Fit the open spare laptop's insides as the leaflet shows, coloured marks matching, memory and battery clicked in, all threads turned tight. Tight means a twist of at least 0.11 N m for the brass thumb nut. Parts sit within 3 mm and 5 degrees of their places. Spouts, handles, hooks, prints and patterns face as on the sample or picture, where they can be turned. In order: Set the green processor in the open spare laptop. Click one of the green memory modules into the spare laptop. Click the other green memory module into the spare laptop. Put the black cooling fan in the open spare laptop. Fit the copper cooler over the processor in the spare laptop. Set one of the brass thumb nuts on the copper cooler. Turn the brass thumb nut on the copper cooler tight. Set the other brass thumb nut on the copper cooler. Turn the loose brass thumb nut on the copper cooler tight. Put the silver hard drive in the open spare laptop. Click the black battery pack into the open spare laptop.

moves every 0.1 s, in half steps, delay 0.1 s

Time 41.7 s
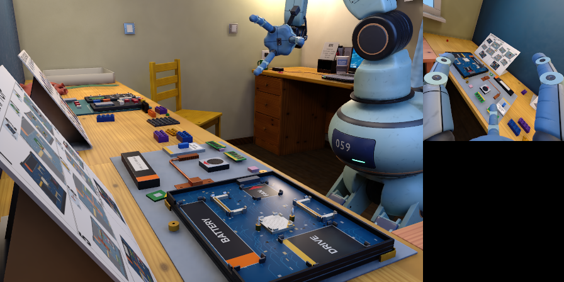C517 R540506492457509410410508544142t500418647i571541647m429541647e576419518

hold
B505500500
B514500500
B522500500
B520500500
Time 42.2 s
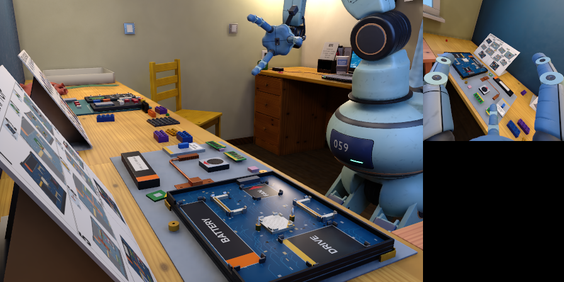C517 R536506490457508410410508544142t500418647i571541647m429541647e572419516

hold
hold
hold
hold
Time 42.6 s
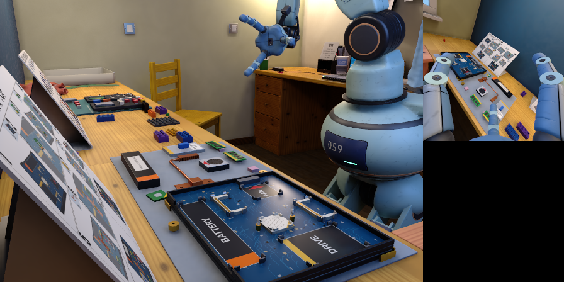C517 R534506489457508410410508544142t500418647i571541647m429541647e569419514

hold
hold
hold
hold
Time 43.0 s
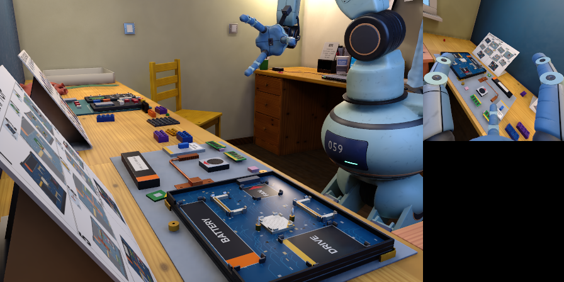C517 R534506488457508410410508544142t500418647i571541647m429541647e569419515

hold
R499500498502498501500t500509500i492495500m508495500
R497500495504496501500t500512500i490494500m510494500
R489500487507488504500t500511500i490495500m510495500
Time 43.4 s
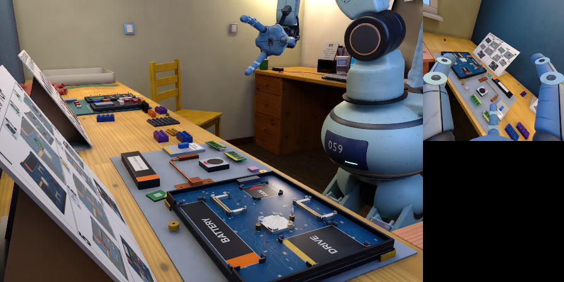C517 R534506488458509410410507543137t500423647i566538647m434538647e569419514

R481500478513478507500t500508499i491495499m509495499
R472498466517468513500t500506500i491495500m509495500
R466498458522458518500t500505500i491494500m509494500
R461498452524454521500t500506500i490494500m510494500
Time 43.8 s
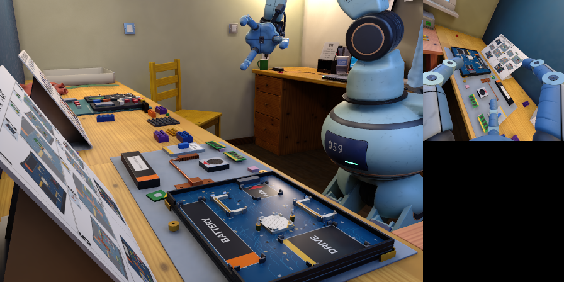C517 R529506482475517405403497525111t500434647i554532647m446532647e568418509

R457498450525450523500t500507500i490494500m510494500
R458498448523450525500t500508500i490495500m510495500
R458498448520450526500t500508500i490494500m510494500
R460500448520448528500t500508500i490494500m510494500
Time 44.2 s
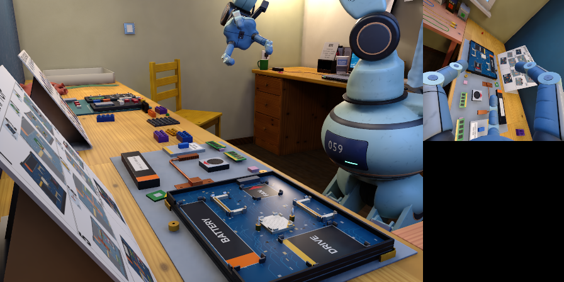C517 R520506469512535407405476479085t500444647i542524647m458524647e563419498

R460504448519448530500t500508500i490494500m510494500
R460508448515450529500t500509500i489494500m511494500
R460514448513448530500t500511500i490494500m510494500
R458522446512446532500t500512500i495497500m505497500
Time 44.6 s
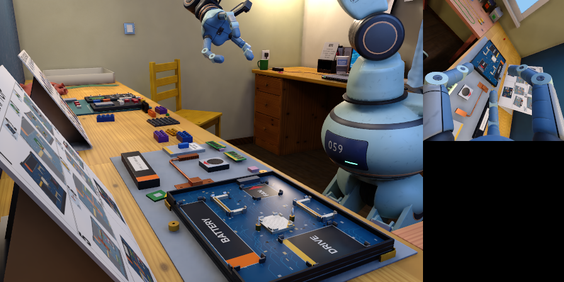C517 R512508458538551423429462440059t500455647i529517647m471517647e556423490

R459530444512448532500t500512500i496498500m504498500
R461538444510448532500t500506500
R462544447508446533500t500508498i487493496m513493496
R462552447505444535500t500505500i499500500m501500500
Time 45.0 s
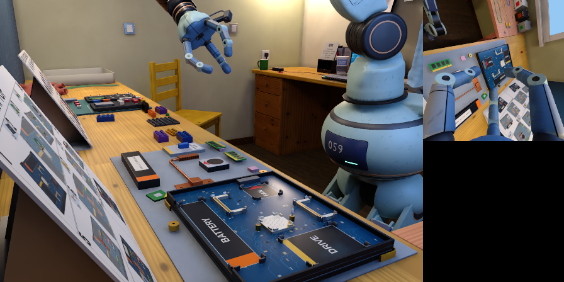C517 R503517446551568447471455416043t500466646i524514646m476514646e547431481

R462558447505446535500t500510498i490494496m510494496
R463564445503446534500t500501501i506503502m494503502
R463568445503444534500i505503501
R463568445503444534500i507504502m493504502
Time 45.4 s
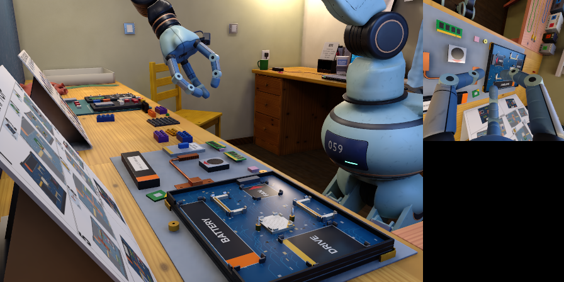C517 R496529436550580468514456411034t500472646i521512645m479512646e542438473

R465566445502444533500
R464562447500444533500
R464558447499444535500
R464554447499442535500
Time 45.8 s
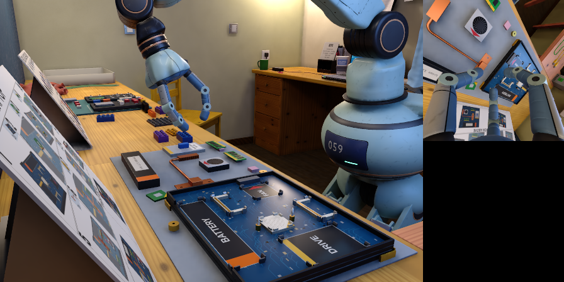C517 R486545423536593490565468431043t500470647i526515647m474515647e537450459

R466546448497444534500
R466538450497444534500
R467530452498446532500
R470522457497452528500
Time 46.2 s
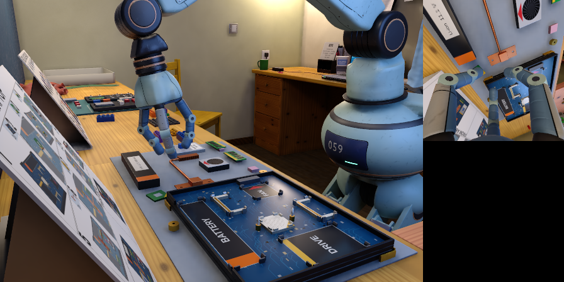C517 R478554412514599500593487467044t500470647i526515647m474515647e538455450

R476516465496460524500
R483510477497472518500
R491504487499484512500
R495502495
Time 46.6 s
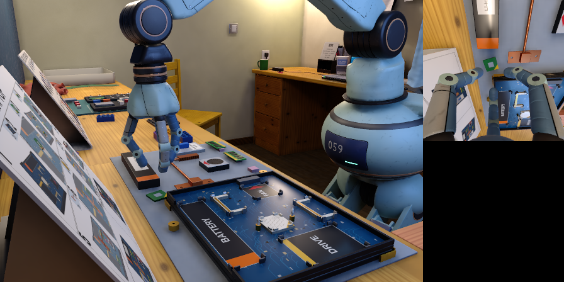C517 R474556406501600500599499489044t500470647i526515647m474515647e540455447

R499502498499498502500
hold
hold
hold
R499506502
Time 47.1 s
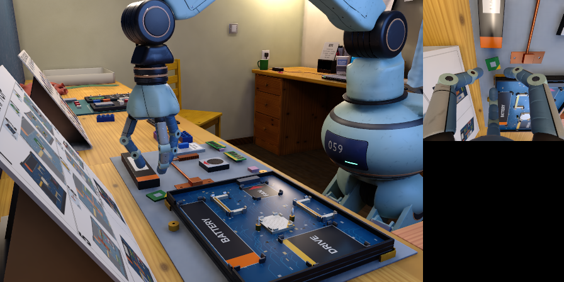C517 R473557406500600500600500490044t500470647i526515647m474515647e540455447

R498516501
R496524501500502500500
R495526503
R495530503
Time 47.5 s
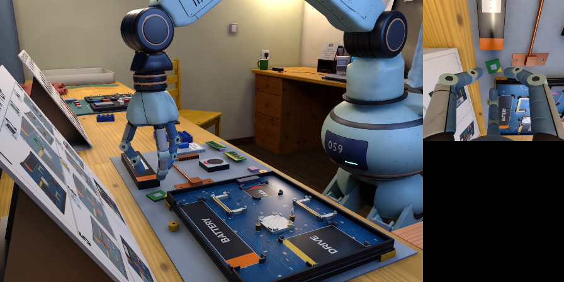C517 R473561406500600500599500489044t500470647i526515647m474515647e539458447

R496532501
R496532501
R498530499
R500530500
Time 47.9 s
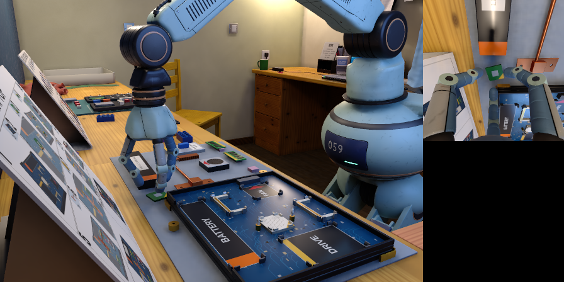C517 R472568406500600500599500489044t500470647i526515647m474515647e537462446

R500524500t500505500i496497500m505497500
R500518500
R500512500t500506500i496497500
Rt500505500i498499500m505497500
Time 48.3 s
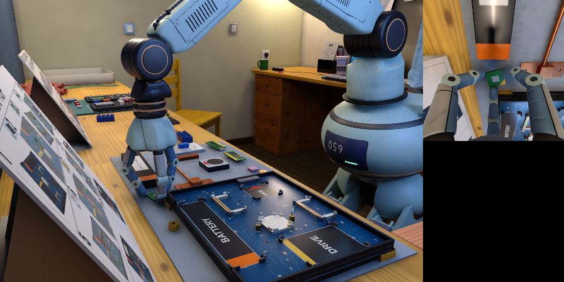C517 R472572406500600500599500489037t500474647i523513647m477514647e536464445

Rt500506500i499500500
Rt500507499m501499499
Rt500505498i493496497m506496497
Rt500505497i491494496m508494496
Rt500506497i490494496m509494497
Rt500506498
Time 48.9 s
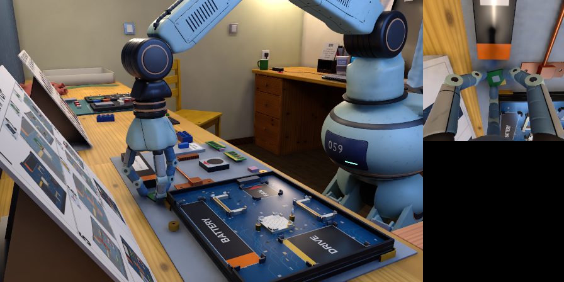C517 R472572406500600500599500490030t500479646i521512646m479512646e536464445

Ri491495497m509495497
Rt500505498i490495496m511494496
Rt500506498i489494496m512494495
Ri487493495m513493495
R500500500t500508497i486492494m514492494
R500490500
R500468500t500510496i485491493m516491493
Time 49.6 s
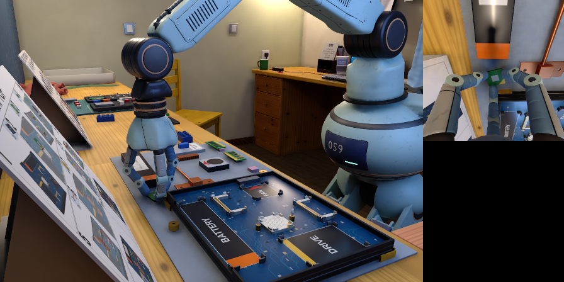C517 R472571406500600500599500489027t500479646i519512646m481512646e536463445

R507448498500502500500
R525448484500504500500
R545462470500506500500
R568480454501508498500
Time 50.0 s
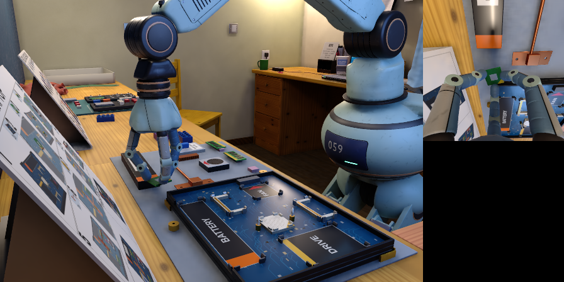C517 R477561403500600500599500487026t500477647i517512646m485512646e541455445

R586494442501510498500
R593498438500512500500
R595500436500512500500
R596500434501512498500
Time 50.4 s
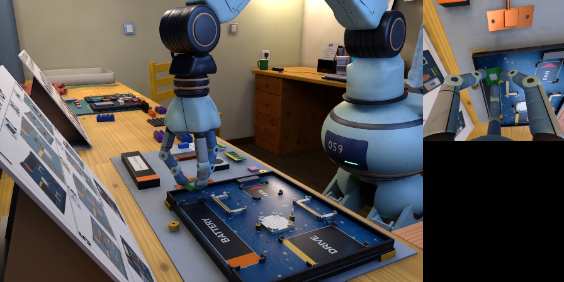C517 R497560389500600500598500478026t500477647i516512646m485512646e550449439

R593500436501512498500
R593500436500512500500
R587502442500512500500
R567504456501510498500
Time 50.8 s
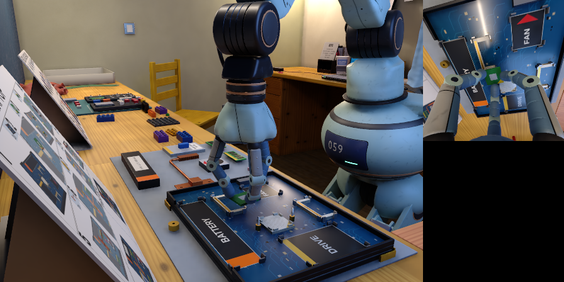C517 R517560375499600500595501469026t500477647i516512646m485512646e560446433

R545508469
R521506485498502499500
R507502496
R500500500
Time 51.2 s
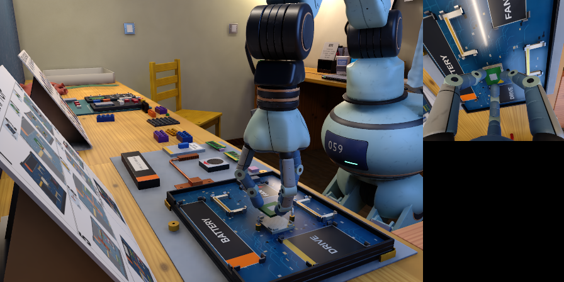C517 R524561371500600500594500467026t500477647i516512646m485512646e562446430

hold
hold
hold
R503504497501502502500
R504508493500502506500
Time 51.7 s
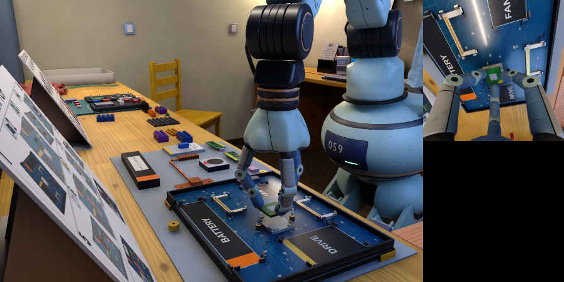C517 R524561371500600500594500467026t500477647i516512646m485512646e562446430

R504510491500502508500
R505512495500502506500
R502512499
R500512500
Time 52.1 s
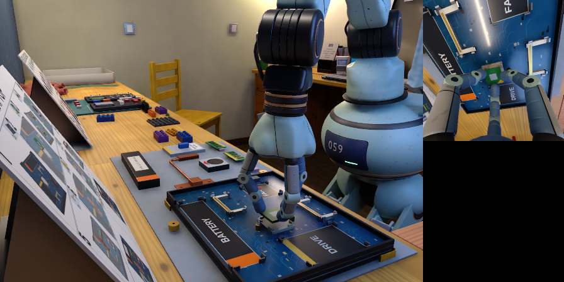C517 R525563369495600500594505465026t500477647i516512646m485512646e563447429

R500508500
R500508500
hold
hold
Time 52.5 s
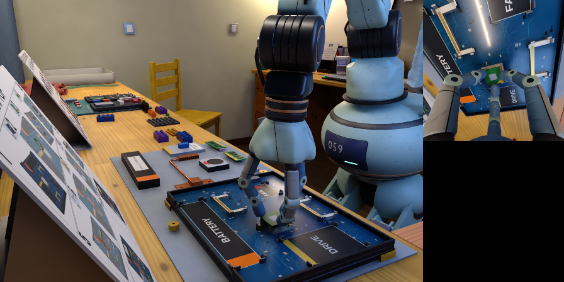C517 R525565369495600500594505465026t500476647i516511645m485512646e563448428

R502496501
R502488501
R500482500
R500480500
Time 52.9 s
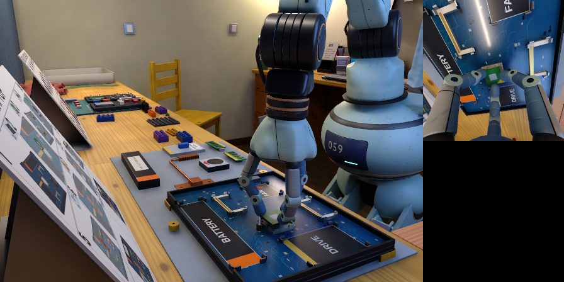C517 R525563369495600500594505465026t500476647i516511645m485512646e564447429

R500488500
hold
hold
R500502500500502500500
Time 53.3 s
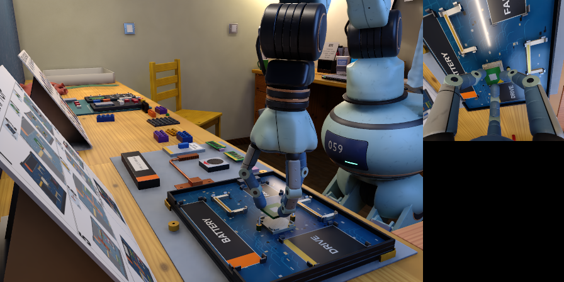C517 R525561369495600500594505465026t500476647i516511645m485512646e564446429

R502504501499504502500
R502508501
R502508501502502501500
R502508501502502501500
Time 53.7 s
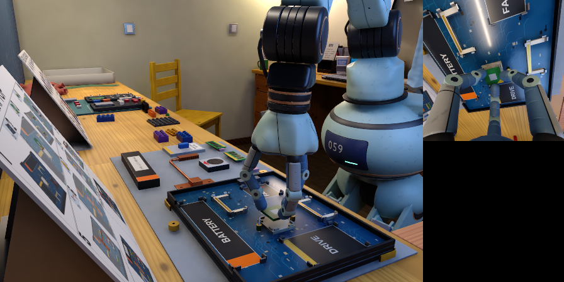C517 R525562370494600500593506463026t500476647i516511645m485512646e564446429

R501508498
R500506500
R500504500
hold
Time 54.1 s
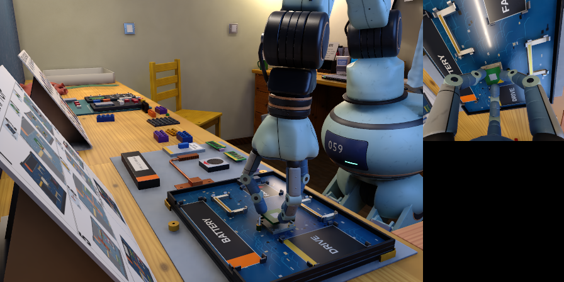C517 R525564370494600501593506463026t500476647i516511645m485512646e564447428

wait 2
Rt500513494i491493495m509491494
R498498501t500507497i497496498m502495498
Rt500500499i504500501m495499500
Rt500498499i506502501m492501501
Ri507502501m492501501
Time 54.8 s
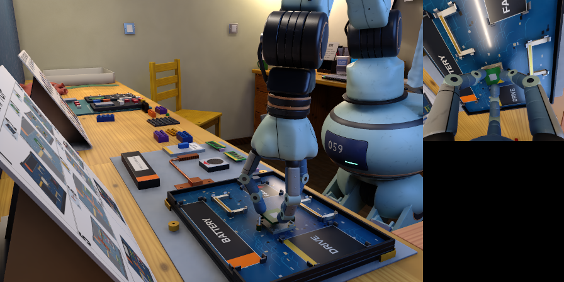C517 R525564370494600501593506463027t500476647i518511646m483511646e564447429

Ri504502501m495502501
Rm498501500
Rt500498500i502502500m498501500
R500494500i503502500
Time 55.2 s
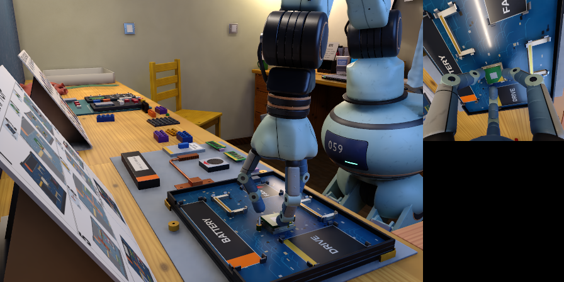C517 R525564370494600501593506463036t500474646i522513646m477513647e564447429

R500490500m499501500
R500488500
R500488500i500499500
R500492500i499499500
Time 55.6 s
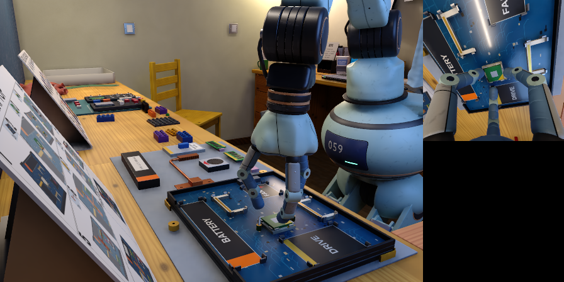C517 R525561370494600501593506463040t500472646i525515646m476514647e564446429

hold
hold
R500494500
R500488500i499500500m501499500
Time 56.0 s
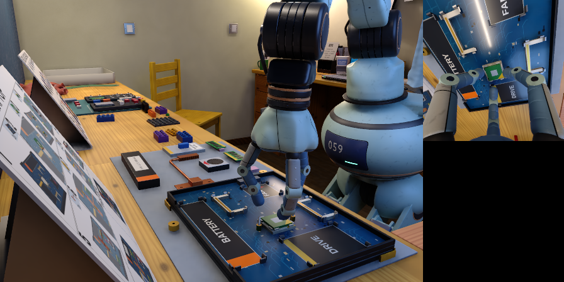C517 R525561370494600501593506463039t500472646i524514646m476514647e564445429

R500488506500502500500t500504499i495497498m506497498
R497490518500504500500t500501500i499500500m501499500
R494494546499510502500
R491498574501518502500m498501501
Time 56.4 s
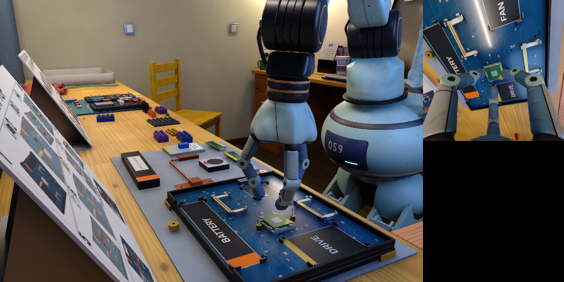C517 R524558373494600501592506460034t500474646i522512646m479512646e565443431

R489498598503522503500
R485500612503526503500
R486500616503526503500
R486500616504526501500
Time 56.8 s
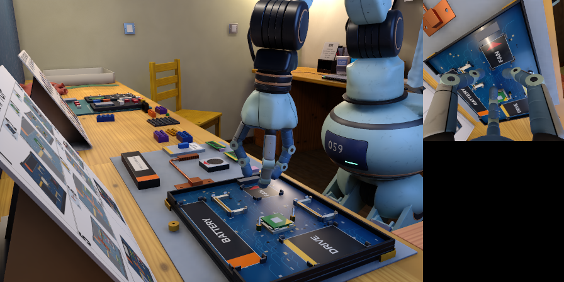C517 R521558398491600504582509443036t500474646i523513646m477513647e564433444

R487500614506526502500
R487500614505528503500
R486500616505528503500
R485500614506526502500
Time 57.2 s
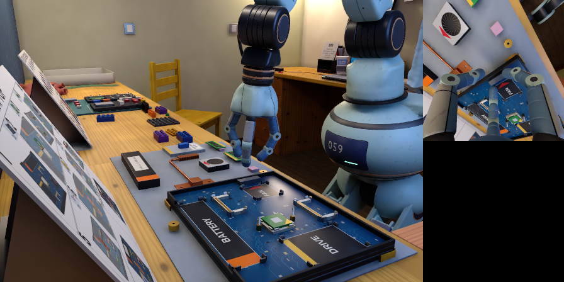C517 R518558424491599508568512428036t500474646i523513646m477513647e563427455

R484500616506526502500
R485502614506526502500
R485504612504526501500
R488510602504524501500
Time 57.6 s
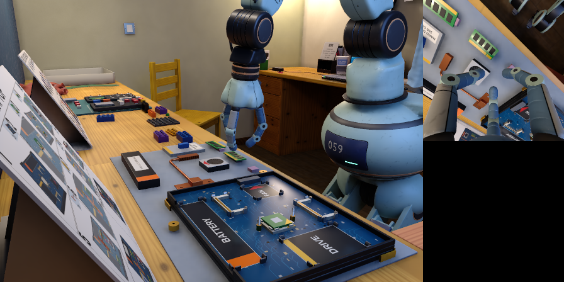C517 R515558446492599512554514417036t500474646i523513646m477513647e563424462

R489518580506520502500
R492524554504514501500
R495518528
R499508510
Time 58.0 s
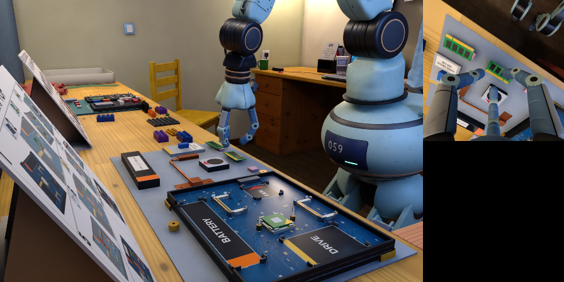C517 R513562462493599514543516411037t500474646i523513646m477513647e559425468

hold
hold
hold
R501508498502502501500
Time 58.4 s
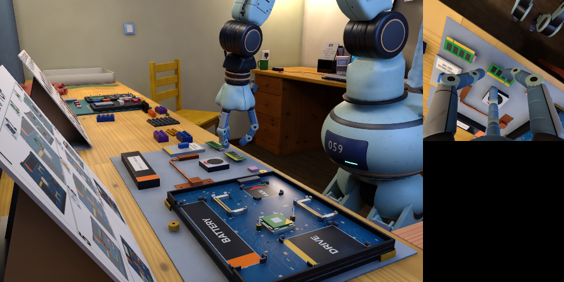C517 R513563463493599515543516411036t500474646i523513646m477513647e558425468

R503516497
R503522497
R502526499t500505500i496497500m505497500
R500522500t500511500i490494500m510494500
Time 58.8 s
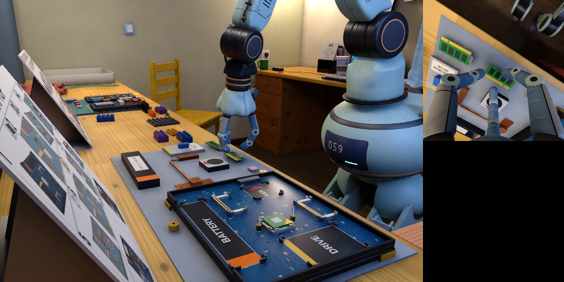C517 R513568462493599516542517411035t500474646i522513646m478513647e555428466

R500514500t500511500m510494500
R500508500t500502499i496498498m504498498
Rt500502498i492497496m508497496
R499506502500502500500t500505496i488495493m512495493
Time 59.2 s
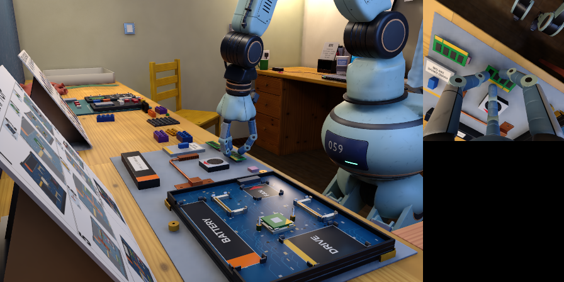C517 R513569462493599515542517411023t500483645i519509646m482509647e554429466

Ri487494494m513494494
hold
hold
hold
R499502504
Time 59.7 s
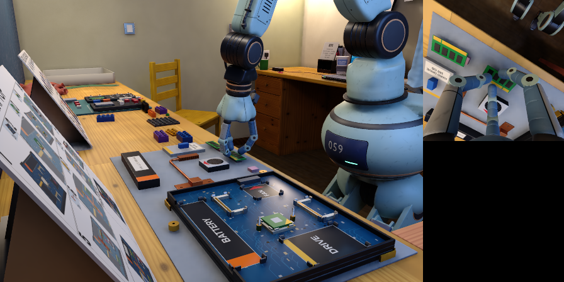C517 R513569462493599515541517410018t500488642i519508646m482507646e554429466

hold
hold
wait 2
R499500502
R499492502
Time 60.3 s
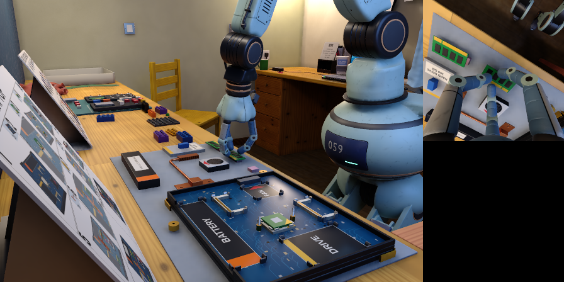C517 R513569462493599515541517410017t500489642i519506646m482506646e554429466

R500480500
R501462496
R505452489
R514462462
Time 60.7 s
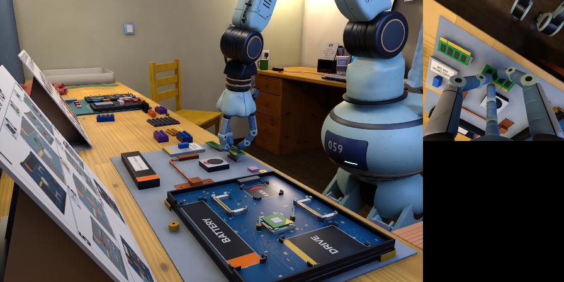C517 R513563462493599515541517410017t500489642i519505646m482505646e559425467

R524480434
R533494407
R539498390
R543500383
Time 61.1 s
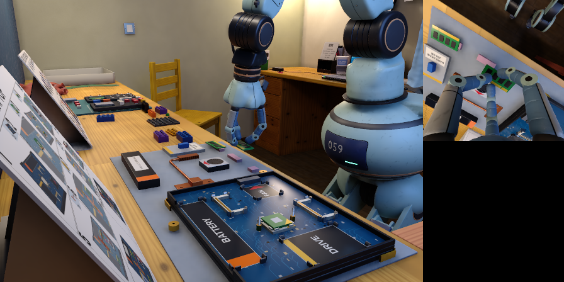C517 R519559445493598516541517411017t500489642i519505646m482505646e564424460

R544502381
R541502383
R541500383
R541500383
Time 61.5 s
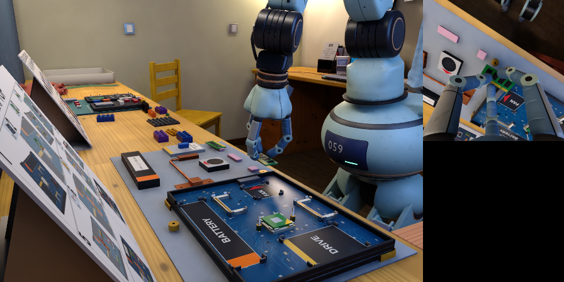C517 R529559419492598516541518411017t500489642i519505646m482505646e567428448

R544502381
R541502383
R539502390
R531508413
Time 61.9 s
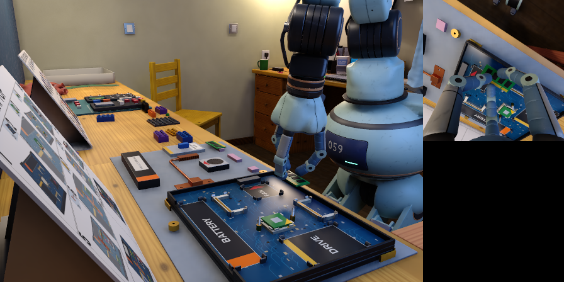C517 R537559396493598516541517410017t500489642i519505646m482505646e570433439

R522512440
R510508470
R503504490
hold
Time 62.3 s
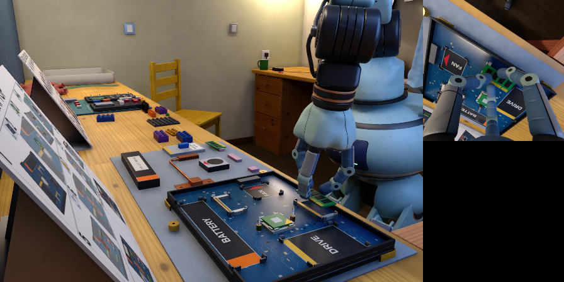C517 R542561382493599516541517410017t500489642i519505646m482505646e572439431

hold
hold
hold
hold
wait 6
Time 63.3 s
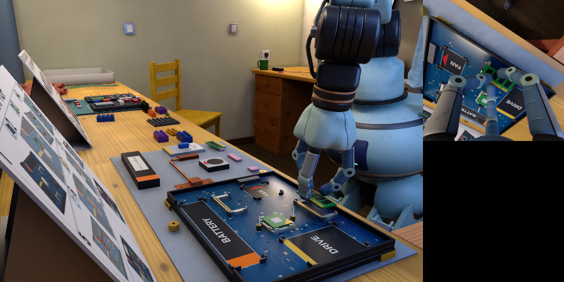C517 R542561382493599515541517410017t500489642i519505646m482505646e572439431

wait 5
R500502500500498500500
R500506500499496502500
R500512500499496502500
R499512498
R499512498
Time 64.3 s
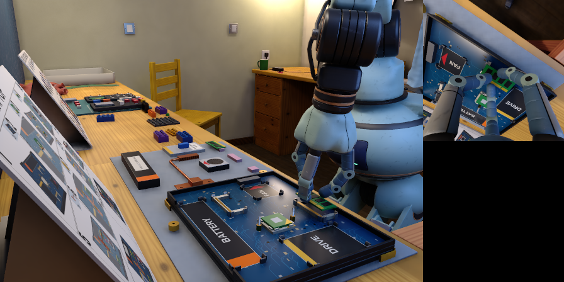C517 R542563382492599515543517411017t500489642i519505646m482505646e571440430

R500512500
R499510502
R500506500
hold
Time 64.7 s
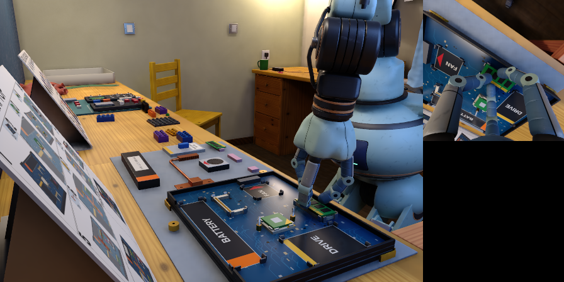C517 R542565382492599515543517411017t500489642i519505646m482505646e571441429

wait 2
R500508500
R500514500
R499520502m513499495
R498524501
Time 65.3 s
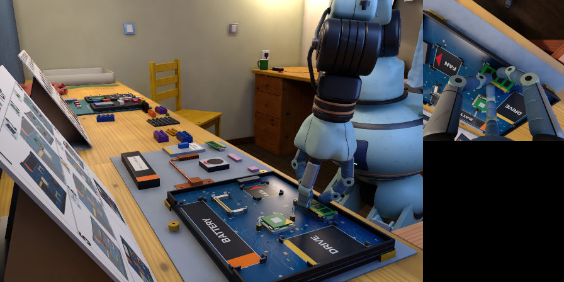C517 R543566382492599514543516411017t500489642i519503645m482503645e571441429

R497522503
hold
Ri486502497
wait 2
R498520506
R498524506
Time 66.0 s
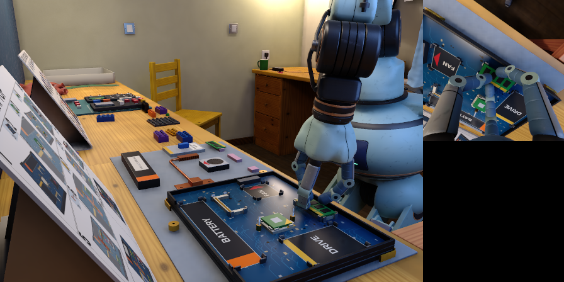C517 R542566381492599514543516411017t500489642i520502644m482501644e571441429

R498528506
R498532506
R498534506t500500501
hold
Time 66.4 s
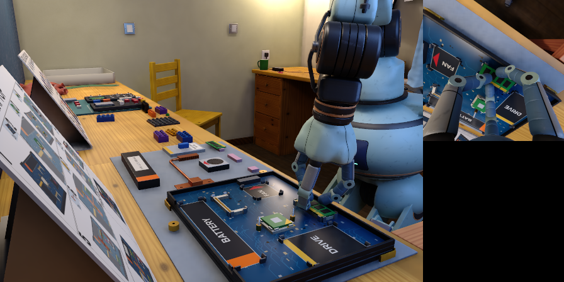C517 R543567381492599514543516411017t500489642i520501643m482501644e571442428

hold
R498522506t500499502i490498498m509499498
R498512506t500494503i495501500m503502500
R498502506t500489504i501504502m497505502
R498492506t500488504i503505502m495506502
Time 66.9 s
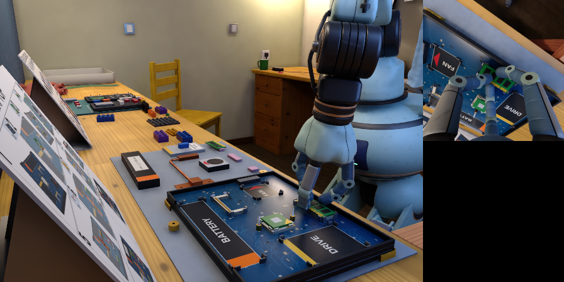C517 R542566382492599514543517411018t500487643i520502644m482502644e571441429

Rt500491503i503506503m495507503
R500498500t500496501i500508502m499507502
Rm501505501
Ri498503500
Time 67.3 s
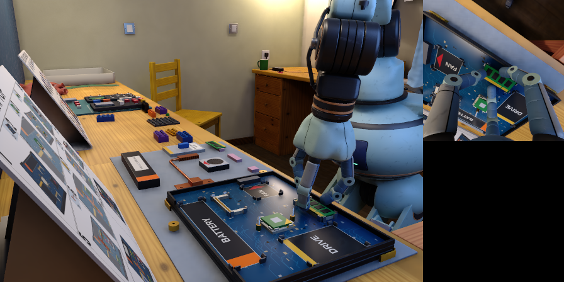C517 R542565382492599515543517411031t500476647i521510647m479510647e571441429

R500498500
R500490500
R500480500t500497500i503502500m497502500
R497470503
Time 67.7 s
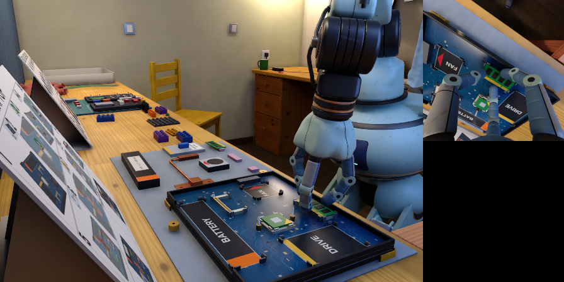C517 R542564382492599515543517411031t500476647i520512647m480512647e572439430

R495464513
R485476542
R473490570500498500500
R461498595
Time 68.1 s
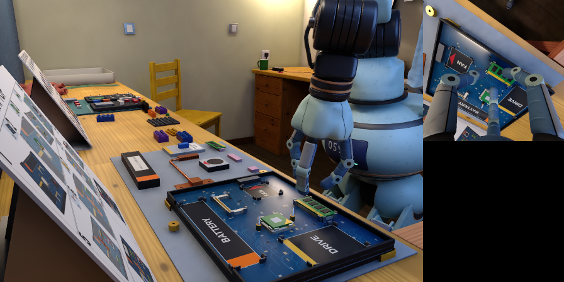C517 R540558388492599515543517411038t500473647i523513647m477514647e571434437

R457500611
R455500616
R456500614
R456500613502498501500
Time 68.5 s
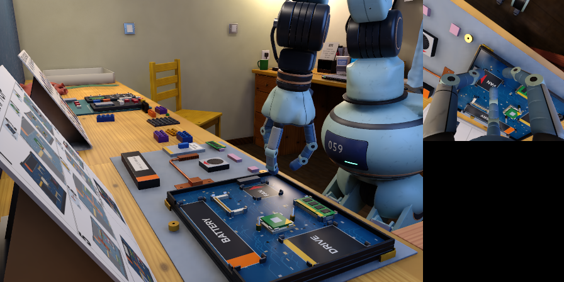C517 R530558412492599514544516412038t500473647i524513647m477514647e567427449

R456500614
R455500616
R456500614
R456500613502498501500
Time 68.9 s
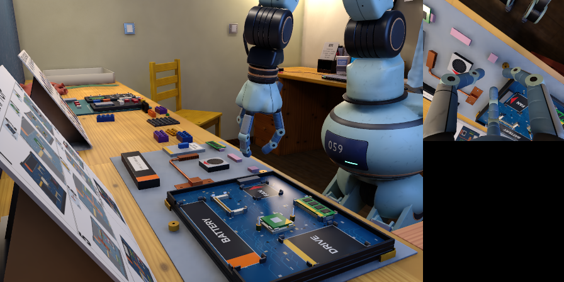C517 R520558438492599514545516412038t500473647i524513647m477514647e564424461

R456500613
R454500614
R454500612
R454504612502498499500
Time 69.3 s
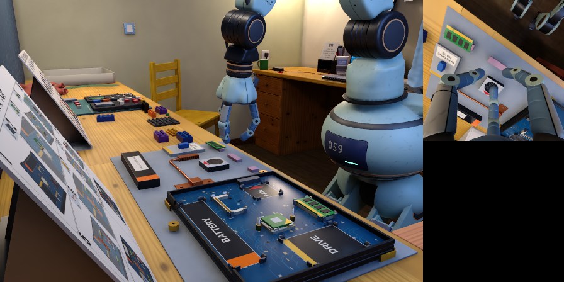C517 R510558463492599514546517413038t500473647i524513647m477514647e560423471

R458508607
R465518586
R474526559
R486520529
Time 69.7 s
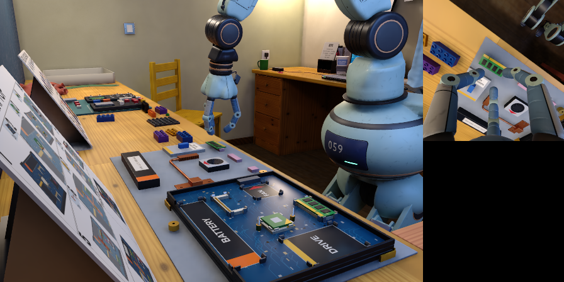C517 R502560483492599515547516413038t500473647i524513647m477514647e555425477

R496508509
hold
hold
hold
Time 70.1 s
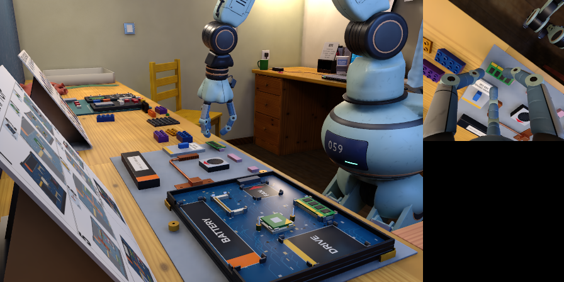C517 R501562487492599515547517413038t500473647i524513647m477514647e553427478

R500508500
R501518502
R501524502
R501526502t500506500i494497500m506496500
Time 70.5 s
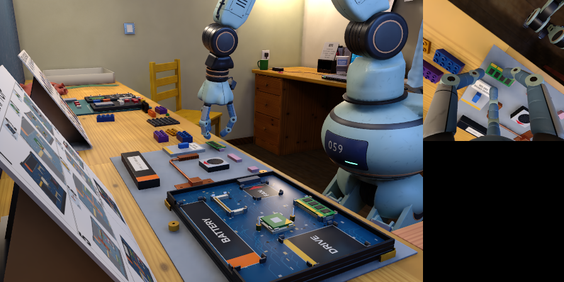C517 R501565487492599515547517413038t500473647i524513647m477514647e550429478

R499522502t500512500i489494500m511493500
R500518500t500512500
Rt500504499i494497498m506497498
R499506502500502500500t500503497i490496495m509496495
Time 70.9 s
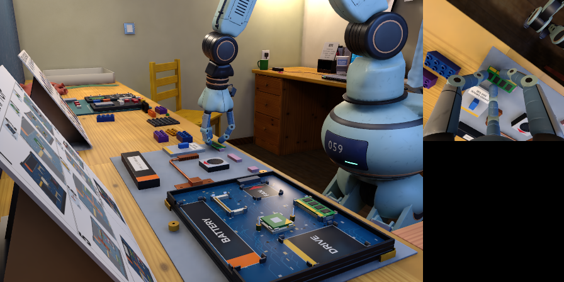C517 R501569487492599515547517413021t500484647i518509648m482508648e548430478

Rt500505496i486494492m514494492
R499504502500500500500
hold
hold
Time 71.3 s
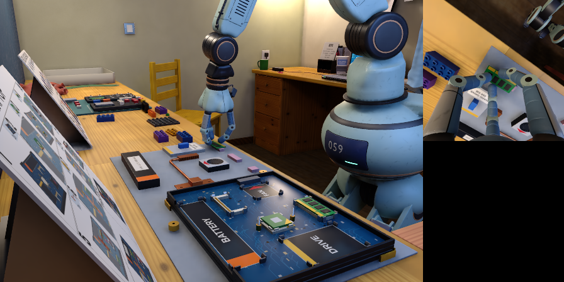C517 R501569487492599515546517413017t500489643i519507646m482506646e548431478

hold
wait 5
R499492502
R499482502
R501464498500502500500
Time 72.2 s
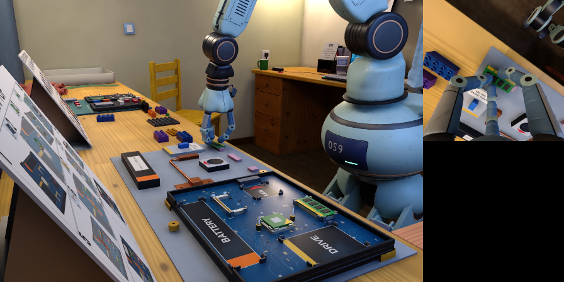C517 R501569487492599515546517413016t500489643i519506646m482505646e548430478

R501452490500508500500
R500460467500530500500
R501480442500552500500
R503494418500572500500m514498494
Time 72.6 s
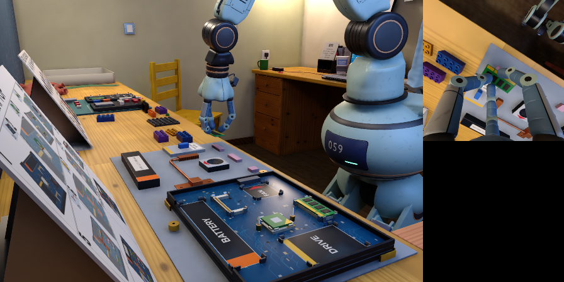C517 R501560482494599516532517407016t500489643i519505646m482505646e554426476

R504498404501586498500
R506500400501590498500
R504500400500592500500
R504500400500594500500
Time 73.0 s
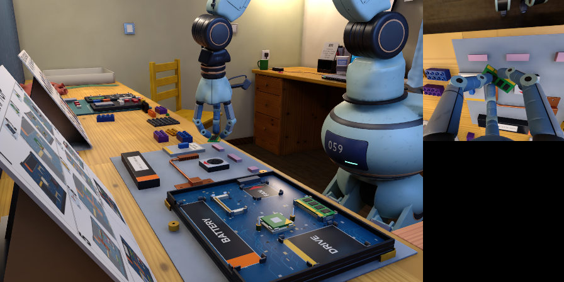C517 R502559464504598517478517404016t500489643i519505646m482505646e553429469

R504502400498592499500
R504500398498592499500
R506500400500592500500
R505500402500592500500
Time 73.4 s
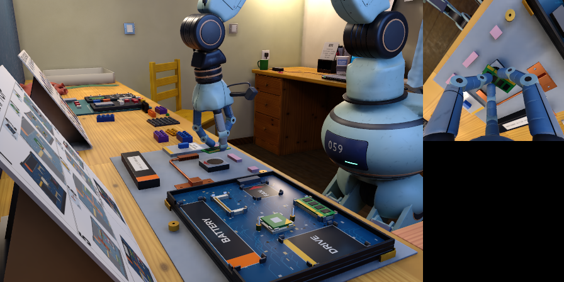C517 R504559442514598511421517441016t500489643i519505646m482505646e550434461

R503500402498592501500
R504502400498594501500
R504502400500592500500
R506500400500592500500
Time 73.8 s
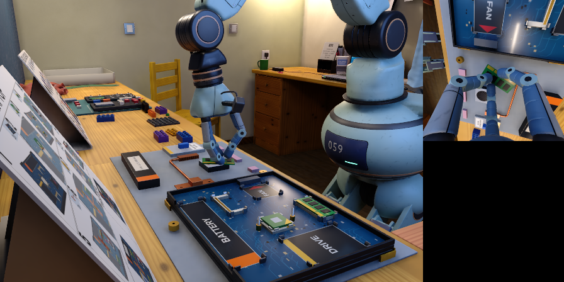C517 R506559417517599499402517514016t500489643i519505646m482505646e550439452

R506500400498592501500
R505500402498592501500
R505502408500588500500
R503508426500570500500
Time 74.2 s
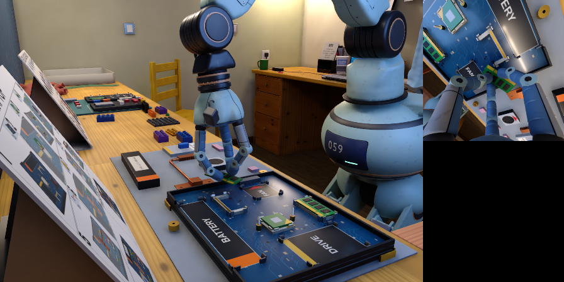C517 R507559394512599488434517573016t500489643i519505646m482505646e552443444

R501512449498548501500
R503508474498526501500
R500504492
hold
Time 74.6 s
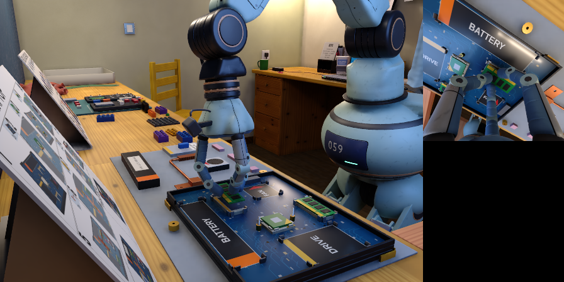C517 R508561385507599485459517590016t500489643i519505646m482505646e552445441

hold
hold
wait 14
R500502500499498498500
R500506500497496497500
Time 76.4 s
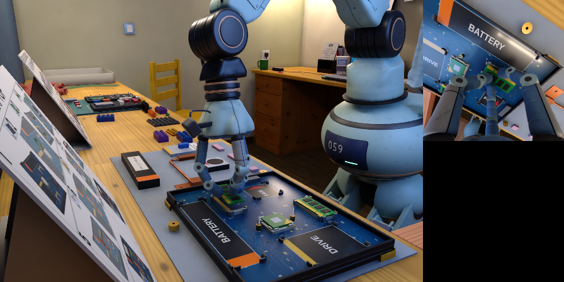C517 R507561385507598484459517589016t500489643i519505646m482505646e552445441

R500510500495496497500
R502512501495498495500
R499512502499498498500
R500510500
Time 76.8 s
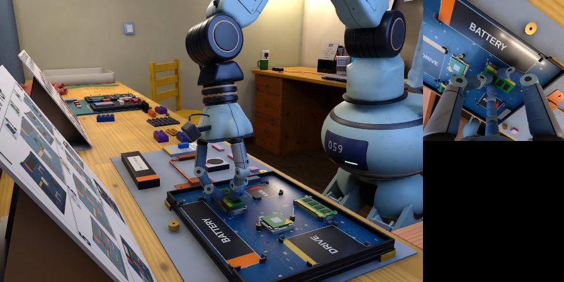C517 R508564385511598482457521588016t500489643i519505646m482505646e551447441

R500508500
R500506500
hold
hold
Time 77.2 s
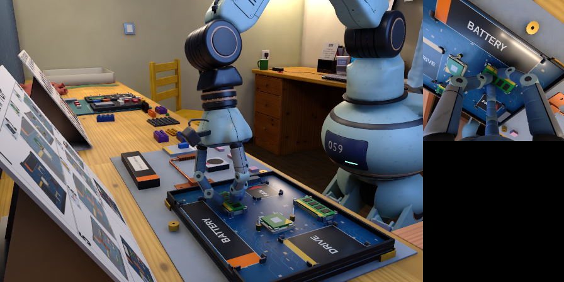C517 R508565385510598482457521588016t500489643i519505646m482505646e550447441

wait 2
R500506500
R500512500
R500516500
R502520499
R503524497
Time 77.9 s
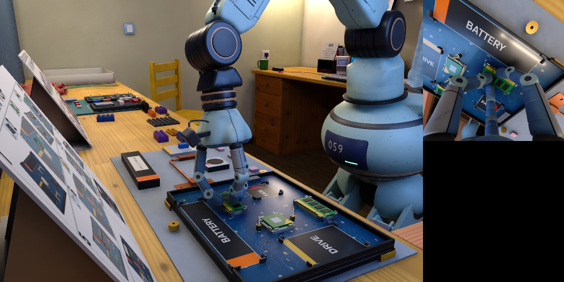C517 R507566385510598482457521588016t500489643i518503645m481503645e550448441

R503528497
R503532497
R503534497
hold
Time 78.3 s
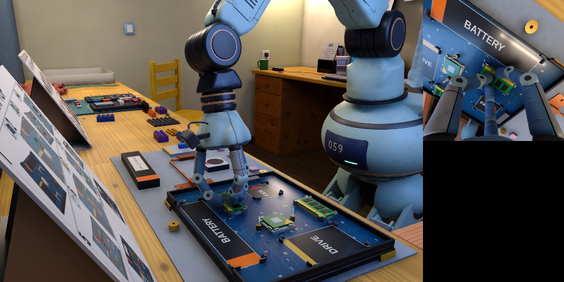C517 R507567385510598482457521588016t500489643i518501643m480501644e550448441

R505532495m515502497
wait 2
R505520495t500499501i490498498m511498497
R505510495t500494502i496501500m506501499
R505500495t500489504i502505502m499505502
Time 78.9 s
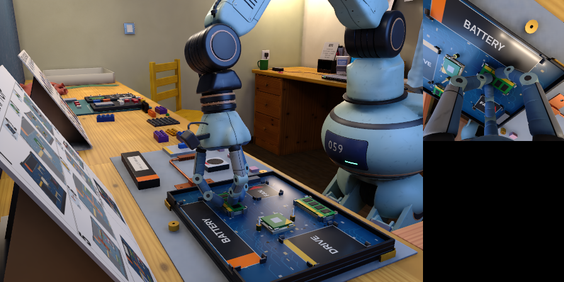C517 R507566385510598482457521588017t500488643i518501644m481501644e550448441

R505490495t500489503i505506502m496506502
R502490499i504507502m496507502
Ri501508502m499508502
Ri499505501m501506501
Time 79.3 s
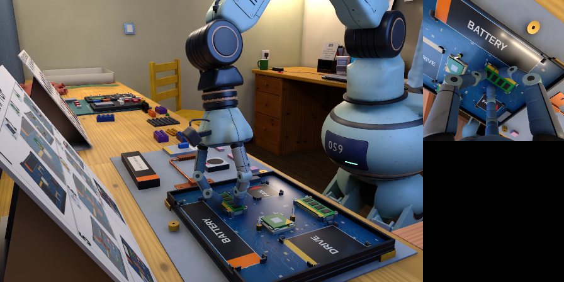C517 R508565385510598482457521588030t500477646i522509646m478509646e550447441

Rm502503500
hold
R501492498
R500484500t500493500i505503500m495503500
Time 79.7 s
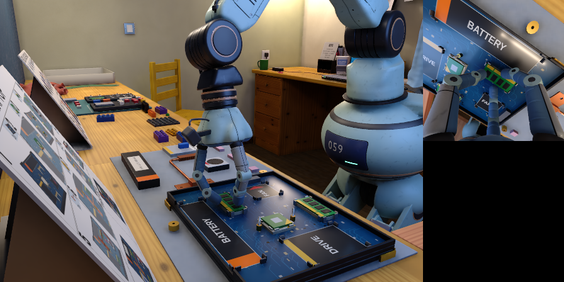C517 R508564385510598482457521588031t500477646i521512647m480512647e551447441

R499472502500498500500t500481500i515509500m484509500
R499466510500494500500t500481500i516509500m484509500
R498476532502478501500t500487500
R495488557505458503500
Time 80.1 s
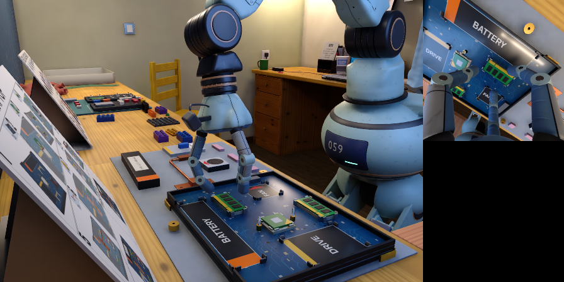C517 R508559387511598482453521586063t500459646i534519647m466519647e552444443

R495498583507440506500
R493500604506426508500
R495500612506420508500
R495500612506420510500
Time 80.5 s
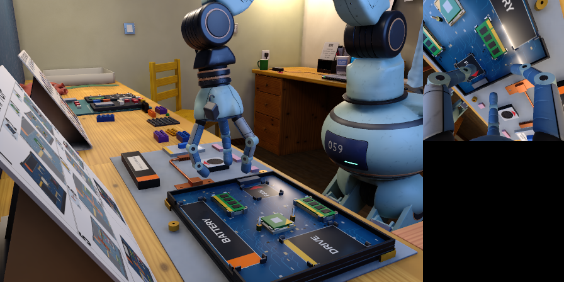C517 R506558410512599494413513548069t500457646i537521647m463521647e552437451

R495500614503418511500
R495500614503418511500
R495506614501420511500
R495512606499426510500
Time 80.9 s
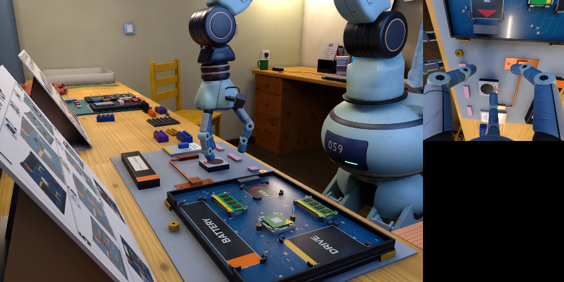C517 R504558435505600500401505489069t500457646i537521647m463521647e554431461

R495520581498442508500
R498526553498460506500
R499520527501478504500
R500506508
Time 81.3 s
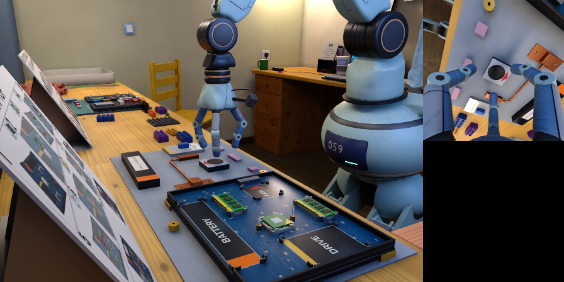C517 R504563448500600500409500458069t500457646i537521647m463521647e553430466

hold
hold
hold
R499508498
R499516498
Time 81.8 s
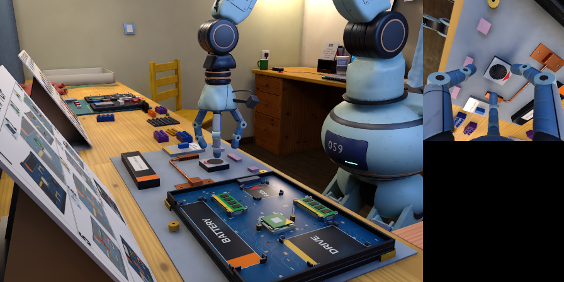C517 R504563448500600500409500458069t500457646i537521647m463521647e553430466

R499522498
R499524496
R501524498
R500522500t500506500i495497500m505497500
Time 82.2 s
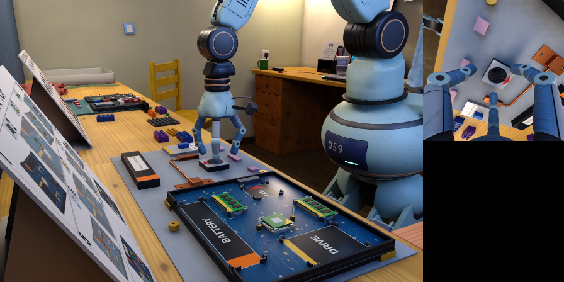C517 R503568447500600500409500458069t500457646i537521647m463521647e550433464

R500518500t500512500i489494500m510494500
R500512500t500512500i489494500m510494500
R502508501t500512500i500501500m500501500
Rt500512500i501502499m500502499
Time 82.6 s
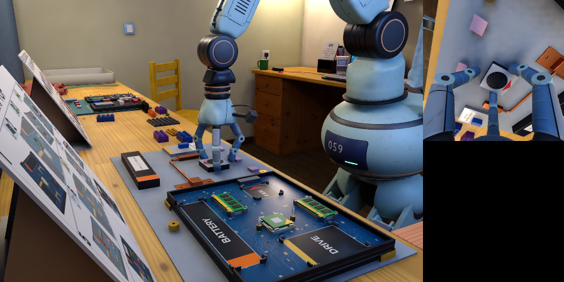C517 R503571447499600500409500458056t500468646i534518648m467517647e548435464

Rt500512500
Rt500504500i496499499m503499499
Rt500499498i491496498m508496498
Rt500502497i485492497m514492497
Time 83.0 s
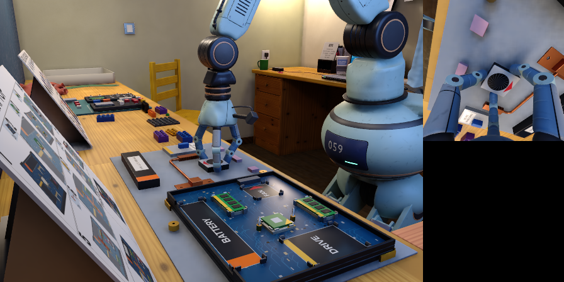C517 R504571447500600500409500458052t500478647i535520647m466520646e548435464

Rt500507496i483491495m516491495
Ri484493496m516493496
Rm515495496
hold
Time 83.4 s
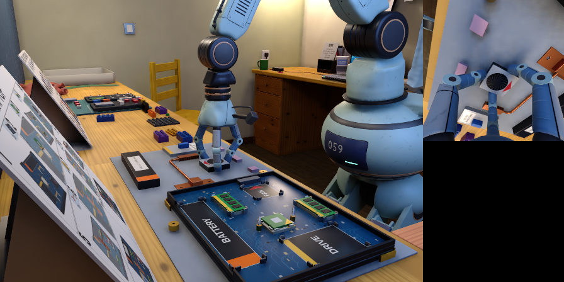C517 R504571447500600500409500458049t500477645i534517646m467517646e548435464

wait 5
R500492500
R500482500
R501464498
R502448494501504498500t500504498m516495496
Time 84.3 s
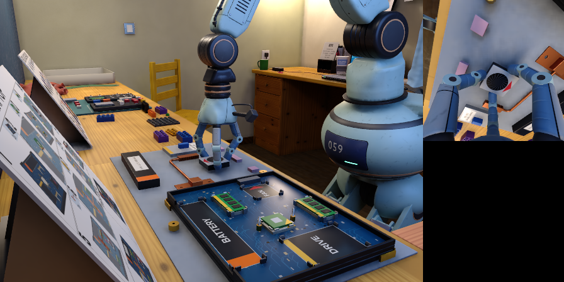C517 R504569447500600500409500458047t500480644i534516646m467516646e550432464

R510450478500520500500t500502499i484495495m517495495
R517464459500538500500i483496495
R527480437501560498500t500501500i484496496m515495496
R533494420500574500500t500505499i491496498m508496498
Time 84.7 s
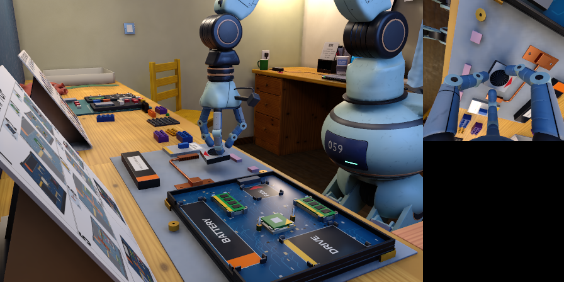C517 R506559440500600500402500478028t500482643i521512643m480512642e557428463

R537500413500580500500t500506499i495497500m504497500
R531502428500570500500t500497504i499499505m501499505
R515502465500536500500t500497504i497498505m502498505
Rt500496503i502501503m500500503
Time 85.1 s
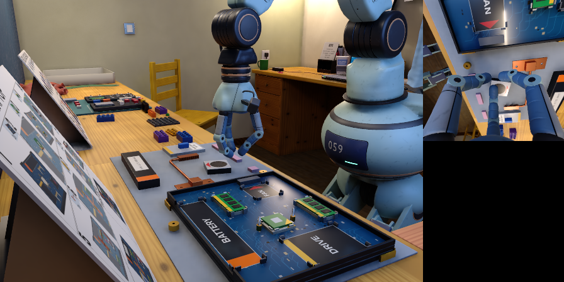C517 R513559424500600501404499529020t500484645i517510645m483510645e559429456

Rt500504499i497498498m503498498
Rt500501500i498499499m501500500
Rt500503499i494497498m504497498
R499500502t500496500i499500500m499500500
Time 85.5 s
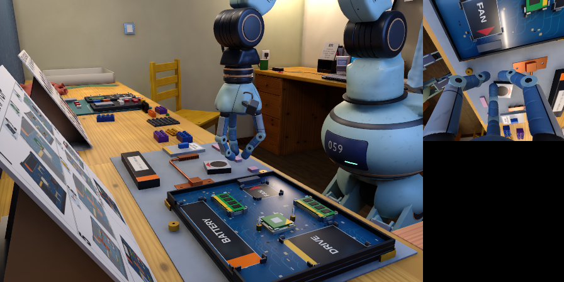C517 R513559424500600500405500530016t500485646i515509645m486508645e559429457

R499500504500496500500t500484502i513507502m488507502
R495500513500488500500t500472501i525514502m476514502
R490500524500482500500t500473500i525514501m476514501
R488500532500476500500m483510500
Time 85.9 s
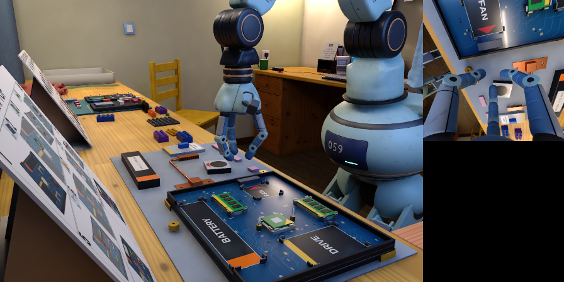C517 R513559426500600500404500526039t500470647i523513647m477513647e559429457

R486500536500470500500t500493500
R486500538500468500500
R485500540500470500500
R485502540500470500500
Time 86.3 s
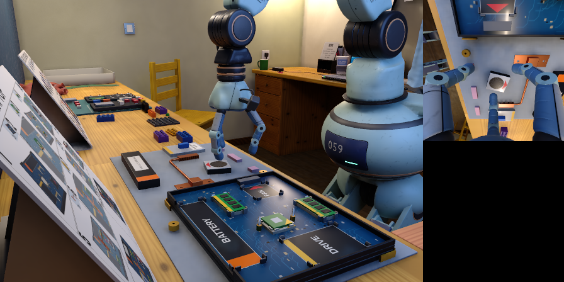C517 R509559434500600500400500503076t500453647i540523647m460523647e557428462

R486506538500470500500
R489514528500476500500
R491520518500484500500
R495516511500492500500
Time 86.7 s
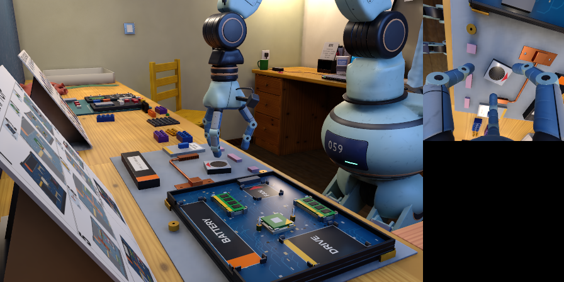C517 R507561442500600500402500483076t500453647i540523647m460523647e555429464

hold
R500502500
hold
hold
R500508500
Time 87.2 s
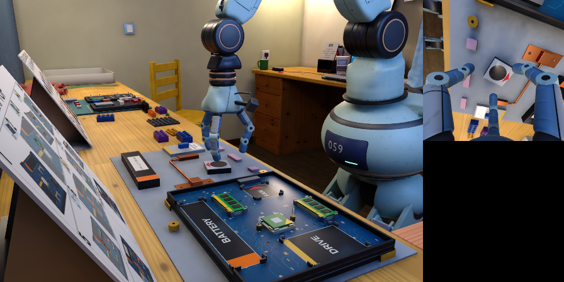C517 R506563443500600500402500480076t500453647i540523647m460523647e554430464

R498514499500502500500
R497522497500504500500
R497524497500504500500
R499526498
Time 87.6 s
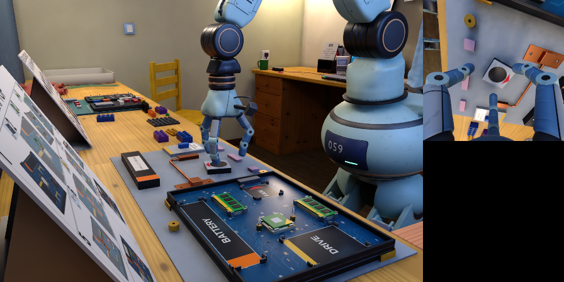C517 R506566442500600500402500482076t500453647i540523647m460523647e552431463

R501524498t500506500i495497500m505497500
R500518500t500512500i490494500m511494500
R500512500t500512500i490494500
R500508500t500513500i489494500m511494500
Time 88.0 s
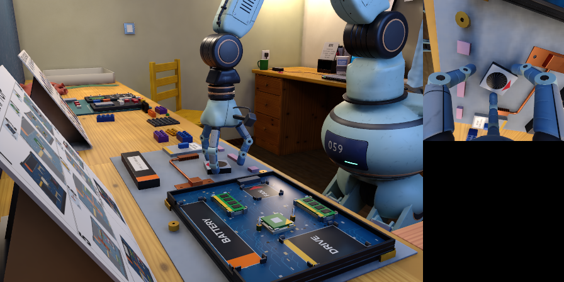C517 R506571442500600500402500483063t500461647i534520647m465520647e549435461

Rt500513500i500501500m500501500
Rt500513499m499502499
Rt500513500i501502499
R500500500t500501499i493497498m508497498
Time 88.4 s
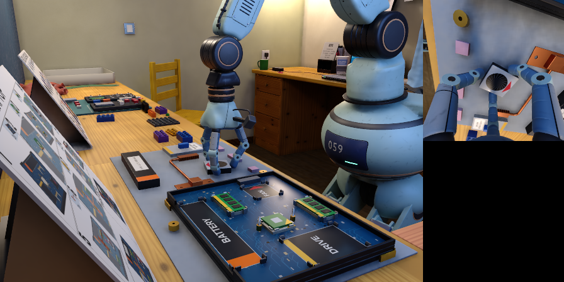C517 R506572442500600500402500483053t500477647i534519647m464520647e549435461

Rt500502498i487492497m515492497
Rt500504496i481490495m519489495
Rt500507496i482492495m518491495
Ri483495495m517494495
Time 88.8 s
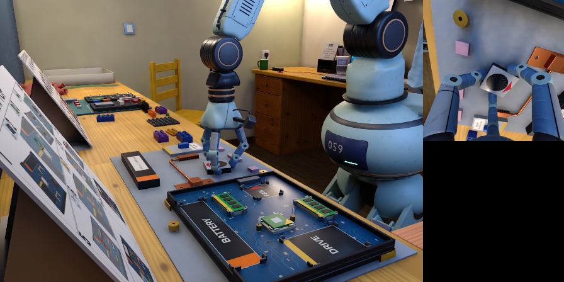C517 R506572442500600500402500483048t500477646i533516646m466516647e549435461

hold
hold
hold
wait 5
R500492500
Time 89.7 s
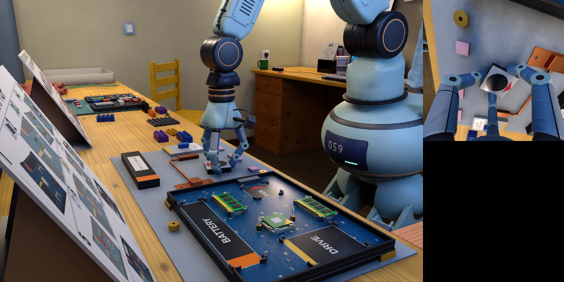C517 R506571442500600500402500483048t500478645i533516646m466517646e549435461

R500482500
R501464498500502500500
R504448493500508500500i482495495m518495495
R511450474500522500500
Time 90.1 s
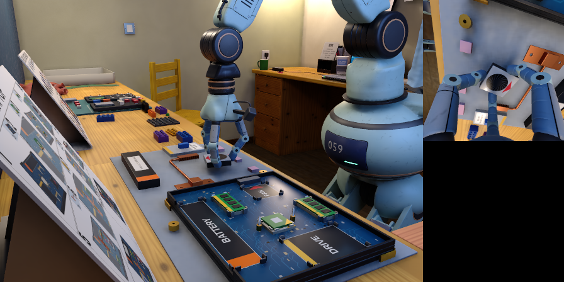C517 R506564441500600500401500485048t500478645i533516646m466517647e553431463

R521464452500542500500
R531482428502562499500
R538494411502578499500
R542500403500584500500
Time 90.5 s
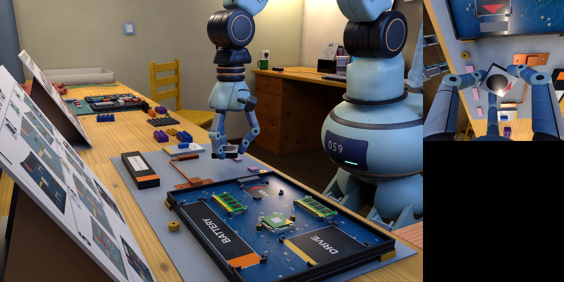C517 R512559426500600501404500529048t500478645i533516646m466517647e559429457

R542500402499588502500
R541502405500586500500
R540508409498582499500
R531516430498564499500
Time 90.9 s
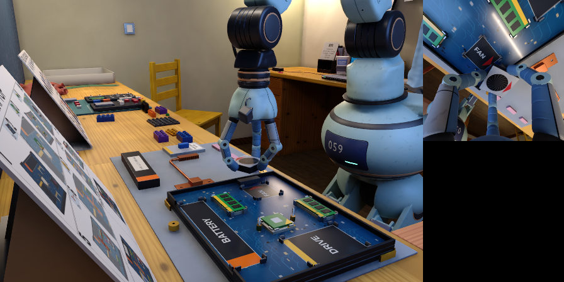C517 R521559408500600501434499576048t500478645i533516646m466517647e561431450

R521520452500544500500
R510514476500522500500
Rt500505498i482496495
R500500500
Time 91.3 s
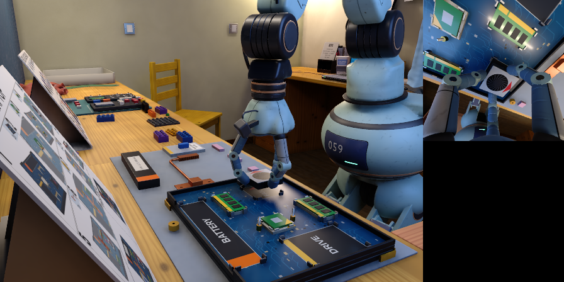C517 R525563399500600501458499591048t500478645i533516646m466517647e562435443

hold
hold
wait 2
R499504498
R499508496
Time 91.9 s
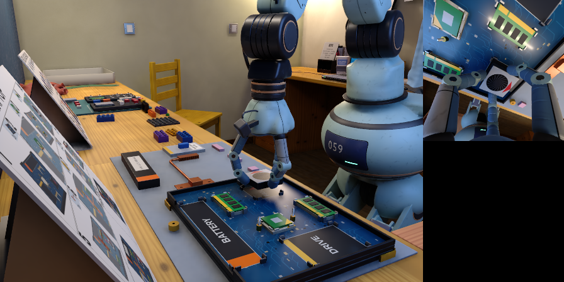C517 R525563398500600500458500591048t500478645i532517646m466517647e562435443

R499510498502502501500
R499510498
R499512498
R500512500
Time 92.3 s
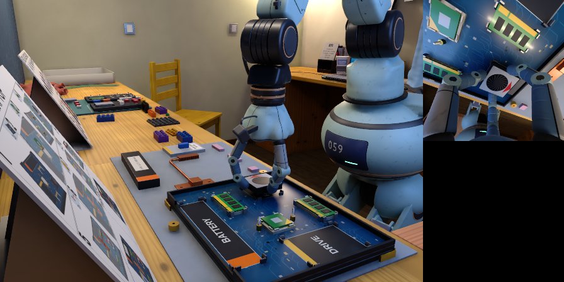C517 R524566398500600501458499591048t500478645i532517646m466517647e561437442

R500508500
R500504500
Ri481496495m519494495
R500502500
hold
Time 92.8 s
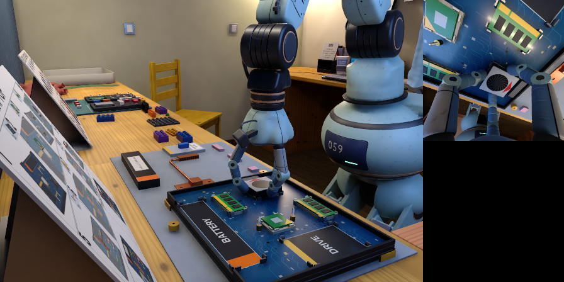C517 R524567398500600501458499591048t500478645i532517647m466517647e560437441

Rt500504499
Rt500503499i486496496m514495496
Rt500501500i495499499m505499499
R501498498t500499500i501501500m499501500
Rt500497500i503502500m498502500
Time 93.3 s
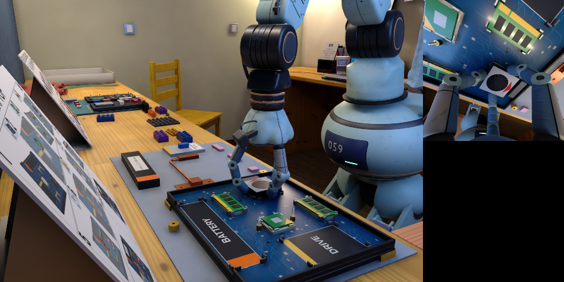C517 R524567398500600501458499591050t500478645i533517647m465518647e560438441

Rt500495500i504502500m496502500
Rt500482501i509506500m491506500
Rt500483501i506505500m494505500
Ri501502500m499503500
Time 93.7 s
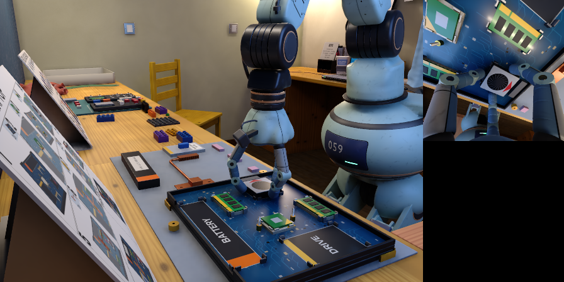C517 R524567398500600501458499591061t500471646i537520647m461520647e560437441

Rt500495500i497499500m505499500
R500492500t500498500
R499482502t500506500i495498500m505498500
R498468501500498500500t500512500i489494500m511494500
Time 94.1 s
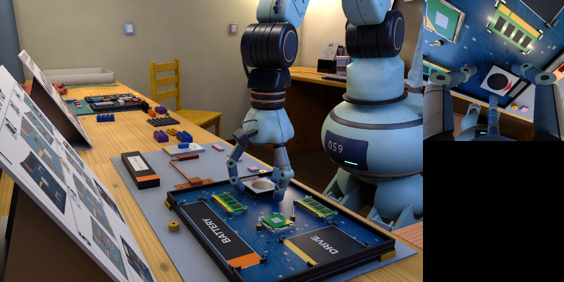C517 R524565398500600501458499591070t500458646i538522647m462522647e561436442

R492458506500496500500i489494500m511494500
R472468520502486501500t500505500i490494500m511494500
R448484534504476501500t500504500i495497500m505497500
R426494547504466501500t500502500i498499499m502498499
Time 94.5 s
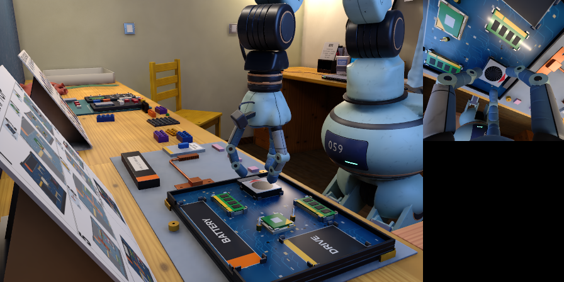C517 R520558401499600502452498587046t500469646i527515647m473516647e561434446

R413500558505458503500t500506499i494496498m506496498
R405506562505456505500t500502500i496498499m504498499
R412512560505458505500t500505499i492495498m508495498
R432520546503468503500t500498501i502501501m498501501
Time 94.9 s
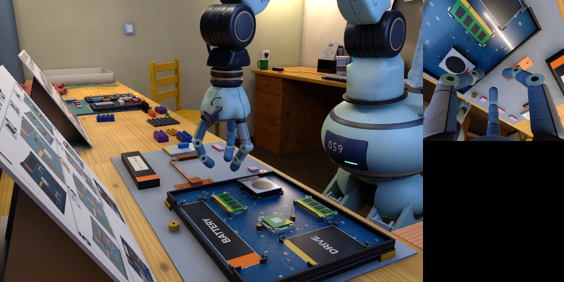C517 R503558412496600504430494571036t500474646i523513646m477513646e555436450

R455526530503478503500
R478518515
R493506504499496502500
hold
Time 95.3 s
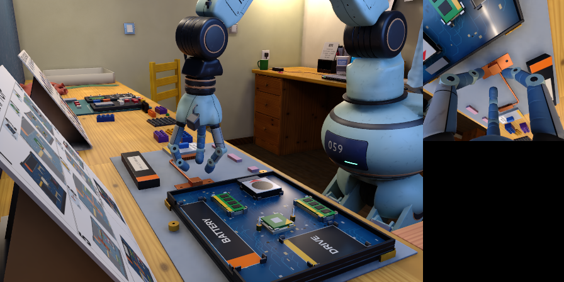C517 R492563419494600506419492558039t500472647i524513646m476513646e549440451

R500500500
hold
hold
R500508500
R500516500
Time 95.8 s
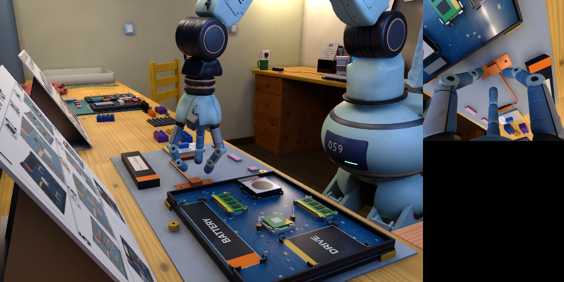C517 R492563419494600505418492557040t500472647i524514646m476514646e549441451

R498522499
R498524499
R500524500
R500522500502502501500t500506500i496498500m504498500
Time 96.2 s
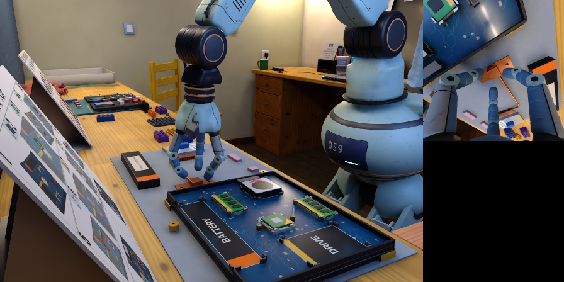C517 R492567419494600505418492557040t500472647i524514646m476514646e547443450

R500518500
R500512500t500506500i496498500m504498500
R500506500t500506500i496498500m504498500
Rt500501500i496498500m504498500
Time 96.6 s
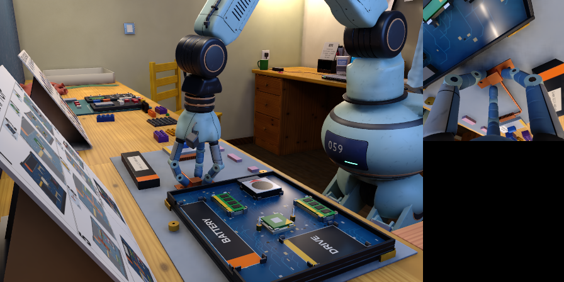C517 R492571419493600506419491558031t500477647i521512646m479512647e546445449

Ri496497500m504498500
Ri498498500m504497500
Rt500507498i495497498m505497498
Rt500514494i488493493m512493493
Rt500520491i480489488m519489488
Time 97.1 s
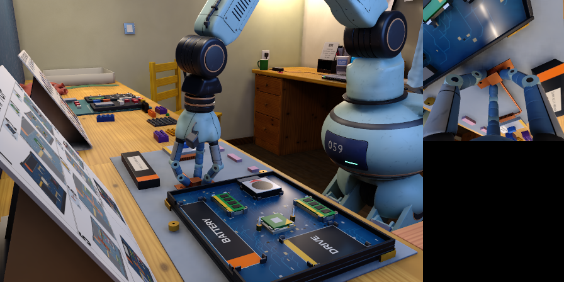C517 R492571419493600506419491558026t500478647i518511647m483510647e546445449

Rt500519491i480488488m520487487
Rt500516493i484489491m515488490
Rt500517492i483488490m517486489
Rt500518491i482488489
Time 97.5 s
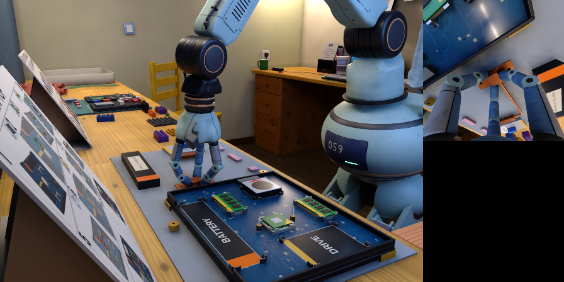C517 R492571419494600506419491558023t500480646i516510645m485511646e546445449

hold
Rm517485489
R500494500
R500484500
R500464500t500516493i487492493m514487490
R502444499t500513494i494496497m512488492
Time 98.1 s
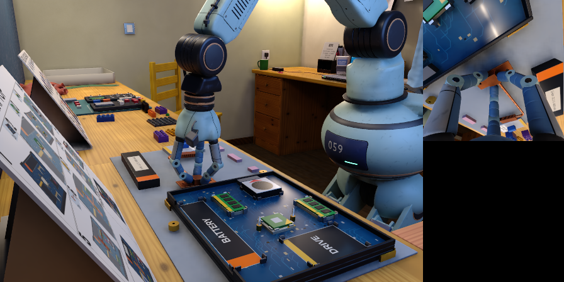C517 R492569419494600506419491558020t500480646i513507644m484511646e547443450

R509436488m512487492
R518440472t500515493i492495496m514486490
R535462447501500498500t500517492i489494495m516484489
R551482422t500518491i487493493m518483487
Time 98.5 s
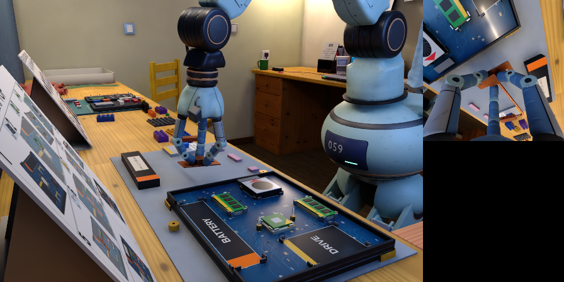C517 R495556415493600506419491558020t500480646i513508644m484511646e553437450

R559494408501500498500m517482487
R565500403503500497500
R565500403i488493494
R565500403501500498500
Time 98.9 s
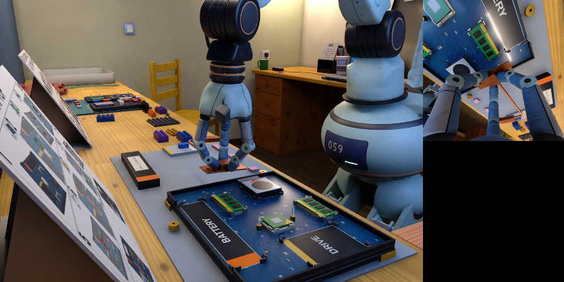C517 R507555397495600507419492558020t500480646i513508644m484510646e557439443

R564500405
R563504409501502496500
R547508430i489493494m517481487
R531512452
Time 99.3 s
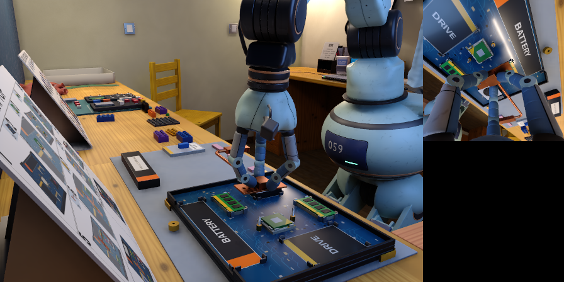C517 R522555374497600508419493559020t500480646i512508644m483510646e564445430

R514510477
R504504493
Ri490494495
hold
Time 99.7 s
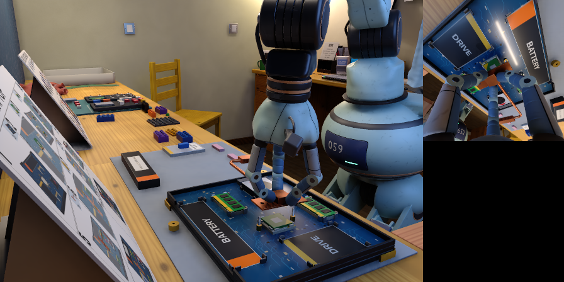C517 R525557370497600508419493559020t500480646i512508644m483509646e564447428

hold
hold
Rt499519491i491495495
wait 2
R498504499499500498500t499519491i492495496m517481486
R496510499498500493500
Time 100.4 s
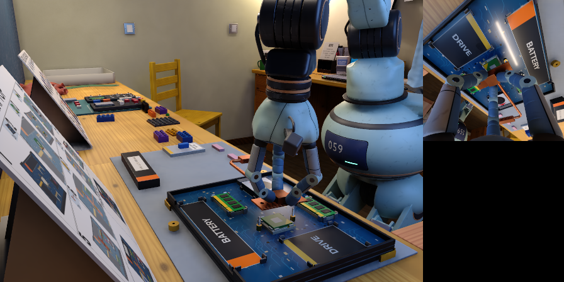C517 R525557370498600507419494559020t500480646i512508644m483509646e564447428

R494514498496500491500
R492516498496500491500
R494518498t499519491i493496497m517480487
R498520499
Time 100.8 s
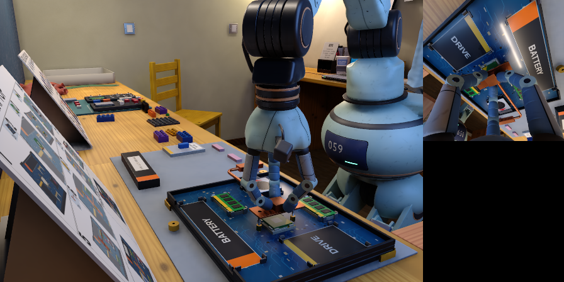C517 R524561369504600505419500559020t500480647i512508644m483509646e561450428

R500518500
R501516502
R501512502
R500508500
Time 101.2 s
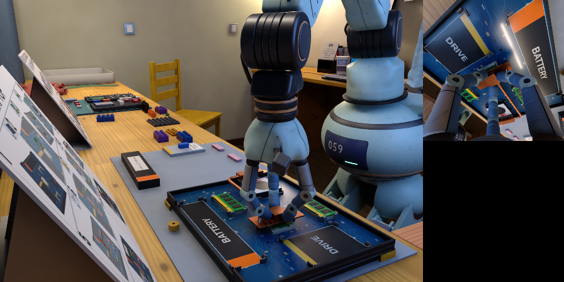C517 R524564370504600505419500559020t500480647i512508645m483509646e561452427

Rt499519490i494496497m517481486
Rt499519490i495496497
Rt499520490
Rt499520490
Rt499520490i496496498
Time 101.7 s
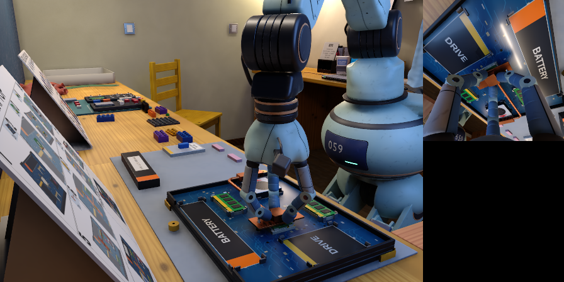C517 R524565370503600505419500559020t500479647i512508644m483509646e561452427

R500504500501498498500t499520490
R500504500501496498500t499515493i497497498m514486490
Rt500505498i499499499m505495497
Rt500499500i501501500m499500500
R500502500t500497500i503502500m497501500
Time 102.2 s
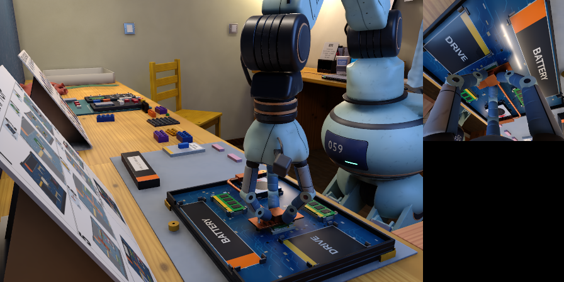C517 R524565370504600505418500557021t500479647i512508644m482509646e560452427

Rt500496500i504502501m497501500
Ri504502501
hold
Rt500500499i504502501
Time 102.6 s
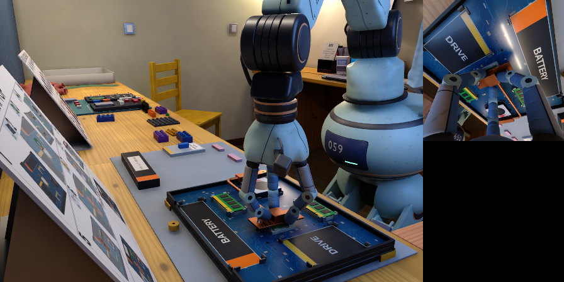C517 R524565370504600505418500557027t500475647i513509644m479511646e560452427

Rt500501500i504502501
R500502500i505502502
R502502501
R502498501i505502502
R504494501i505502502
R506486502
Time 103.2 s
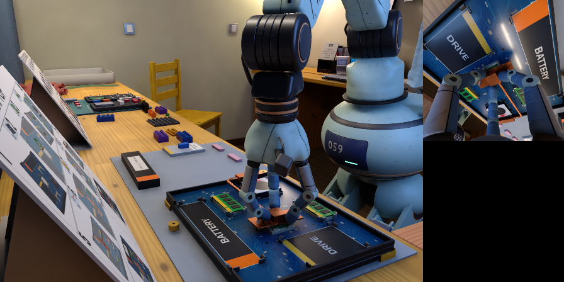C517 R524564370504600505418500557028t500476647i516510644m479511646e561452427

R506480502
R504484501
Ri501501500m500501500
hold
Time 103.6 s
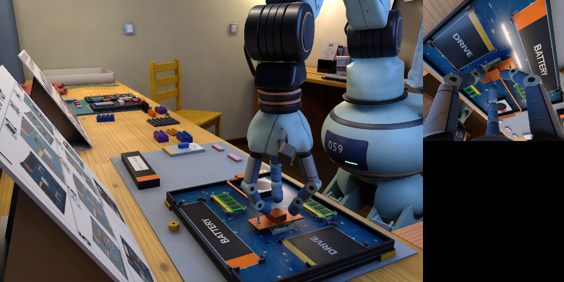C517 R525561370504600505418500557031t500476647i519511646m479511646e562449428

Rt500499500i502501501
Rm499501501
R500494500
R498488499t500506500i496498500m504498500
R494484500t500506500
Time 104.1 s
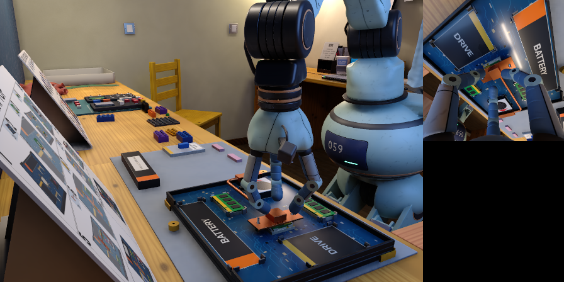C517 R525560370504600505418500557032t500476647i521512647m479512647e562449428

R483486502t500506500i496497500m505497500
R455492505498500501500t500504498i494497498m506497498
R426498507497500503500t500501500i499499500m501500500
R400500511497500503500
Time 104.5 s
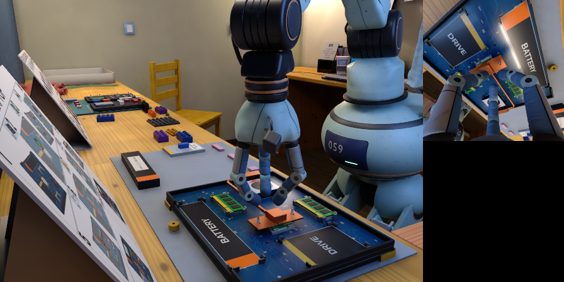C517 R518558371503600504418500557019t500482646i515509646m485509646e560449429

R388502510495500503500m499501501
R388506510495500503500
R392512511497500503500
R417520509497500503500
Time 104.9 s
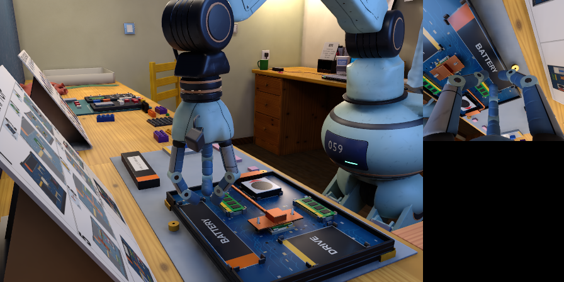C517 R492559373502600501418501557021t500481647i516509646m484510647e548464431

R443526506497500503500
R473518501
R492508500
R498502499
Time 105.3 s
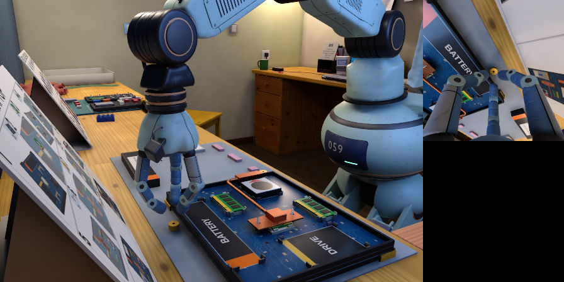C517 R484563374500600500418500557021t500481647i516509646m484510647e544471431

hold
hold
hold
R502508501
R500516500
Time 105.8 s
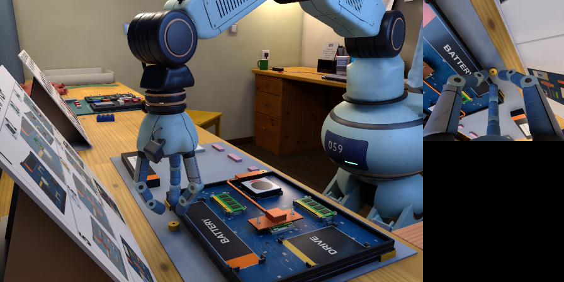C517 R484563374500600500418500557021t500481647i516509646m484510647e544471431

R499522502
R497526503
R498528501
R500526500t500506500i496498500m504497500
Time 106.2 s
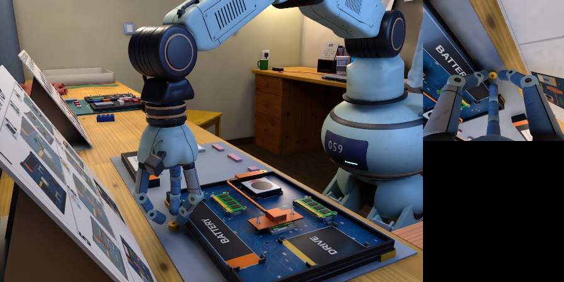C517 R483568375500600500418500557021t500481647i516509646m484510647e543474430

R502520501
R500514500t500506500i496498500m505497500
Rt500501500i499500500m501499500
Rt500505497i495497497m505496497
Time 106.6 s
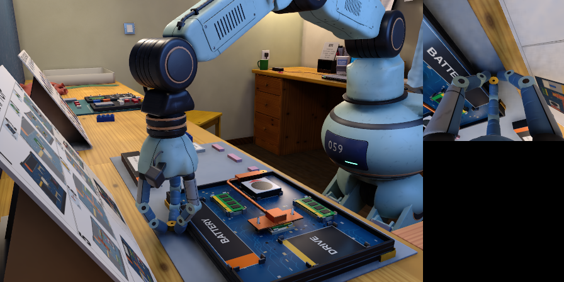C517 R483572375500600500418500557014t500486647i514508647m487508647e543476430

Rt500508495i490494494m510494494
Rt500511494i488493493m513492492
Rt500510495m512492493
hold
hold
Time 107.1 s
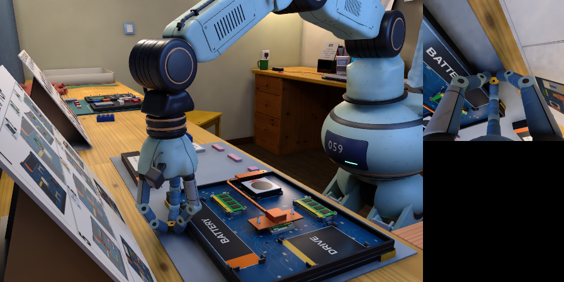C517 R483572375500600500418500557012t500487646i513507646m488508646e542476430

R500496500
R500486500
R502466501t500506497i492497496m507494495
R506450500500498500500
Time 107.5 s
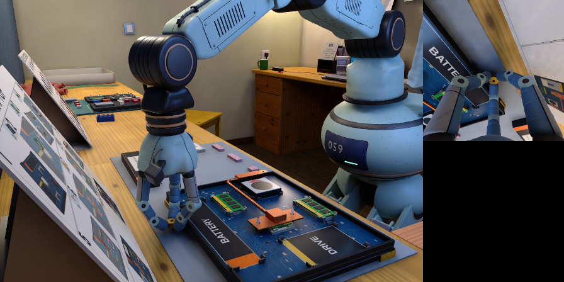C517 R484568375500600500418500557012t500487646i513507646m488508646e543474430

R524450494500492500500
R547460487500486500500m509494496
R573478482500478500500
R593492477500472500500
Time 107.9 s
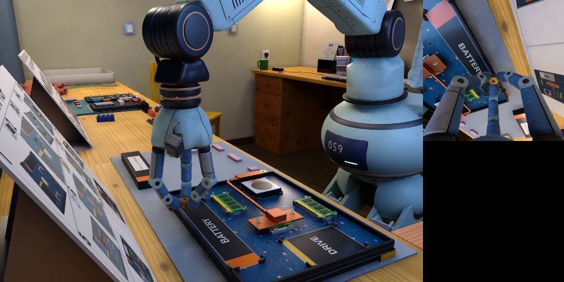C517 R493560372500600500412500548012t500487646i512508646m487508646e549462430

R602498475500470500500
R597500476500472500500
R575500482501478498500t500507497m510494494
R551500488501486498500i494496497m510494495
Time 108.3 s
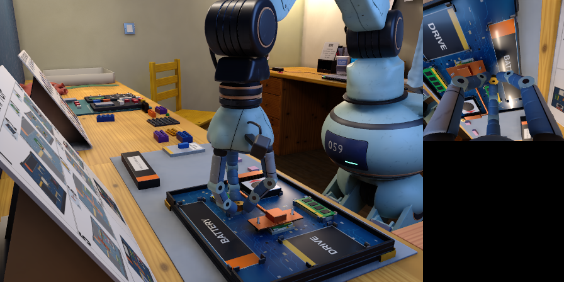C517 R512560367499600500405499531012t500487646i512508646m487507647e556454429

R522500493
R507500498501498498500m509494495
Ri493496497
hold
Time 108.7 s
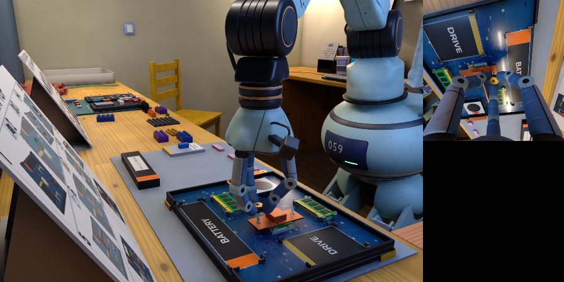C517 R517560366500600500404500526012t500487646i512507646m487507646e559452428

hold
hold
hold
R502504499
R502508499
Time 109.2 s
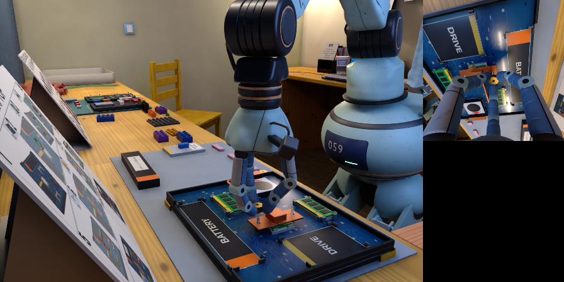C517 R517560366500600500404500526012t500487646i512507646m487507646e559452428

R502510499
R502512499
R501512498
R500512500
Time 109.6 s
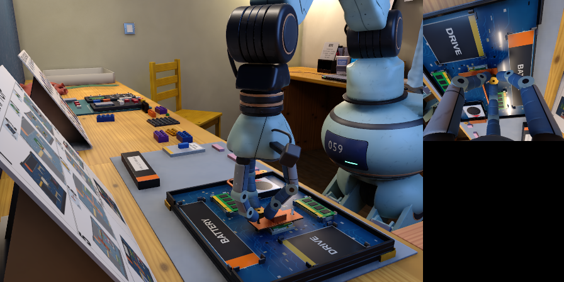C517 R517562366500600500404500526012t500487646i512507646m487507646e559453427

R500510500
R500506500
R500502500i492496496m510494494
hold
hold
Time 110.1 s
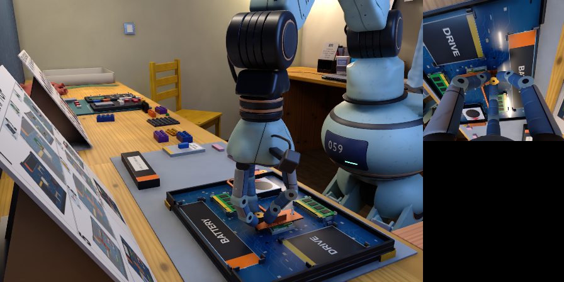C517 R517564366500600500404500526012t500487646i512507646m487508646e559454427

R500502500500528500500
R500502500499554502500
R500502500499562502500
R500502500500560500500t500505498i493497497m507495496
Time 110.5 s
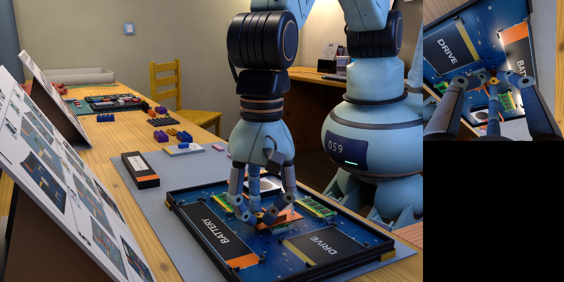C517 R517564366500600500413500550012t500487646i513507646m488508646e559454427

R500500500500538500500t500502499i498499499m502498499
R500500500500512500500t500499500i501501500m499500500
Rt500498500i502501500m498501500
Rt500498500
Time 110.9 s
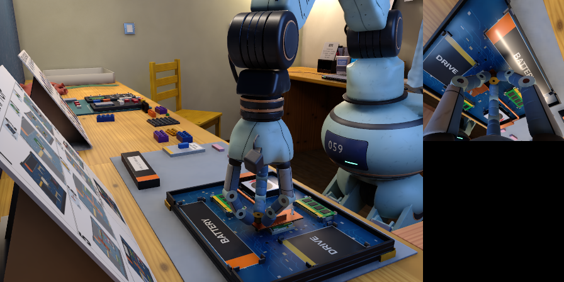C517 R517564366500600500427500569017t500484647i515508646m486509646e559454427

hold
hold
R500492500
R500486500m500499500
R499482502t500499500
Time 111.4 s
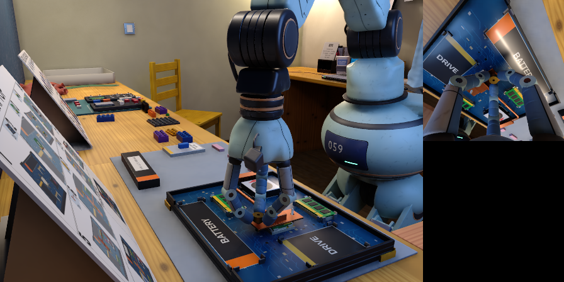C517 R517562366500600500427500569017t500484647i515508646m485509646e559453427

R499484502500492500500t500505500i496498500m503498500
R499490502500454500500
R500498500500412500500t500505500m503498500
R500500500500394500500t500505500i496498500m503498500
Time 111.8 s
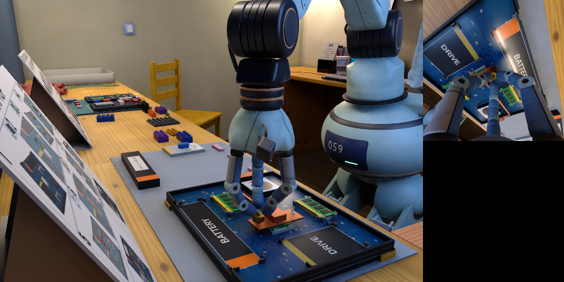C517 R517560366500600500408500539010t500488647i512506646m488507646e559452428

R500500500500390500500t500505500i496498500m503498500
R500500500500388500500t500505500i496498500m503498500
R500500500500388500500t500505500i496498500m504498500
R500500500500388500500i496498500m504498500
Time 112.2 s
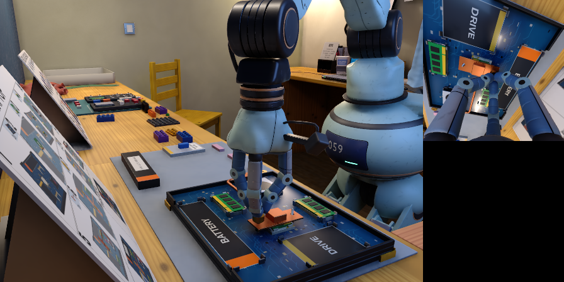C517 R517560366500600500409500458001t500494647i508505647m491505646e559452428

R500500500500388500500i495497499m504498500
R500500500500390500500t500502499i496497499m505497500
R500500500500390500500t500505498i495496497m504497498
R500500500500390500500t500506497i494496496m505497496
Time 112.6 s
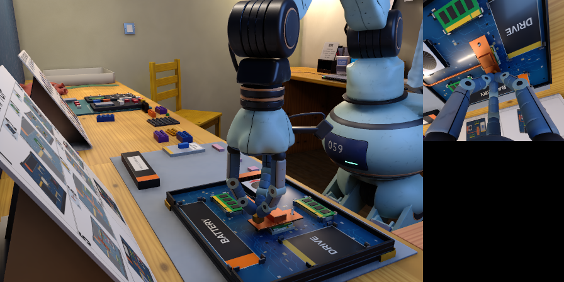C517 R517560366499600500471500404000t500494648i507504648m493505648e560452428

R500500500501388498500m505497496
R500500500501386498500
R500502500498388499500
R500500500498390499500
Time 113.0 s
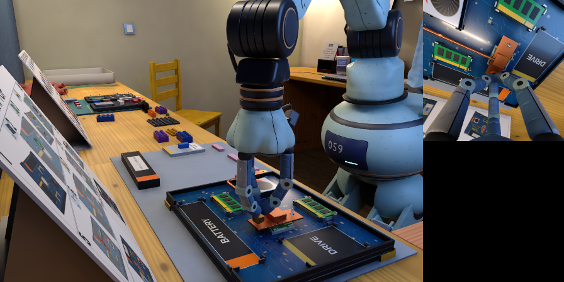C517 R517560366500600500553500415000t500494647i507505647m493505647e559452428

R500500500500390500500
R500500500500388500500t500504497
R501500498498388499500
R500500500498390499500
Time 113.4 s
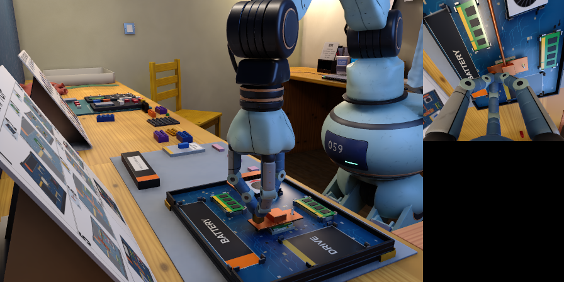C517 R517560366500600500596500473000t500494647i507505647m493505647e559452428

R500500500500390500500i495497497
R500500500500390500500
R500502500498396499500
R500508500498434499500
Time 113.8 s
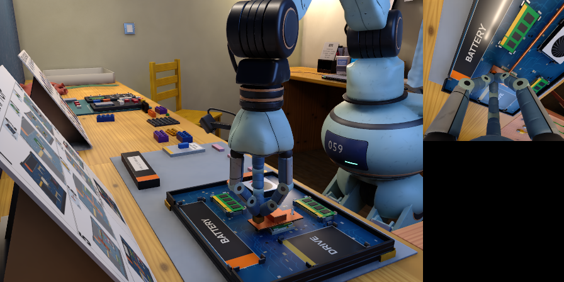C517 R517560366500600500580500560000t500494647i507505647m493505647e559452428

R500514500
R500514500500496500500t500506497i493496496m506496496
Rt500509495i489493493m511493493
Rt500511494i487491492m513492492
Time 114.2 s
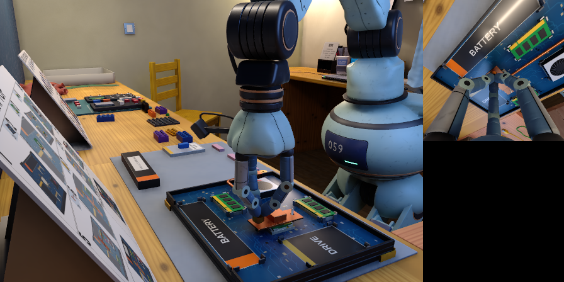C517 R517561366500600500573500568000t500494646i506505646m493505646e559452428

Ri487491492
R502512501500510500500t500511495i487491492
R502512501502550501500
R502512501502594499500
R502514501501616498500
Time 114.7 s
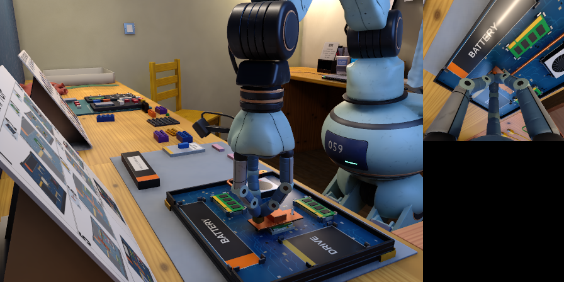C517 R517561366499600500588501548000t500495646i506505646m494505646e559452428

R502514501501620498500
R502514501502620499500
R502514501502620499500
R502512501502622499500
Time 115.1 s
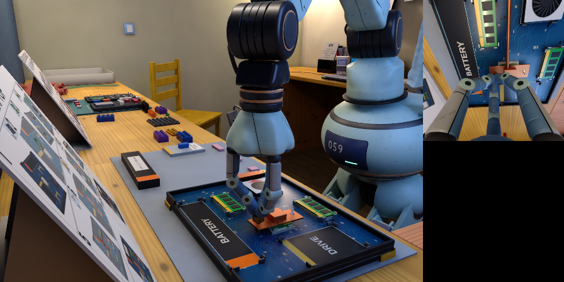C517 R517561366499600500596501473000t500496646i506505646m494505646e559452428

R502512501501622498500
R502512501500620500500
R501512498502618501500
R501512498501620498500
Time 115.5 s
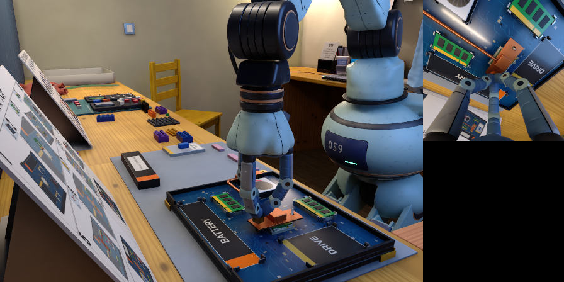C517 R517561366499600500528500404000t500496646i506505646m494505646e559452428

R500512500501620498500
R500512500500620500500
R500512500502620501500
R500512500500620500500
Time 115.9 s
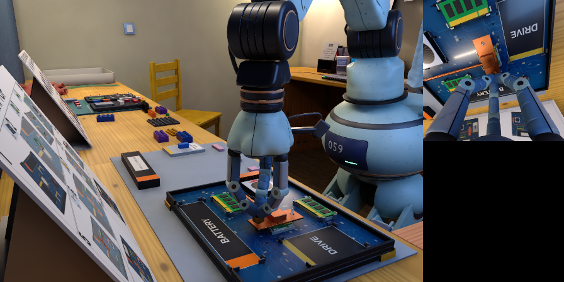C517 R517561366499600500443499418000t500496646i506505646m494505646e559452428

R498512499500620500500
R498512499501620498500
R498512499501620498500
R499512502502622501500
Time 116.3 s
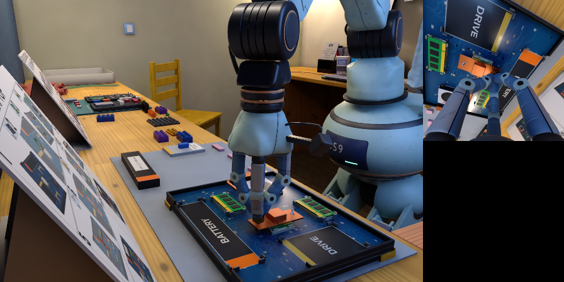C517 R517561366500600500400500492000t500495646i506505646m494505646e559452428

R499512502502622501500
R499512502502622501500
R499512502502622501500
R499512502502622501500
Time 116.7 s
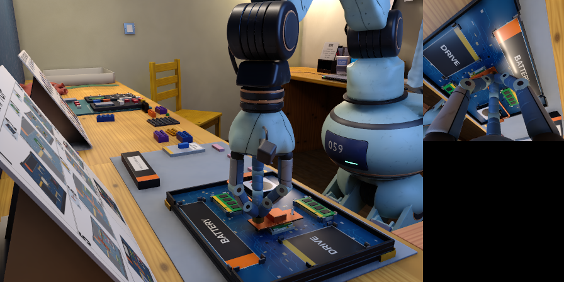C517 R517561366500600499432500573000t500495646i506505646m494505646e559452428

R499512502502620499500
R499512502502618499500
R499512502502614501500
R501512502502572501500
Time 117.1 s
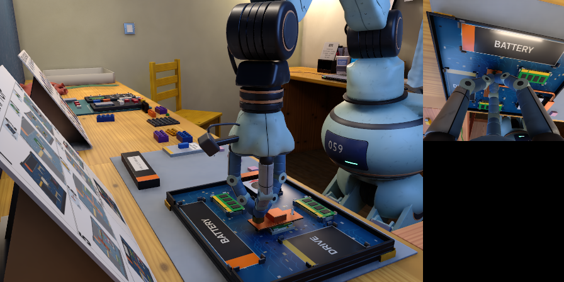C517 R517561366500600499503501600000t500495646i506505646m494505646e559453428

hold
hold
hold
R501504502
R501498502501494498500
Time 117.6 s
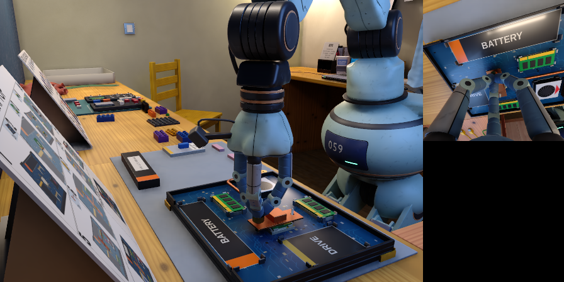C517 R517561366499600500533501594000t500495646i506505646m494505646e559452428

R499496502501452498500
R500496500500408500500
R500500500500388500500
R500500500500384500500
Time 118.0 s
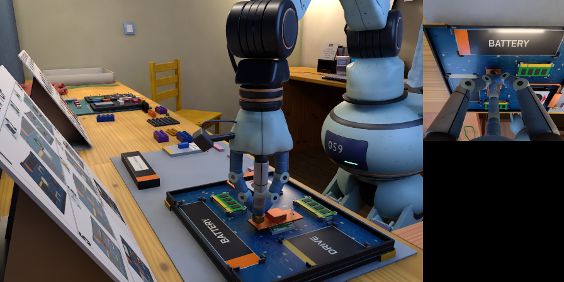C517 R517560366500600500487500599000t500495647i506505646m494505646e559452428

R500500500498382499500
R500500500498384499500
R500500500500382500500t500508496i490493494m509494495
R500500500500382500500t500504498i495496498m504497498
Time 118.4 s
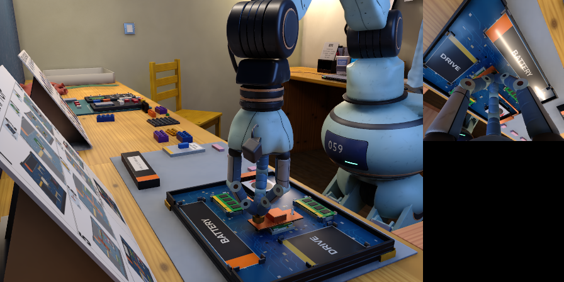C517 R517560366500600500421500562000t500495647i506505646m494505646e559452428

R500500500498382499500
R500500500498382499500t500504498
R500500500500382500500i495496497
R500500500500382500500
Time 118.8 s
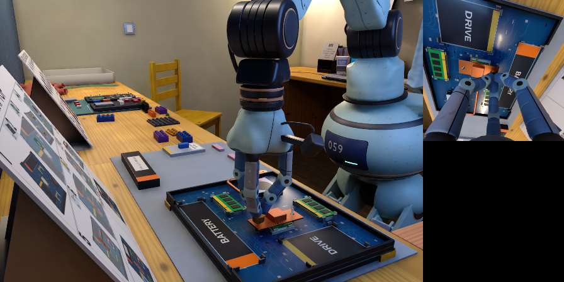C517 R517560366500600500403500477000t500494647i506505647m493505647e559452428

R500500500500382500500i495497497
R500500500500382500500t500504498
R500500500500384500500m504498498
R500502500500382500500m504498497
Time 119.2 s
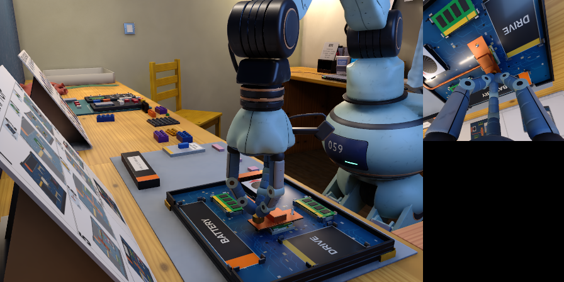C517 R517560366500600500467500406000t500494647i506505647m493505647e559452428

R500500500500384500500
R500500500498382499500
R500500500498382499500
R500500500500380500500t500503497i496497497
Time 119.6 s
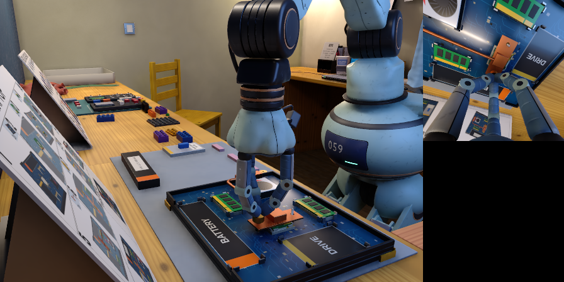C517 R517560366500600499552500415000t500494647i506505647m493505646e559452428

R500500500500380500500
R500500500500382500500t500503498
R500500500500382500500
R500500500500382500500
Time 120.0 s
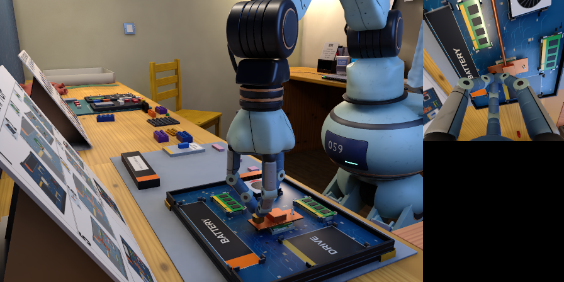C517 R517560366500600500599500488000t500494646i506505647m493505646e559452428

R500500500498384499500
R500502500498392499500m504497498
R500510500500432500500
R500516500i496498498
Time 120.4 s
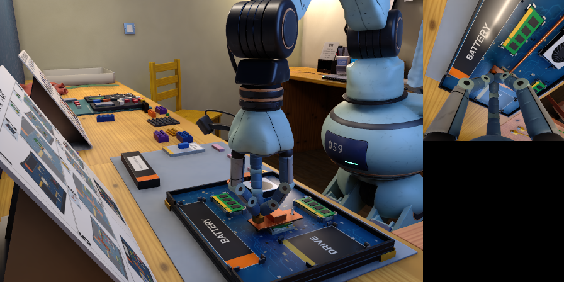C517 R517560366500600500581500559000t500494647i506505647m493505646e559452428

R500514500500496500500t500505498i494496497m506496497
Rt500509496i489493494m511493494
Rt500511494i487491492m513492492
hold
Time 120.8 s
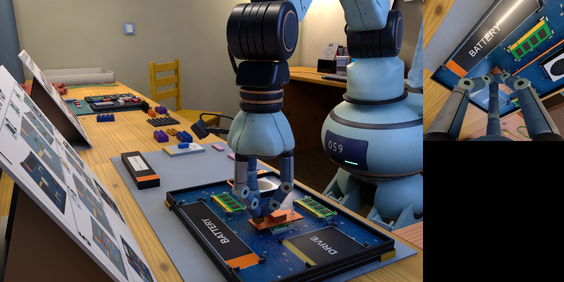C517 R517561366500600500573500568000t500495646i506505646m493505646e559453428

R502512501500510500500
R502512501500552500500t500510495
R502512501501596498500t500511495i487491492
R502512501502614499500
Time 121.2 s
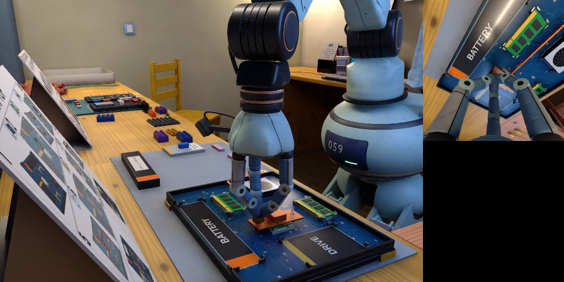C517 R517561366499600499593501537000t500495646i506505646m494505646e559452428

R502512501502620499500
R502512501501620498500
R502512501501622498500
R501512498502620499500
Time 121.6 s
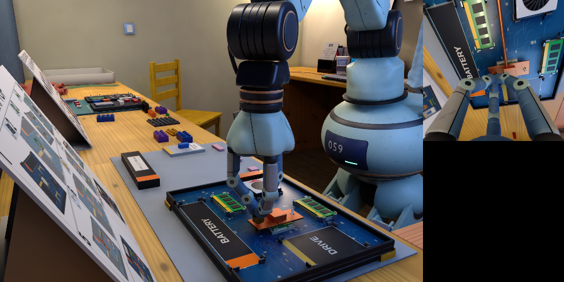C517 R517561366500600499592500462000t500496646i506505646m494505646e559452428

R501512498502622501500
R501512498500622500500
R500512500500622500500
R500512500501620498500
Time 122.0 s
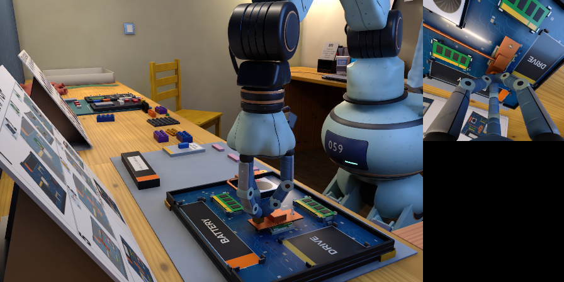C517 R517561366499600500516500401000t500496646i506505646m494505646e559452428

R500512500501620498500
R500512500500620500500
R500512500502620501500
R498512499502620499500
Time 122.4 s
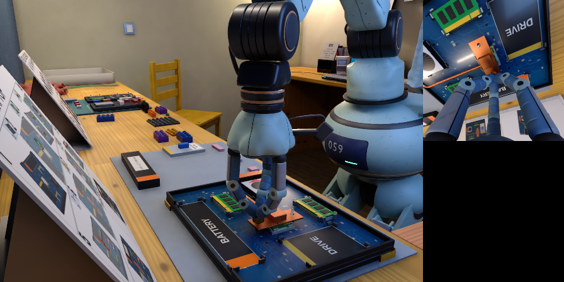C517 R517561366499600500443499418000t500496646i506505646m494505646e559452428

R498512499500622500500
R499512502500622500500
R499512502500620500500
R498512501502620501500
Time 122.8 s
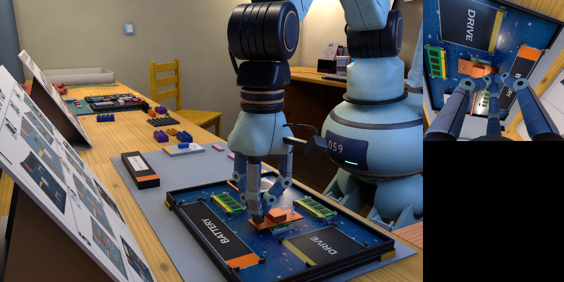C517 R517561366500600499400500505000t500496646i506505646m494505646e559452428

R499512502502622501500
R499512502502622499500
R499512502502620499500
R499512502502622501500
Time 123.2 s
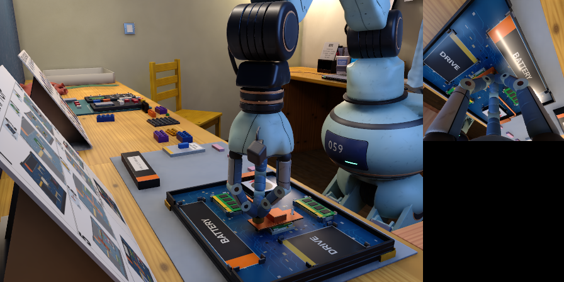C517 R517561366500600500441500581000t500496646i506505646m494505646e559453427

R499512502502620501500
R499512502502620501500
R501512502502612499500
R501512502502572499500
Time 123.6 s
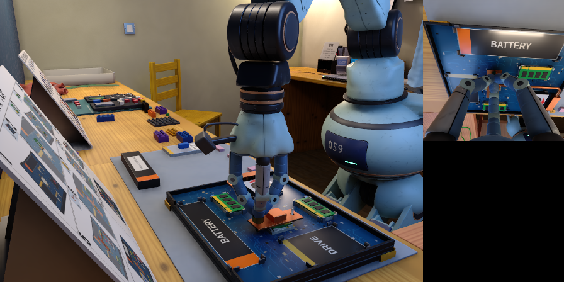C517 R517561366500600499524501597000t500496646i506505646m494505646e559453428

R501512502502526501500
hold
hold
R501504502501502498500
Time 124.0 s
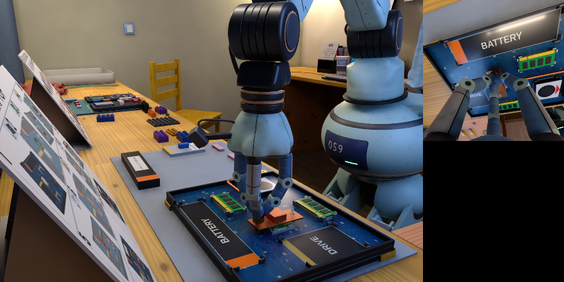C517 R517561366499600500534501594000t500496646i506505646m494505646e559452428

R501498502501494498500
R500496500501456498500
R500496500500414500500
R500500500500396500500
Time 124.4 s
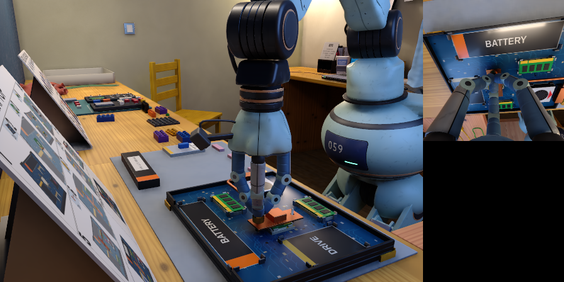C517 R517561366500600500502500600000t500495647i506505646m494505646e559452428

R500500500500390500500
R500500500500390500500
R500500500498390499500
R500500500498390499500
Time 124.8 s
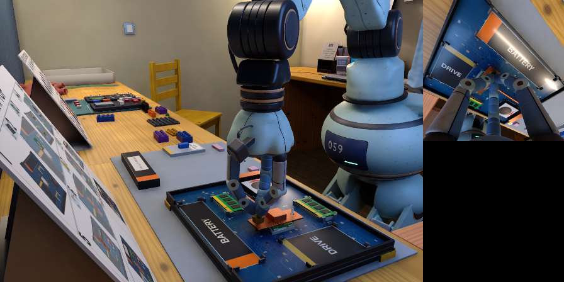C517 R517561366500600500428500569000t500495647i506505646m494505646e559452428

R500500500500390500500t500505498i494495497m505496498
R500500500500392500500t500504498i495496498m504497498
R500500500500390500500t500504498
R500500500500390500500i495496497
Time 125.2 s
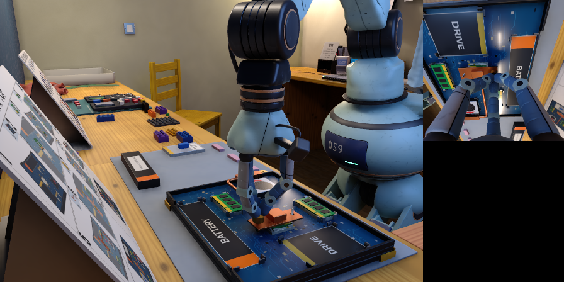C517 R517561366499600500400499493000t500494647i506505647m493505647e559452428

R500500500501390498500
R500500500501392498500
R500500500498392499500
R500500500498390499500t500504497
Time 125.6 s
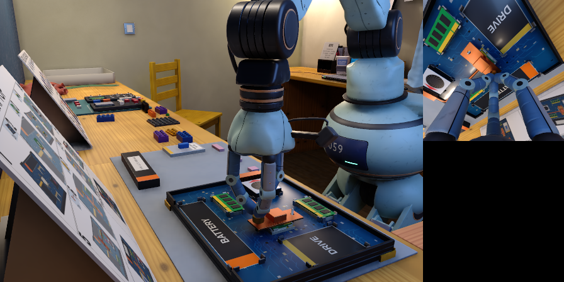C517 R517560366500600500438500421000t500494647i506505647m493505647e559452428

R500500500500390500500m504497497
R500502500500392500500
R500500500500390500500t500504498i496497497
R500500500500392500500
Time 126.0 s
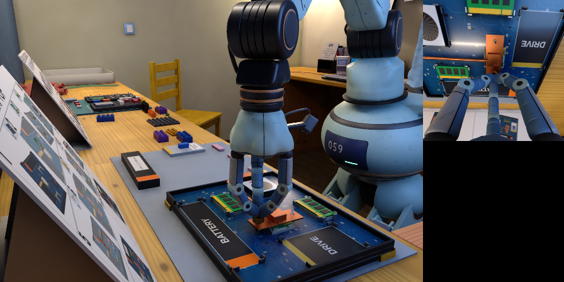C517 R517561366500600500516500401000t500494647i506505647m493504646e559452428

R500500500498390499500
R500500500498390499500
R500500500500390500500
R500500500500390500500
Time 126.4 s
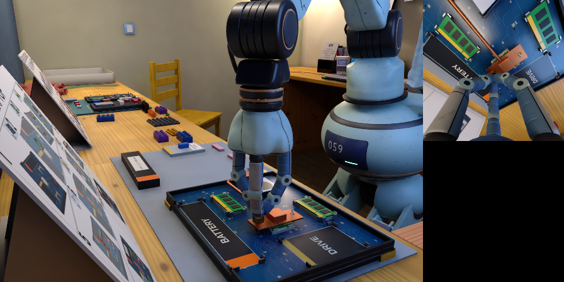C517 R517560366500600500584500446000t500494647i506505647m493504646e559452428

R500500500500392500500
R500500500498390499500
R500500500498390499500
R500500500500392500500
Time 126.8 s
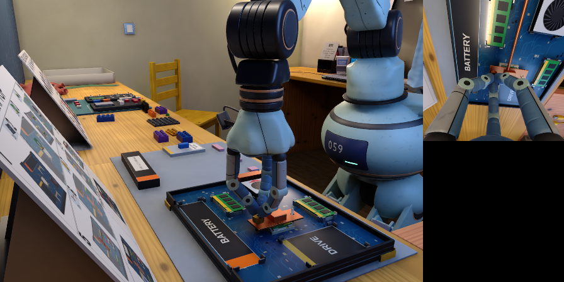C517 R517561366500600500597500526000t500494647i506505647m493504646e559452428

R500502500500400500500
R500510500500436500500
R500514500
R502514501t500505498i494496497m506496497
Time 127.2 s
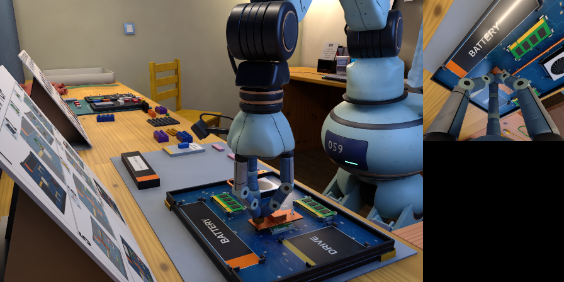C517 R517561366500600500573500568000t500494646i506505646m493505646e559453427

R502514501500500500500t500509496i489493494m511494494
Rt500511494i487491492m513492492
hold
R502514501501510498500
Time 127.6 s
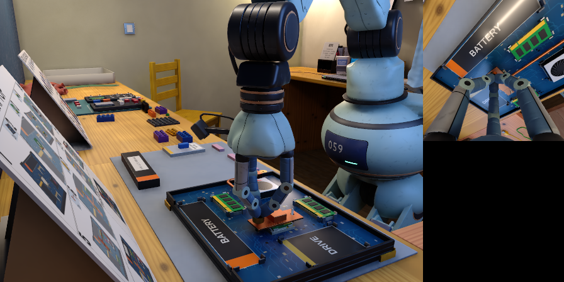C517 R517561366499600500573501568000t500495646i505505646m493504646e559452428

R502512501501552498500
R502512501501596498500t500511495i487490492
R500512500500616500500
R500512500502618501500
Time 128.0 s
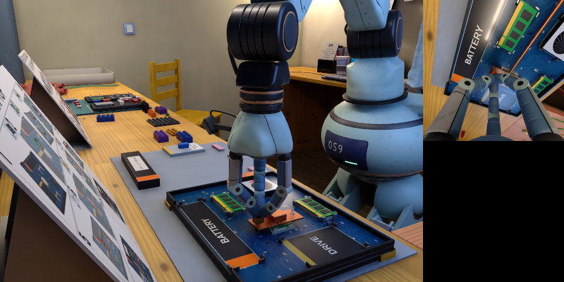C517 R517561366499600499599501516000t500496646i506505646m494505646e559452428

R501514498502618499500
R501514498501620498500
R500514500501620498500
R500514500500622500500
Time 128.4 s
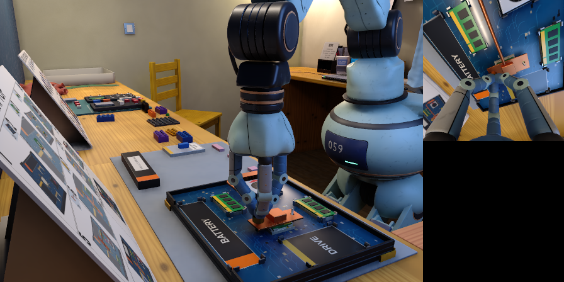C517 R517561366500600500575500434000t500496646i506505646m494505646e559453428

R500514500502622501500
R500512500501622498500
R500512500501620498500
R500512500502620501500
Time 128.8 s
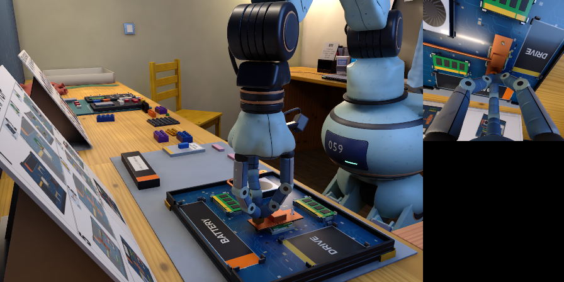C517 R517561366500600500495500400000t500496646i506505646m494505646e559453428

R500512500502620501500
R500512500500620500500
R498512501500620500500
R498512501500622500500
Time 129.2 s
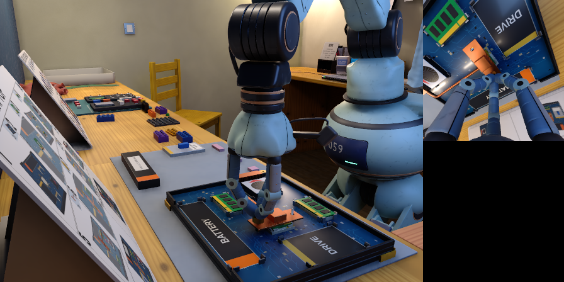C517 R517561366499600500419499441000t500496647i506505646m494505646e559452428

R499512502502620499500
R499512502502622499500
R499512502502620501500
R499512502502620501500
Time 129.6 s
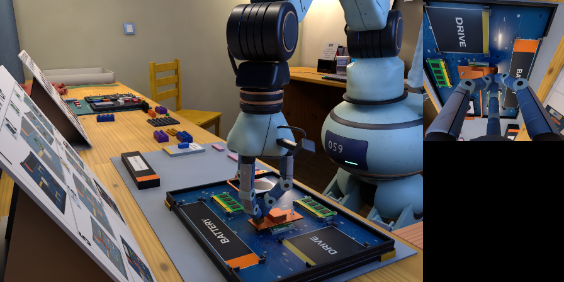C517 R517561366500600500401500516000t500495647i506505646m494505646e559453427

R499512502502620501500
R499512502502620501500
R501512502502620501500
R501512502500622500500
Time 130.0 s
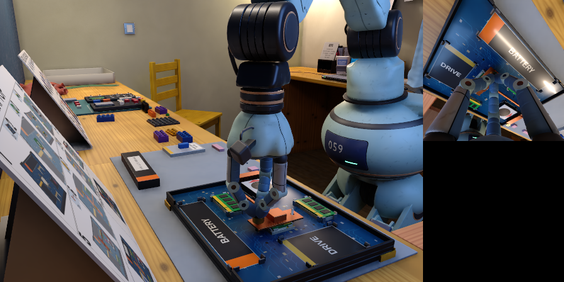C517 R517561366499600500460500592000t500496647i506505647m494505646e559453427

R501512502501620498500
R499512502502612499500
R502512501502570499500
R502512501502526501500
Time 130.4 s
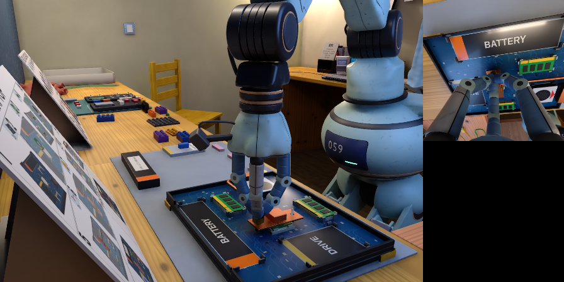C517 R517561366500600499532501595000t500496647i506505647m494505646e559453428

hold
hold
R501504502501502498500
R501498502501494498500
R500496500501452498500
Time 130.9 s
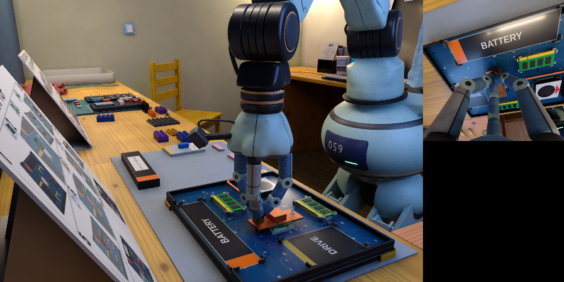C517 R517561366500600500533500594000t500495647i505505647m493504646e559452428

R500496500500408500500
R500500500500388500500
R500500500500382500500
R500500500498380499500
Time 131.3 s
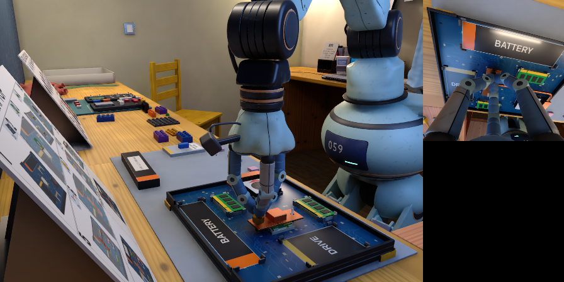C517 R517561366500600500477500597000t500495647i505505647m493504646e559452428

R500500500498382499500
R500500500500382500500
R500500500500382500500t500505498i494495497m505496498
R500500500500382500500t500504498i496496497m504497498
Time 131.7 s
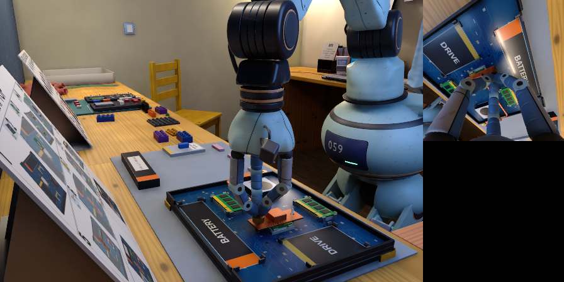C517 R517561366500600500410500543000t500495647i505505647m493504646e559452428

R500500500498384499500
R500500500499384498500t500504497i495496497
R500500500500384500500
R500502500500382500500m504497497
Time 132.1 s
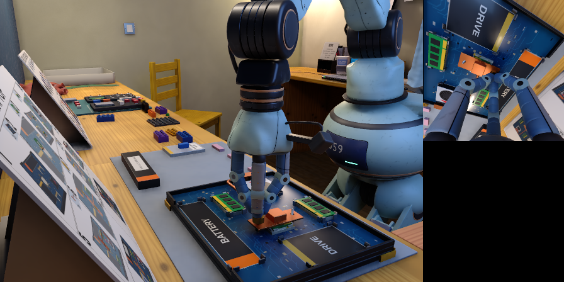C517 R517561366500600500410500456000t500494647i506505647m493505647e559452428

R500500500500382500500
R500500500500382500500i495497497
R500500500500384500500
R500500500498382499500m505498498
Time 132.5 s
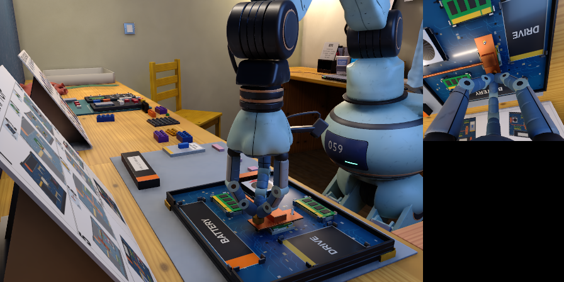C517 R517561366500600500489500401000t500494647i506505647m493504646e559452428

R500500500498382499500t500504498
R500500500500380500500
R500500500500382500500
R500500500500382500500
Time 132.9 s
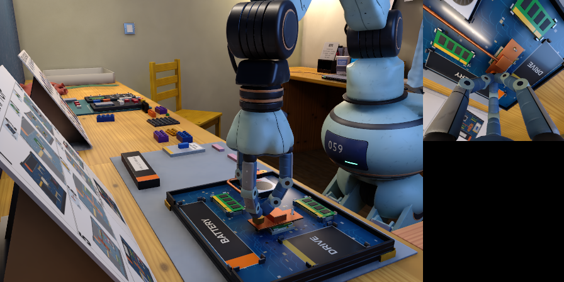C517 R517561366500600500562500421000t500494647i506505647m493505647e559452428

R500500500500382500500
R500500500498382499500
R500500500498384499500
R500500500500382500500
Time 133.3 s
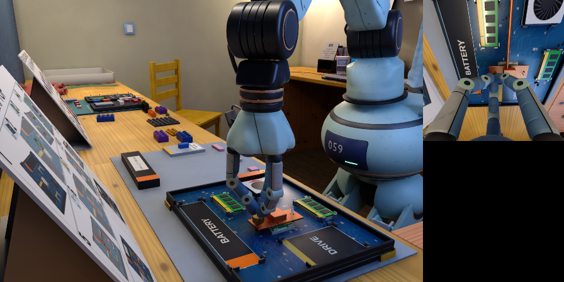C517 R517561366500600500600500509000t500494647i506505647m493505647e559452428

R500502500500388500500
R500510500498430499500
R500516500498476499500i496497498
Rt500505497i494495496m506496496
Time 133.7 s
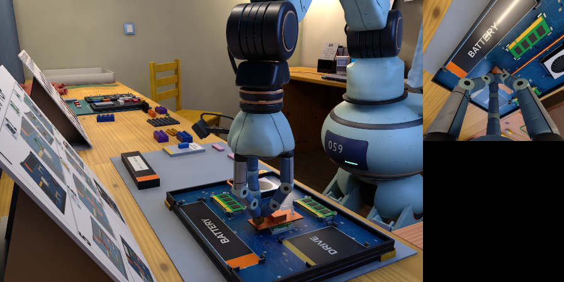C517 R517561366500600500575500567000t500494647i506505647m493505647e559453428

Rt500509495i489493493m511493493
Rt500511494i487491492m513492492
hold
R502512501502508501500
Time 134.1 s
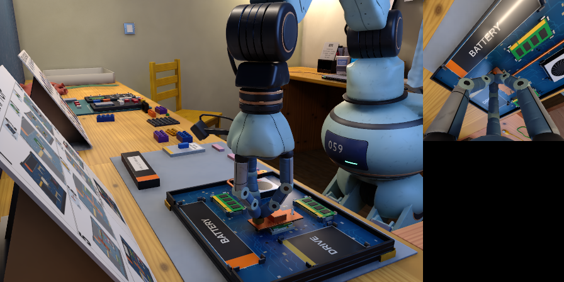C517 R517561366500600499574500568000t500495646i505505646m493504646e559453428

R502512501502550501500t500511495
R502512501501596498500i487491492
R502512501501616498500
R502512501502618499500
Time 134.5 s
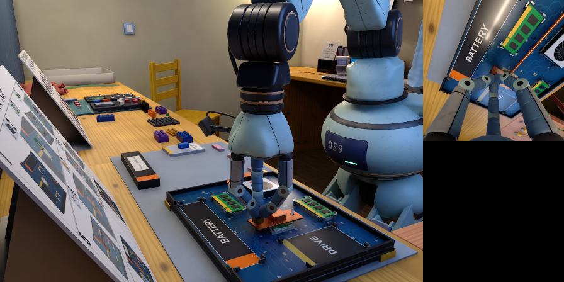C517 R517561366499600500593501537000t500495646i505505646m493504646e559452428

R502512501502620499500
R502512501500620500500
R500512500500620500500
R500512500501620498500
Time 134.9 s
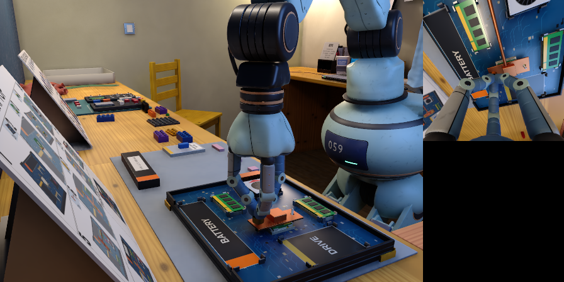C517 R517561366499600499582501442000t500495646i505505646m493504646e559452428

R501512498501622498500
R501512498502620499500
R500512500502620499500
R500512500500620500500
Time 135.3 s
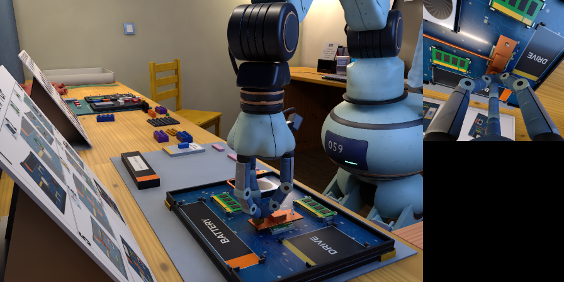C517 R517561366500600500506500400000t500495646i505505646m493504646e559453427

R500512500500620500500
R500512500500622500500
R498512499502620501500
R498512499502620499500
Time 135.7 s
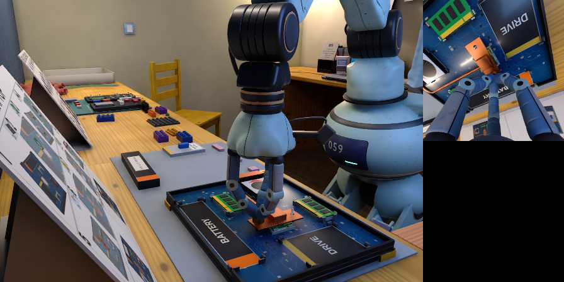C517 R517561366499600500426499433000t500495646i505505646m493504646e559453427

R499512502500620500500
R499512502500622500500
R499512502502620501500
R499512502502620501500
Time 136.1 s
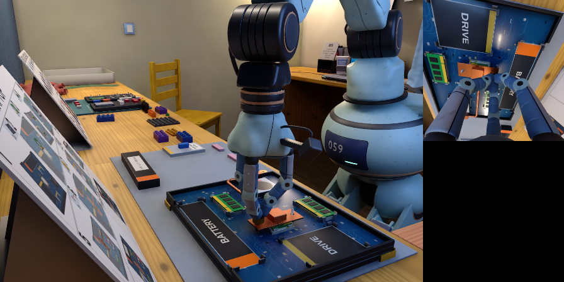C517 R517561366500600499401500515000t500495646i505505646m493504646e559453427

R499512502502622501500
R499512502502622499500
R499512502502620499500
R499512502502620501500
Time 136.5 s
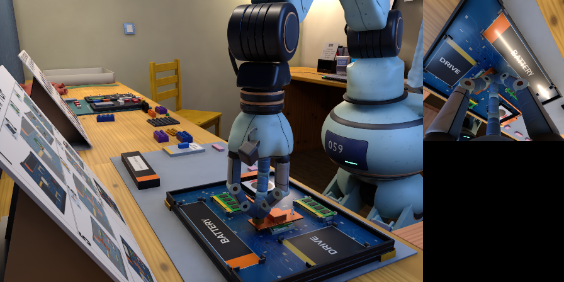C517 R517561366500600500441500581000t500495646i505505646m493504646e559453427

R501512502502618501500
R501512502502612501500
R501512502502572499500
hold
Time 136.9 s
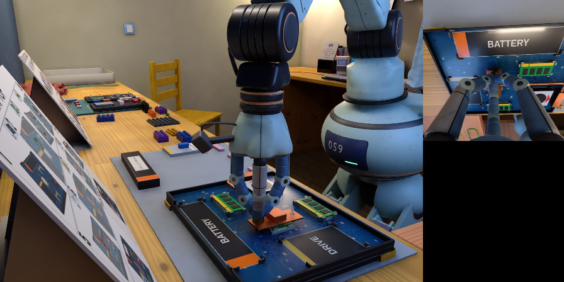C517 R517561366499600500523501597000t500495646i505505646m493504646e559453427

hold
R501512502500502500500
hold
hold
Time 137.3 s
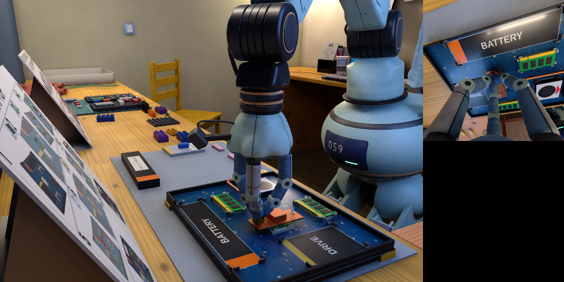C517 R517561366499600499534501594000t500495646i505505646m493504646e559452428

R501504502
R501498502502494499500
R500496500502452499500t500507496i491493494m509494495
R500496500500408500500t500500498i499497498m502498498
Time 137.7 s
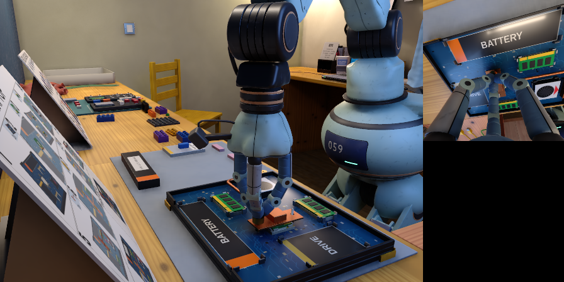C517 R517561366500600500520500598000t500495647i505505647m493504646e559452428

R500498500498386499500t500495500i504500500m498501500
R500500500498382499500t500495500i504501500m498502500
R500500500500380500500
R500500500500382500500m499501500
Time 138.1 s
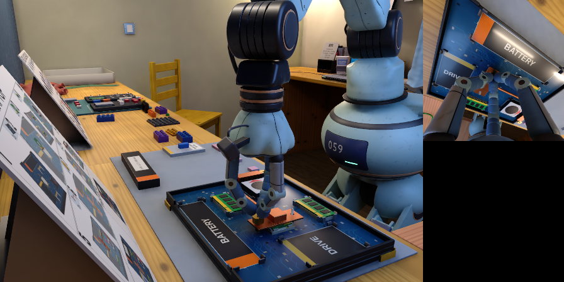C517 R517561366500600500437500577005t500489647i509505647m491505646e559452428

R500500500498384499500
R500500500498380499500
R500500500500382500500
R500502500500382500500
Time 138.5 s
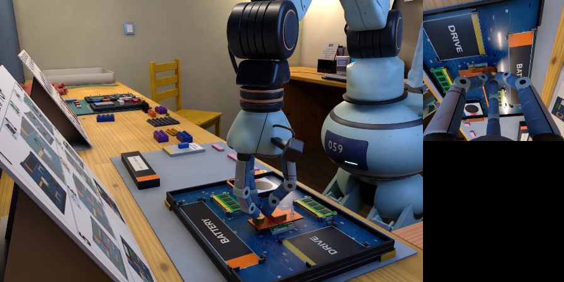C517 R517561366500600500400500500006t500489647i510506647m491506646e559452428

R500502500500382500500
R500500500500382500500
R500500500500384500500
R500500500500382500500
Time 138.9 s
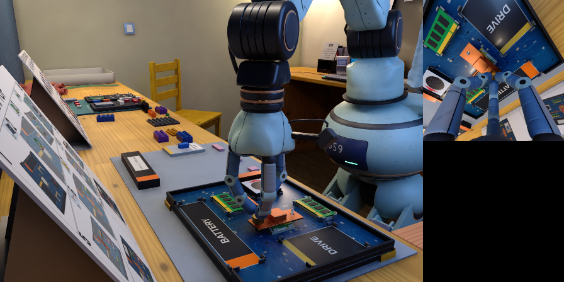C517 R517561366499600500438500422006t500489647i510506647m491506646e559452428

R500500500500382500500
R500500500500382500500
R500500500501382498500
R500500500501380498500
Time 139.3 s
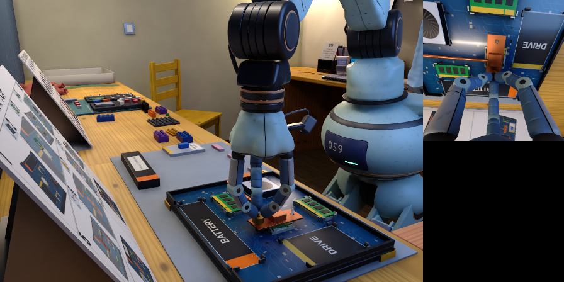C517 R517561366500600500522500402006t500489647i510506647m491506646e559452428

R500500500498382499500
R500500500498384499500
R500500500500382500500
R500500500500382500500
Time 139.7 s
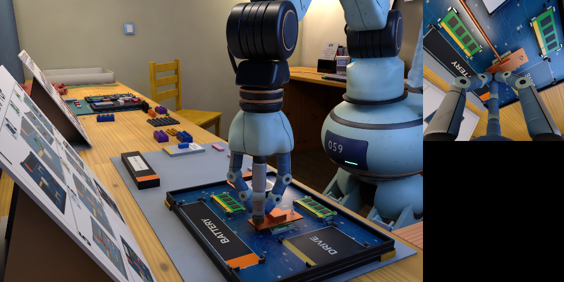C517 R517561366500600500590500456006t500489647i510506647m491506646e559452428

R500500500498384499500
R500500500498384499500
R500500500500384500500
R500502500500388500500
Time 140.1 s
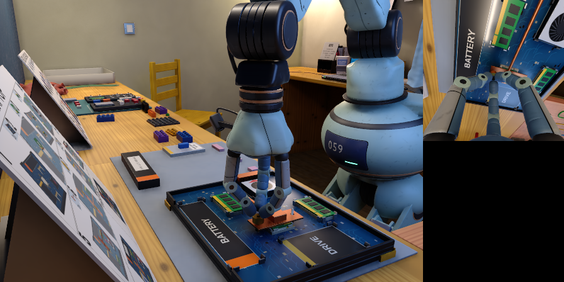C517 R517561366500600500591500542006t500489647i510506647m491506646e559452428

R500512500498432499500
R500522500498476499500
R500526500
R500536500
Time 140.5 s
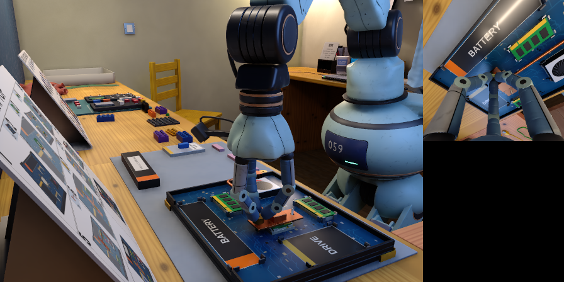C517 R517562366500600499573501568006t500489647i510506646m491505646e559453427

R500536500m500500501
R500536500t500503499i498499500m502499500
Rt500506497i493496497m506496497
Rt500509495i489493494m511494494
R500536500502508501500
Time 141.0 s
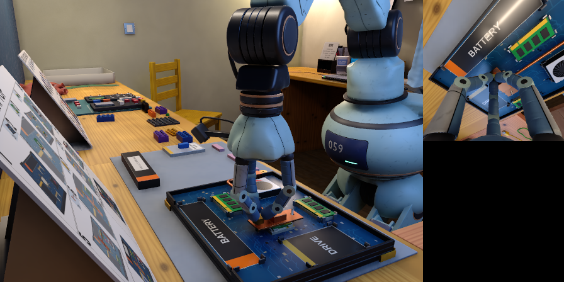C517 R517562366500600499574501568005t500491645i510506645m490506645e559453427

R500534500502538501500
R500534500502572499500t500507497
R498534499502588499500
R498534499502592499500
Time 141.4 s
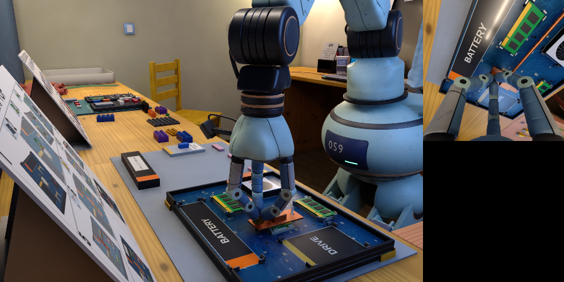C517 R517563366499600499595501530004t500492645i510506645m491506644e559453427

R500534500502594499500
R500534500502594499500
R500534500502592499500
R499534502502592499500
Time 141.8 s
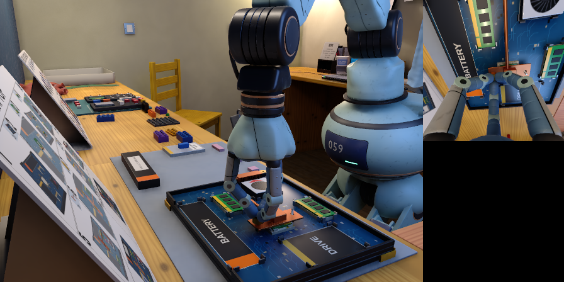C517 R517563366499600500593501462004t500492645i510505645m491506644e559454427

R499534502502592499500
R499534502501594498500
R499534502501594498500
R499534502502592499500
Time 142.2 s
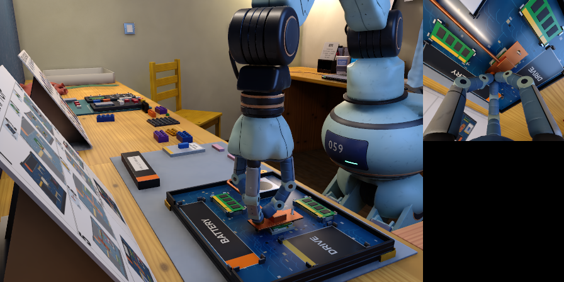C517 R517563366499600499555499417004t500492645i510505645m491506644e559453427

R499534502502592499500
R499534502502592499500
R499534502502594499500
R499534502502594499500
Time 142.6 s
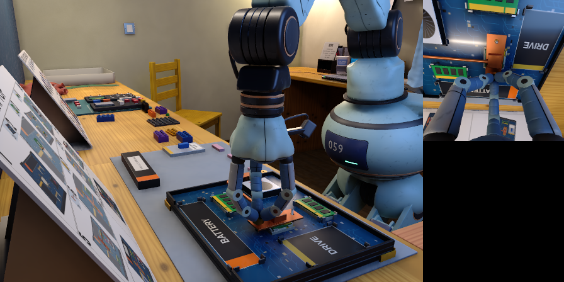C517 R517563366499600499482499402004t500492645i510505644m492506644e559453427

R501534502502592499500
R501534502502590499500
R501534502502592499500
R501534502501594498500
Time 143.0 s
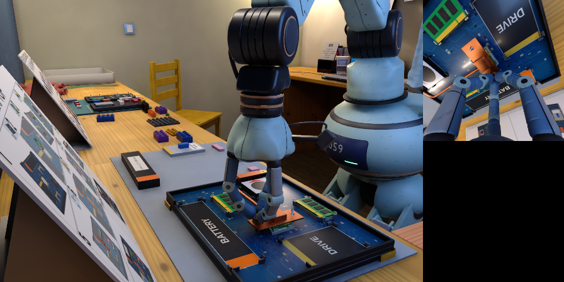C517 R517563366499600500425499434004t500492645i511504645m492507644e559454427

R502534501501594498500
R502534501502588499500
R502534501502568499500
R502534499502546499500
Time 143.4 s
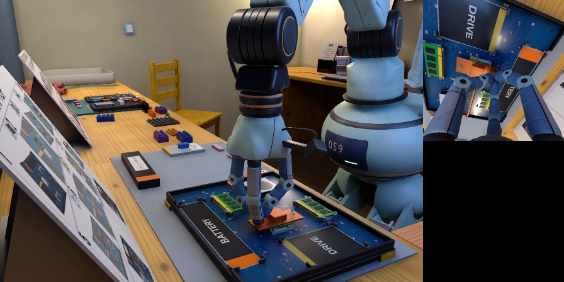C517 R517563366500600499401499489004t500491645i512503645m493507644e559453427

R497504495500480500500
hold
hold
hold
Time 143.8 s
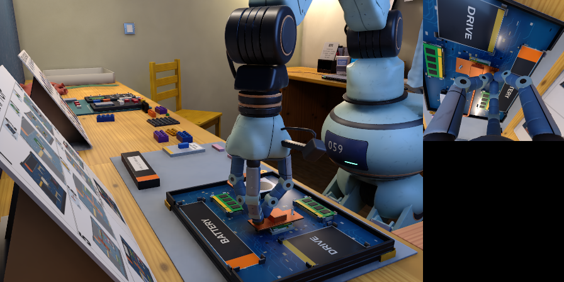C517 R517562366500600499402500480004t500491645i510503645m492506645e559453427

hold
R502500501t500507497i490497495m508494495
R502496501t500501499i496500498m502497498
R502494501t500493501i503504501m495501501
Rt500491501i506505501m493502501
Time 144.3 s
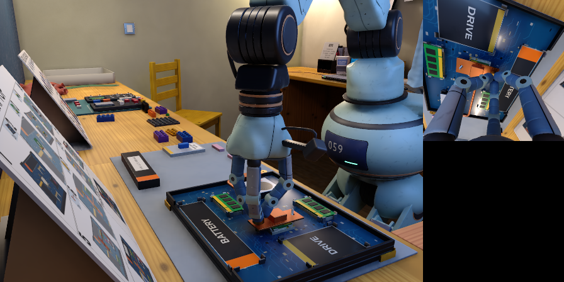C517 R517562366500600499402500480004t500491645i510504645m492506645e559452428

Ri507505502m492504502
Rm495502501
hold
R500496500
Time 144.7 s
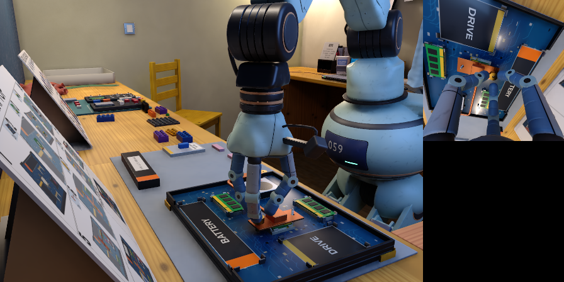C517 R517561366500600499402499480020t500482647i516509647m484509647e559452428

R500490500t500497500i502502500m498502500
R501486504500496500500
R504486516500492500500i502501500
R509492544500480500500
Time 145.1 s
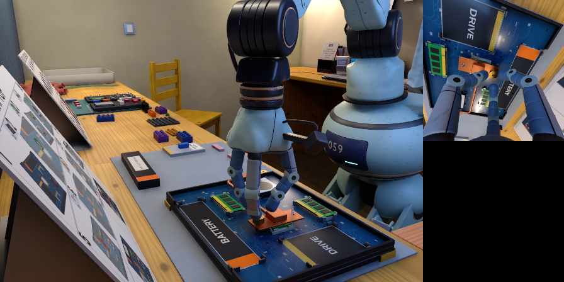C517 R517560366500600499402499479023t500480647i517510647m483510647e560451428

R512496571500464500500
R517500593502454501500
R520500606502446501500
R522500613501442498500
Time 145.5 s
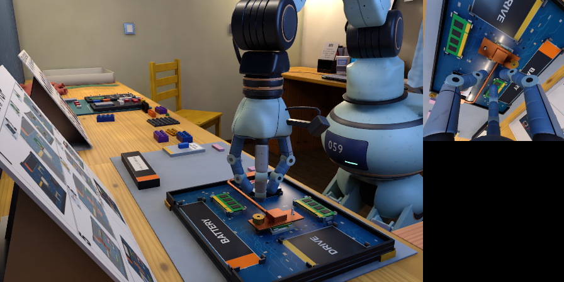C517 R520559383499600499413499452025t500479647i518510647m482511647e562438439

R521500615501442498500
R520500613502444501500
R522500613502444501500
R521504609502444499500
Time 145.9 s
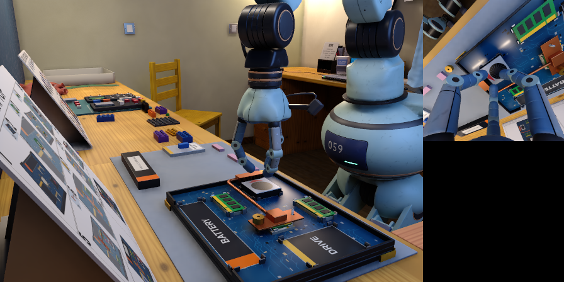C517 R525558409499600499441499419025t500479647i518510647m482511647e564428452

R519512602502446499500
R515520578502460501500
R509524552502474501500
R504518526502486501500
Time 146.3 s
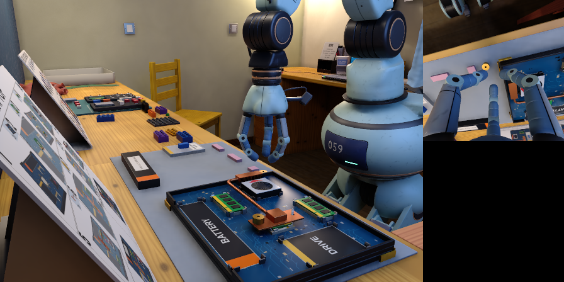C517 R528562428500600500472500404025t500479647i518510647m482511647e564425458

R502508507
R500502500
hold
hold
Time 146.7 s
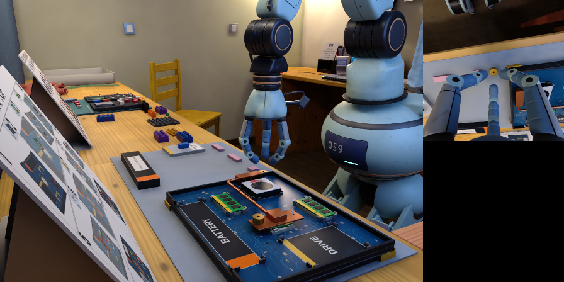C517 R529563430499600500476500403025t500479647i518510647m482511647e564425458

R500506500
R500514500
R500522500501500498500
R500524500
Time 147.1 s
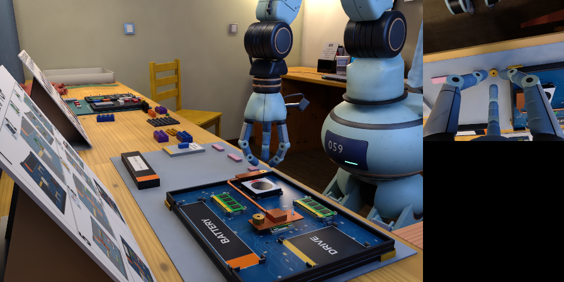C517 R529565430500600500476500403025t500479647i518510647m482511647e563426457

R500524500
R500524500t500505500i495497500m504497500
R500520500
R500512500t500505500i495497500m504497500
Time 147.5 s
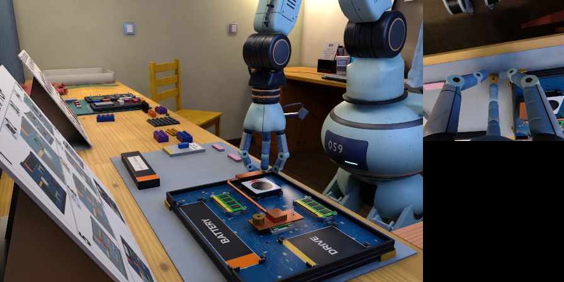C517 R529571430500600501476501403019t500483647i515509647m484509647e559430455

R500506500t500505500i495497500m505497500
Rt500505500i495497500m505497500
Rt500501499i498499499m501500499
Rt500504497i493497496m506497496
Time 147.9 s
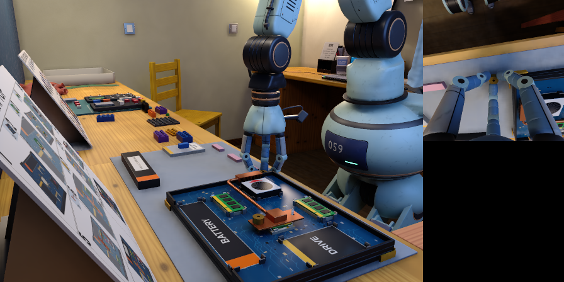C517 R529572430500600500476500403014t500486647i513507648m486508648e559430454

Rt500507495i489494493m511494493
Rt500510495i486493492m514492492
Rt500509496i487493493m513493493
hold
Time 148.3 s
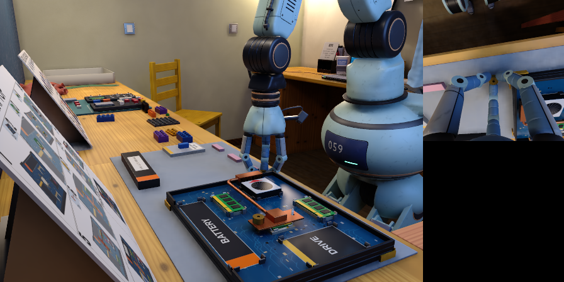C517 R529572430500600500476500403012t500487646i512506646m487508646e558431454

R500498500
R500492500
R500480500
R501460496
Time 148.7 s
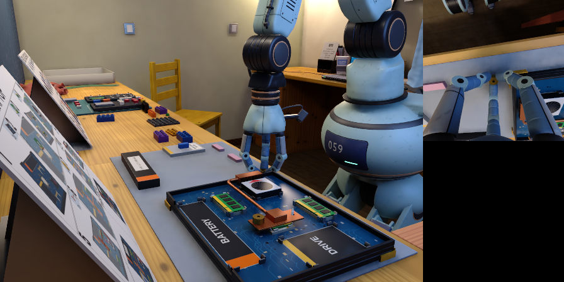C517 R529570430500600500476500403012t500487646i512506646m487507646e560429455

R501444488500502500500
R502452461500510500500
R502468428500520500500
R502486399500528500500
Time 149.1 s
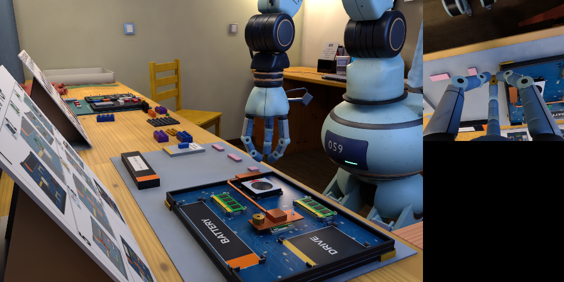C517 R529560422500600500468500405012t500487646i512506646m487507646e565425456

R504496383500532500500
R505500377500534500500i488495494m513492493
R506502373498534499500
R506502375498534499500
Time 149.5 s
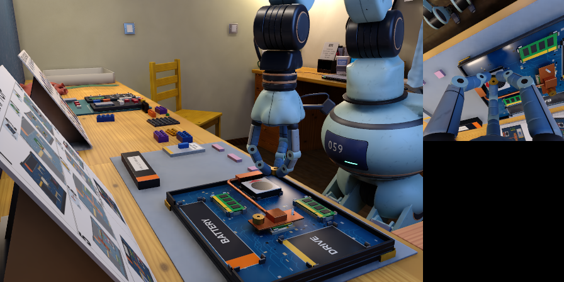C517 R530559395500600501446501416012t500487646i512506646m487507646e565433443

R507500380498534499500
R506500406500526500500
R502502436500518500500
R500500467
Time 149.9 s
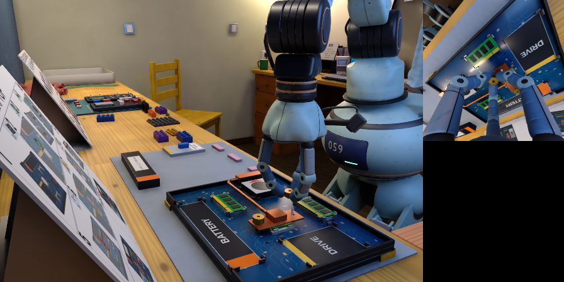C517 R532560374501600501430501429012t500487646i511507646m487507646e566442432

R499500489498502501500
hold
R500500500498500499500
hold
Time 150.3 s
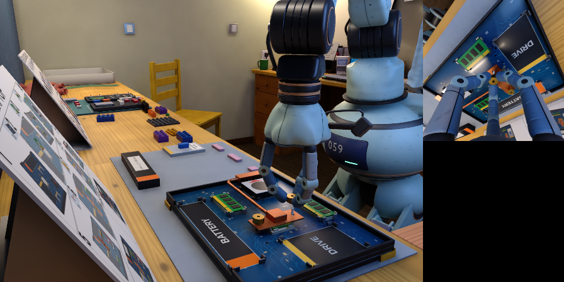C517 R532559373500600500429500430012t500487646i511507646m487507646e566442432

hold
hold
R502504501
R502508501
R502510499
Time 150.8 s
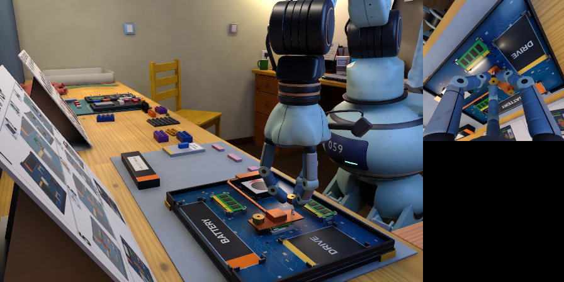C517 R532560373500600500429500430012t500487646i511507646m487507646e566442431

R502512499
R502512499
R500512500
R500510500
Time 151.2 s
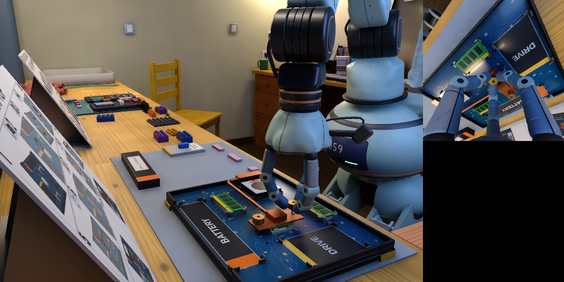C517 R532563372500600500429500430012t500487646i511507646m487507646e565444430

R500508500
hold
hold
hold
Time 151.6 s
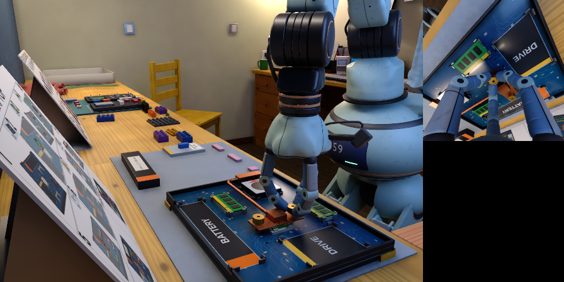C517 R532564372500600500429500430012t500487646i511507646m486507646e565444430

R500500500500528500500
R501500498500554500500
R501500498502564501500
R500500500502560501500t500506498i491495496m510495495
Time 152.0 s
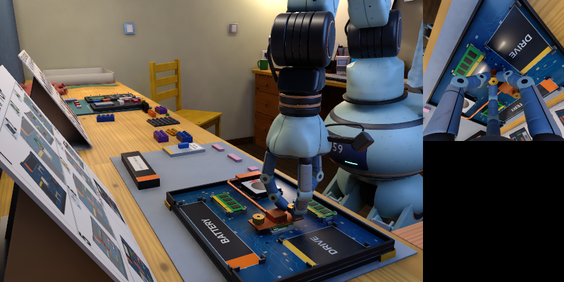C517 R532564372500600500410500456012t500487646i511507646m486507646e565444430

R500500500500538500500t500502499i497498498m504498498
R500498500t500499500i501501500m499500500
Rt500498500i502501500m498501500
hold
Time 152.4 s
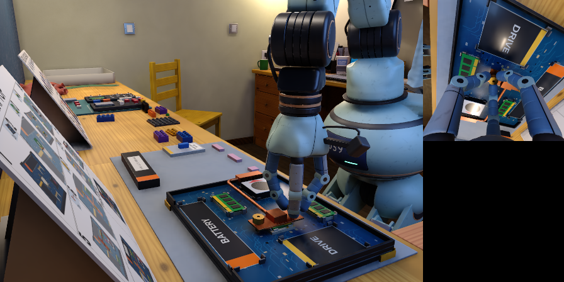C517 R532564372500600500404500471015t500485646i513508647m485508647e565444430

hold
hold
hold
hold
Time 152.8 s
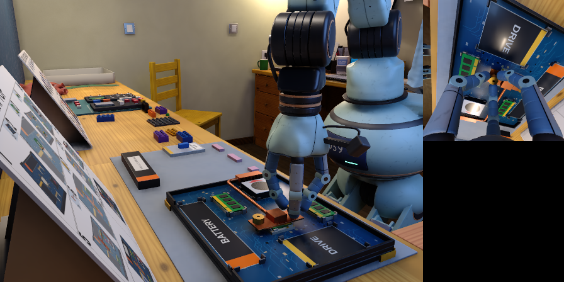C517 R532564372500600500404500471017t500484646i514508647m484508647e565444430

R500494500
R498486501
R498482501t500499500i501501500
R498484501500492500500t500504500i496498500m504498500
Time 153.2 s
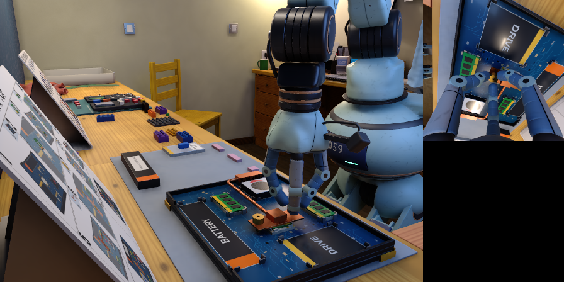C517 R532561373500600500404500471017t500484646i514508647m484508646e565443431

R499490502500454500500
R500498500500414500500t500504500m505498500
R500500500500398500500t500504500i495497500m505498500
R500500500498392499500t500504500i495497500m505498500
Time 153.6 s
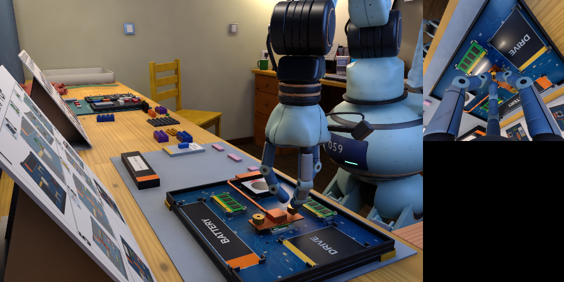C517 R532560373500600500425500434008t500488646i510506647m488506647e566442432

R500500500498392499500t500504500m505497500
R500500500500392500500t500504500i495497500m505497500
R500500500500392500500t500505500m505497500
R500500500500392500500t500504498i494496497m505497497
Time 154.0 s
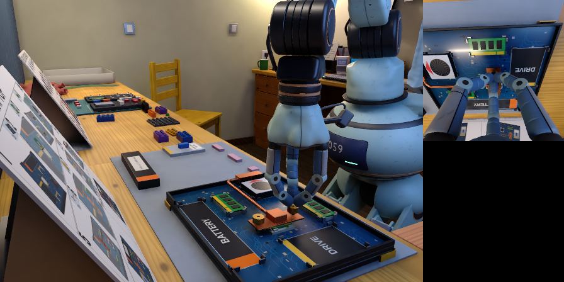C517 R532560373500600500498500400000t500492647i507504648m493504648e566442432

R500500500500392500500t500505498i492496496m507496496
R500500500500392500500t500506497
R500502500498392499500i493496496
R500500500498392499500
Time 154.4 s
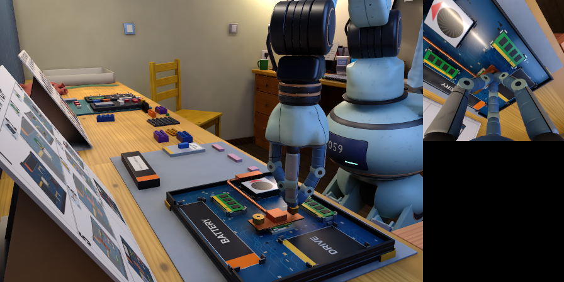C517 R532560373500600500578500437000t500493647i506504648m493504647e566442432

R500500500500392500500t500505498
R500500500500394500500
R500500500500392500500
R500500500498392499500
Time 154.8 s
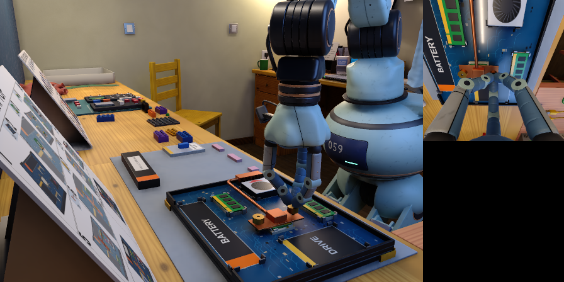C517 R532560373500600500600500504000t500493647i506504648m493504647e566442432

R500500500498392499500
R500502500500400500500
R500508500500436500500t500504497i494496496
R500514500
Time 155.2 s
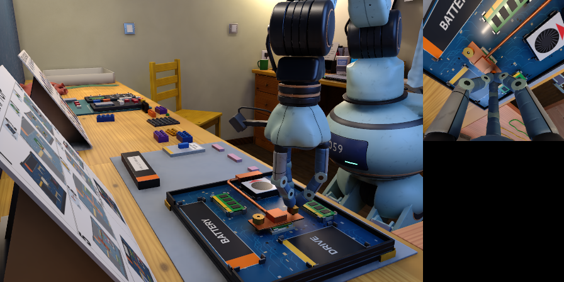C517 R532560373500600500568500573000t500493647i506504648m493504647e565442431

R500514500i494497496
Ri494497497
Rm506497497
R500512500
R500512500500508500500
R500512500500550500500t500504498
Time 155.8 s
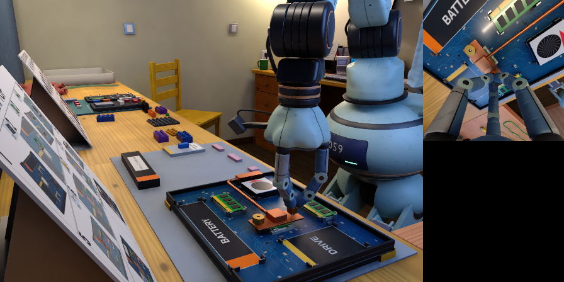C517 R532561373500600500568500574000t500493647i506503647m493504647e565443431

R500512500502596501500
R500512500502616501500
R500512500502618501500
R500512500500620500500m505496497
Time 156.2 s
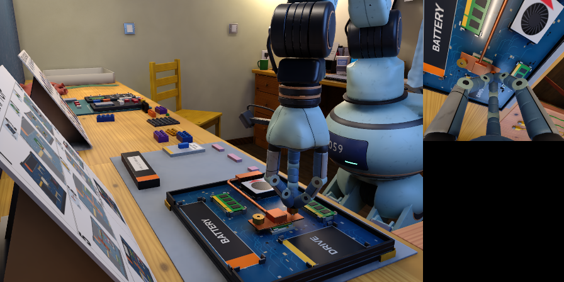C517 R532561373500600500599500515000t500492647i506503647m493504647e566443431

R498512499500622500500
R498512499502620499500t500504498
R498512499502620499500i494498497
R499512502502620501500t500506497i492496496m507495496
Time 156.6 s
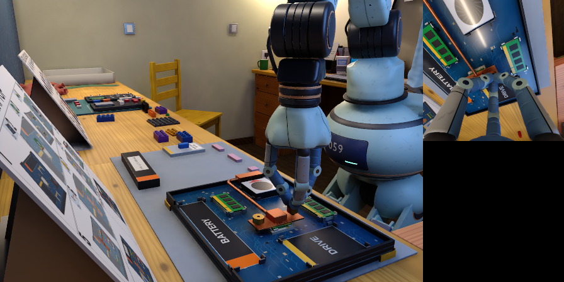C517 R532561373500600500573500431000t500492647i506503647m493504647e565443431

R499512502502618501500t500509495i487493493m512493493
R499512502502620501500t500511494i485492491m514492491
R499512502502620501500i485492491
R499512502502622501500t500511495
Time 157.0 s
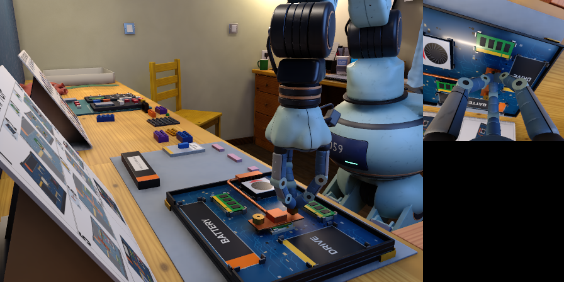C517 R532561372500600500494500400000t500493646i506503647m494503647e566443431

R499510504502622501500
R499510504502620499500t500511495i485491491m514492492
R499510504502622499500
R499512504502620501500
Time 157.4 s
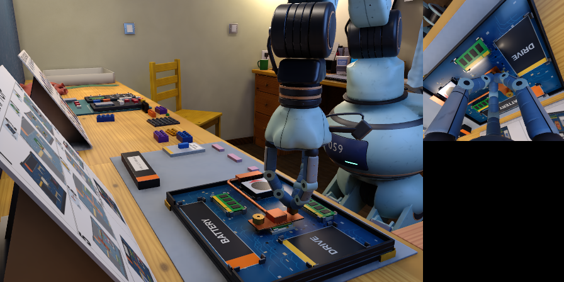C517 R532561372500600500418500443000t500494647i506504647m494504647e565443431

R499512502502622501500
R501512502502620499500
R501512502502622499500t500511494
R501512502502620501500
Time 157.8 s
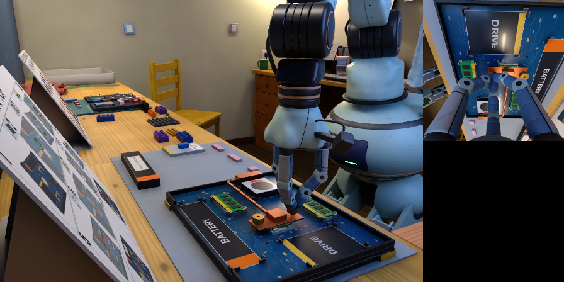C517 R531561372500600500404500528000t500494647i506503647m494503647e565443431

R501512502502622501500
R501512502502620499500
R502510501502620499500
R504510501502622501500
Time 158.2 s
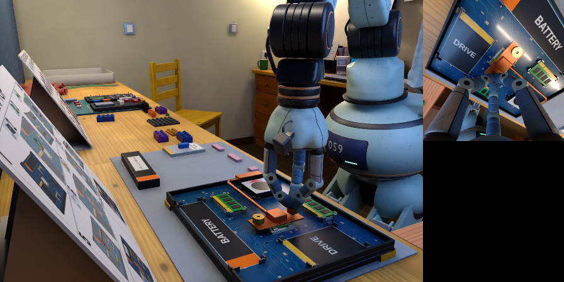C517 R531561373500600500461500592000t500494647i506503647m494503647e565443431

R502510501502614501500
R502510501500572500500
R502510501500526500500
hold
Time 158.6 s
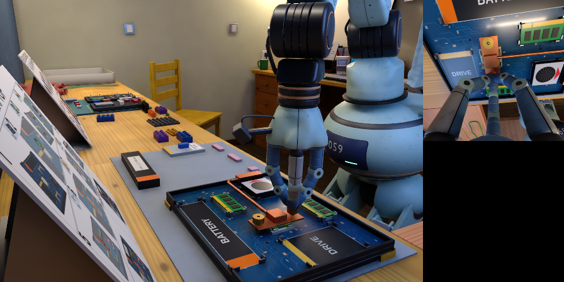C517 R531561373499600500525500597000t500494647i506503647m494503647e565443431

R502510499501502498500
hold
hold
R502502501
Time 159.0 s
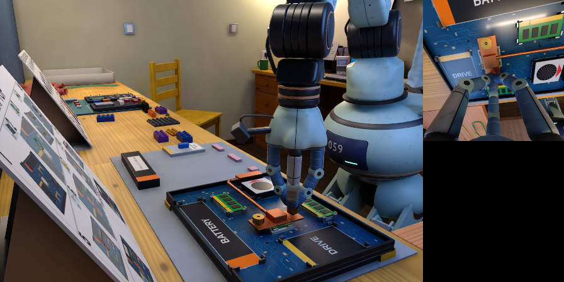C517 R531561373500600500525500597000t500494647i506503647m494503647e565443431

R502496501500494500500
R500496500500452500500m514492491
R500496500500408500500
R500498500498388499500
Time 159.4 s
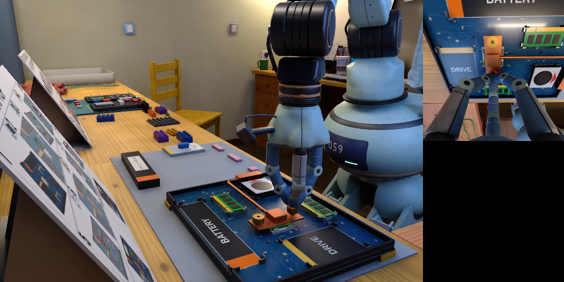C517 R532560373500600500490500600000t500494647i506503647m494503647e566442431

R500500500499382498500
R500502500500384500500
R500500500500384500500
R500500500498384499500t500505498i493496496m507496496
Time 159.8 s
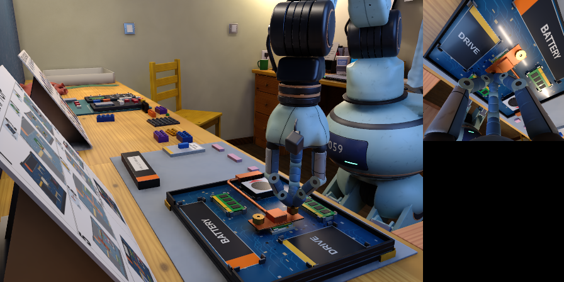C517 R532560373500600500423500564000t500494647i506503647m494503647e566442431

R500500500498380499500t500504498i494497497m505497497
R500500500500380500500
R500500500500384500500
R500500500499384498500
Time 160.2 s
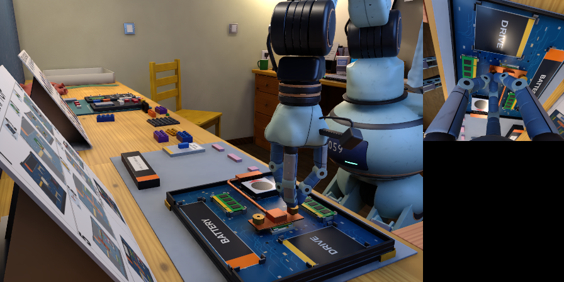C517 R532560373500600500405500469000t500493647i506504648m493504647e566442432

R500500500499382498500
R500500500500382500500t500504498
R500500500500384500500
R500500500498384499500
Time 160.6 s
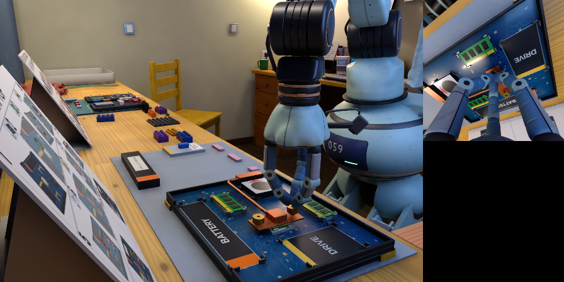C517 R532560373500600500454500411000t500493647i506504648m493504647e566442432

R500500500498382499500m505496497
R500500500500382500500
R500500500500382500500
R500500500498382499500
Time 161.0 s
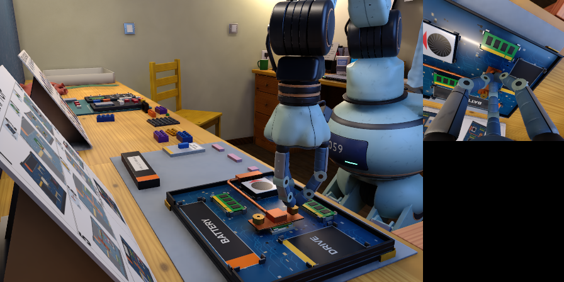C517 R532560373500600500550500413000t500493647i506504648m493504647e566442431

R500500500498382499500i494497497
R500500500500384500500
R500500500500382500500
R500500500498380499500
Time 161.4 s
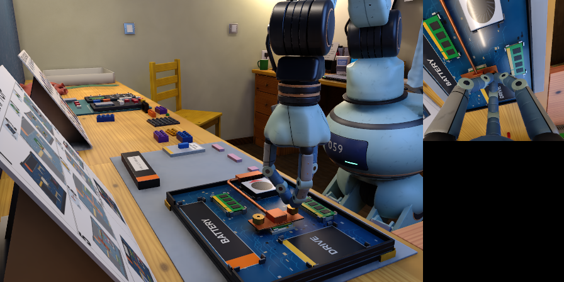C517 R532560373500600500596500473000t500493647i506504648m493504647e566442432

R500500500498382499500
R500500500498382499500
R500502500498390499500
R500510500500432500500
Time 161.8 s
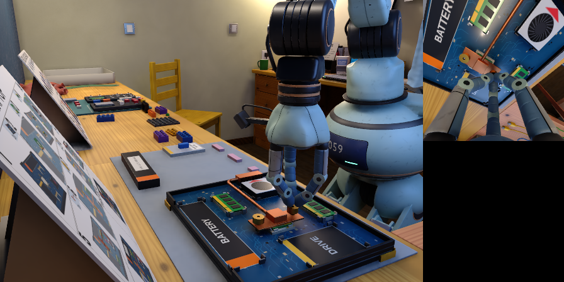C517 R532560373500600500581500558000t500493647i506504648m493504647e566442432

R500516500t500503498i494498497
R500512500500496500500
Rt500505497i492496496m507496496
R501512498t500510495i488494493m512493493
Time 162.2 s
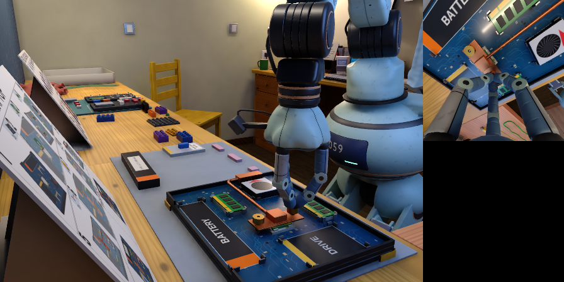C517 R532561373500600500568500574000t500492647i506504647m493503647e565443431

R501512498500502500500t500512494i486492491m514492491
Rm514492491
R501512498500510500500i486492491
R501512498500550500500
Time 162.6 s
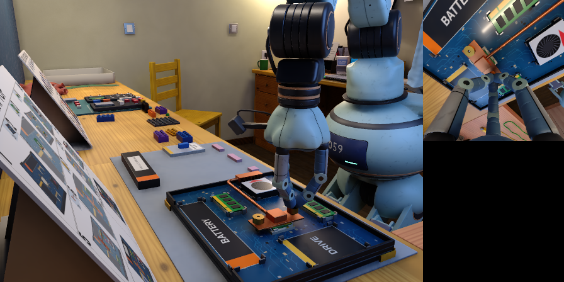C517 R532561373500600500570500572000t500493646i505503647m494503647e565443431

R501512498500594500500i485491491m514492491
R501512498500616500500
R501512498502620501500
R499512498502622501500
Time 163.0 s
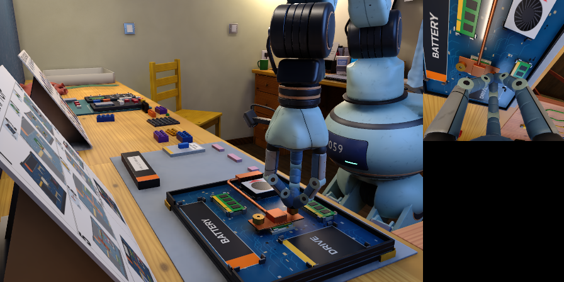C517 R532561373500600500599500514000t500494646i505503647m494503647e565443431

R499512498500622500500
R498512499500620500500
R498512499502622501500
R498512499502620501500
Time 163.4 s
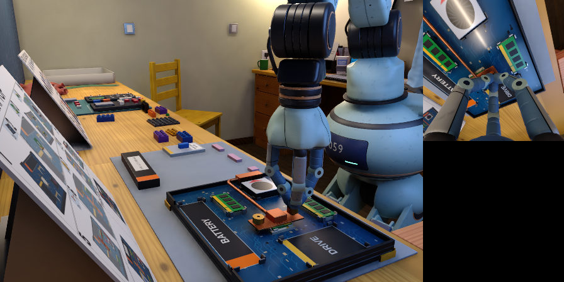C517 R532561373500600500564500423000t500494646i505503647m494503647e565443431

R498512499500620500500
R498512501500622500500
R498512501502620501500
R498512501502620501500
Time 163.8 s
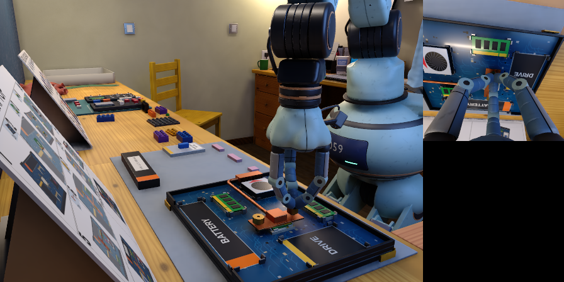C517 R532561372500600500481500402000t500494646i505503647m494503647e565443431

R498512501502620501500
R499510504502620499500
R499510504502620499500
R499512504502620501500
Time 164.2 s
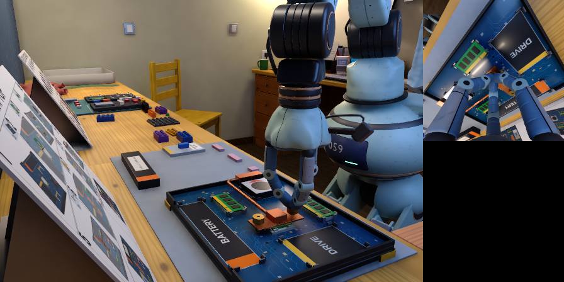C517 R532561372500600500411500454000t500493647i505503647m494503647e565443431

R501510504502620501500
R501510504502620499500
R501510502502622499500
R501510502502622501500
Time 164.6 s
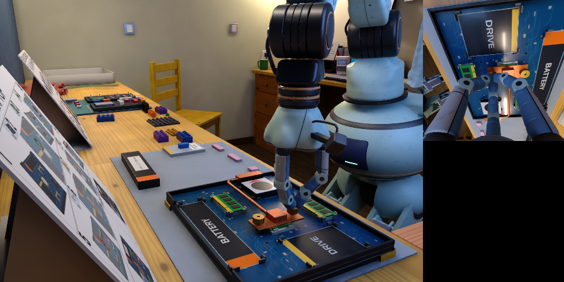C517 R531561372500600500409500541000t500493647i505503647m494503647e565443431

R501510502502620501500
R501510502502620499500
R503510503502620499500
R504510501502620499500
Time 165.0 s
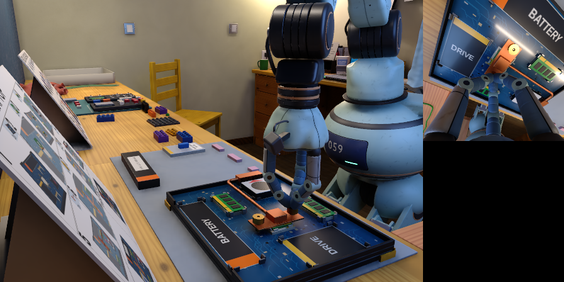C517 R531561373500600500473500596000t500493647i505503647m494503647e565443431

R502510501502614501500
R502510501500572500500
R502510501500526500500
hold
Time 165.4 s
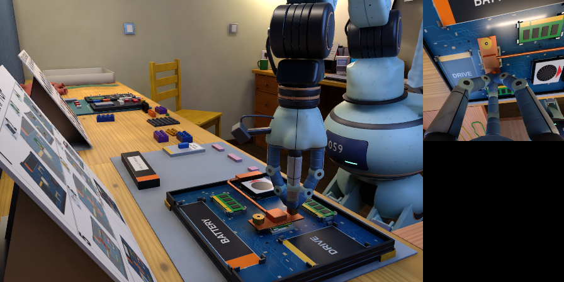C517 R531561373499600500527500596000t500493647i505503647m494503647e565443431

hold
R502502499501502498500
R502496499501494498500
R502494501500456500500
R500496500500414500500
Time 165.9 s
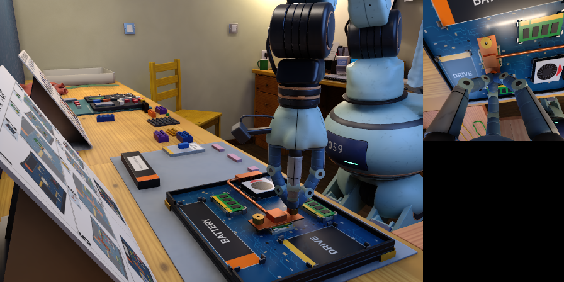C517 R532561373500600500525500597000t500493647i505503647m494503647e566443431

R500500500498394499500
R500500500498392499500
R500500500500392500500
R500500500500392500500
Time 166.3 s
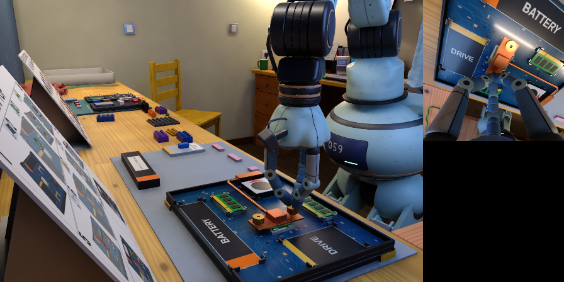C517 R532560373500600500445500584000t500493647i505503647m494503647e566442431

R500500500501390498500t500506498i493496496m507497497
R500500500499390498500t500504498i494497497m505497497
R500500500498390499500
R500500500498390499500
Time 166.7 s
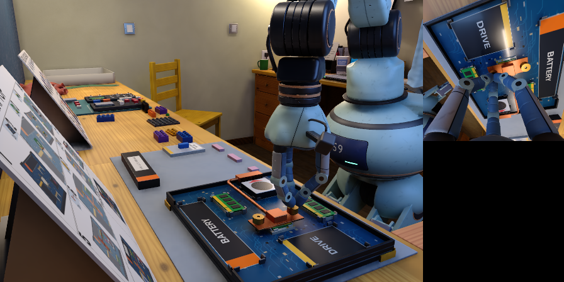C517 R532560373500600500401500516000t500493647i506504648m493504647e566442431

R500500500500390500500
R500500500500390500500
R500500500498390499500
R500500500498392499500
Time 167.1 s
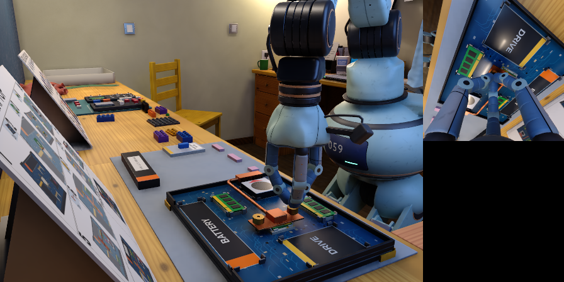C517 R532560373500600500422500438000t500493647i506504648m493503647e566442432

R500500500500390500500t500504498
R500500500500390500500i494497497
R500502500500392500500
R500500500500392500500
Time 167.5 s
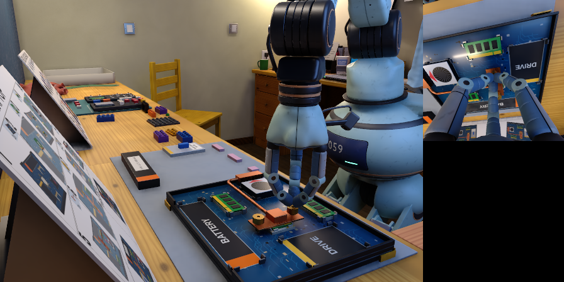C517 R532560373500600500494500400000t500493647i506504648m493503647e566442431

R500500500498390499500
R500500500498390499500
R500500500500390500500
R500500500500390500500m505497497
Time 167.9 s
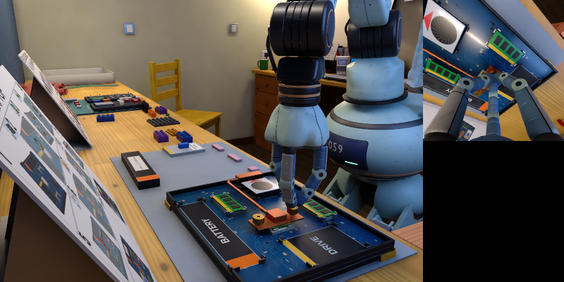C517 R532560373500600500569500428000t500493647i506504648m493503647e566442431

R500500500500390500500
R500500500498390499500
R500500500498392499500i494498497
R500500500500392500500
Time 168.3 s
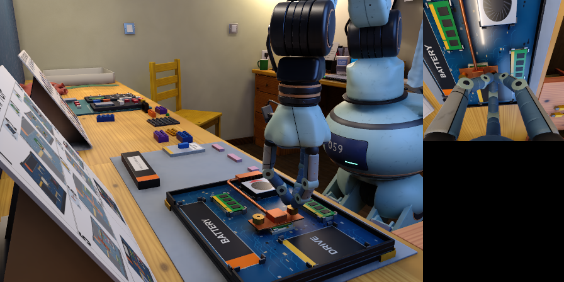C517 R532560373500600500600500502000t500493647i506504648m493504647e566442432

R500500500500390500500
R500502500498398499500i495497497
R500508500498436499500t500503498
R500514500
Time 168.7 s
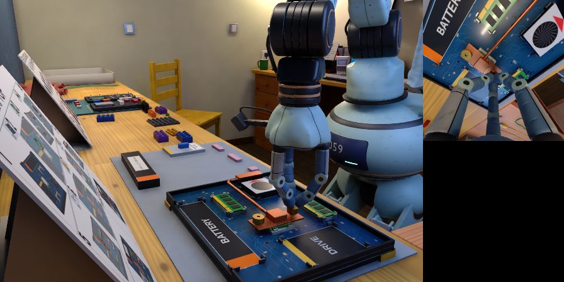C517 R532561373500600500570500571000t500493647i506504648m493504647e565443431

R500512500i495498497
R500512500t500506497i493496496m507496496
Rt500510495i488493493m512493493
Rt500511494i486492491m514492491
R500512500502508501500i485491492
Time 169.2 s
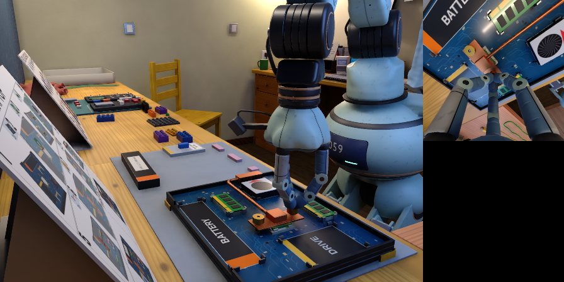C517 R532561373500600500568500574000t500493646i505504647m493503647e565443431

R501512498502550501500t500511495m514492492
R501510498500596500500
R501512498500616500500m515492492
R501512498500620500500i485491491
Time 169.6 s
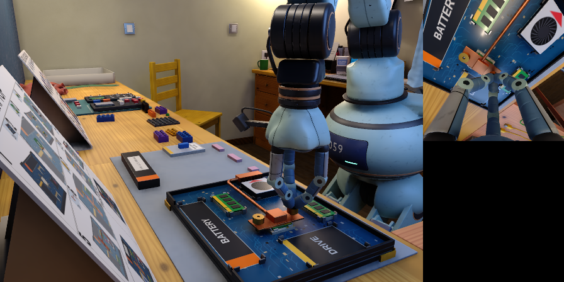C517 R532561373500600500589500545000t500493647i505503647m493503647e565443431

R501512498502620501500t500511494i486491491
R498512499502620499500
R498512499500620500500
R498512499500620500500
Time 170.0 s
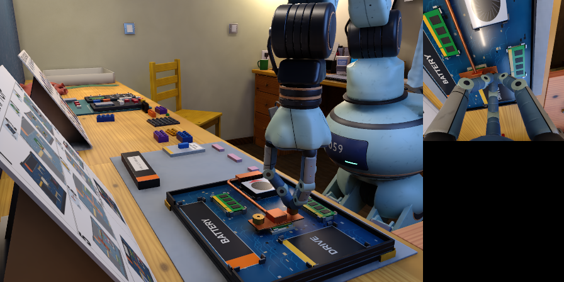C517 R532561373500600500591500459000t500493647i505503647m494503647e565443431

R498512499502620501500i485491491
R498512501502622501500
R499512502502622501500
R499512502502620499500
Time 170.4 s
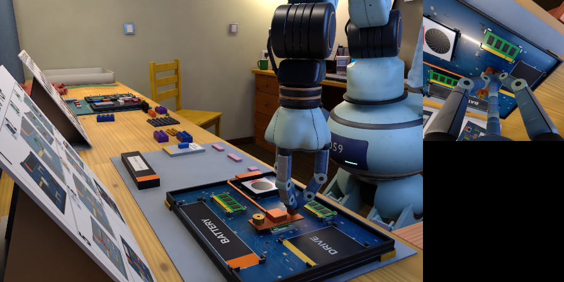C517 R532561372500600500525500403000t500493647i505503647m494503647e566443431

R499512502502622499500
R499512502502620501500
R499512502502620501500
R499512502502620501500
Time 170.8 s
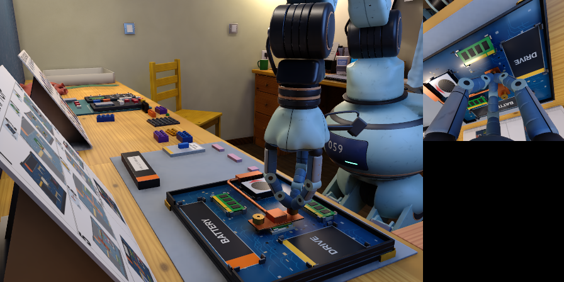C517 R532561372500600500432500427000t500493647i505503647m494503647e565443431

R501512502502620501500i486491491
R501512502502620499500t500509496i489493494m511494494
R501512502502620499500t500504498i494496497m505497497
R501512502502620501500i495496497
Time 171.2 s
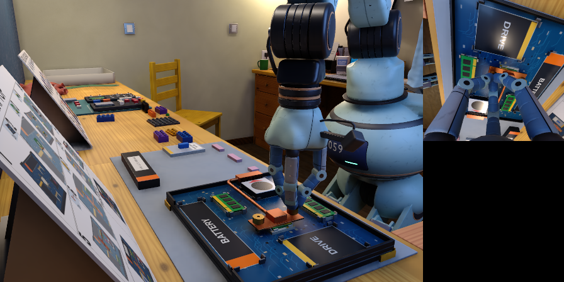C517 R531561372500600500400500507000t500493647i505503647m494503647e565443431

R501512502502620501500t500508496i491494494m509495494
R501512502501622498500t500512494i486491491m514492491
R502512501501620498500
R502512501502622501500m515492491
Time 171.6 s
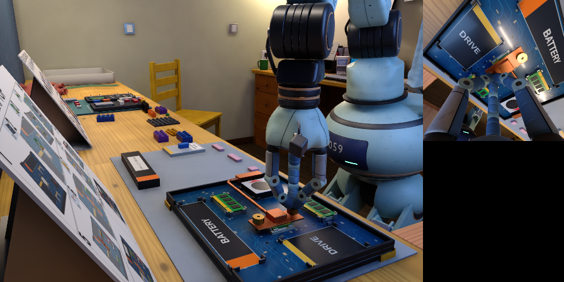C517 R531561373500600499443501582000t500493647i505503647m493503647e565443431

R502510501502620501500
R502510501502612499500
R502510501502572499500
hold
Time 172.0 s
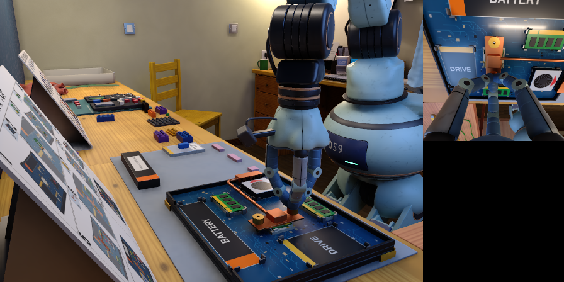C517 R532561373500600500521500598000t500493647i505503647m494503647e565443431

R502510501500506500500
hold
hold
R502502501
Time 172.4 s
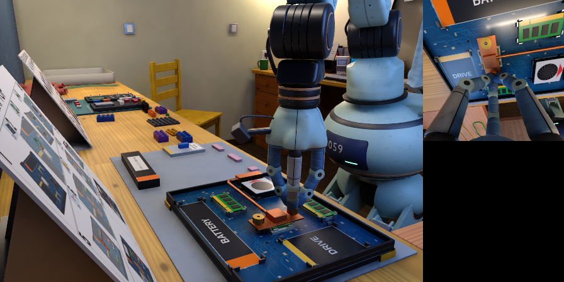C517 R532561373500600500526500596000t500493647i505503647m494503647e565443431

R502496501501494498500
R500496500500452500500
R498496499500408500500
R500498500500388500500
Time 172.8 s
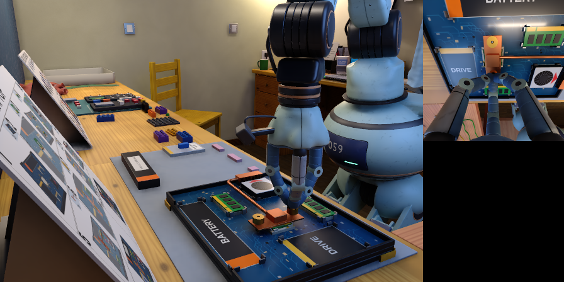C517 R532561373500600500501500600000t500493647i505503647m494503647e566442431

R500500500498382499500
R500500500498380499500
R500500500500382500500
R500500500500382500500t500509495i489493493m511494493
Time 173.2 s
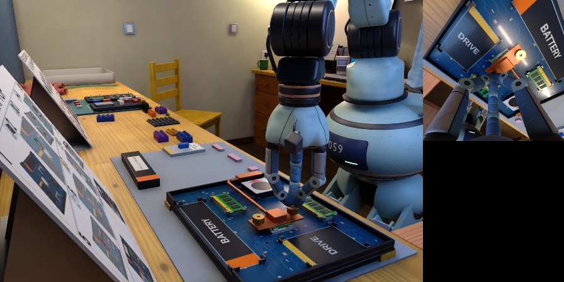C517 R532560373500600500416500555000t500493647i505503647m494503647e566442431

R500500500499382498500t500504498i494497497m505497497
R500500500499382498500
R500500500498384499500
R500500500498382499500
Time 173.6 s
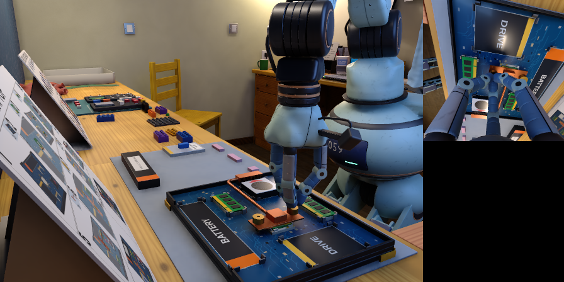C517 R532560373500600500405500469000t500493647i505504648m493503647e566442432

R500500500500384500500
R500502500500382500500
R500502500498380499500
R500500500498384499500i494497497
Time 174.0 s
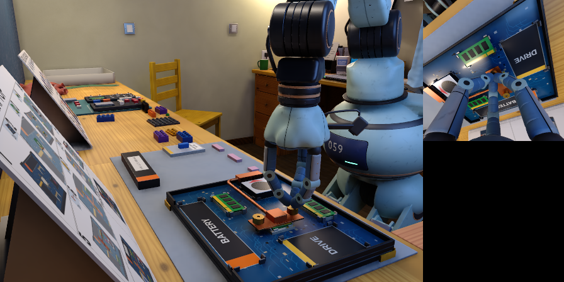C517 R532561373500600500464500407000t500493647i505504648m493503647e565442431

R500498500500382500500
R500500500500382500500t500504498
R500502500498380499500m505497497
R500500500498382499500
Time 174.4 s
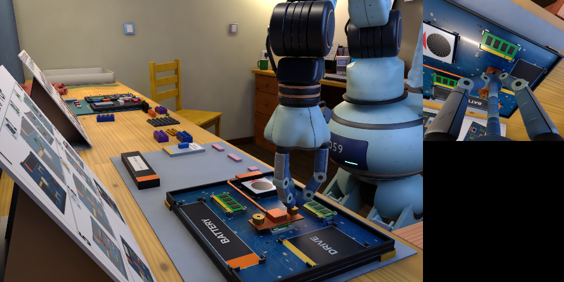C517 R532561373500600500551500414000t500493647i505504648m493503647e565442431

R500498500500384500500
R500500500500384500500
R500502500498384499500i495497497
R500500500498382499500
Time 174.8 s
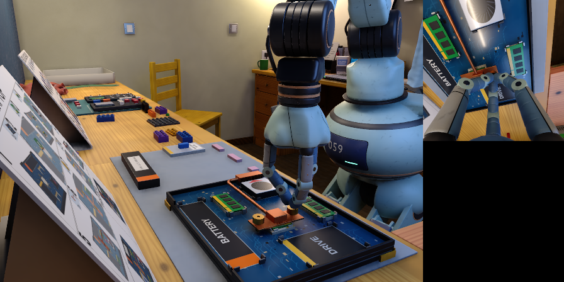C517 R532561373500600500599500484000t500493647i505504648m493503647e565442431

R500500500498382499500
R500500500498382499500
R500502500500388500500
R500508500500432500500
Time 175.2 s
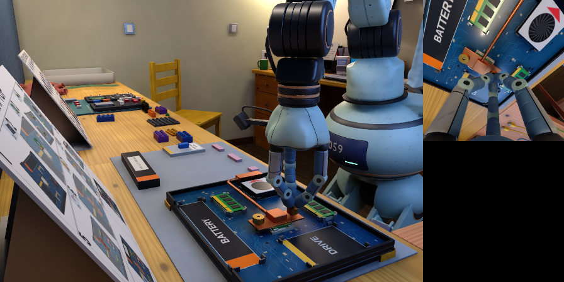C517 R532560373500600500582500558000t500493647i506504648m493503647e565442431

R500514500i495498497
R500512500
R500512500500500500500t500507496i491495494m510494494
Rt500511494i486492491m514492491
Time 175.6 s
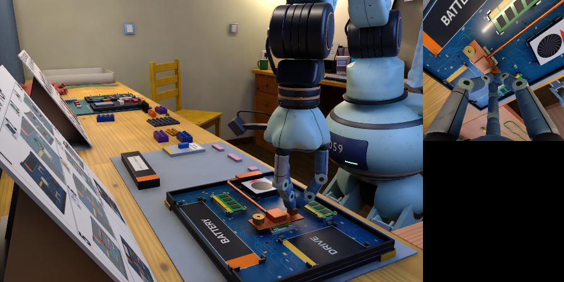C517 R532561373500600500568500574000t500493647i505505647m493503647e565443431

Ri486491491
R500512500500510500500i486491491
R500512500500552500500m514492492
R500512500502594501500
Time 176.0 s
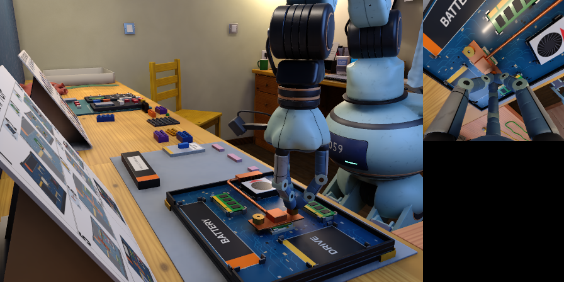C517 R532561373500600500573500568000t500494646i505504646m493503646e565443431

R500512500502614501500t500511495m515492492
R500512500502620501500
R500512500500620500500
R500512500501620498500
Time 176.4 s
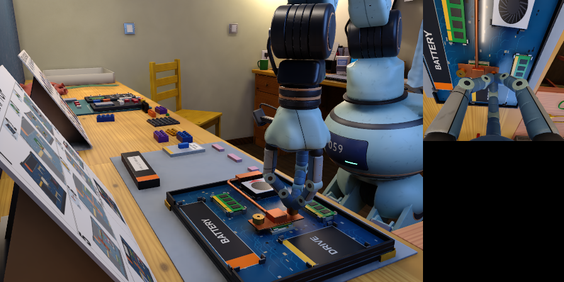C517 R532561373499600500598500481000t500494647i505504647m494504647e565443431

R500512500502622499500
R500512500502620499500
R500512500502620501500
R499512502502622501500i485491491
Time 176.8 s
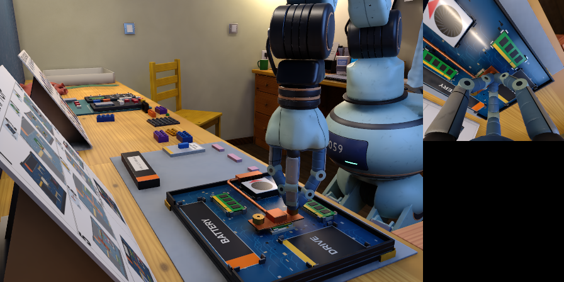C517 R532561373500600500546500411000t500494647i505504647m494504647e565443431

R499512502502620501500
R499512502502620499500
R499512502501622498500
R499512502500622500500
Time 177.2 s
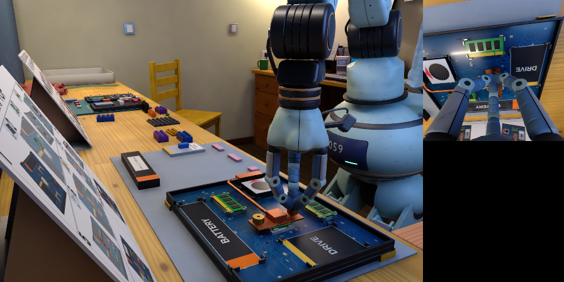C517 R532561372500600500459500409000t500494647i505504647m494503647e565443431

R499512502502620501500
R499512502502620499500
R501512502502620499500
R501512502502622501500
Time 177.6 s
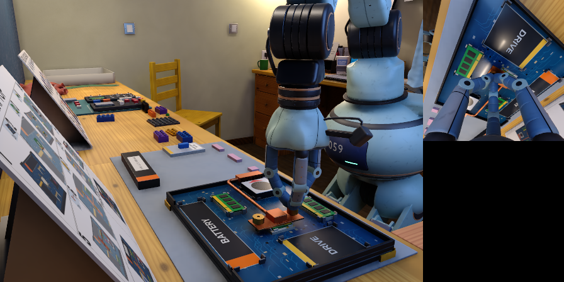C517 R532561373500600500403500474000t500494647i505504647m494503647e565443431

R501512502502620501500
R502512501502618501500
R502512501502620499500
R502512501501622498500
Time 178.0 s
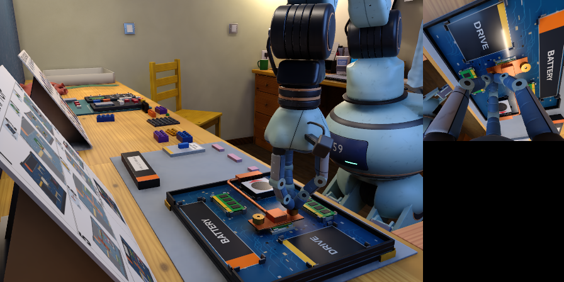C517 R532561373500600500420500559000t500494647i505504647m494503647e565443431

R502512501500620500500
R502512501502622501500
R500510500502620501500
R500510500502612501500
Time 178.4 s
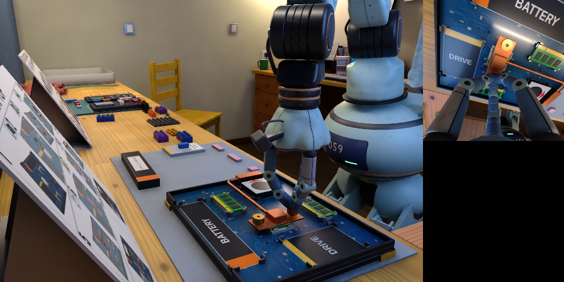C517 R532561373500600500484500599000t500494647i505504647m494503647e565443431

R500510500500572500500
R500510500501528498500
hold
hold
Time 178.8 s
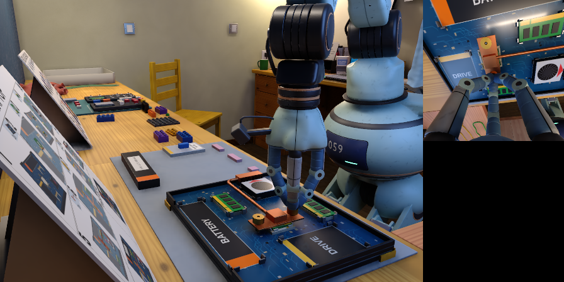C517 R532561373500600500527500596000t500494647i505504647m494503647e565443431

R502502501
R502496501500494500500i486491491m514492491
R500496500500452500500t500507495i490493493m510494493
R500496500500406500500t500501498i498498497m503499497
R500498500498386499500t500496499i504501499m498502499
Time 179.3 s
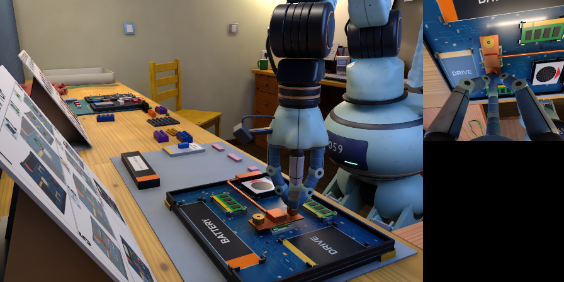C517 R532561373500600500502500600000t500493647i505504647m493503647e566443431

R500500500498382499500t500496500i504502500m497502500
R500500500498384499500m498502500
R500500500498384499500
R500500500500382500500
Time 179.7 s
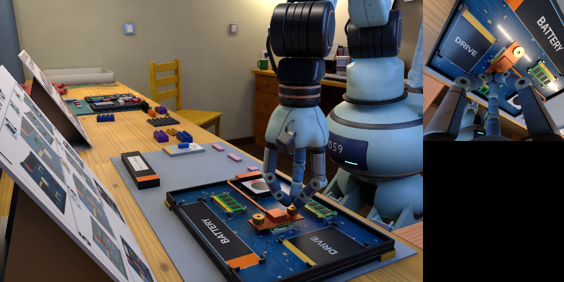C517 R532560373500600500431500573005t500489647i509505647m491505647e566442431

R500500500500382500500
R500500500498380499500
R500500500498382499500
R500502500500382500500
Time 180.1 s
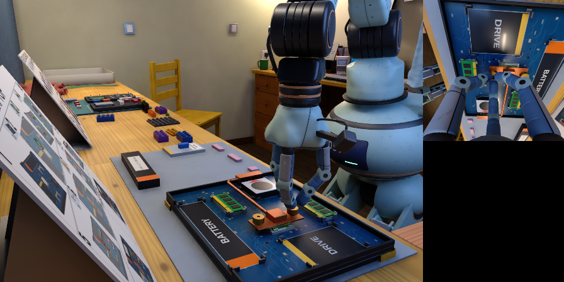C517 R532560373500600500400500492006t500489647i509505647m491505647e566442431

R500502500500382500500
R500500500500382500500
R500500500498382499500
R500500500499382498500
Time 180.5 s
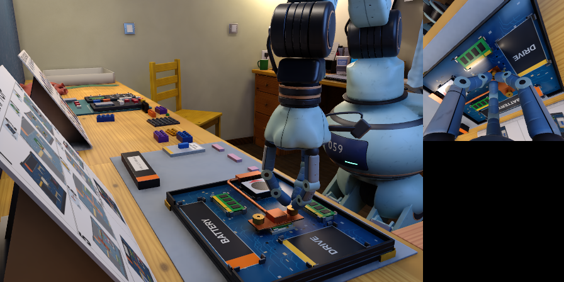C517 R532561373500600500453500412006t500489647i509505647m491505647e566442431

R500500500500382500500
R500500500500384500500
R500500500500382500500
R500500500498380499500
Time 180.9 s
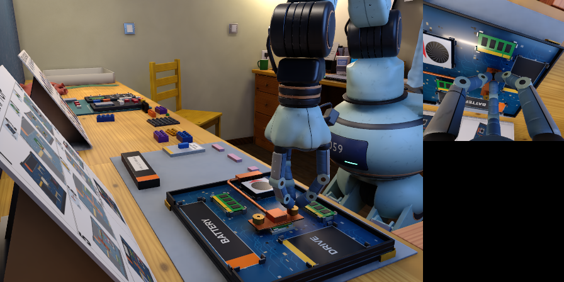C517 R532561373500600500529500404006t500489647i509505647m491506647e566442431

R500500500498382499500
R500500500500384500500
R500500500500384500500
R500500500498382499500
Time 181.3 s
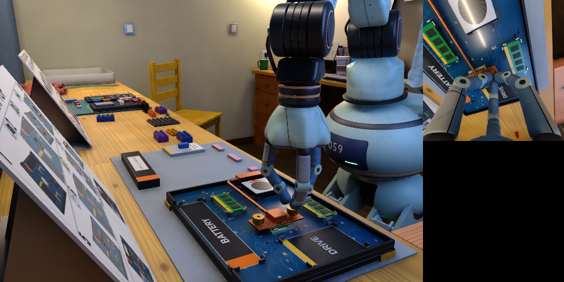C517 R532561373500600500596500473006t500489647i509505647m491506647e566442431

R500500500498382499500
R500500500498382499500
R500502500500388500500
R500512500500430500500
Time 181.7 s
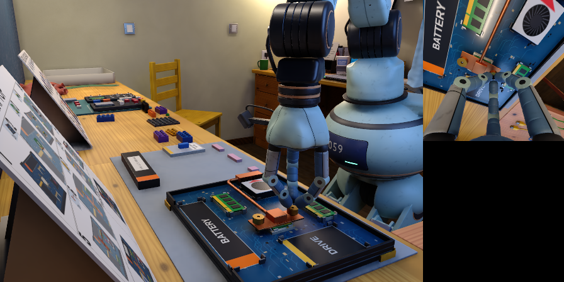C517 R532561373500600500582500558006t500489647i509505647m491506647e565443431

R500522500500476500500
R500526500
R500534500
R500534500
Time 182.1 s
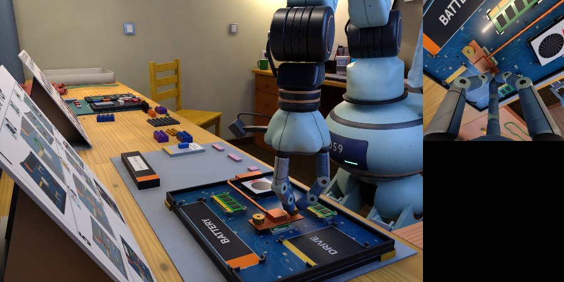C517 R532562373500600500568500573005t500489646i509506646m490506646e565444431

R500534500i501499500
Rt500504498i496497498m505497498
Rt500507497i491494496m509494496
R500532500501508498500t500508496i489493494m511493494
R500532500502538499500
R500532500502572501500
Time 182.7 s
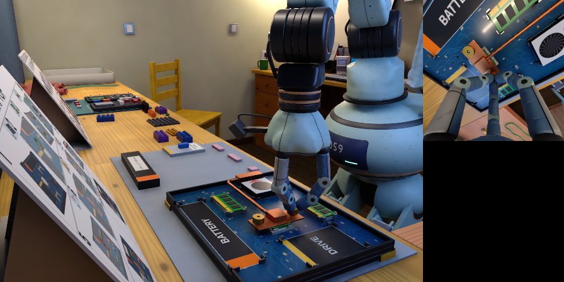C517 R532562373500600499572500569004t500492645i509506645m491506645e565444430

R500532500502588501500
R499532502502592499500
R499532502502592499500
R499532502502594499500
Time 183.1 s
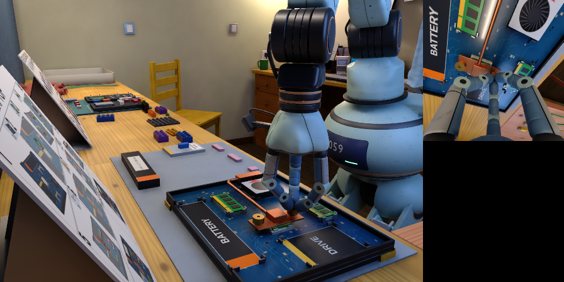C517 R532563373500600499599500513004t500492644i509506645m491506645e565444431

R499532502502594499500
R499532502502592499500
R499532502502590499500
R499532502502592499500
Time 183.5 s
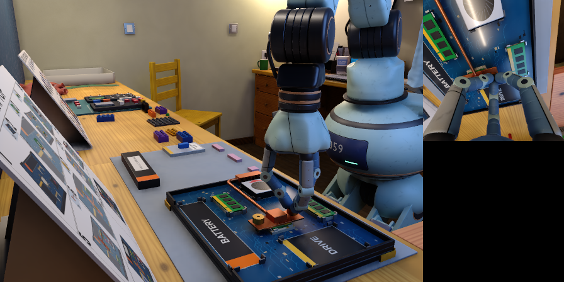C517 R532563372500600499589500454004t500492644i510506645m491506645e565444431

R499532502502594499500
R499532502502594499500
R499532502502592499500
R499532502502592499500
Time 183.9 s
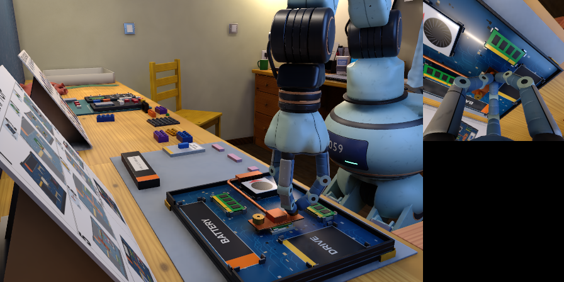C517 R532563372499600499532499405004t500491644i510506645m491506645e565444431

R501532502502590499500
R501532502502592499500
R501532502502594499500
R501532502502594499500
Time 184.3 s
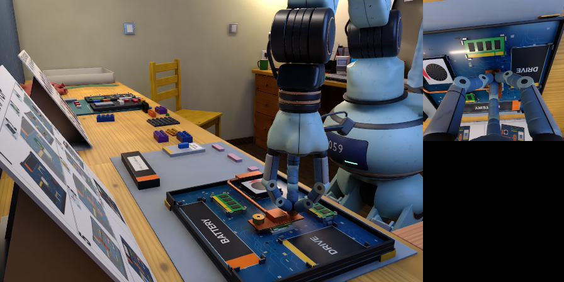C517 R531563372499600499466499406004t500491645i510505645m491506645e565444430

R501532502502594499500
R501532502502594499500
R502532501502592499500
R502532501501588498500
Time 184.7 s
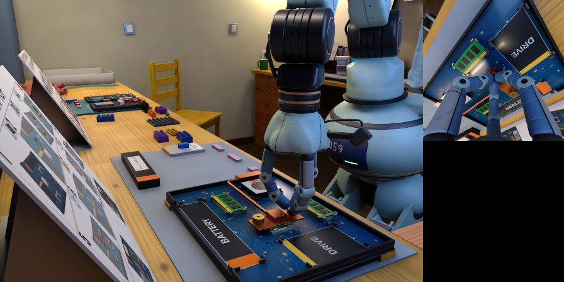C517 R531563373499600500414499449004t500491645i510505645m492506644e565444430

R502532501501570498500
R502532499502546499500
R499502496500494500500
hold
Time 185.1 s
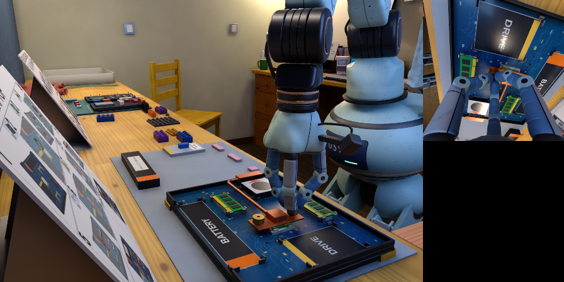C517 R531562373500600500401500487004t500491645i511504645m493507645e565443431

hold
hold
hold
R502500499
R502494499t500504498i492497496m506495496
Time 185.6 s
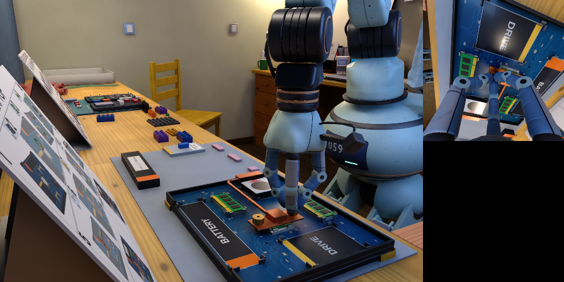C517 R531562373500600499403500478004t500491645i509504645m492506645e565443431

R502494499t500497500i500501499m499499499
Rt500492501i506504501m494503501
R502496501t500491502i508505502m493503501
Ri507504502
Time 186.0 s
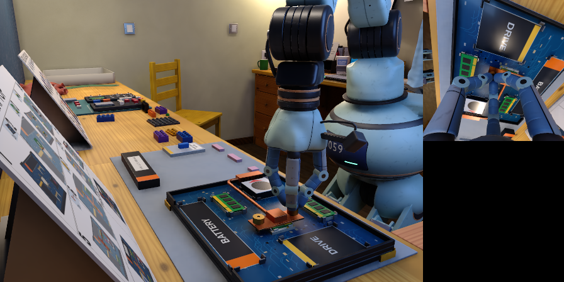C517 R532562372500600499402500478006t500488645i509505644m490506645e565443431

R500500500i503502501
R500494500
R499488502t500494500i505503500m495503500
R496486509i506503500m495504500
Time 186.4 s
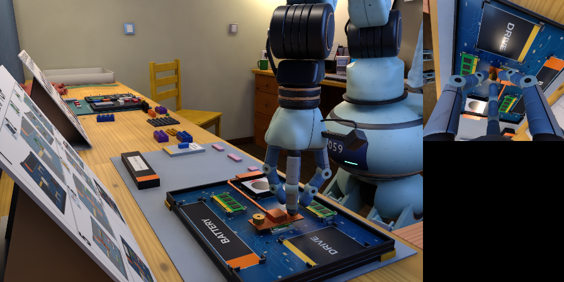C517 R532560372500600499402500478020t500482647i516509646m484509646e566442432

R490490522m495503500
R476494552500498500500
R460498582500494500500
R453500601500494500500t500499500
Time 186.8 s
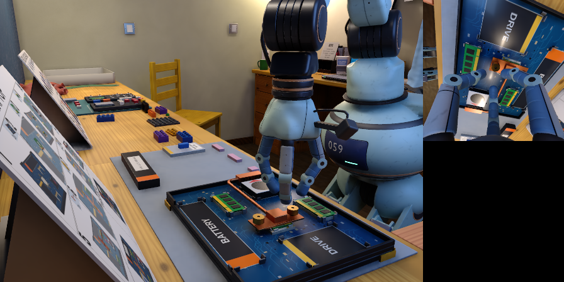C517 R528558381500600499403500477032t500476647i521512646m479512646e564438438

R449500609500494500500
R448500612502494501500
R447500614502494501500
R445500614502492501500
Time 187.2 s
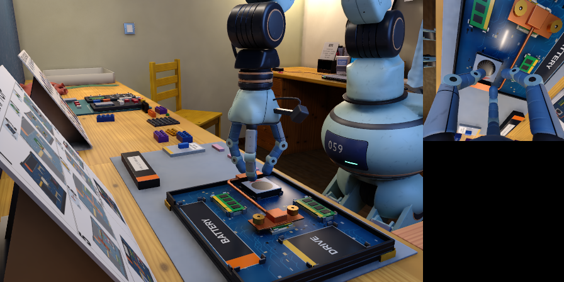C517 R516558405500600499404500472033t500475647i521512646m479512647e559432450

R445500614502492501500
R448500612502494501500
R448500610502494501500
R446500612502494501500
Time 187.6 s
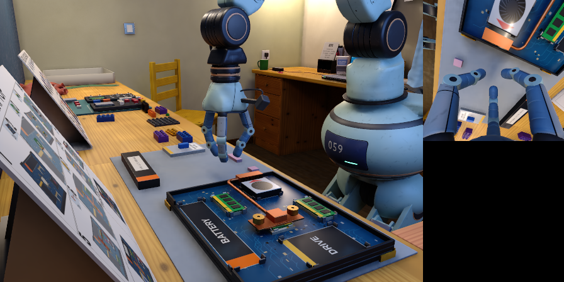C517 R504558430500600499406500467033t500475647i521512646m479512647e555430461

R445502614502494501500
R446500612500494500500
R446500612500492500500
R446500610502492501500
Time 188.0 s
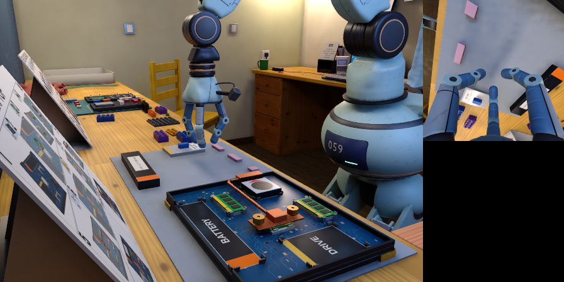C517 R494558452500600499407500463033t500475647i521512646m479512647e550431469

R450504603502494501500
R459510584502496501500
R472516559
R486512529501498502500
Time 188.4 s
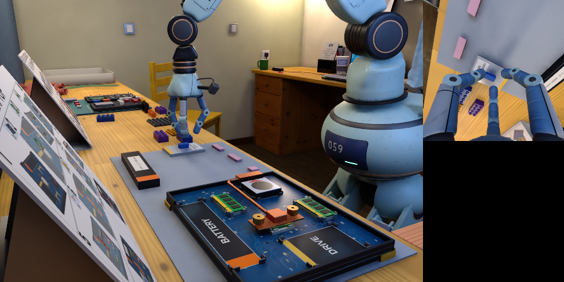C517 R482560476501600499409500459033t500475647i521512646m479512647e543435479

hold
R500502500
hold
hold
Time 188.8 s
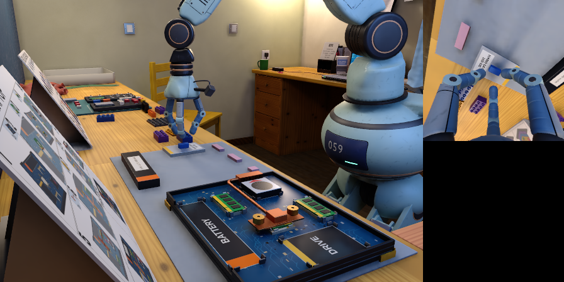C517 R481561479500600500409500458033t500475647i521512646m479512647e542436480

hold
R501506498
R501514498
R501522498501500498500
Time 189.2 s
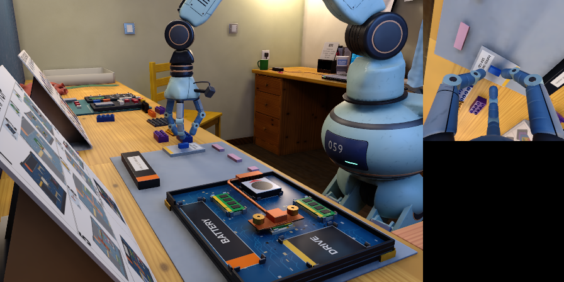C517 R481563479500600500409500458033t500475647i521512646m479512647e542437480

R501524498501498498500
R501524498
R500524500t500506500i496498500m504498500
R500518500
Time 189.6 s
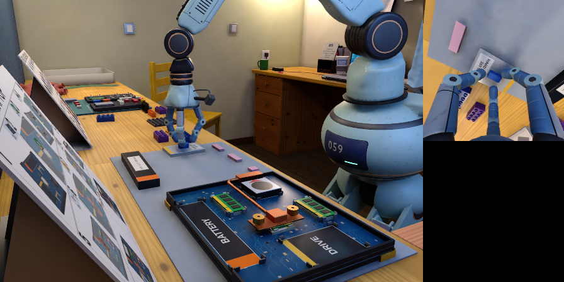C517 R481568478501600500410501457032t500476647i521512646m479512647e539440479

R502512501t500506500i496498500m504498500
R502506501t500506500i496498500m504498500
Rt500506500i496498500m504498500
Rt500501499i496498500m504497500
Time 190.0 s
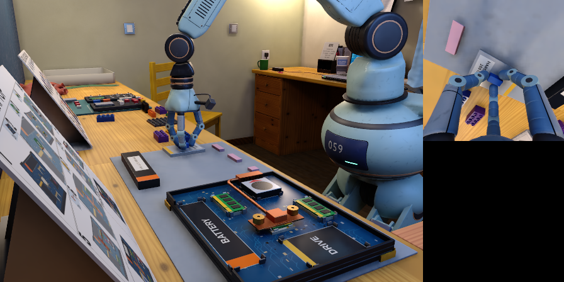C517 R482569478501600500410501457020t500483647i516509647m484509647e538440479

Rt500500499i496498500m504497500
Ri496498500m504497500
Ri500501500m505498500
Rt500506498i493497497m506497497
Rt500512495i486493492m513493492
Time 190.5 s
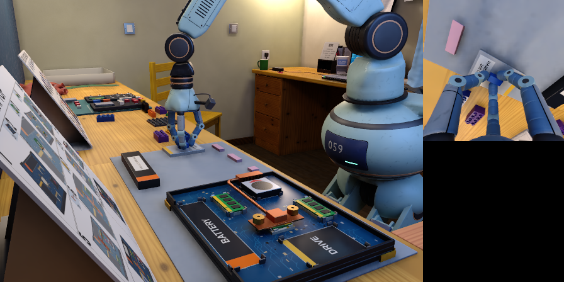C517 R481569478500600500410500457015t500483647i514507647m487507647e538440479

Rt500516492i480489488m518490488
Rt500513494i483491490m516492490
hold
R498492499i483492490
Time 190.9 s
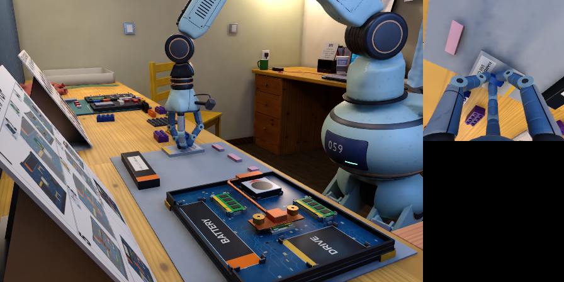C517 R481570478500600500410501457011t500486646i513506646m488505646e538441479

R500482500t500511494m517493490
R501460498i482491489
R504444491m518493489
R515448467i481491488
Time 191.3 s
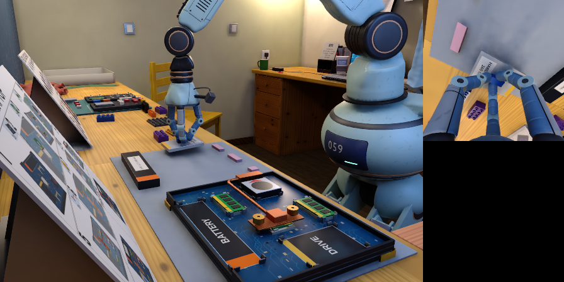C517 R481562477500600500410500457010t500488645i513506646m488505646e542436479

R528466441
R539482415
R549496399
R551500391
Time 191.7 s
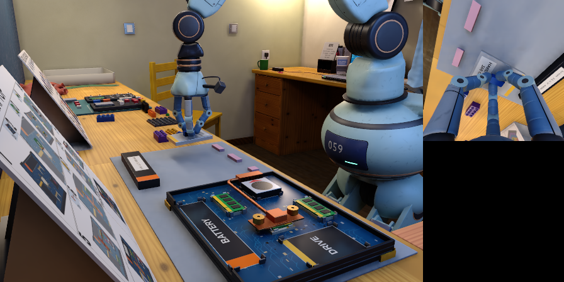C517 R490557460500600500410500457010t500488645i513506646m488505646e549431472

R551500391
R551498391i480493488m519493489
R551498393
R554500390
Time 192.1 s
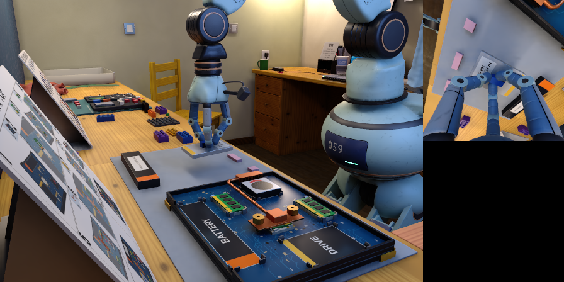C517 R501557436500600501410500457010t500488645i512506646m488505646e555430462

R552500390
R551500391
R551500391
R551500391500502500500t500509495m519494489
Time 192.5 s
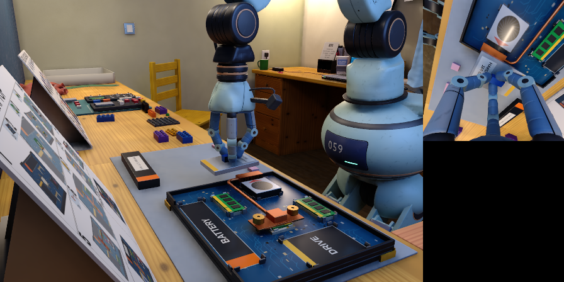C517 R513557411500600501410500457010t500488645i512506646m488505646e559432451

R550500389
R549500391
R551500391
R552498390
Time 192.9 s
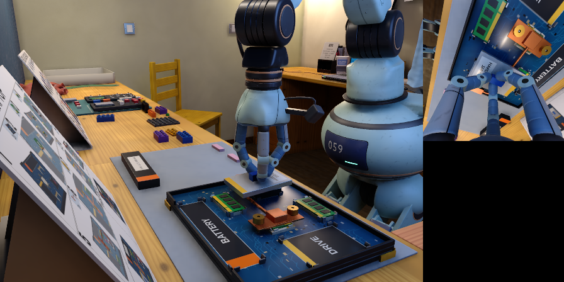C517 R525557387500600501409500458010t500488645i512506646m488506646e563437439

R551500391i479493488m520495489
R551502391
R547504399
R536512418t500508496i480494488
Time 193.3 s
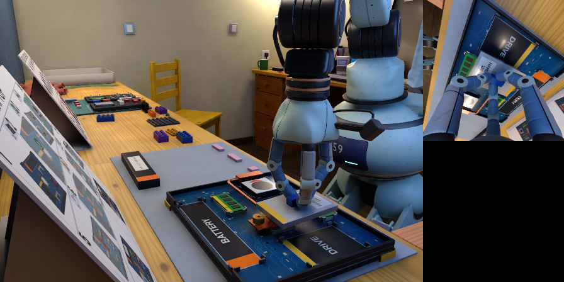C517 R536558363500600501409500458010t500488645i513506646m488506646e568445427

R525518444
R511514472
R504506491
hold
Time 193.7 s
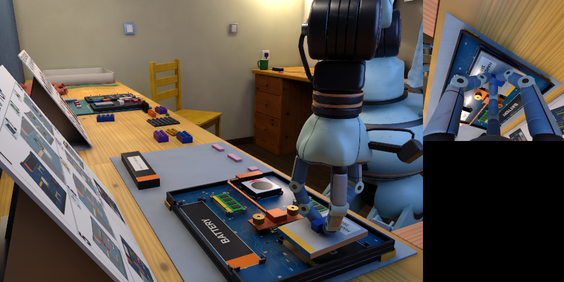C517 R539561355500600501409500458010t500488645i513506646m489506646e569450422

Ri479494487
hold
hold
hold
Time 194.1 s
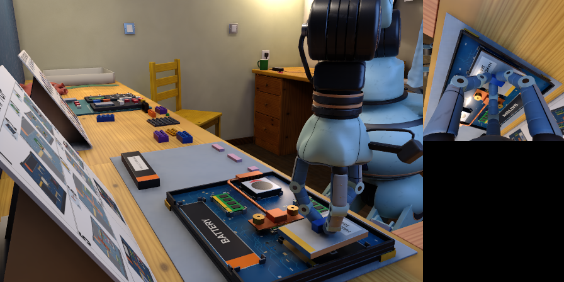C517 R539561355500600500409500458010t500488645i513506645m489506646e569450422

R503502503497500503500
R507506506497500505500
R509508506496502507500t500507497i479495488m520495488
R507508506497502505500
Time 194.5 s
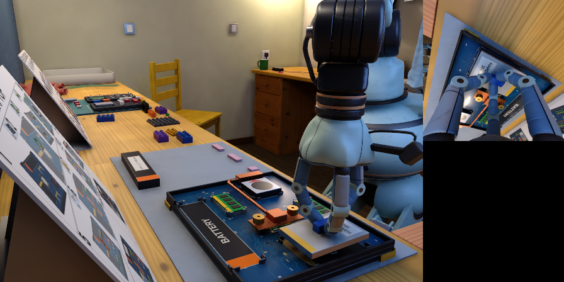C517 R540562356496600498409496459010t500488645i513506645m488506646e571448423

R503510503
R499510502
R499508502
R500506500t500506497m521495488
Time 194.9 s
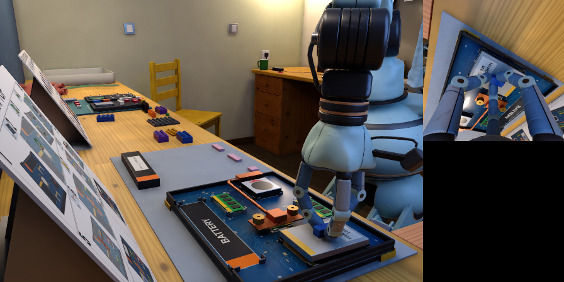C517 R541564357496600497409495459010t500488645i512507645m488506646e570448423

hold
R500500500
hold
Ri478495488
hold
R500504500
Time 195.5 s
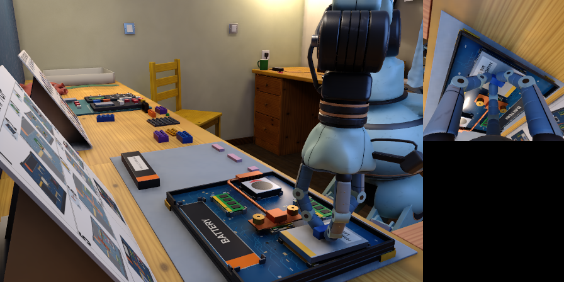C517 R541564357496600497409495459010t500488645i512507646m488506645e570449423

R500510500
R500514500
R500516500t500505497
R500520500500500500500
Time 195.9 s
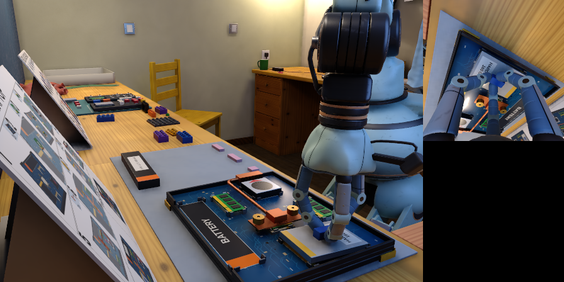C517 R541565357495600497409494459010t500488645i512507645m488506645e570449422

R500522500
R500524500t500511494i483491490m517491490
hold
hold
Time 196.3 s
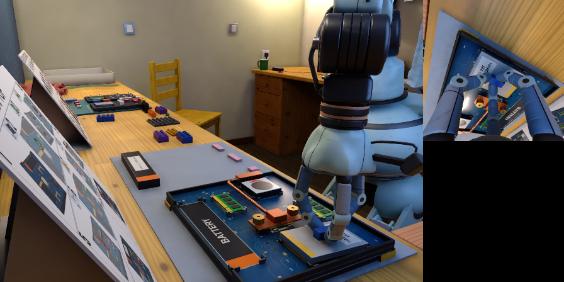C517 R541565356495600496409494459010t500488644i512506645m488505644e570449422

R499516502t500508496i487493493m513494493
R499512502t500503499i495498498m505498498
R500506500t500499500i501501500m499501500
R502500501t500497500i502502500m497502500
Rt500496500i502502500
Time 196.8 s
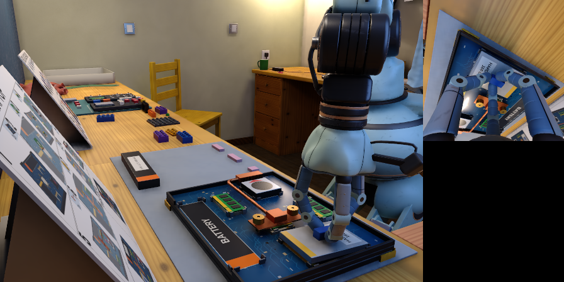C517 R541565357495600497409494459012t500487645i514506645m487506645e570449423

hold
Ri501501500m499501500
hold
Rt500501502i499501502m501501502
hold
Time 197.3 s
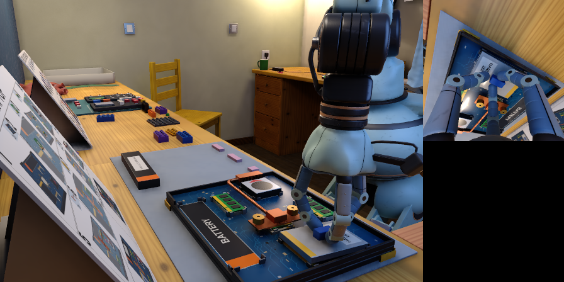C517 R541565357496600497409495459017t500483645i515508645m485507644e570449423

R498500499t500502502i499500502
Rt500504501i497499501m503499501
Rt500505500i501501500m504499500
Rt500506500m500501500
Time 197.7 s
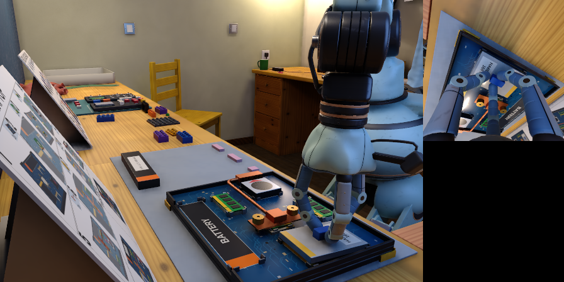C517 R541564357496600497409495459014t500486647i514507647m486507647e570449423

R500504500t500502499i498500499m502500499
Rt500506497i490495496m509495496
Rt500511494i483491492m516491491
Rt500515492i480489489m520489488
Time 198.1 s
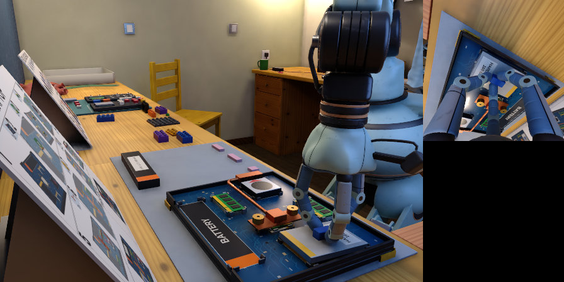C517 R541564357496600497409495459011t500488647i513507646m487507646e570449423

hold
Rt500514492i482491489
Rm518491489
Ri482492489
hold
R500502500500498500500
R502502501500496500500
hold
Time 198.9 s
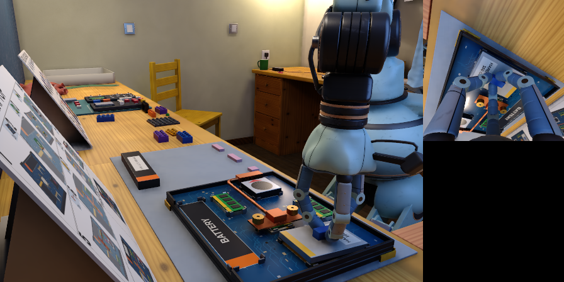C517 R541565357496600497409495458009t500490646i512506646m488506646e571449423

R502502501500498500500
R501502498501500496500
R499504498502500494500
R498506499504500493500t500512493i481493489
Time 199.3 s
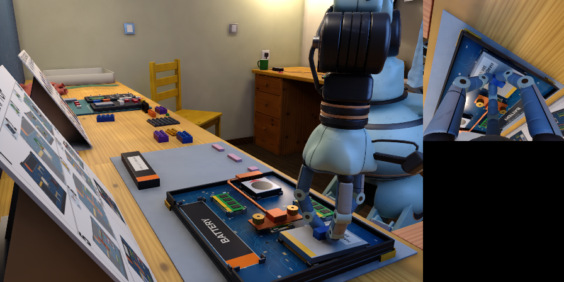C517 R541565357497600497410496457008t500490646i512506646m488505646e570449422

R498506499504500493500
R498508499
R498508499
hold
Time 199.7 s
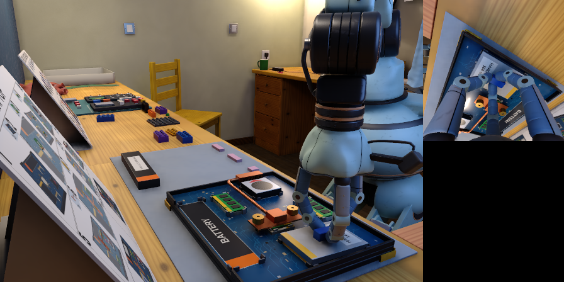C517 R541565357500600499410500457008t500489646i512505646m488505645e569451422

hold
hold
R498512499
R498518499
R498520499
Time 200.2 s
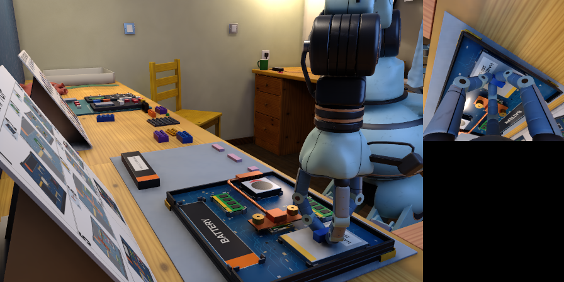C517 R541565357500600499410500457008t500490645i512505645m488505645e569451422

R500524500t500513493i482491489
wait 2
R498518499t500507497i491495496m509496496
R498512499t500499500i499500500m501500500
R500506500t500498500i502501500m498501500
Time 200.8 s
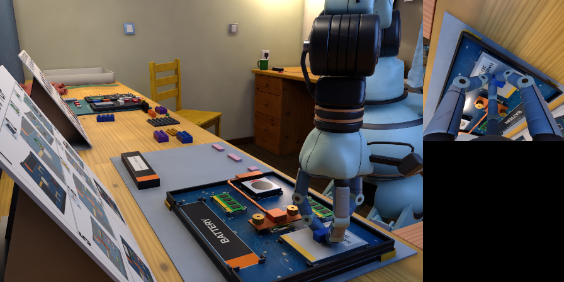C517 R541565357500600499410500457008t500490645i512505645m488505645e569451422

R500500500t500496500i503502500m497502500
Rt500492500i506504500m494504500
R500500500t500491501i506505501m494506501
Ri505505501m494506501
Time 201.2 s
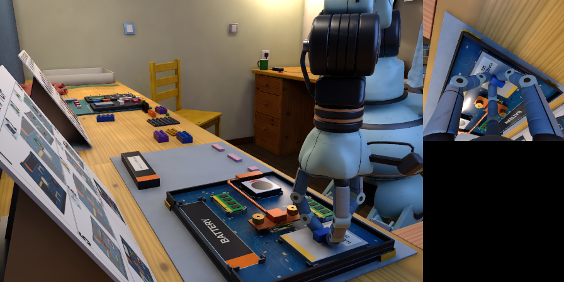C517 R541565357501600499410500457016t500485645i515507645m485506645e569451422

hold
R500498500m497503501
R500492500i500500501m500501501
R498484499t500502500i498499500m501500500
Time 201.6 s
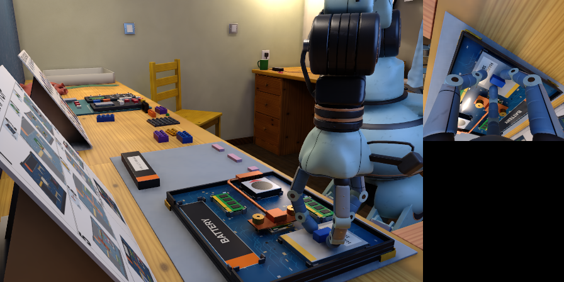C517 R541565357501600499410500457030t500478646i520511646m479512646e569451422

R498472501t500495500i503502500m497502500
R492464508t500483501i514508501m486508501
R475474524t500474500i521512500m480511500
R453490544t500479500i519511500m482510500
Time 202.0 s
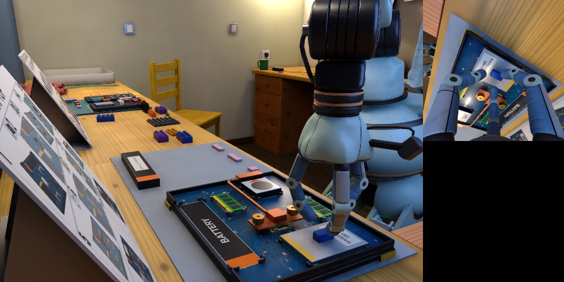C517 R539559358500600499410500457046t500469647i526515647m473516647e569447425

R434498563
R420500576500502500500
R415500581
R415500581
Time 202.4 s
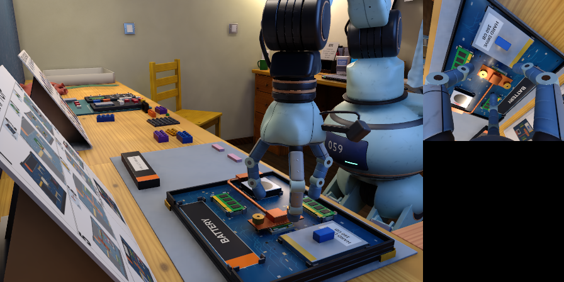C517 R526558370501600499409500458079t500453647i541524647m459524647e564444431

R415500581
R415500581502502501500
R417500580
R415500581
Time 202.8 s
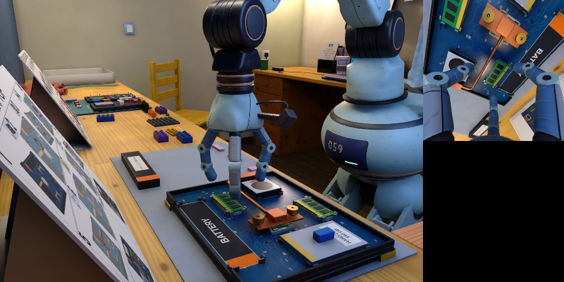C517 R505558390501600500409501459080t500452647i541524647m458524647e553443442

R413500580
R413500580499502502500
R412500582
R415500581
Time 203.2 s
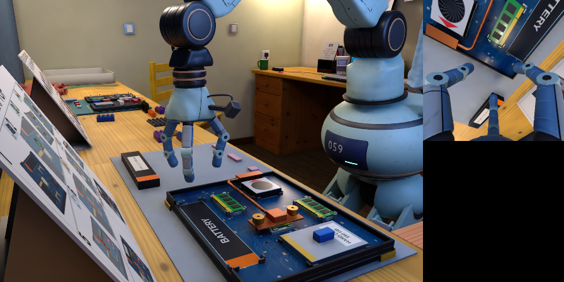C517 R486558408500600499409500459080t500452647i541524647m458524647e545446450

R415500579
R413500580
R415502579502502501500
R422506575
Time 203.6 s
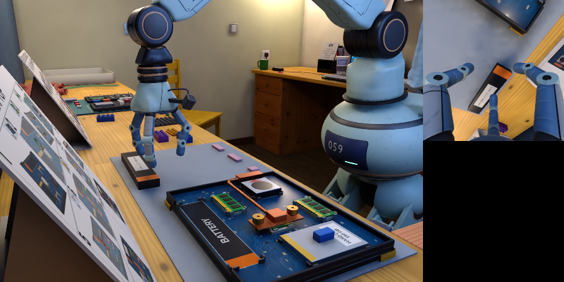C517 R467558426501600499409500460080t500452647i541524647m458524647e535453458

R439512558
R459518539
R478514519
R493506504
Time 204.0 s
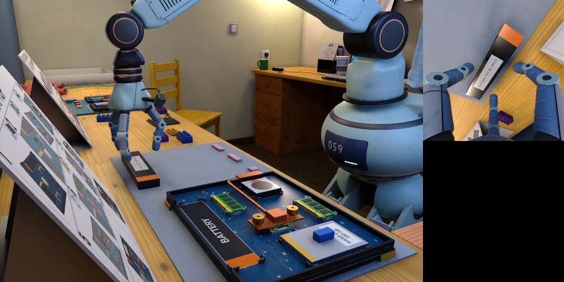C517 R455561438501600500408501460080t500452647i541524647m458524647e530461462

hold
R500500500
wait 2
R500508500
R501516502
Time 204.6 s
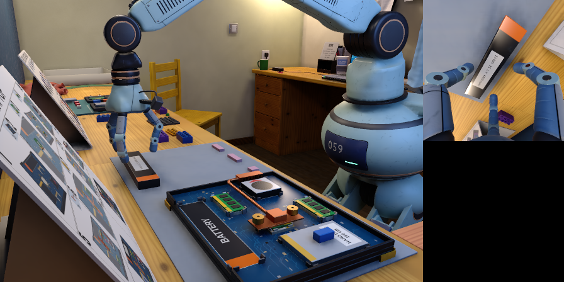C517 R455561438500600500408500460080t500452647i541524647m458524647e530461462

R501524502499502502500
R501526502
R502528501
R500526500t500506500i495497500m505497500
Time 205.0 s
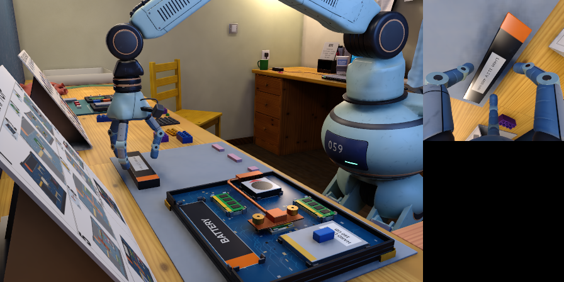C517 R455566438499600500408499461080t500452647i541524647m458524647e529463462

R500520500t500512500i490494500m510494500
R500512500t500512500i490494500m510494500
R500506500t500501500i497498500m503498500
Rt500504498i495497498m505497498
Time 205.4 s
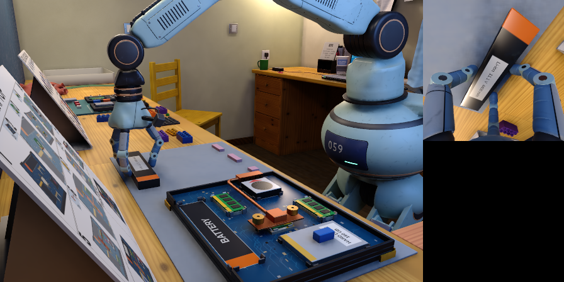C517 R455570438499600500408500461062t500461647i534520647m466520647e528465461

Rt500511497i488492496m512492496
Rt500518495i481488493m519488493
Ri485489494m515489494
Rt500521494i487487495m513487495
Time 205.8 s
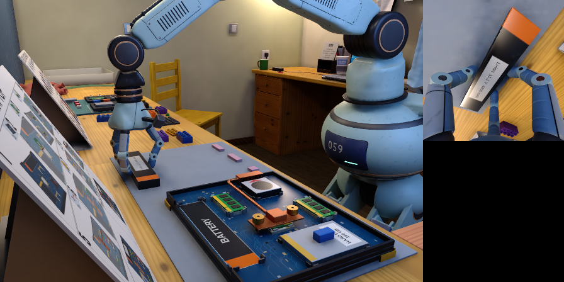C517 R455570438499600500408500461051t500462646i525518645m475518644e528465461

Rt500522494i491487496m509487496
Rt500520494i492486496m508486496
hold
Ri492485496m507485496
hold
Ri493484496m506484496
R500498500
R500492500
R502480501i495484495m505484496
R502456499
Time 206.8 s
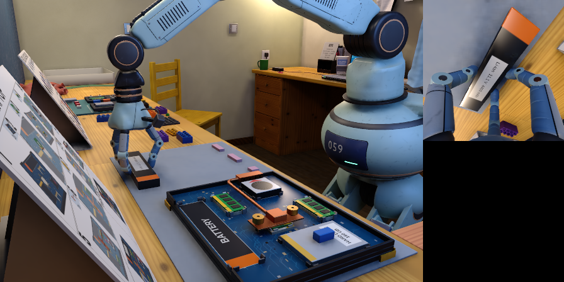C517 R455570438500600500408500461050t500461647i524517645m475517645e528464461

R505436489
R521440466i496485496m504485496
R537458439
R549478414501498498500i498484496m503485496
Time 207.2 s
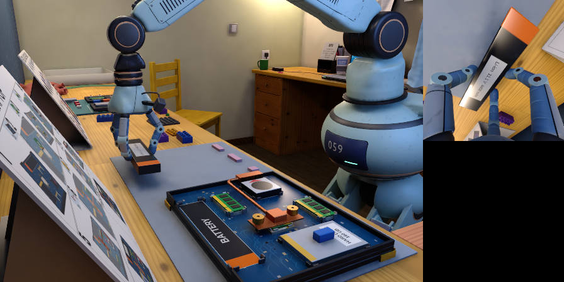C517 R458559433499600500408499461050t500460647i524516645m475516645e533456459

R558490397
R564496391
R564496391
R561496394500498500500
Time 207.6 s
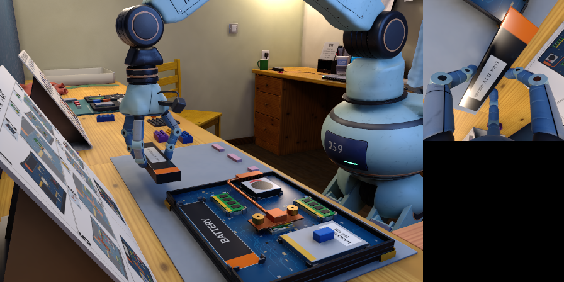C517 R471558411499600500408500460050t500459647i525515645m475515645e540455448

R561496392t500522494i486491494m514491494
R559496392
R559494392499498498500
R559494392i490488495m510488495
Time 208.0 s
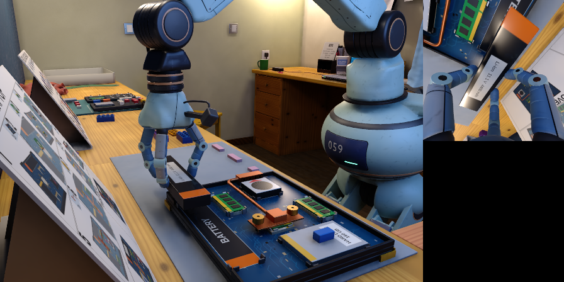C517 R484558387499600500409499459047t500461647i521518645m479517644e546458436

R554496398
R542502418i492486495m507487495
R529506446500498500500
R515504473
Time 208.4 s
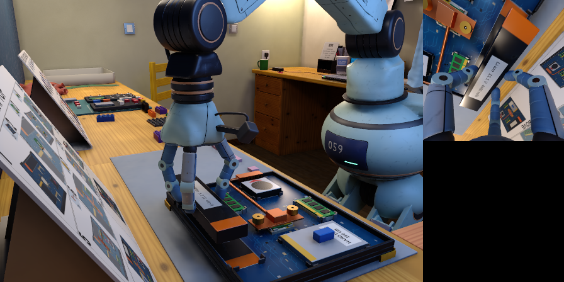C517 R495559367500600500409500459046t500461647i521517644m479517644e550466427

Ri493486495m506486496
R500494500
hold
hold
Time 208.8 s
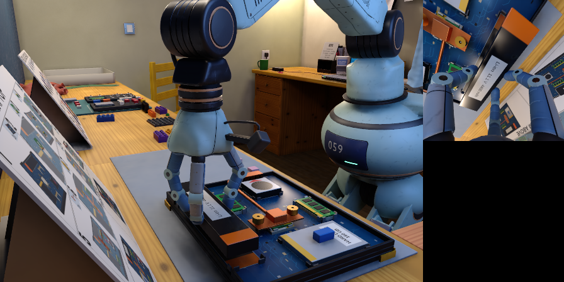C517 R496560364500600500409500458046t500461647i521517644m479517644e550467426

Ri494485495
hold
hold
R503498503i495486495m505486496
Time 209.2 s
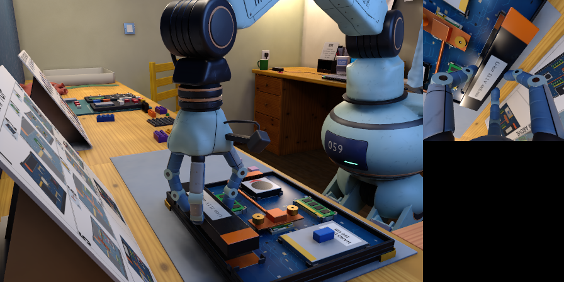C517 R496560364500600500409500458046t500460647i521516644m479517644e550467426

R507502506
R508506508498500501500
R510508509
R507508506i496485496m504486496
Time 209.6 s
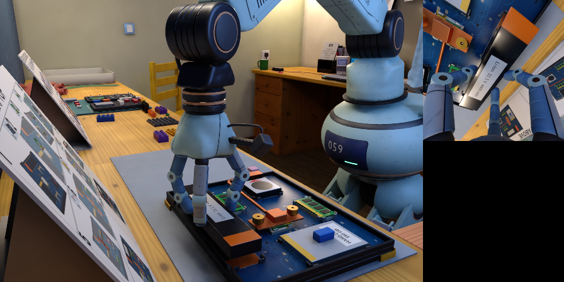C517 R498562366499600499409498458046t500460647i521516644m479516644e551464427

R501508502
R500506500
R500504500
R502504501
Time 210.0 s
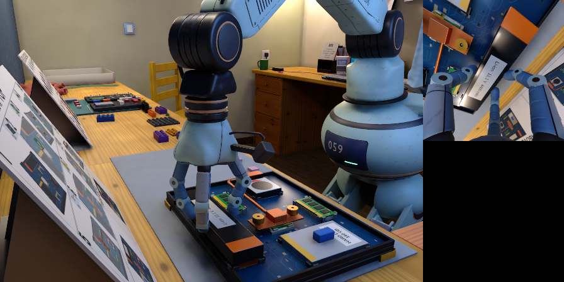C517 R498564366499600499409498458046t500460647i521516644m479516644e551465427

Ri496485496m503486496
R500498500
hold
hold
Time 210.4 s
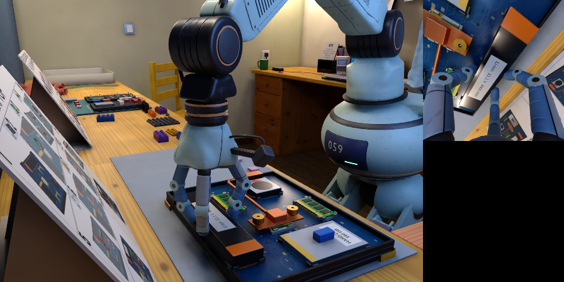C517 R498565366499600499409498458046t500460647i521516645m479516644e550466427

Ri497485496m502486497
R501500502t500517495i496493497m504493497
Rt500506499i499496499m500496499
R500496500502500499500t500499500i501500500m499500500
Rt500496500i503501500m497501500
R500494500t500495500i505502500m495502500
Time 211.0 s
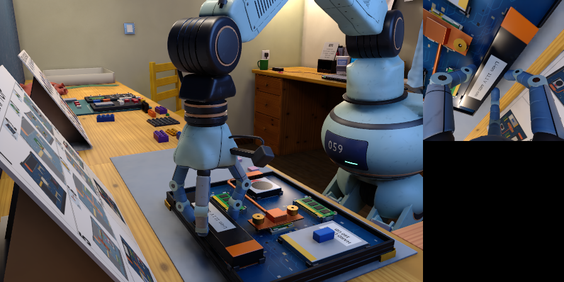C517 R498565366499600500409499458050t500457647i522517645m478517645e550467426

R500486500t500494499i514505501m486505501
R501480502t500497500i514504502m486504502
R509482504t500503500i510503502m490503502
R518488509
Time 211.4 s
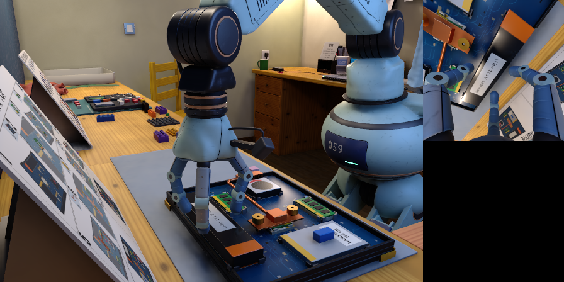C517 R499562366499600500409499458070t500453647i536522646m464521646e551464427

R524494510
R527500513
R522504510
R515508506
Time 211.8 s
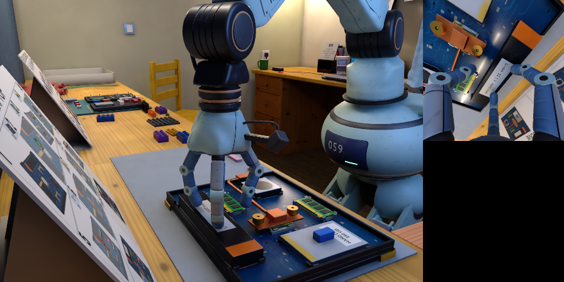C517 R504561369499600500409499458070t500457647i537522647m463522647e553458429

R505510503
R501512502
R502514501m499500500
R502518501
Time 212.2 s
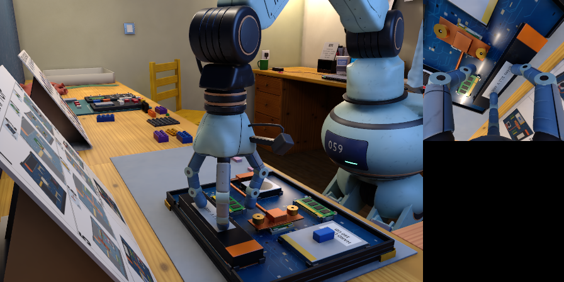C517 R505562369499600499409499458070t500457647i537522647m464522646e554458429

R500524500i501499500
R500528500
R501532502
R503534503m499501502
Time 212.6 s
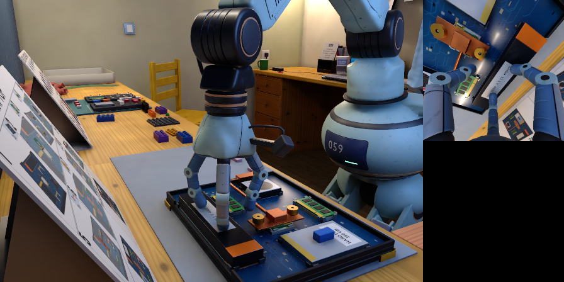C517 R504563369498600499409497458069t500457647i537520645m463520645e554458428

R503534503i501501502
Rm499501503
Ri501502503m499502504
hold
R503532503
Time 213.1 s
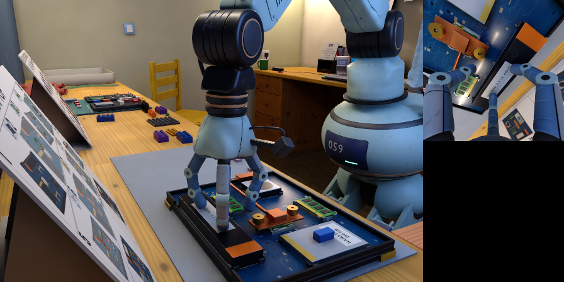C517 R504563369497600499409496458069t500457647i537520645m463520645e554458428

R504524501
R504516501m498503503
R504504501i501502503
R501492502i502502502
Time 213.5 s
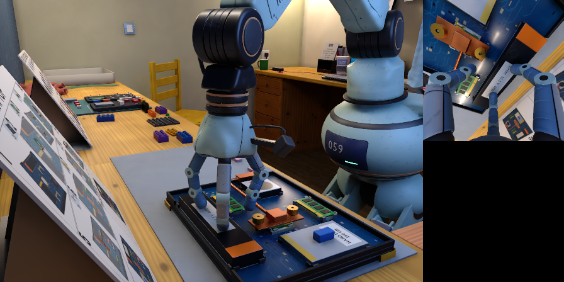C517 R505562369498600499409498458069t500457647i537522647m463521647e554457429

R499492502
Ri500500499m500500499
Ri499499498m501499498
Rm501498498
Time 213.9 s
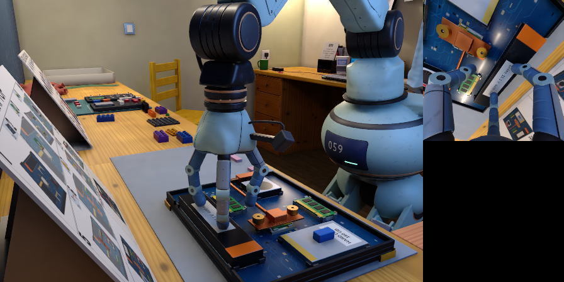C517 R505561369499600500409499458070t500457647i537522647m463522647e554457429

Rt500495500i504502499m496501499
R500496500501500498500t500483500i515508500m485508500
R500492500t500472500i525514500m475514500
R500480500500500500500t500468500i530516500m471517500
R502464501497500503500t500479500m479512499
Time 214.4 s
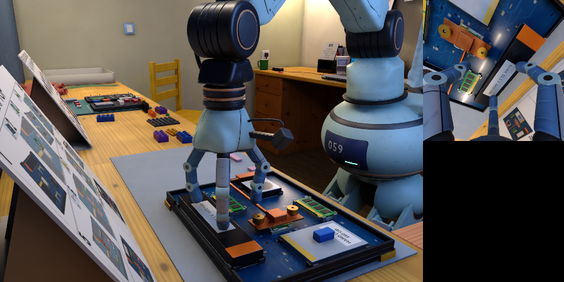C517 R505560369500600500409500458111t500435648i555532648m445532648e554456429

R503452503490500508500t500490499
R507444506482500514500t500495499
R509440513474500520500
R514440518466500526500t500499500
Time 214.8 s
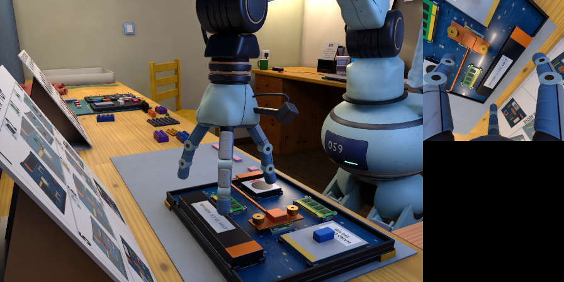C517 R505551369494600493410492458142t500419647i571541647m429541647e557447434

R517442523463500530500t500501500
R518442525461500529500
R520444526462500527500
R520446526463502530500
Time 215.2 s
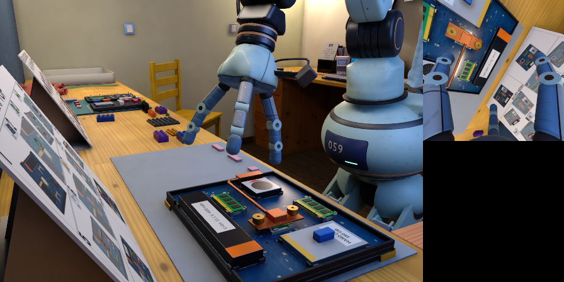C517 R508535374472588463416459466142t500418647i571541647m429541647e570424452

R517452523463502530500
R518460519464500528500
R512474516469500523500
R508486510477502519500
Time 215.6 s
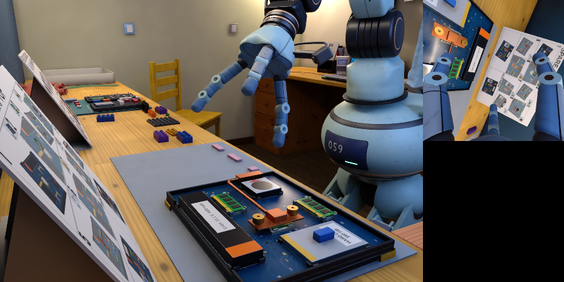C517 R512526378456570443425437479142t500418647i571541647m429541647e576418460

R503496505485502510500
R502500501492500506500
hold
R500500500
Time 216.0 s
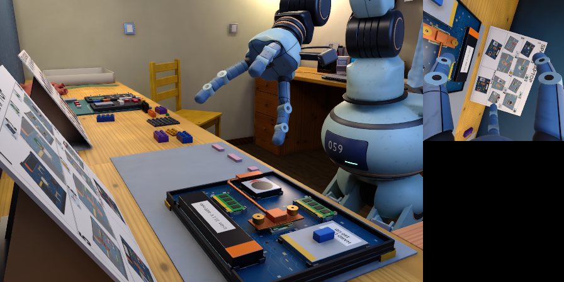C517 R513524379450558435432428488142t500418647i571541647m429541647e577418461

hold
hold
hold
hold
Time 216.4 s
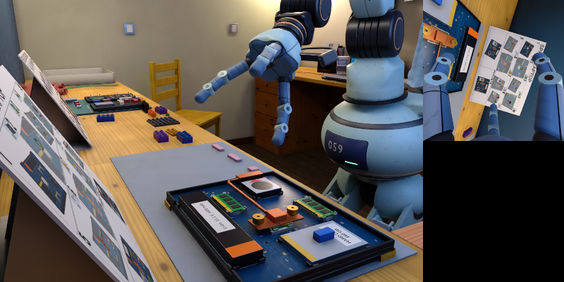C517 R513523379450558435432428488142t500418647i571541647m429541647e577417461

hold
hold
hold
hold
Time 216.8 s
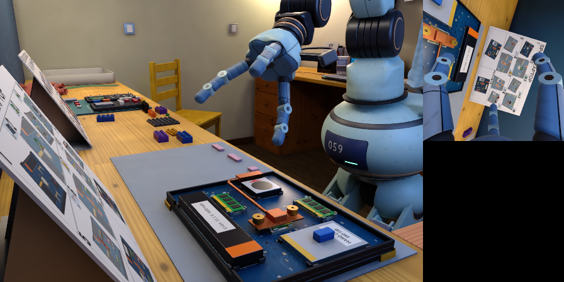C517 R513523379450558435432428488142t500418647i571541647m429541647e577417461

done
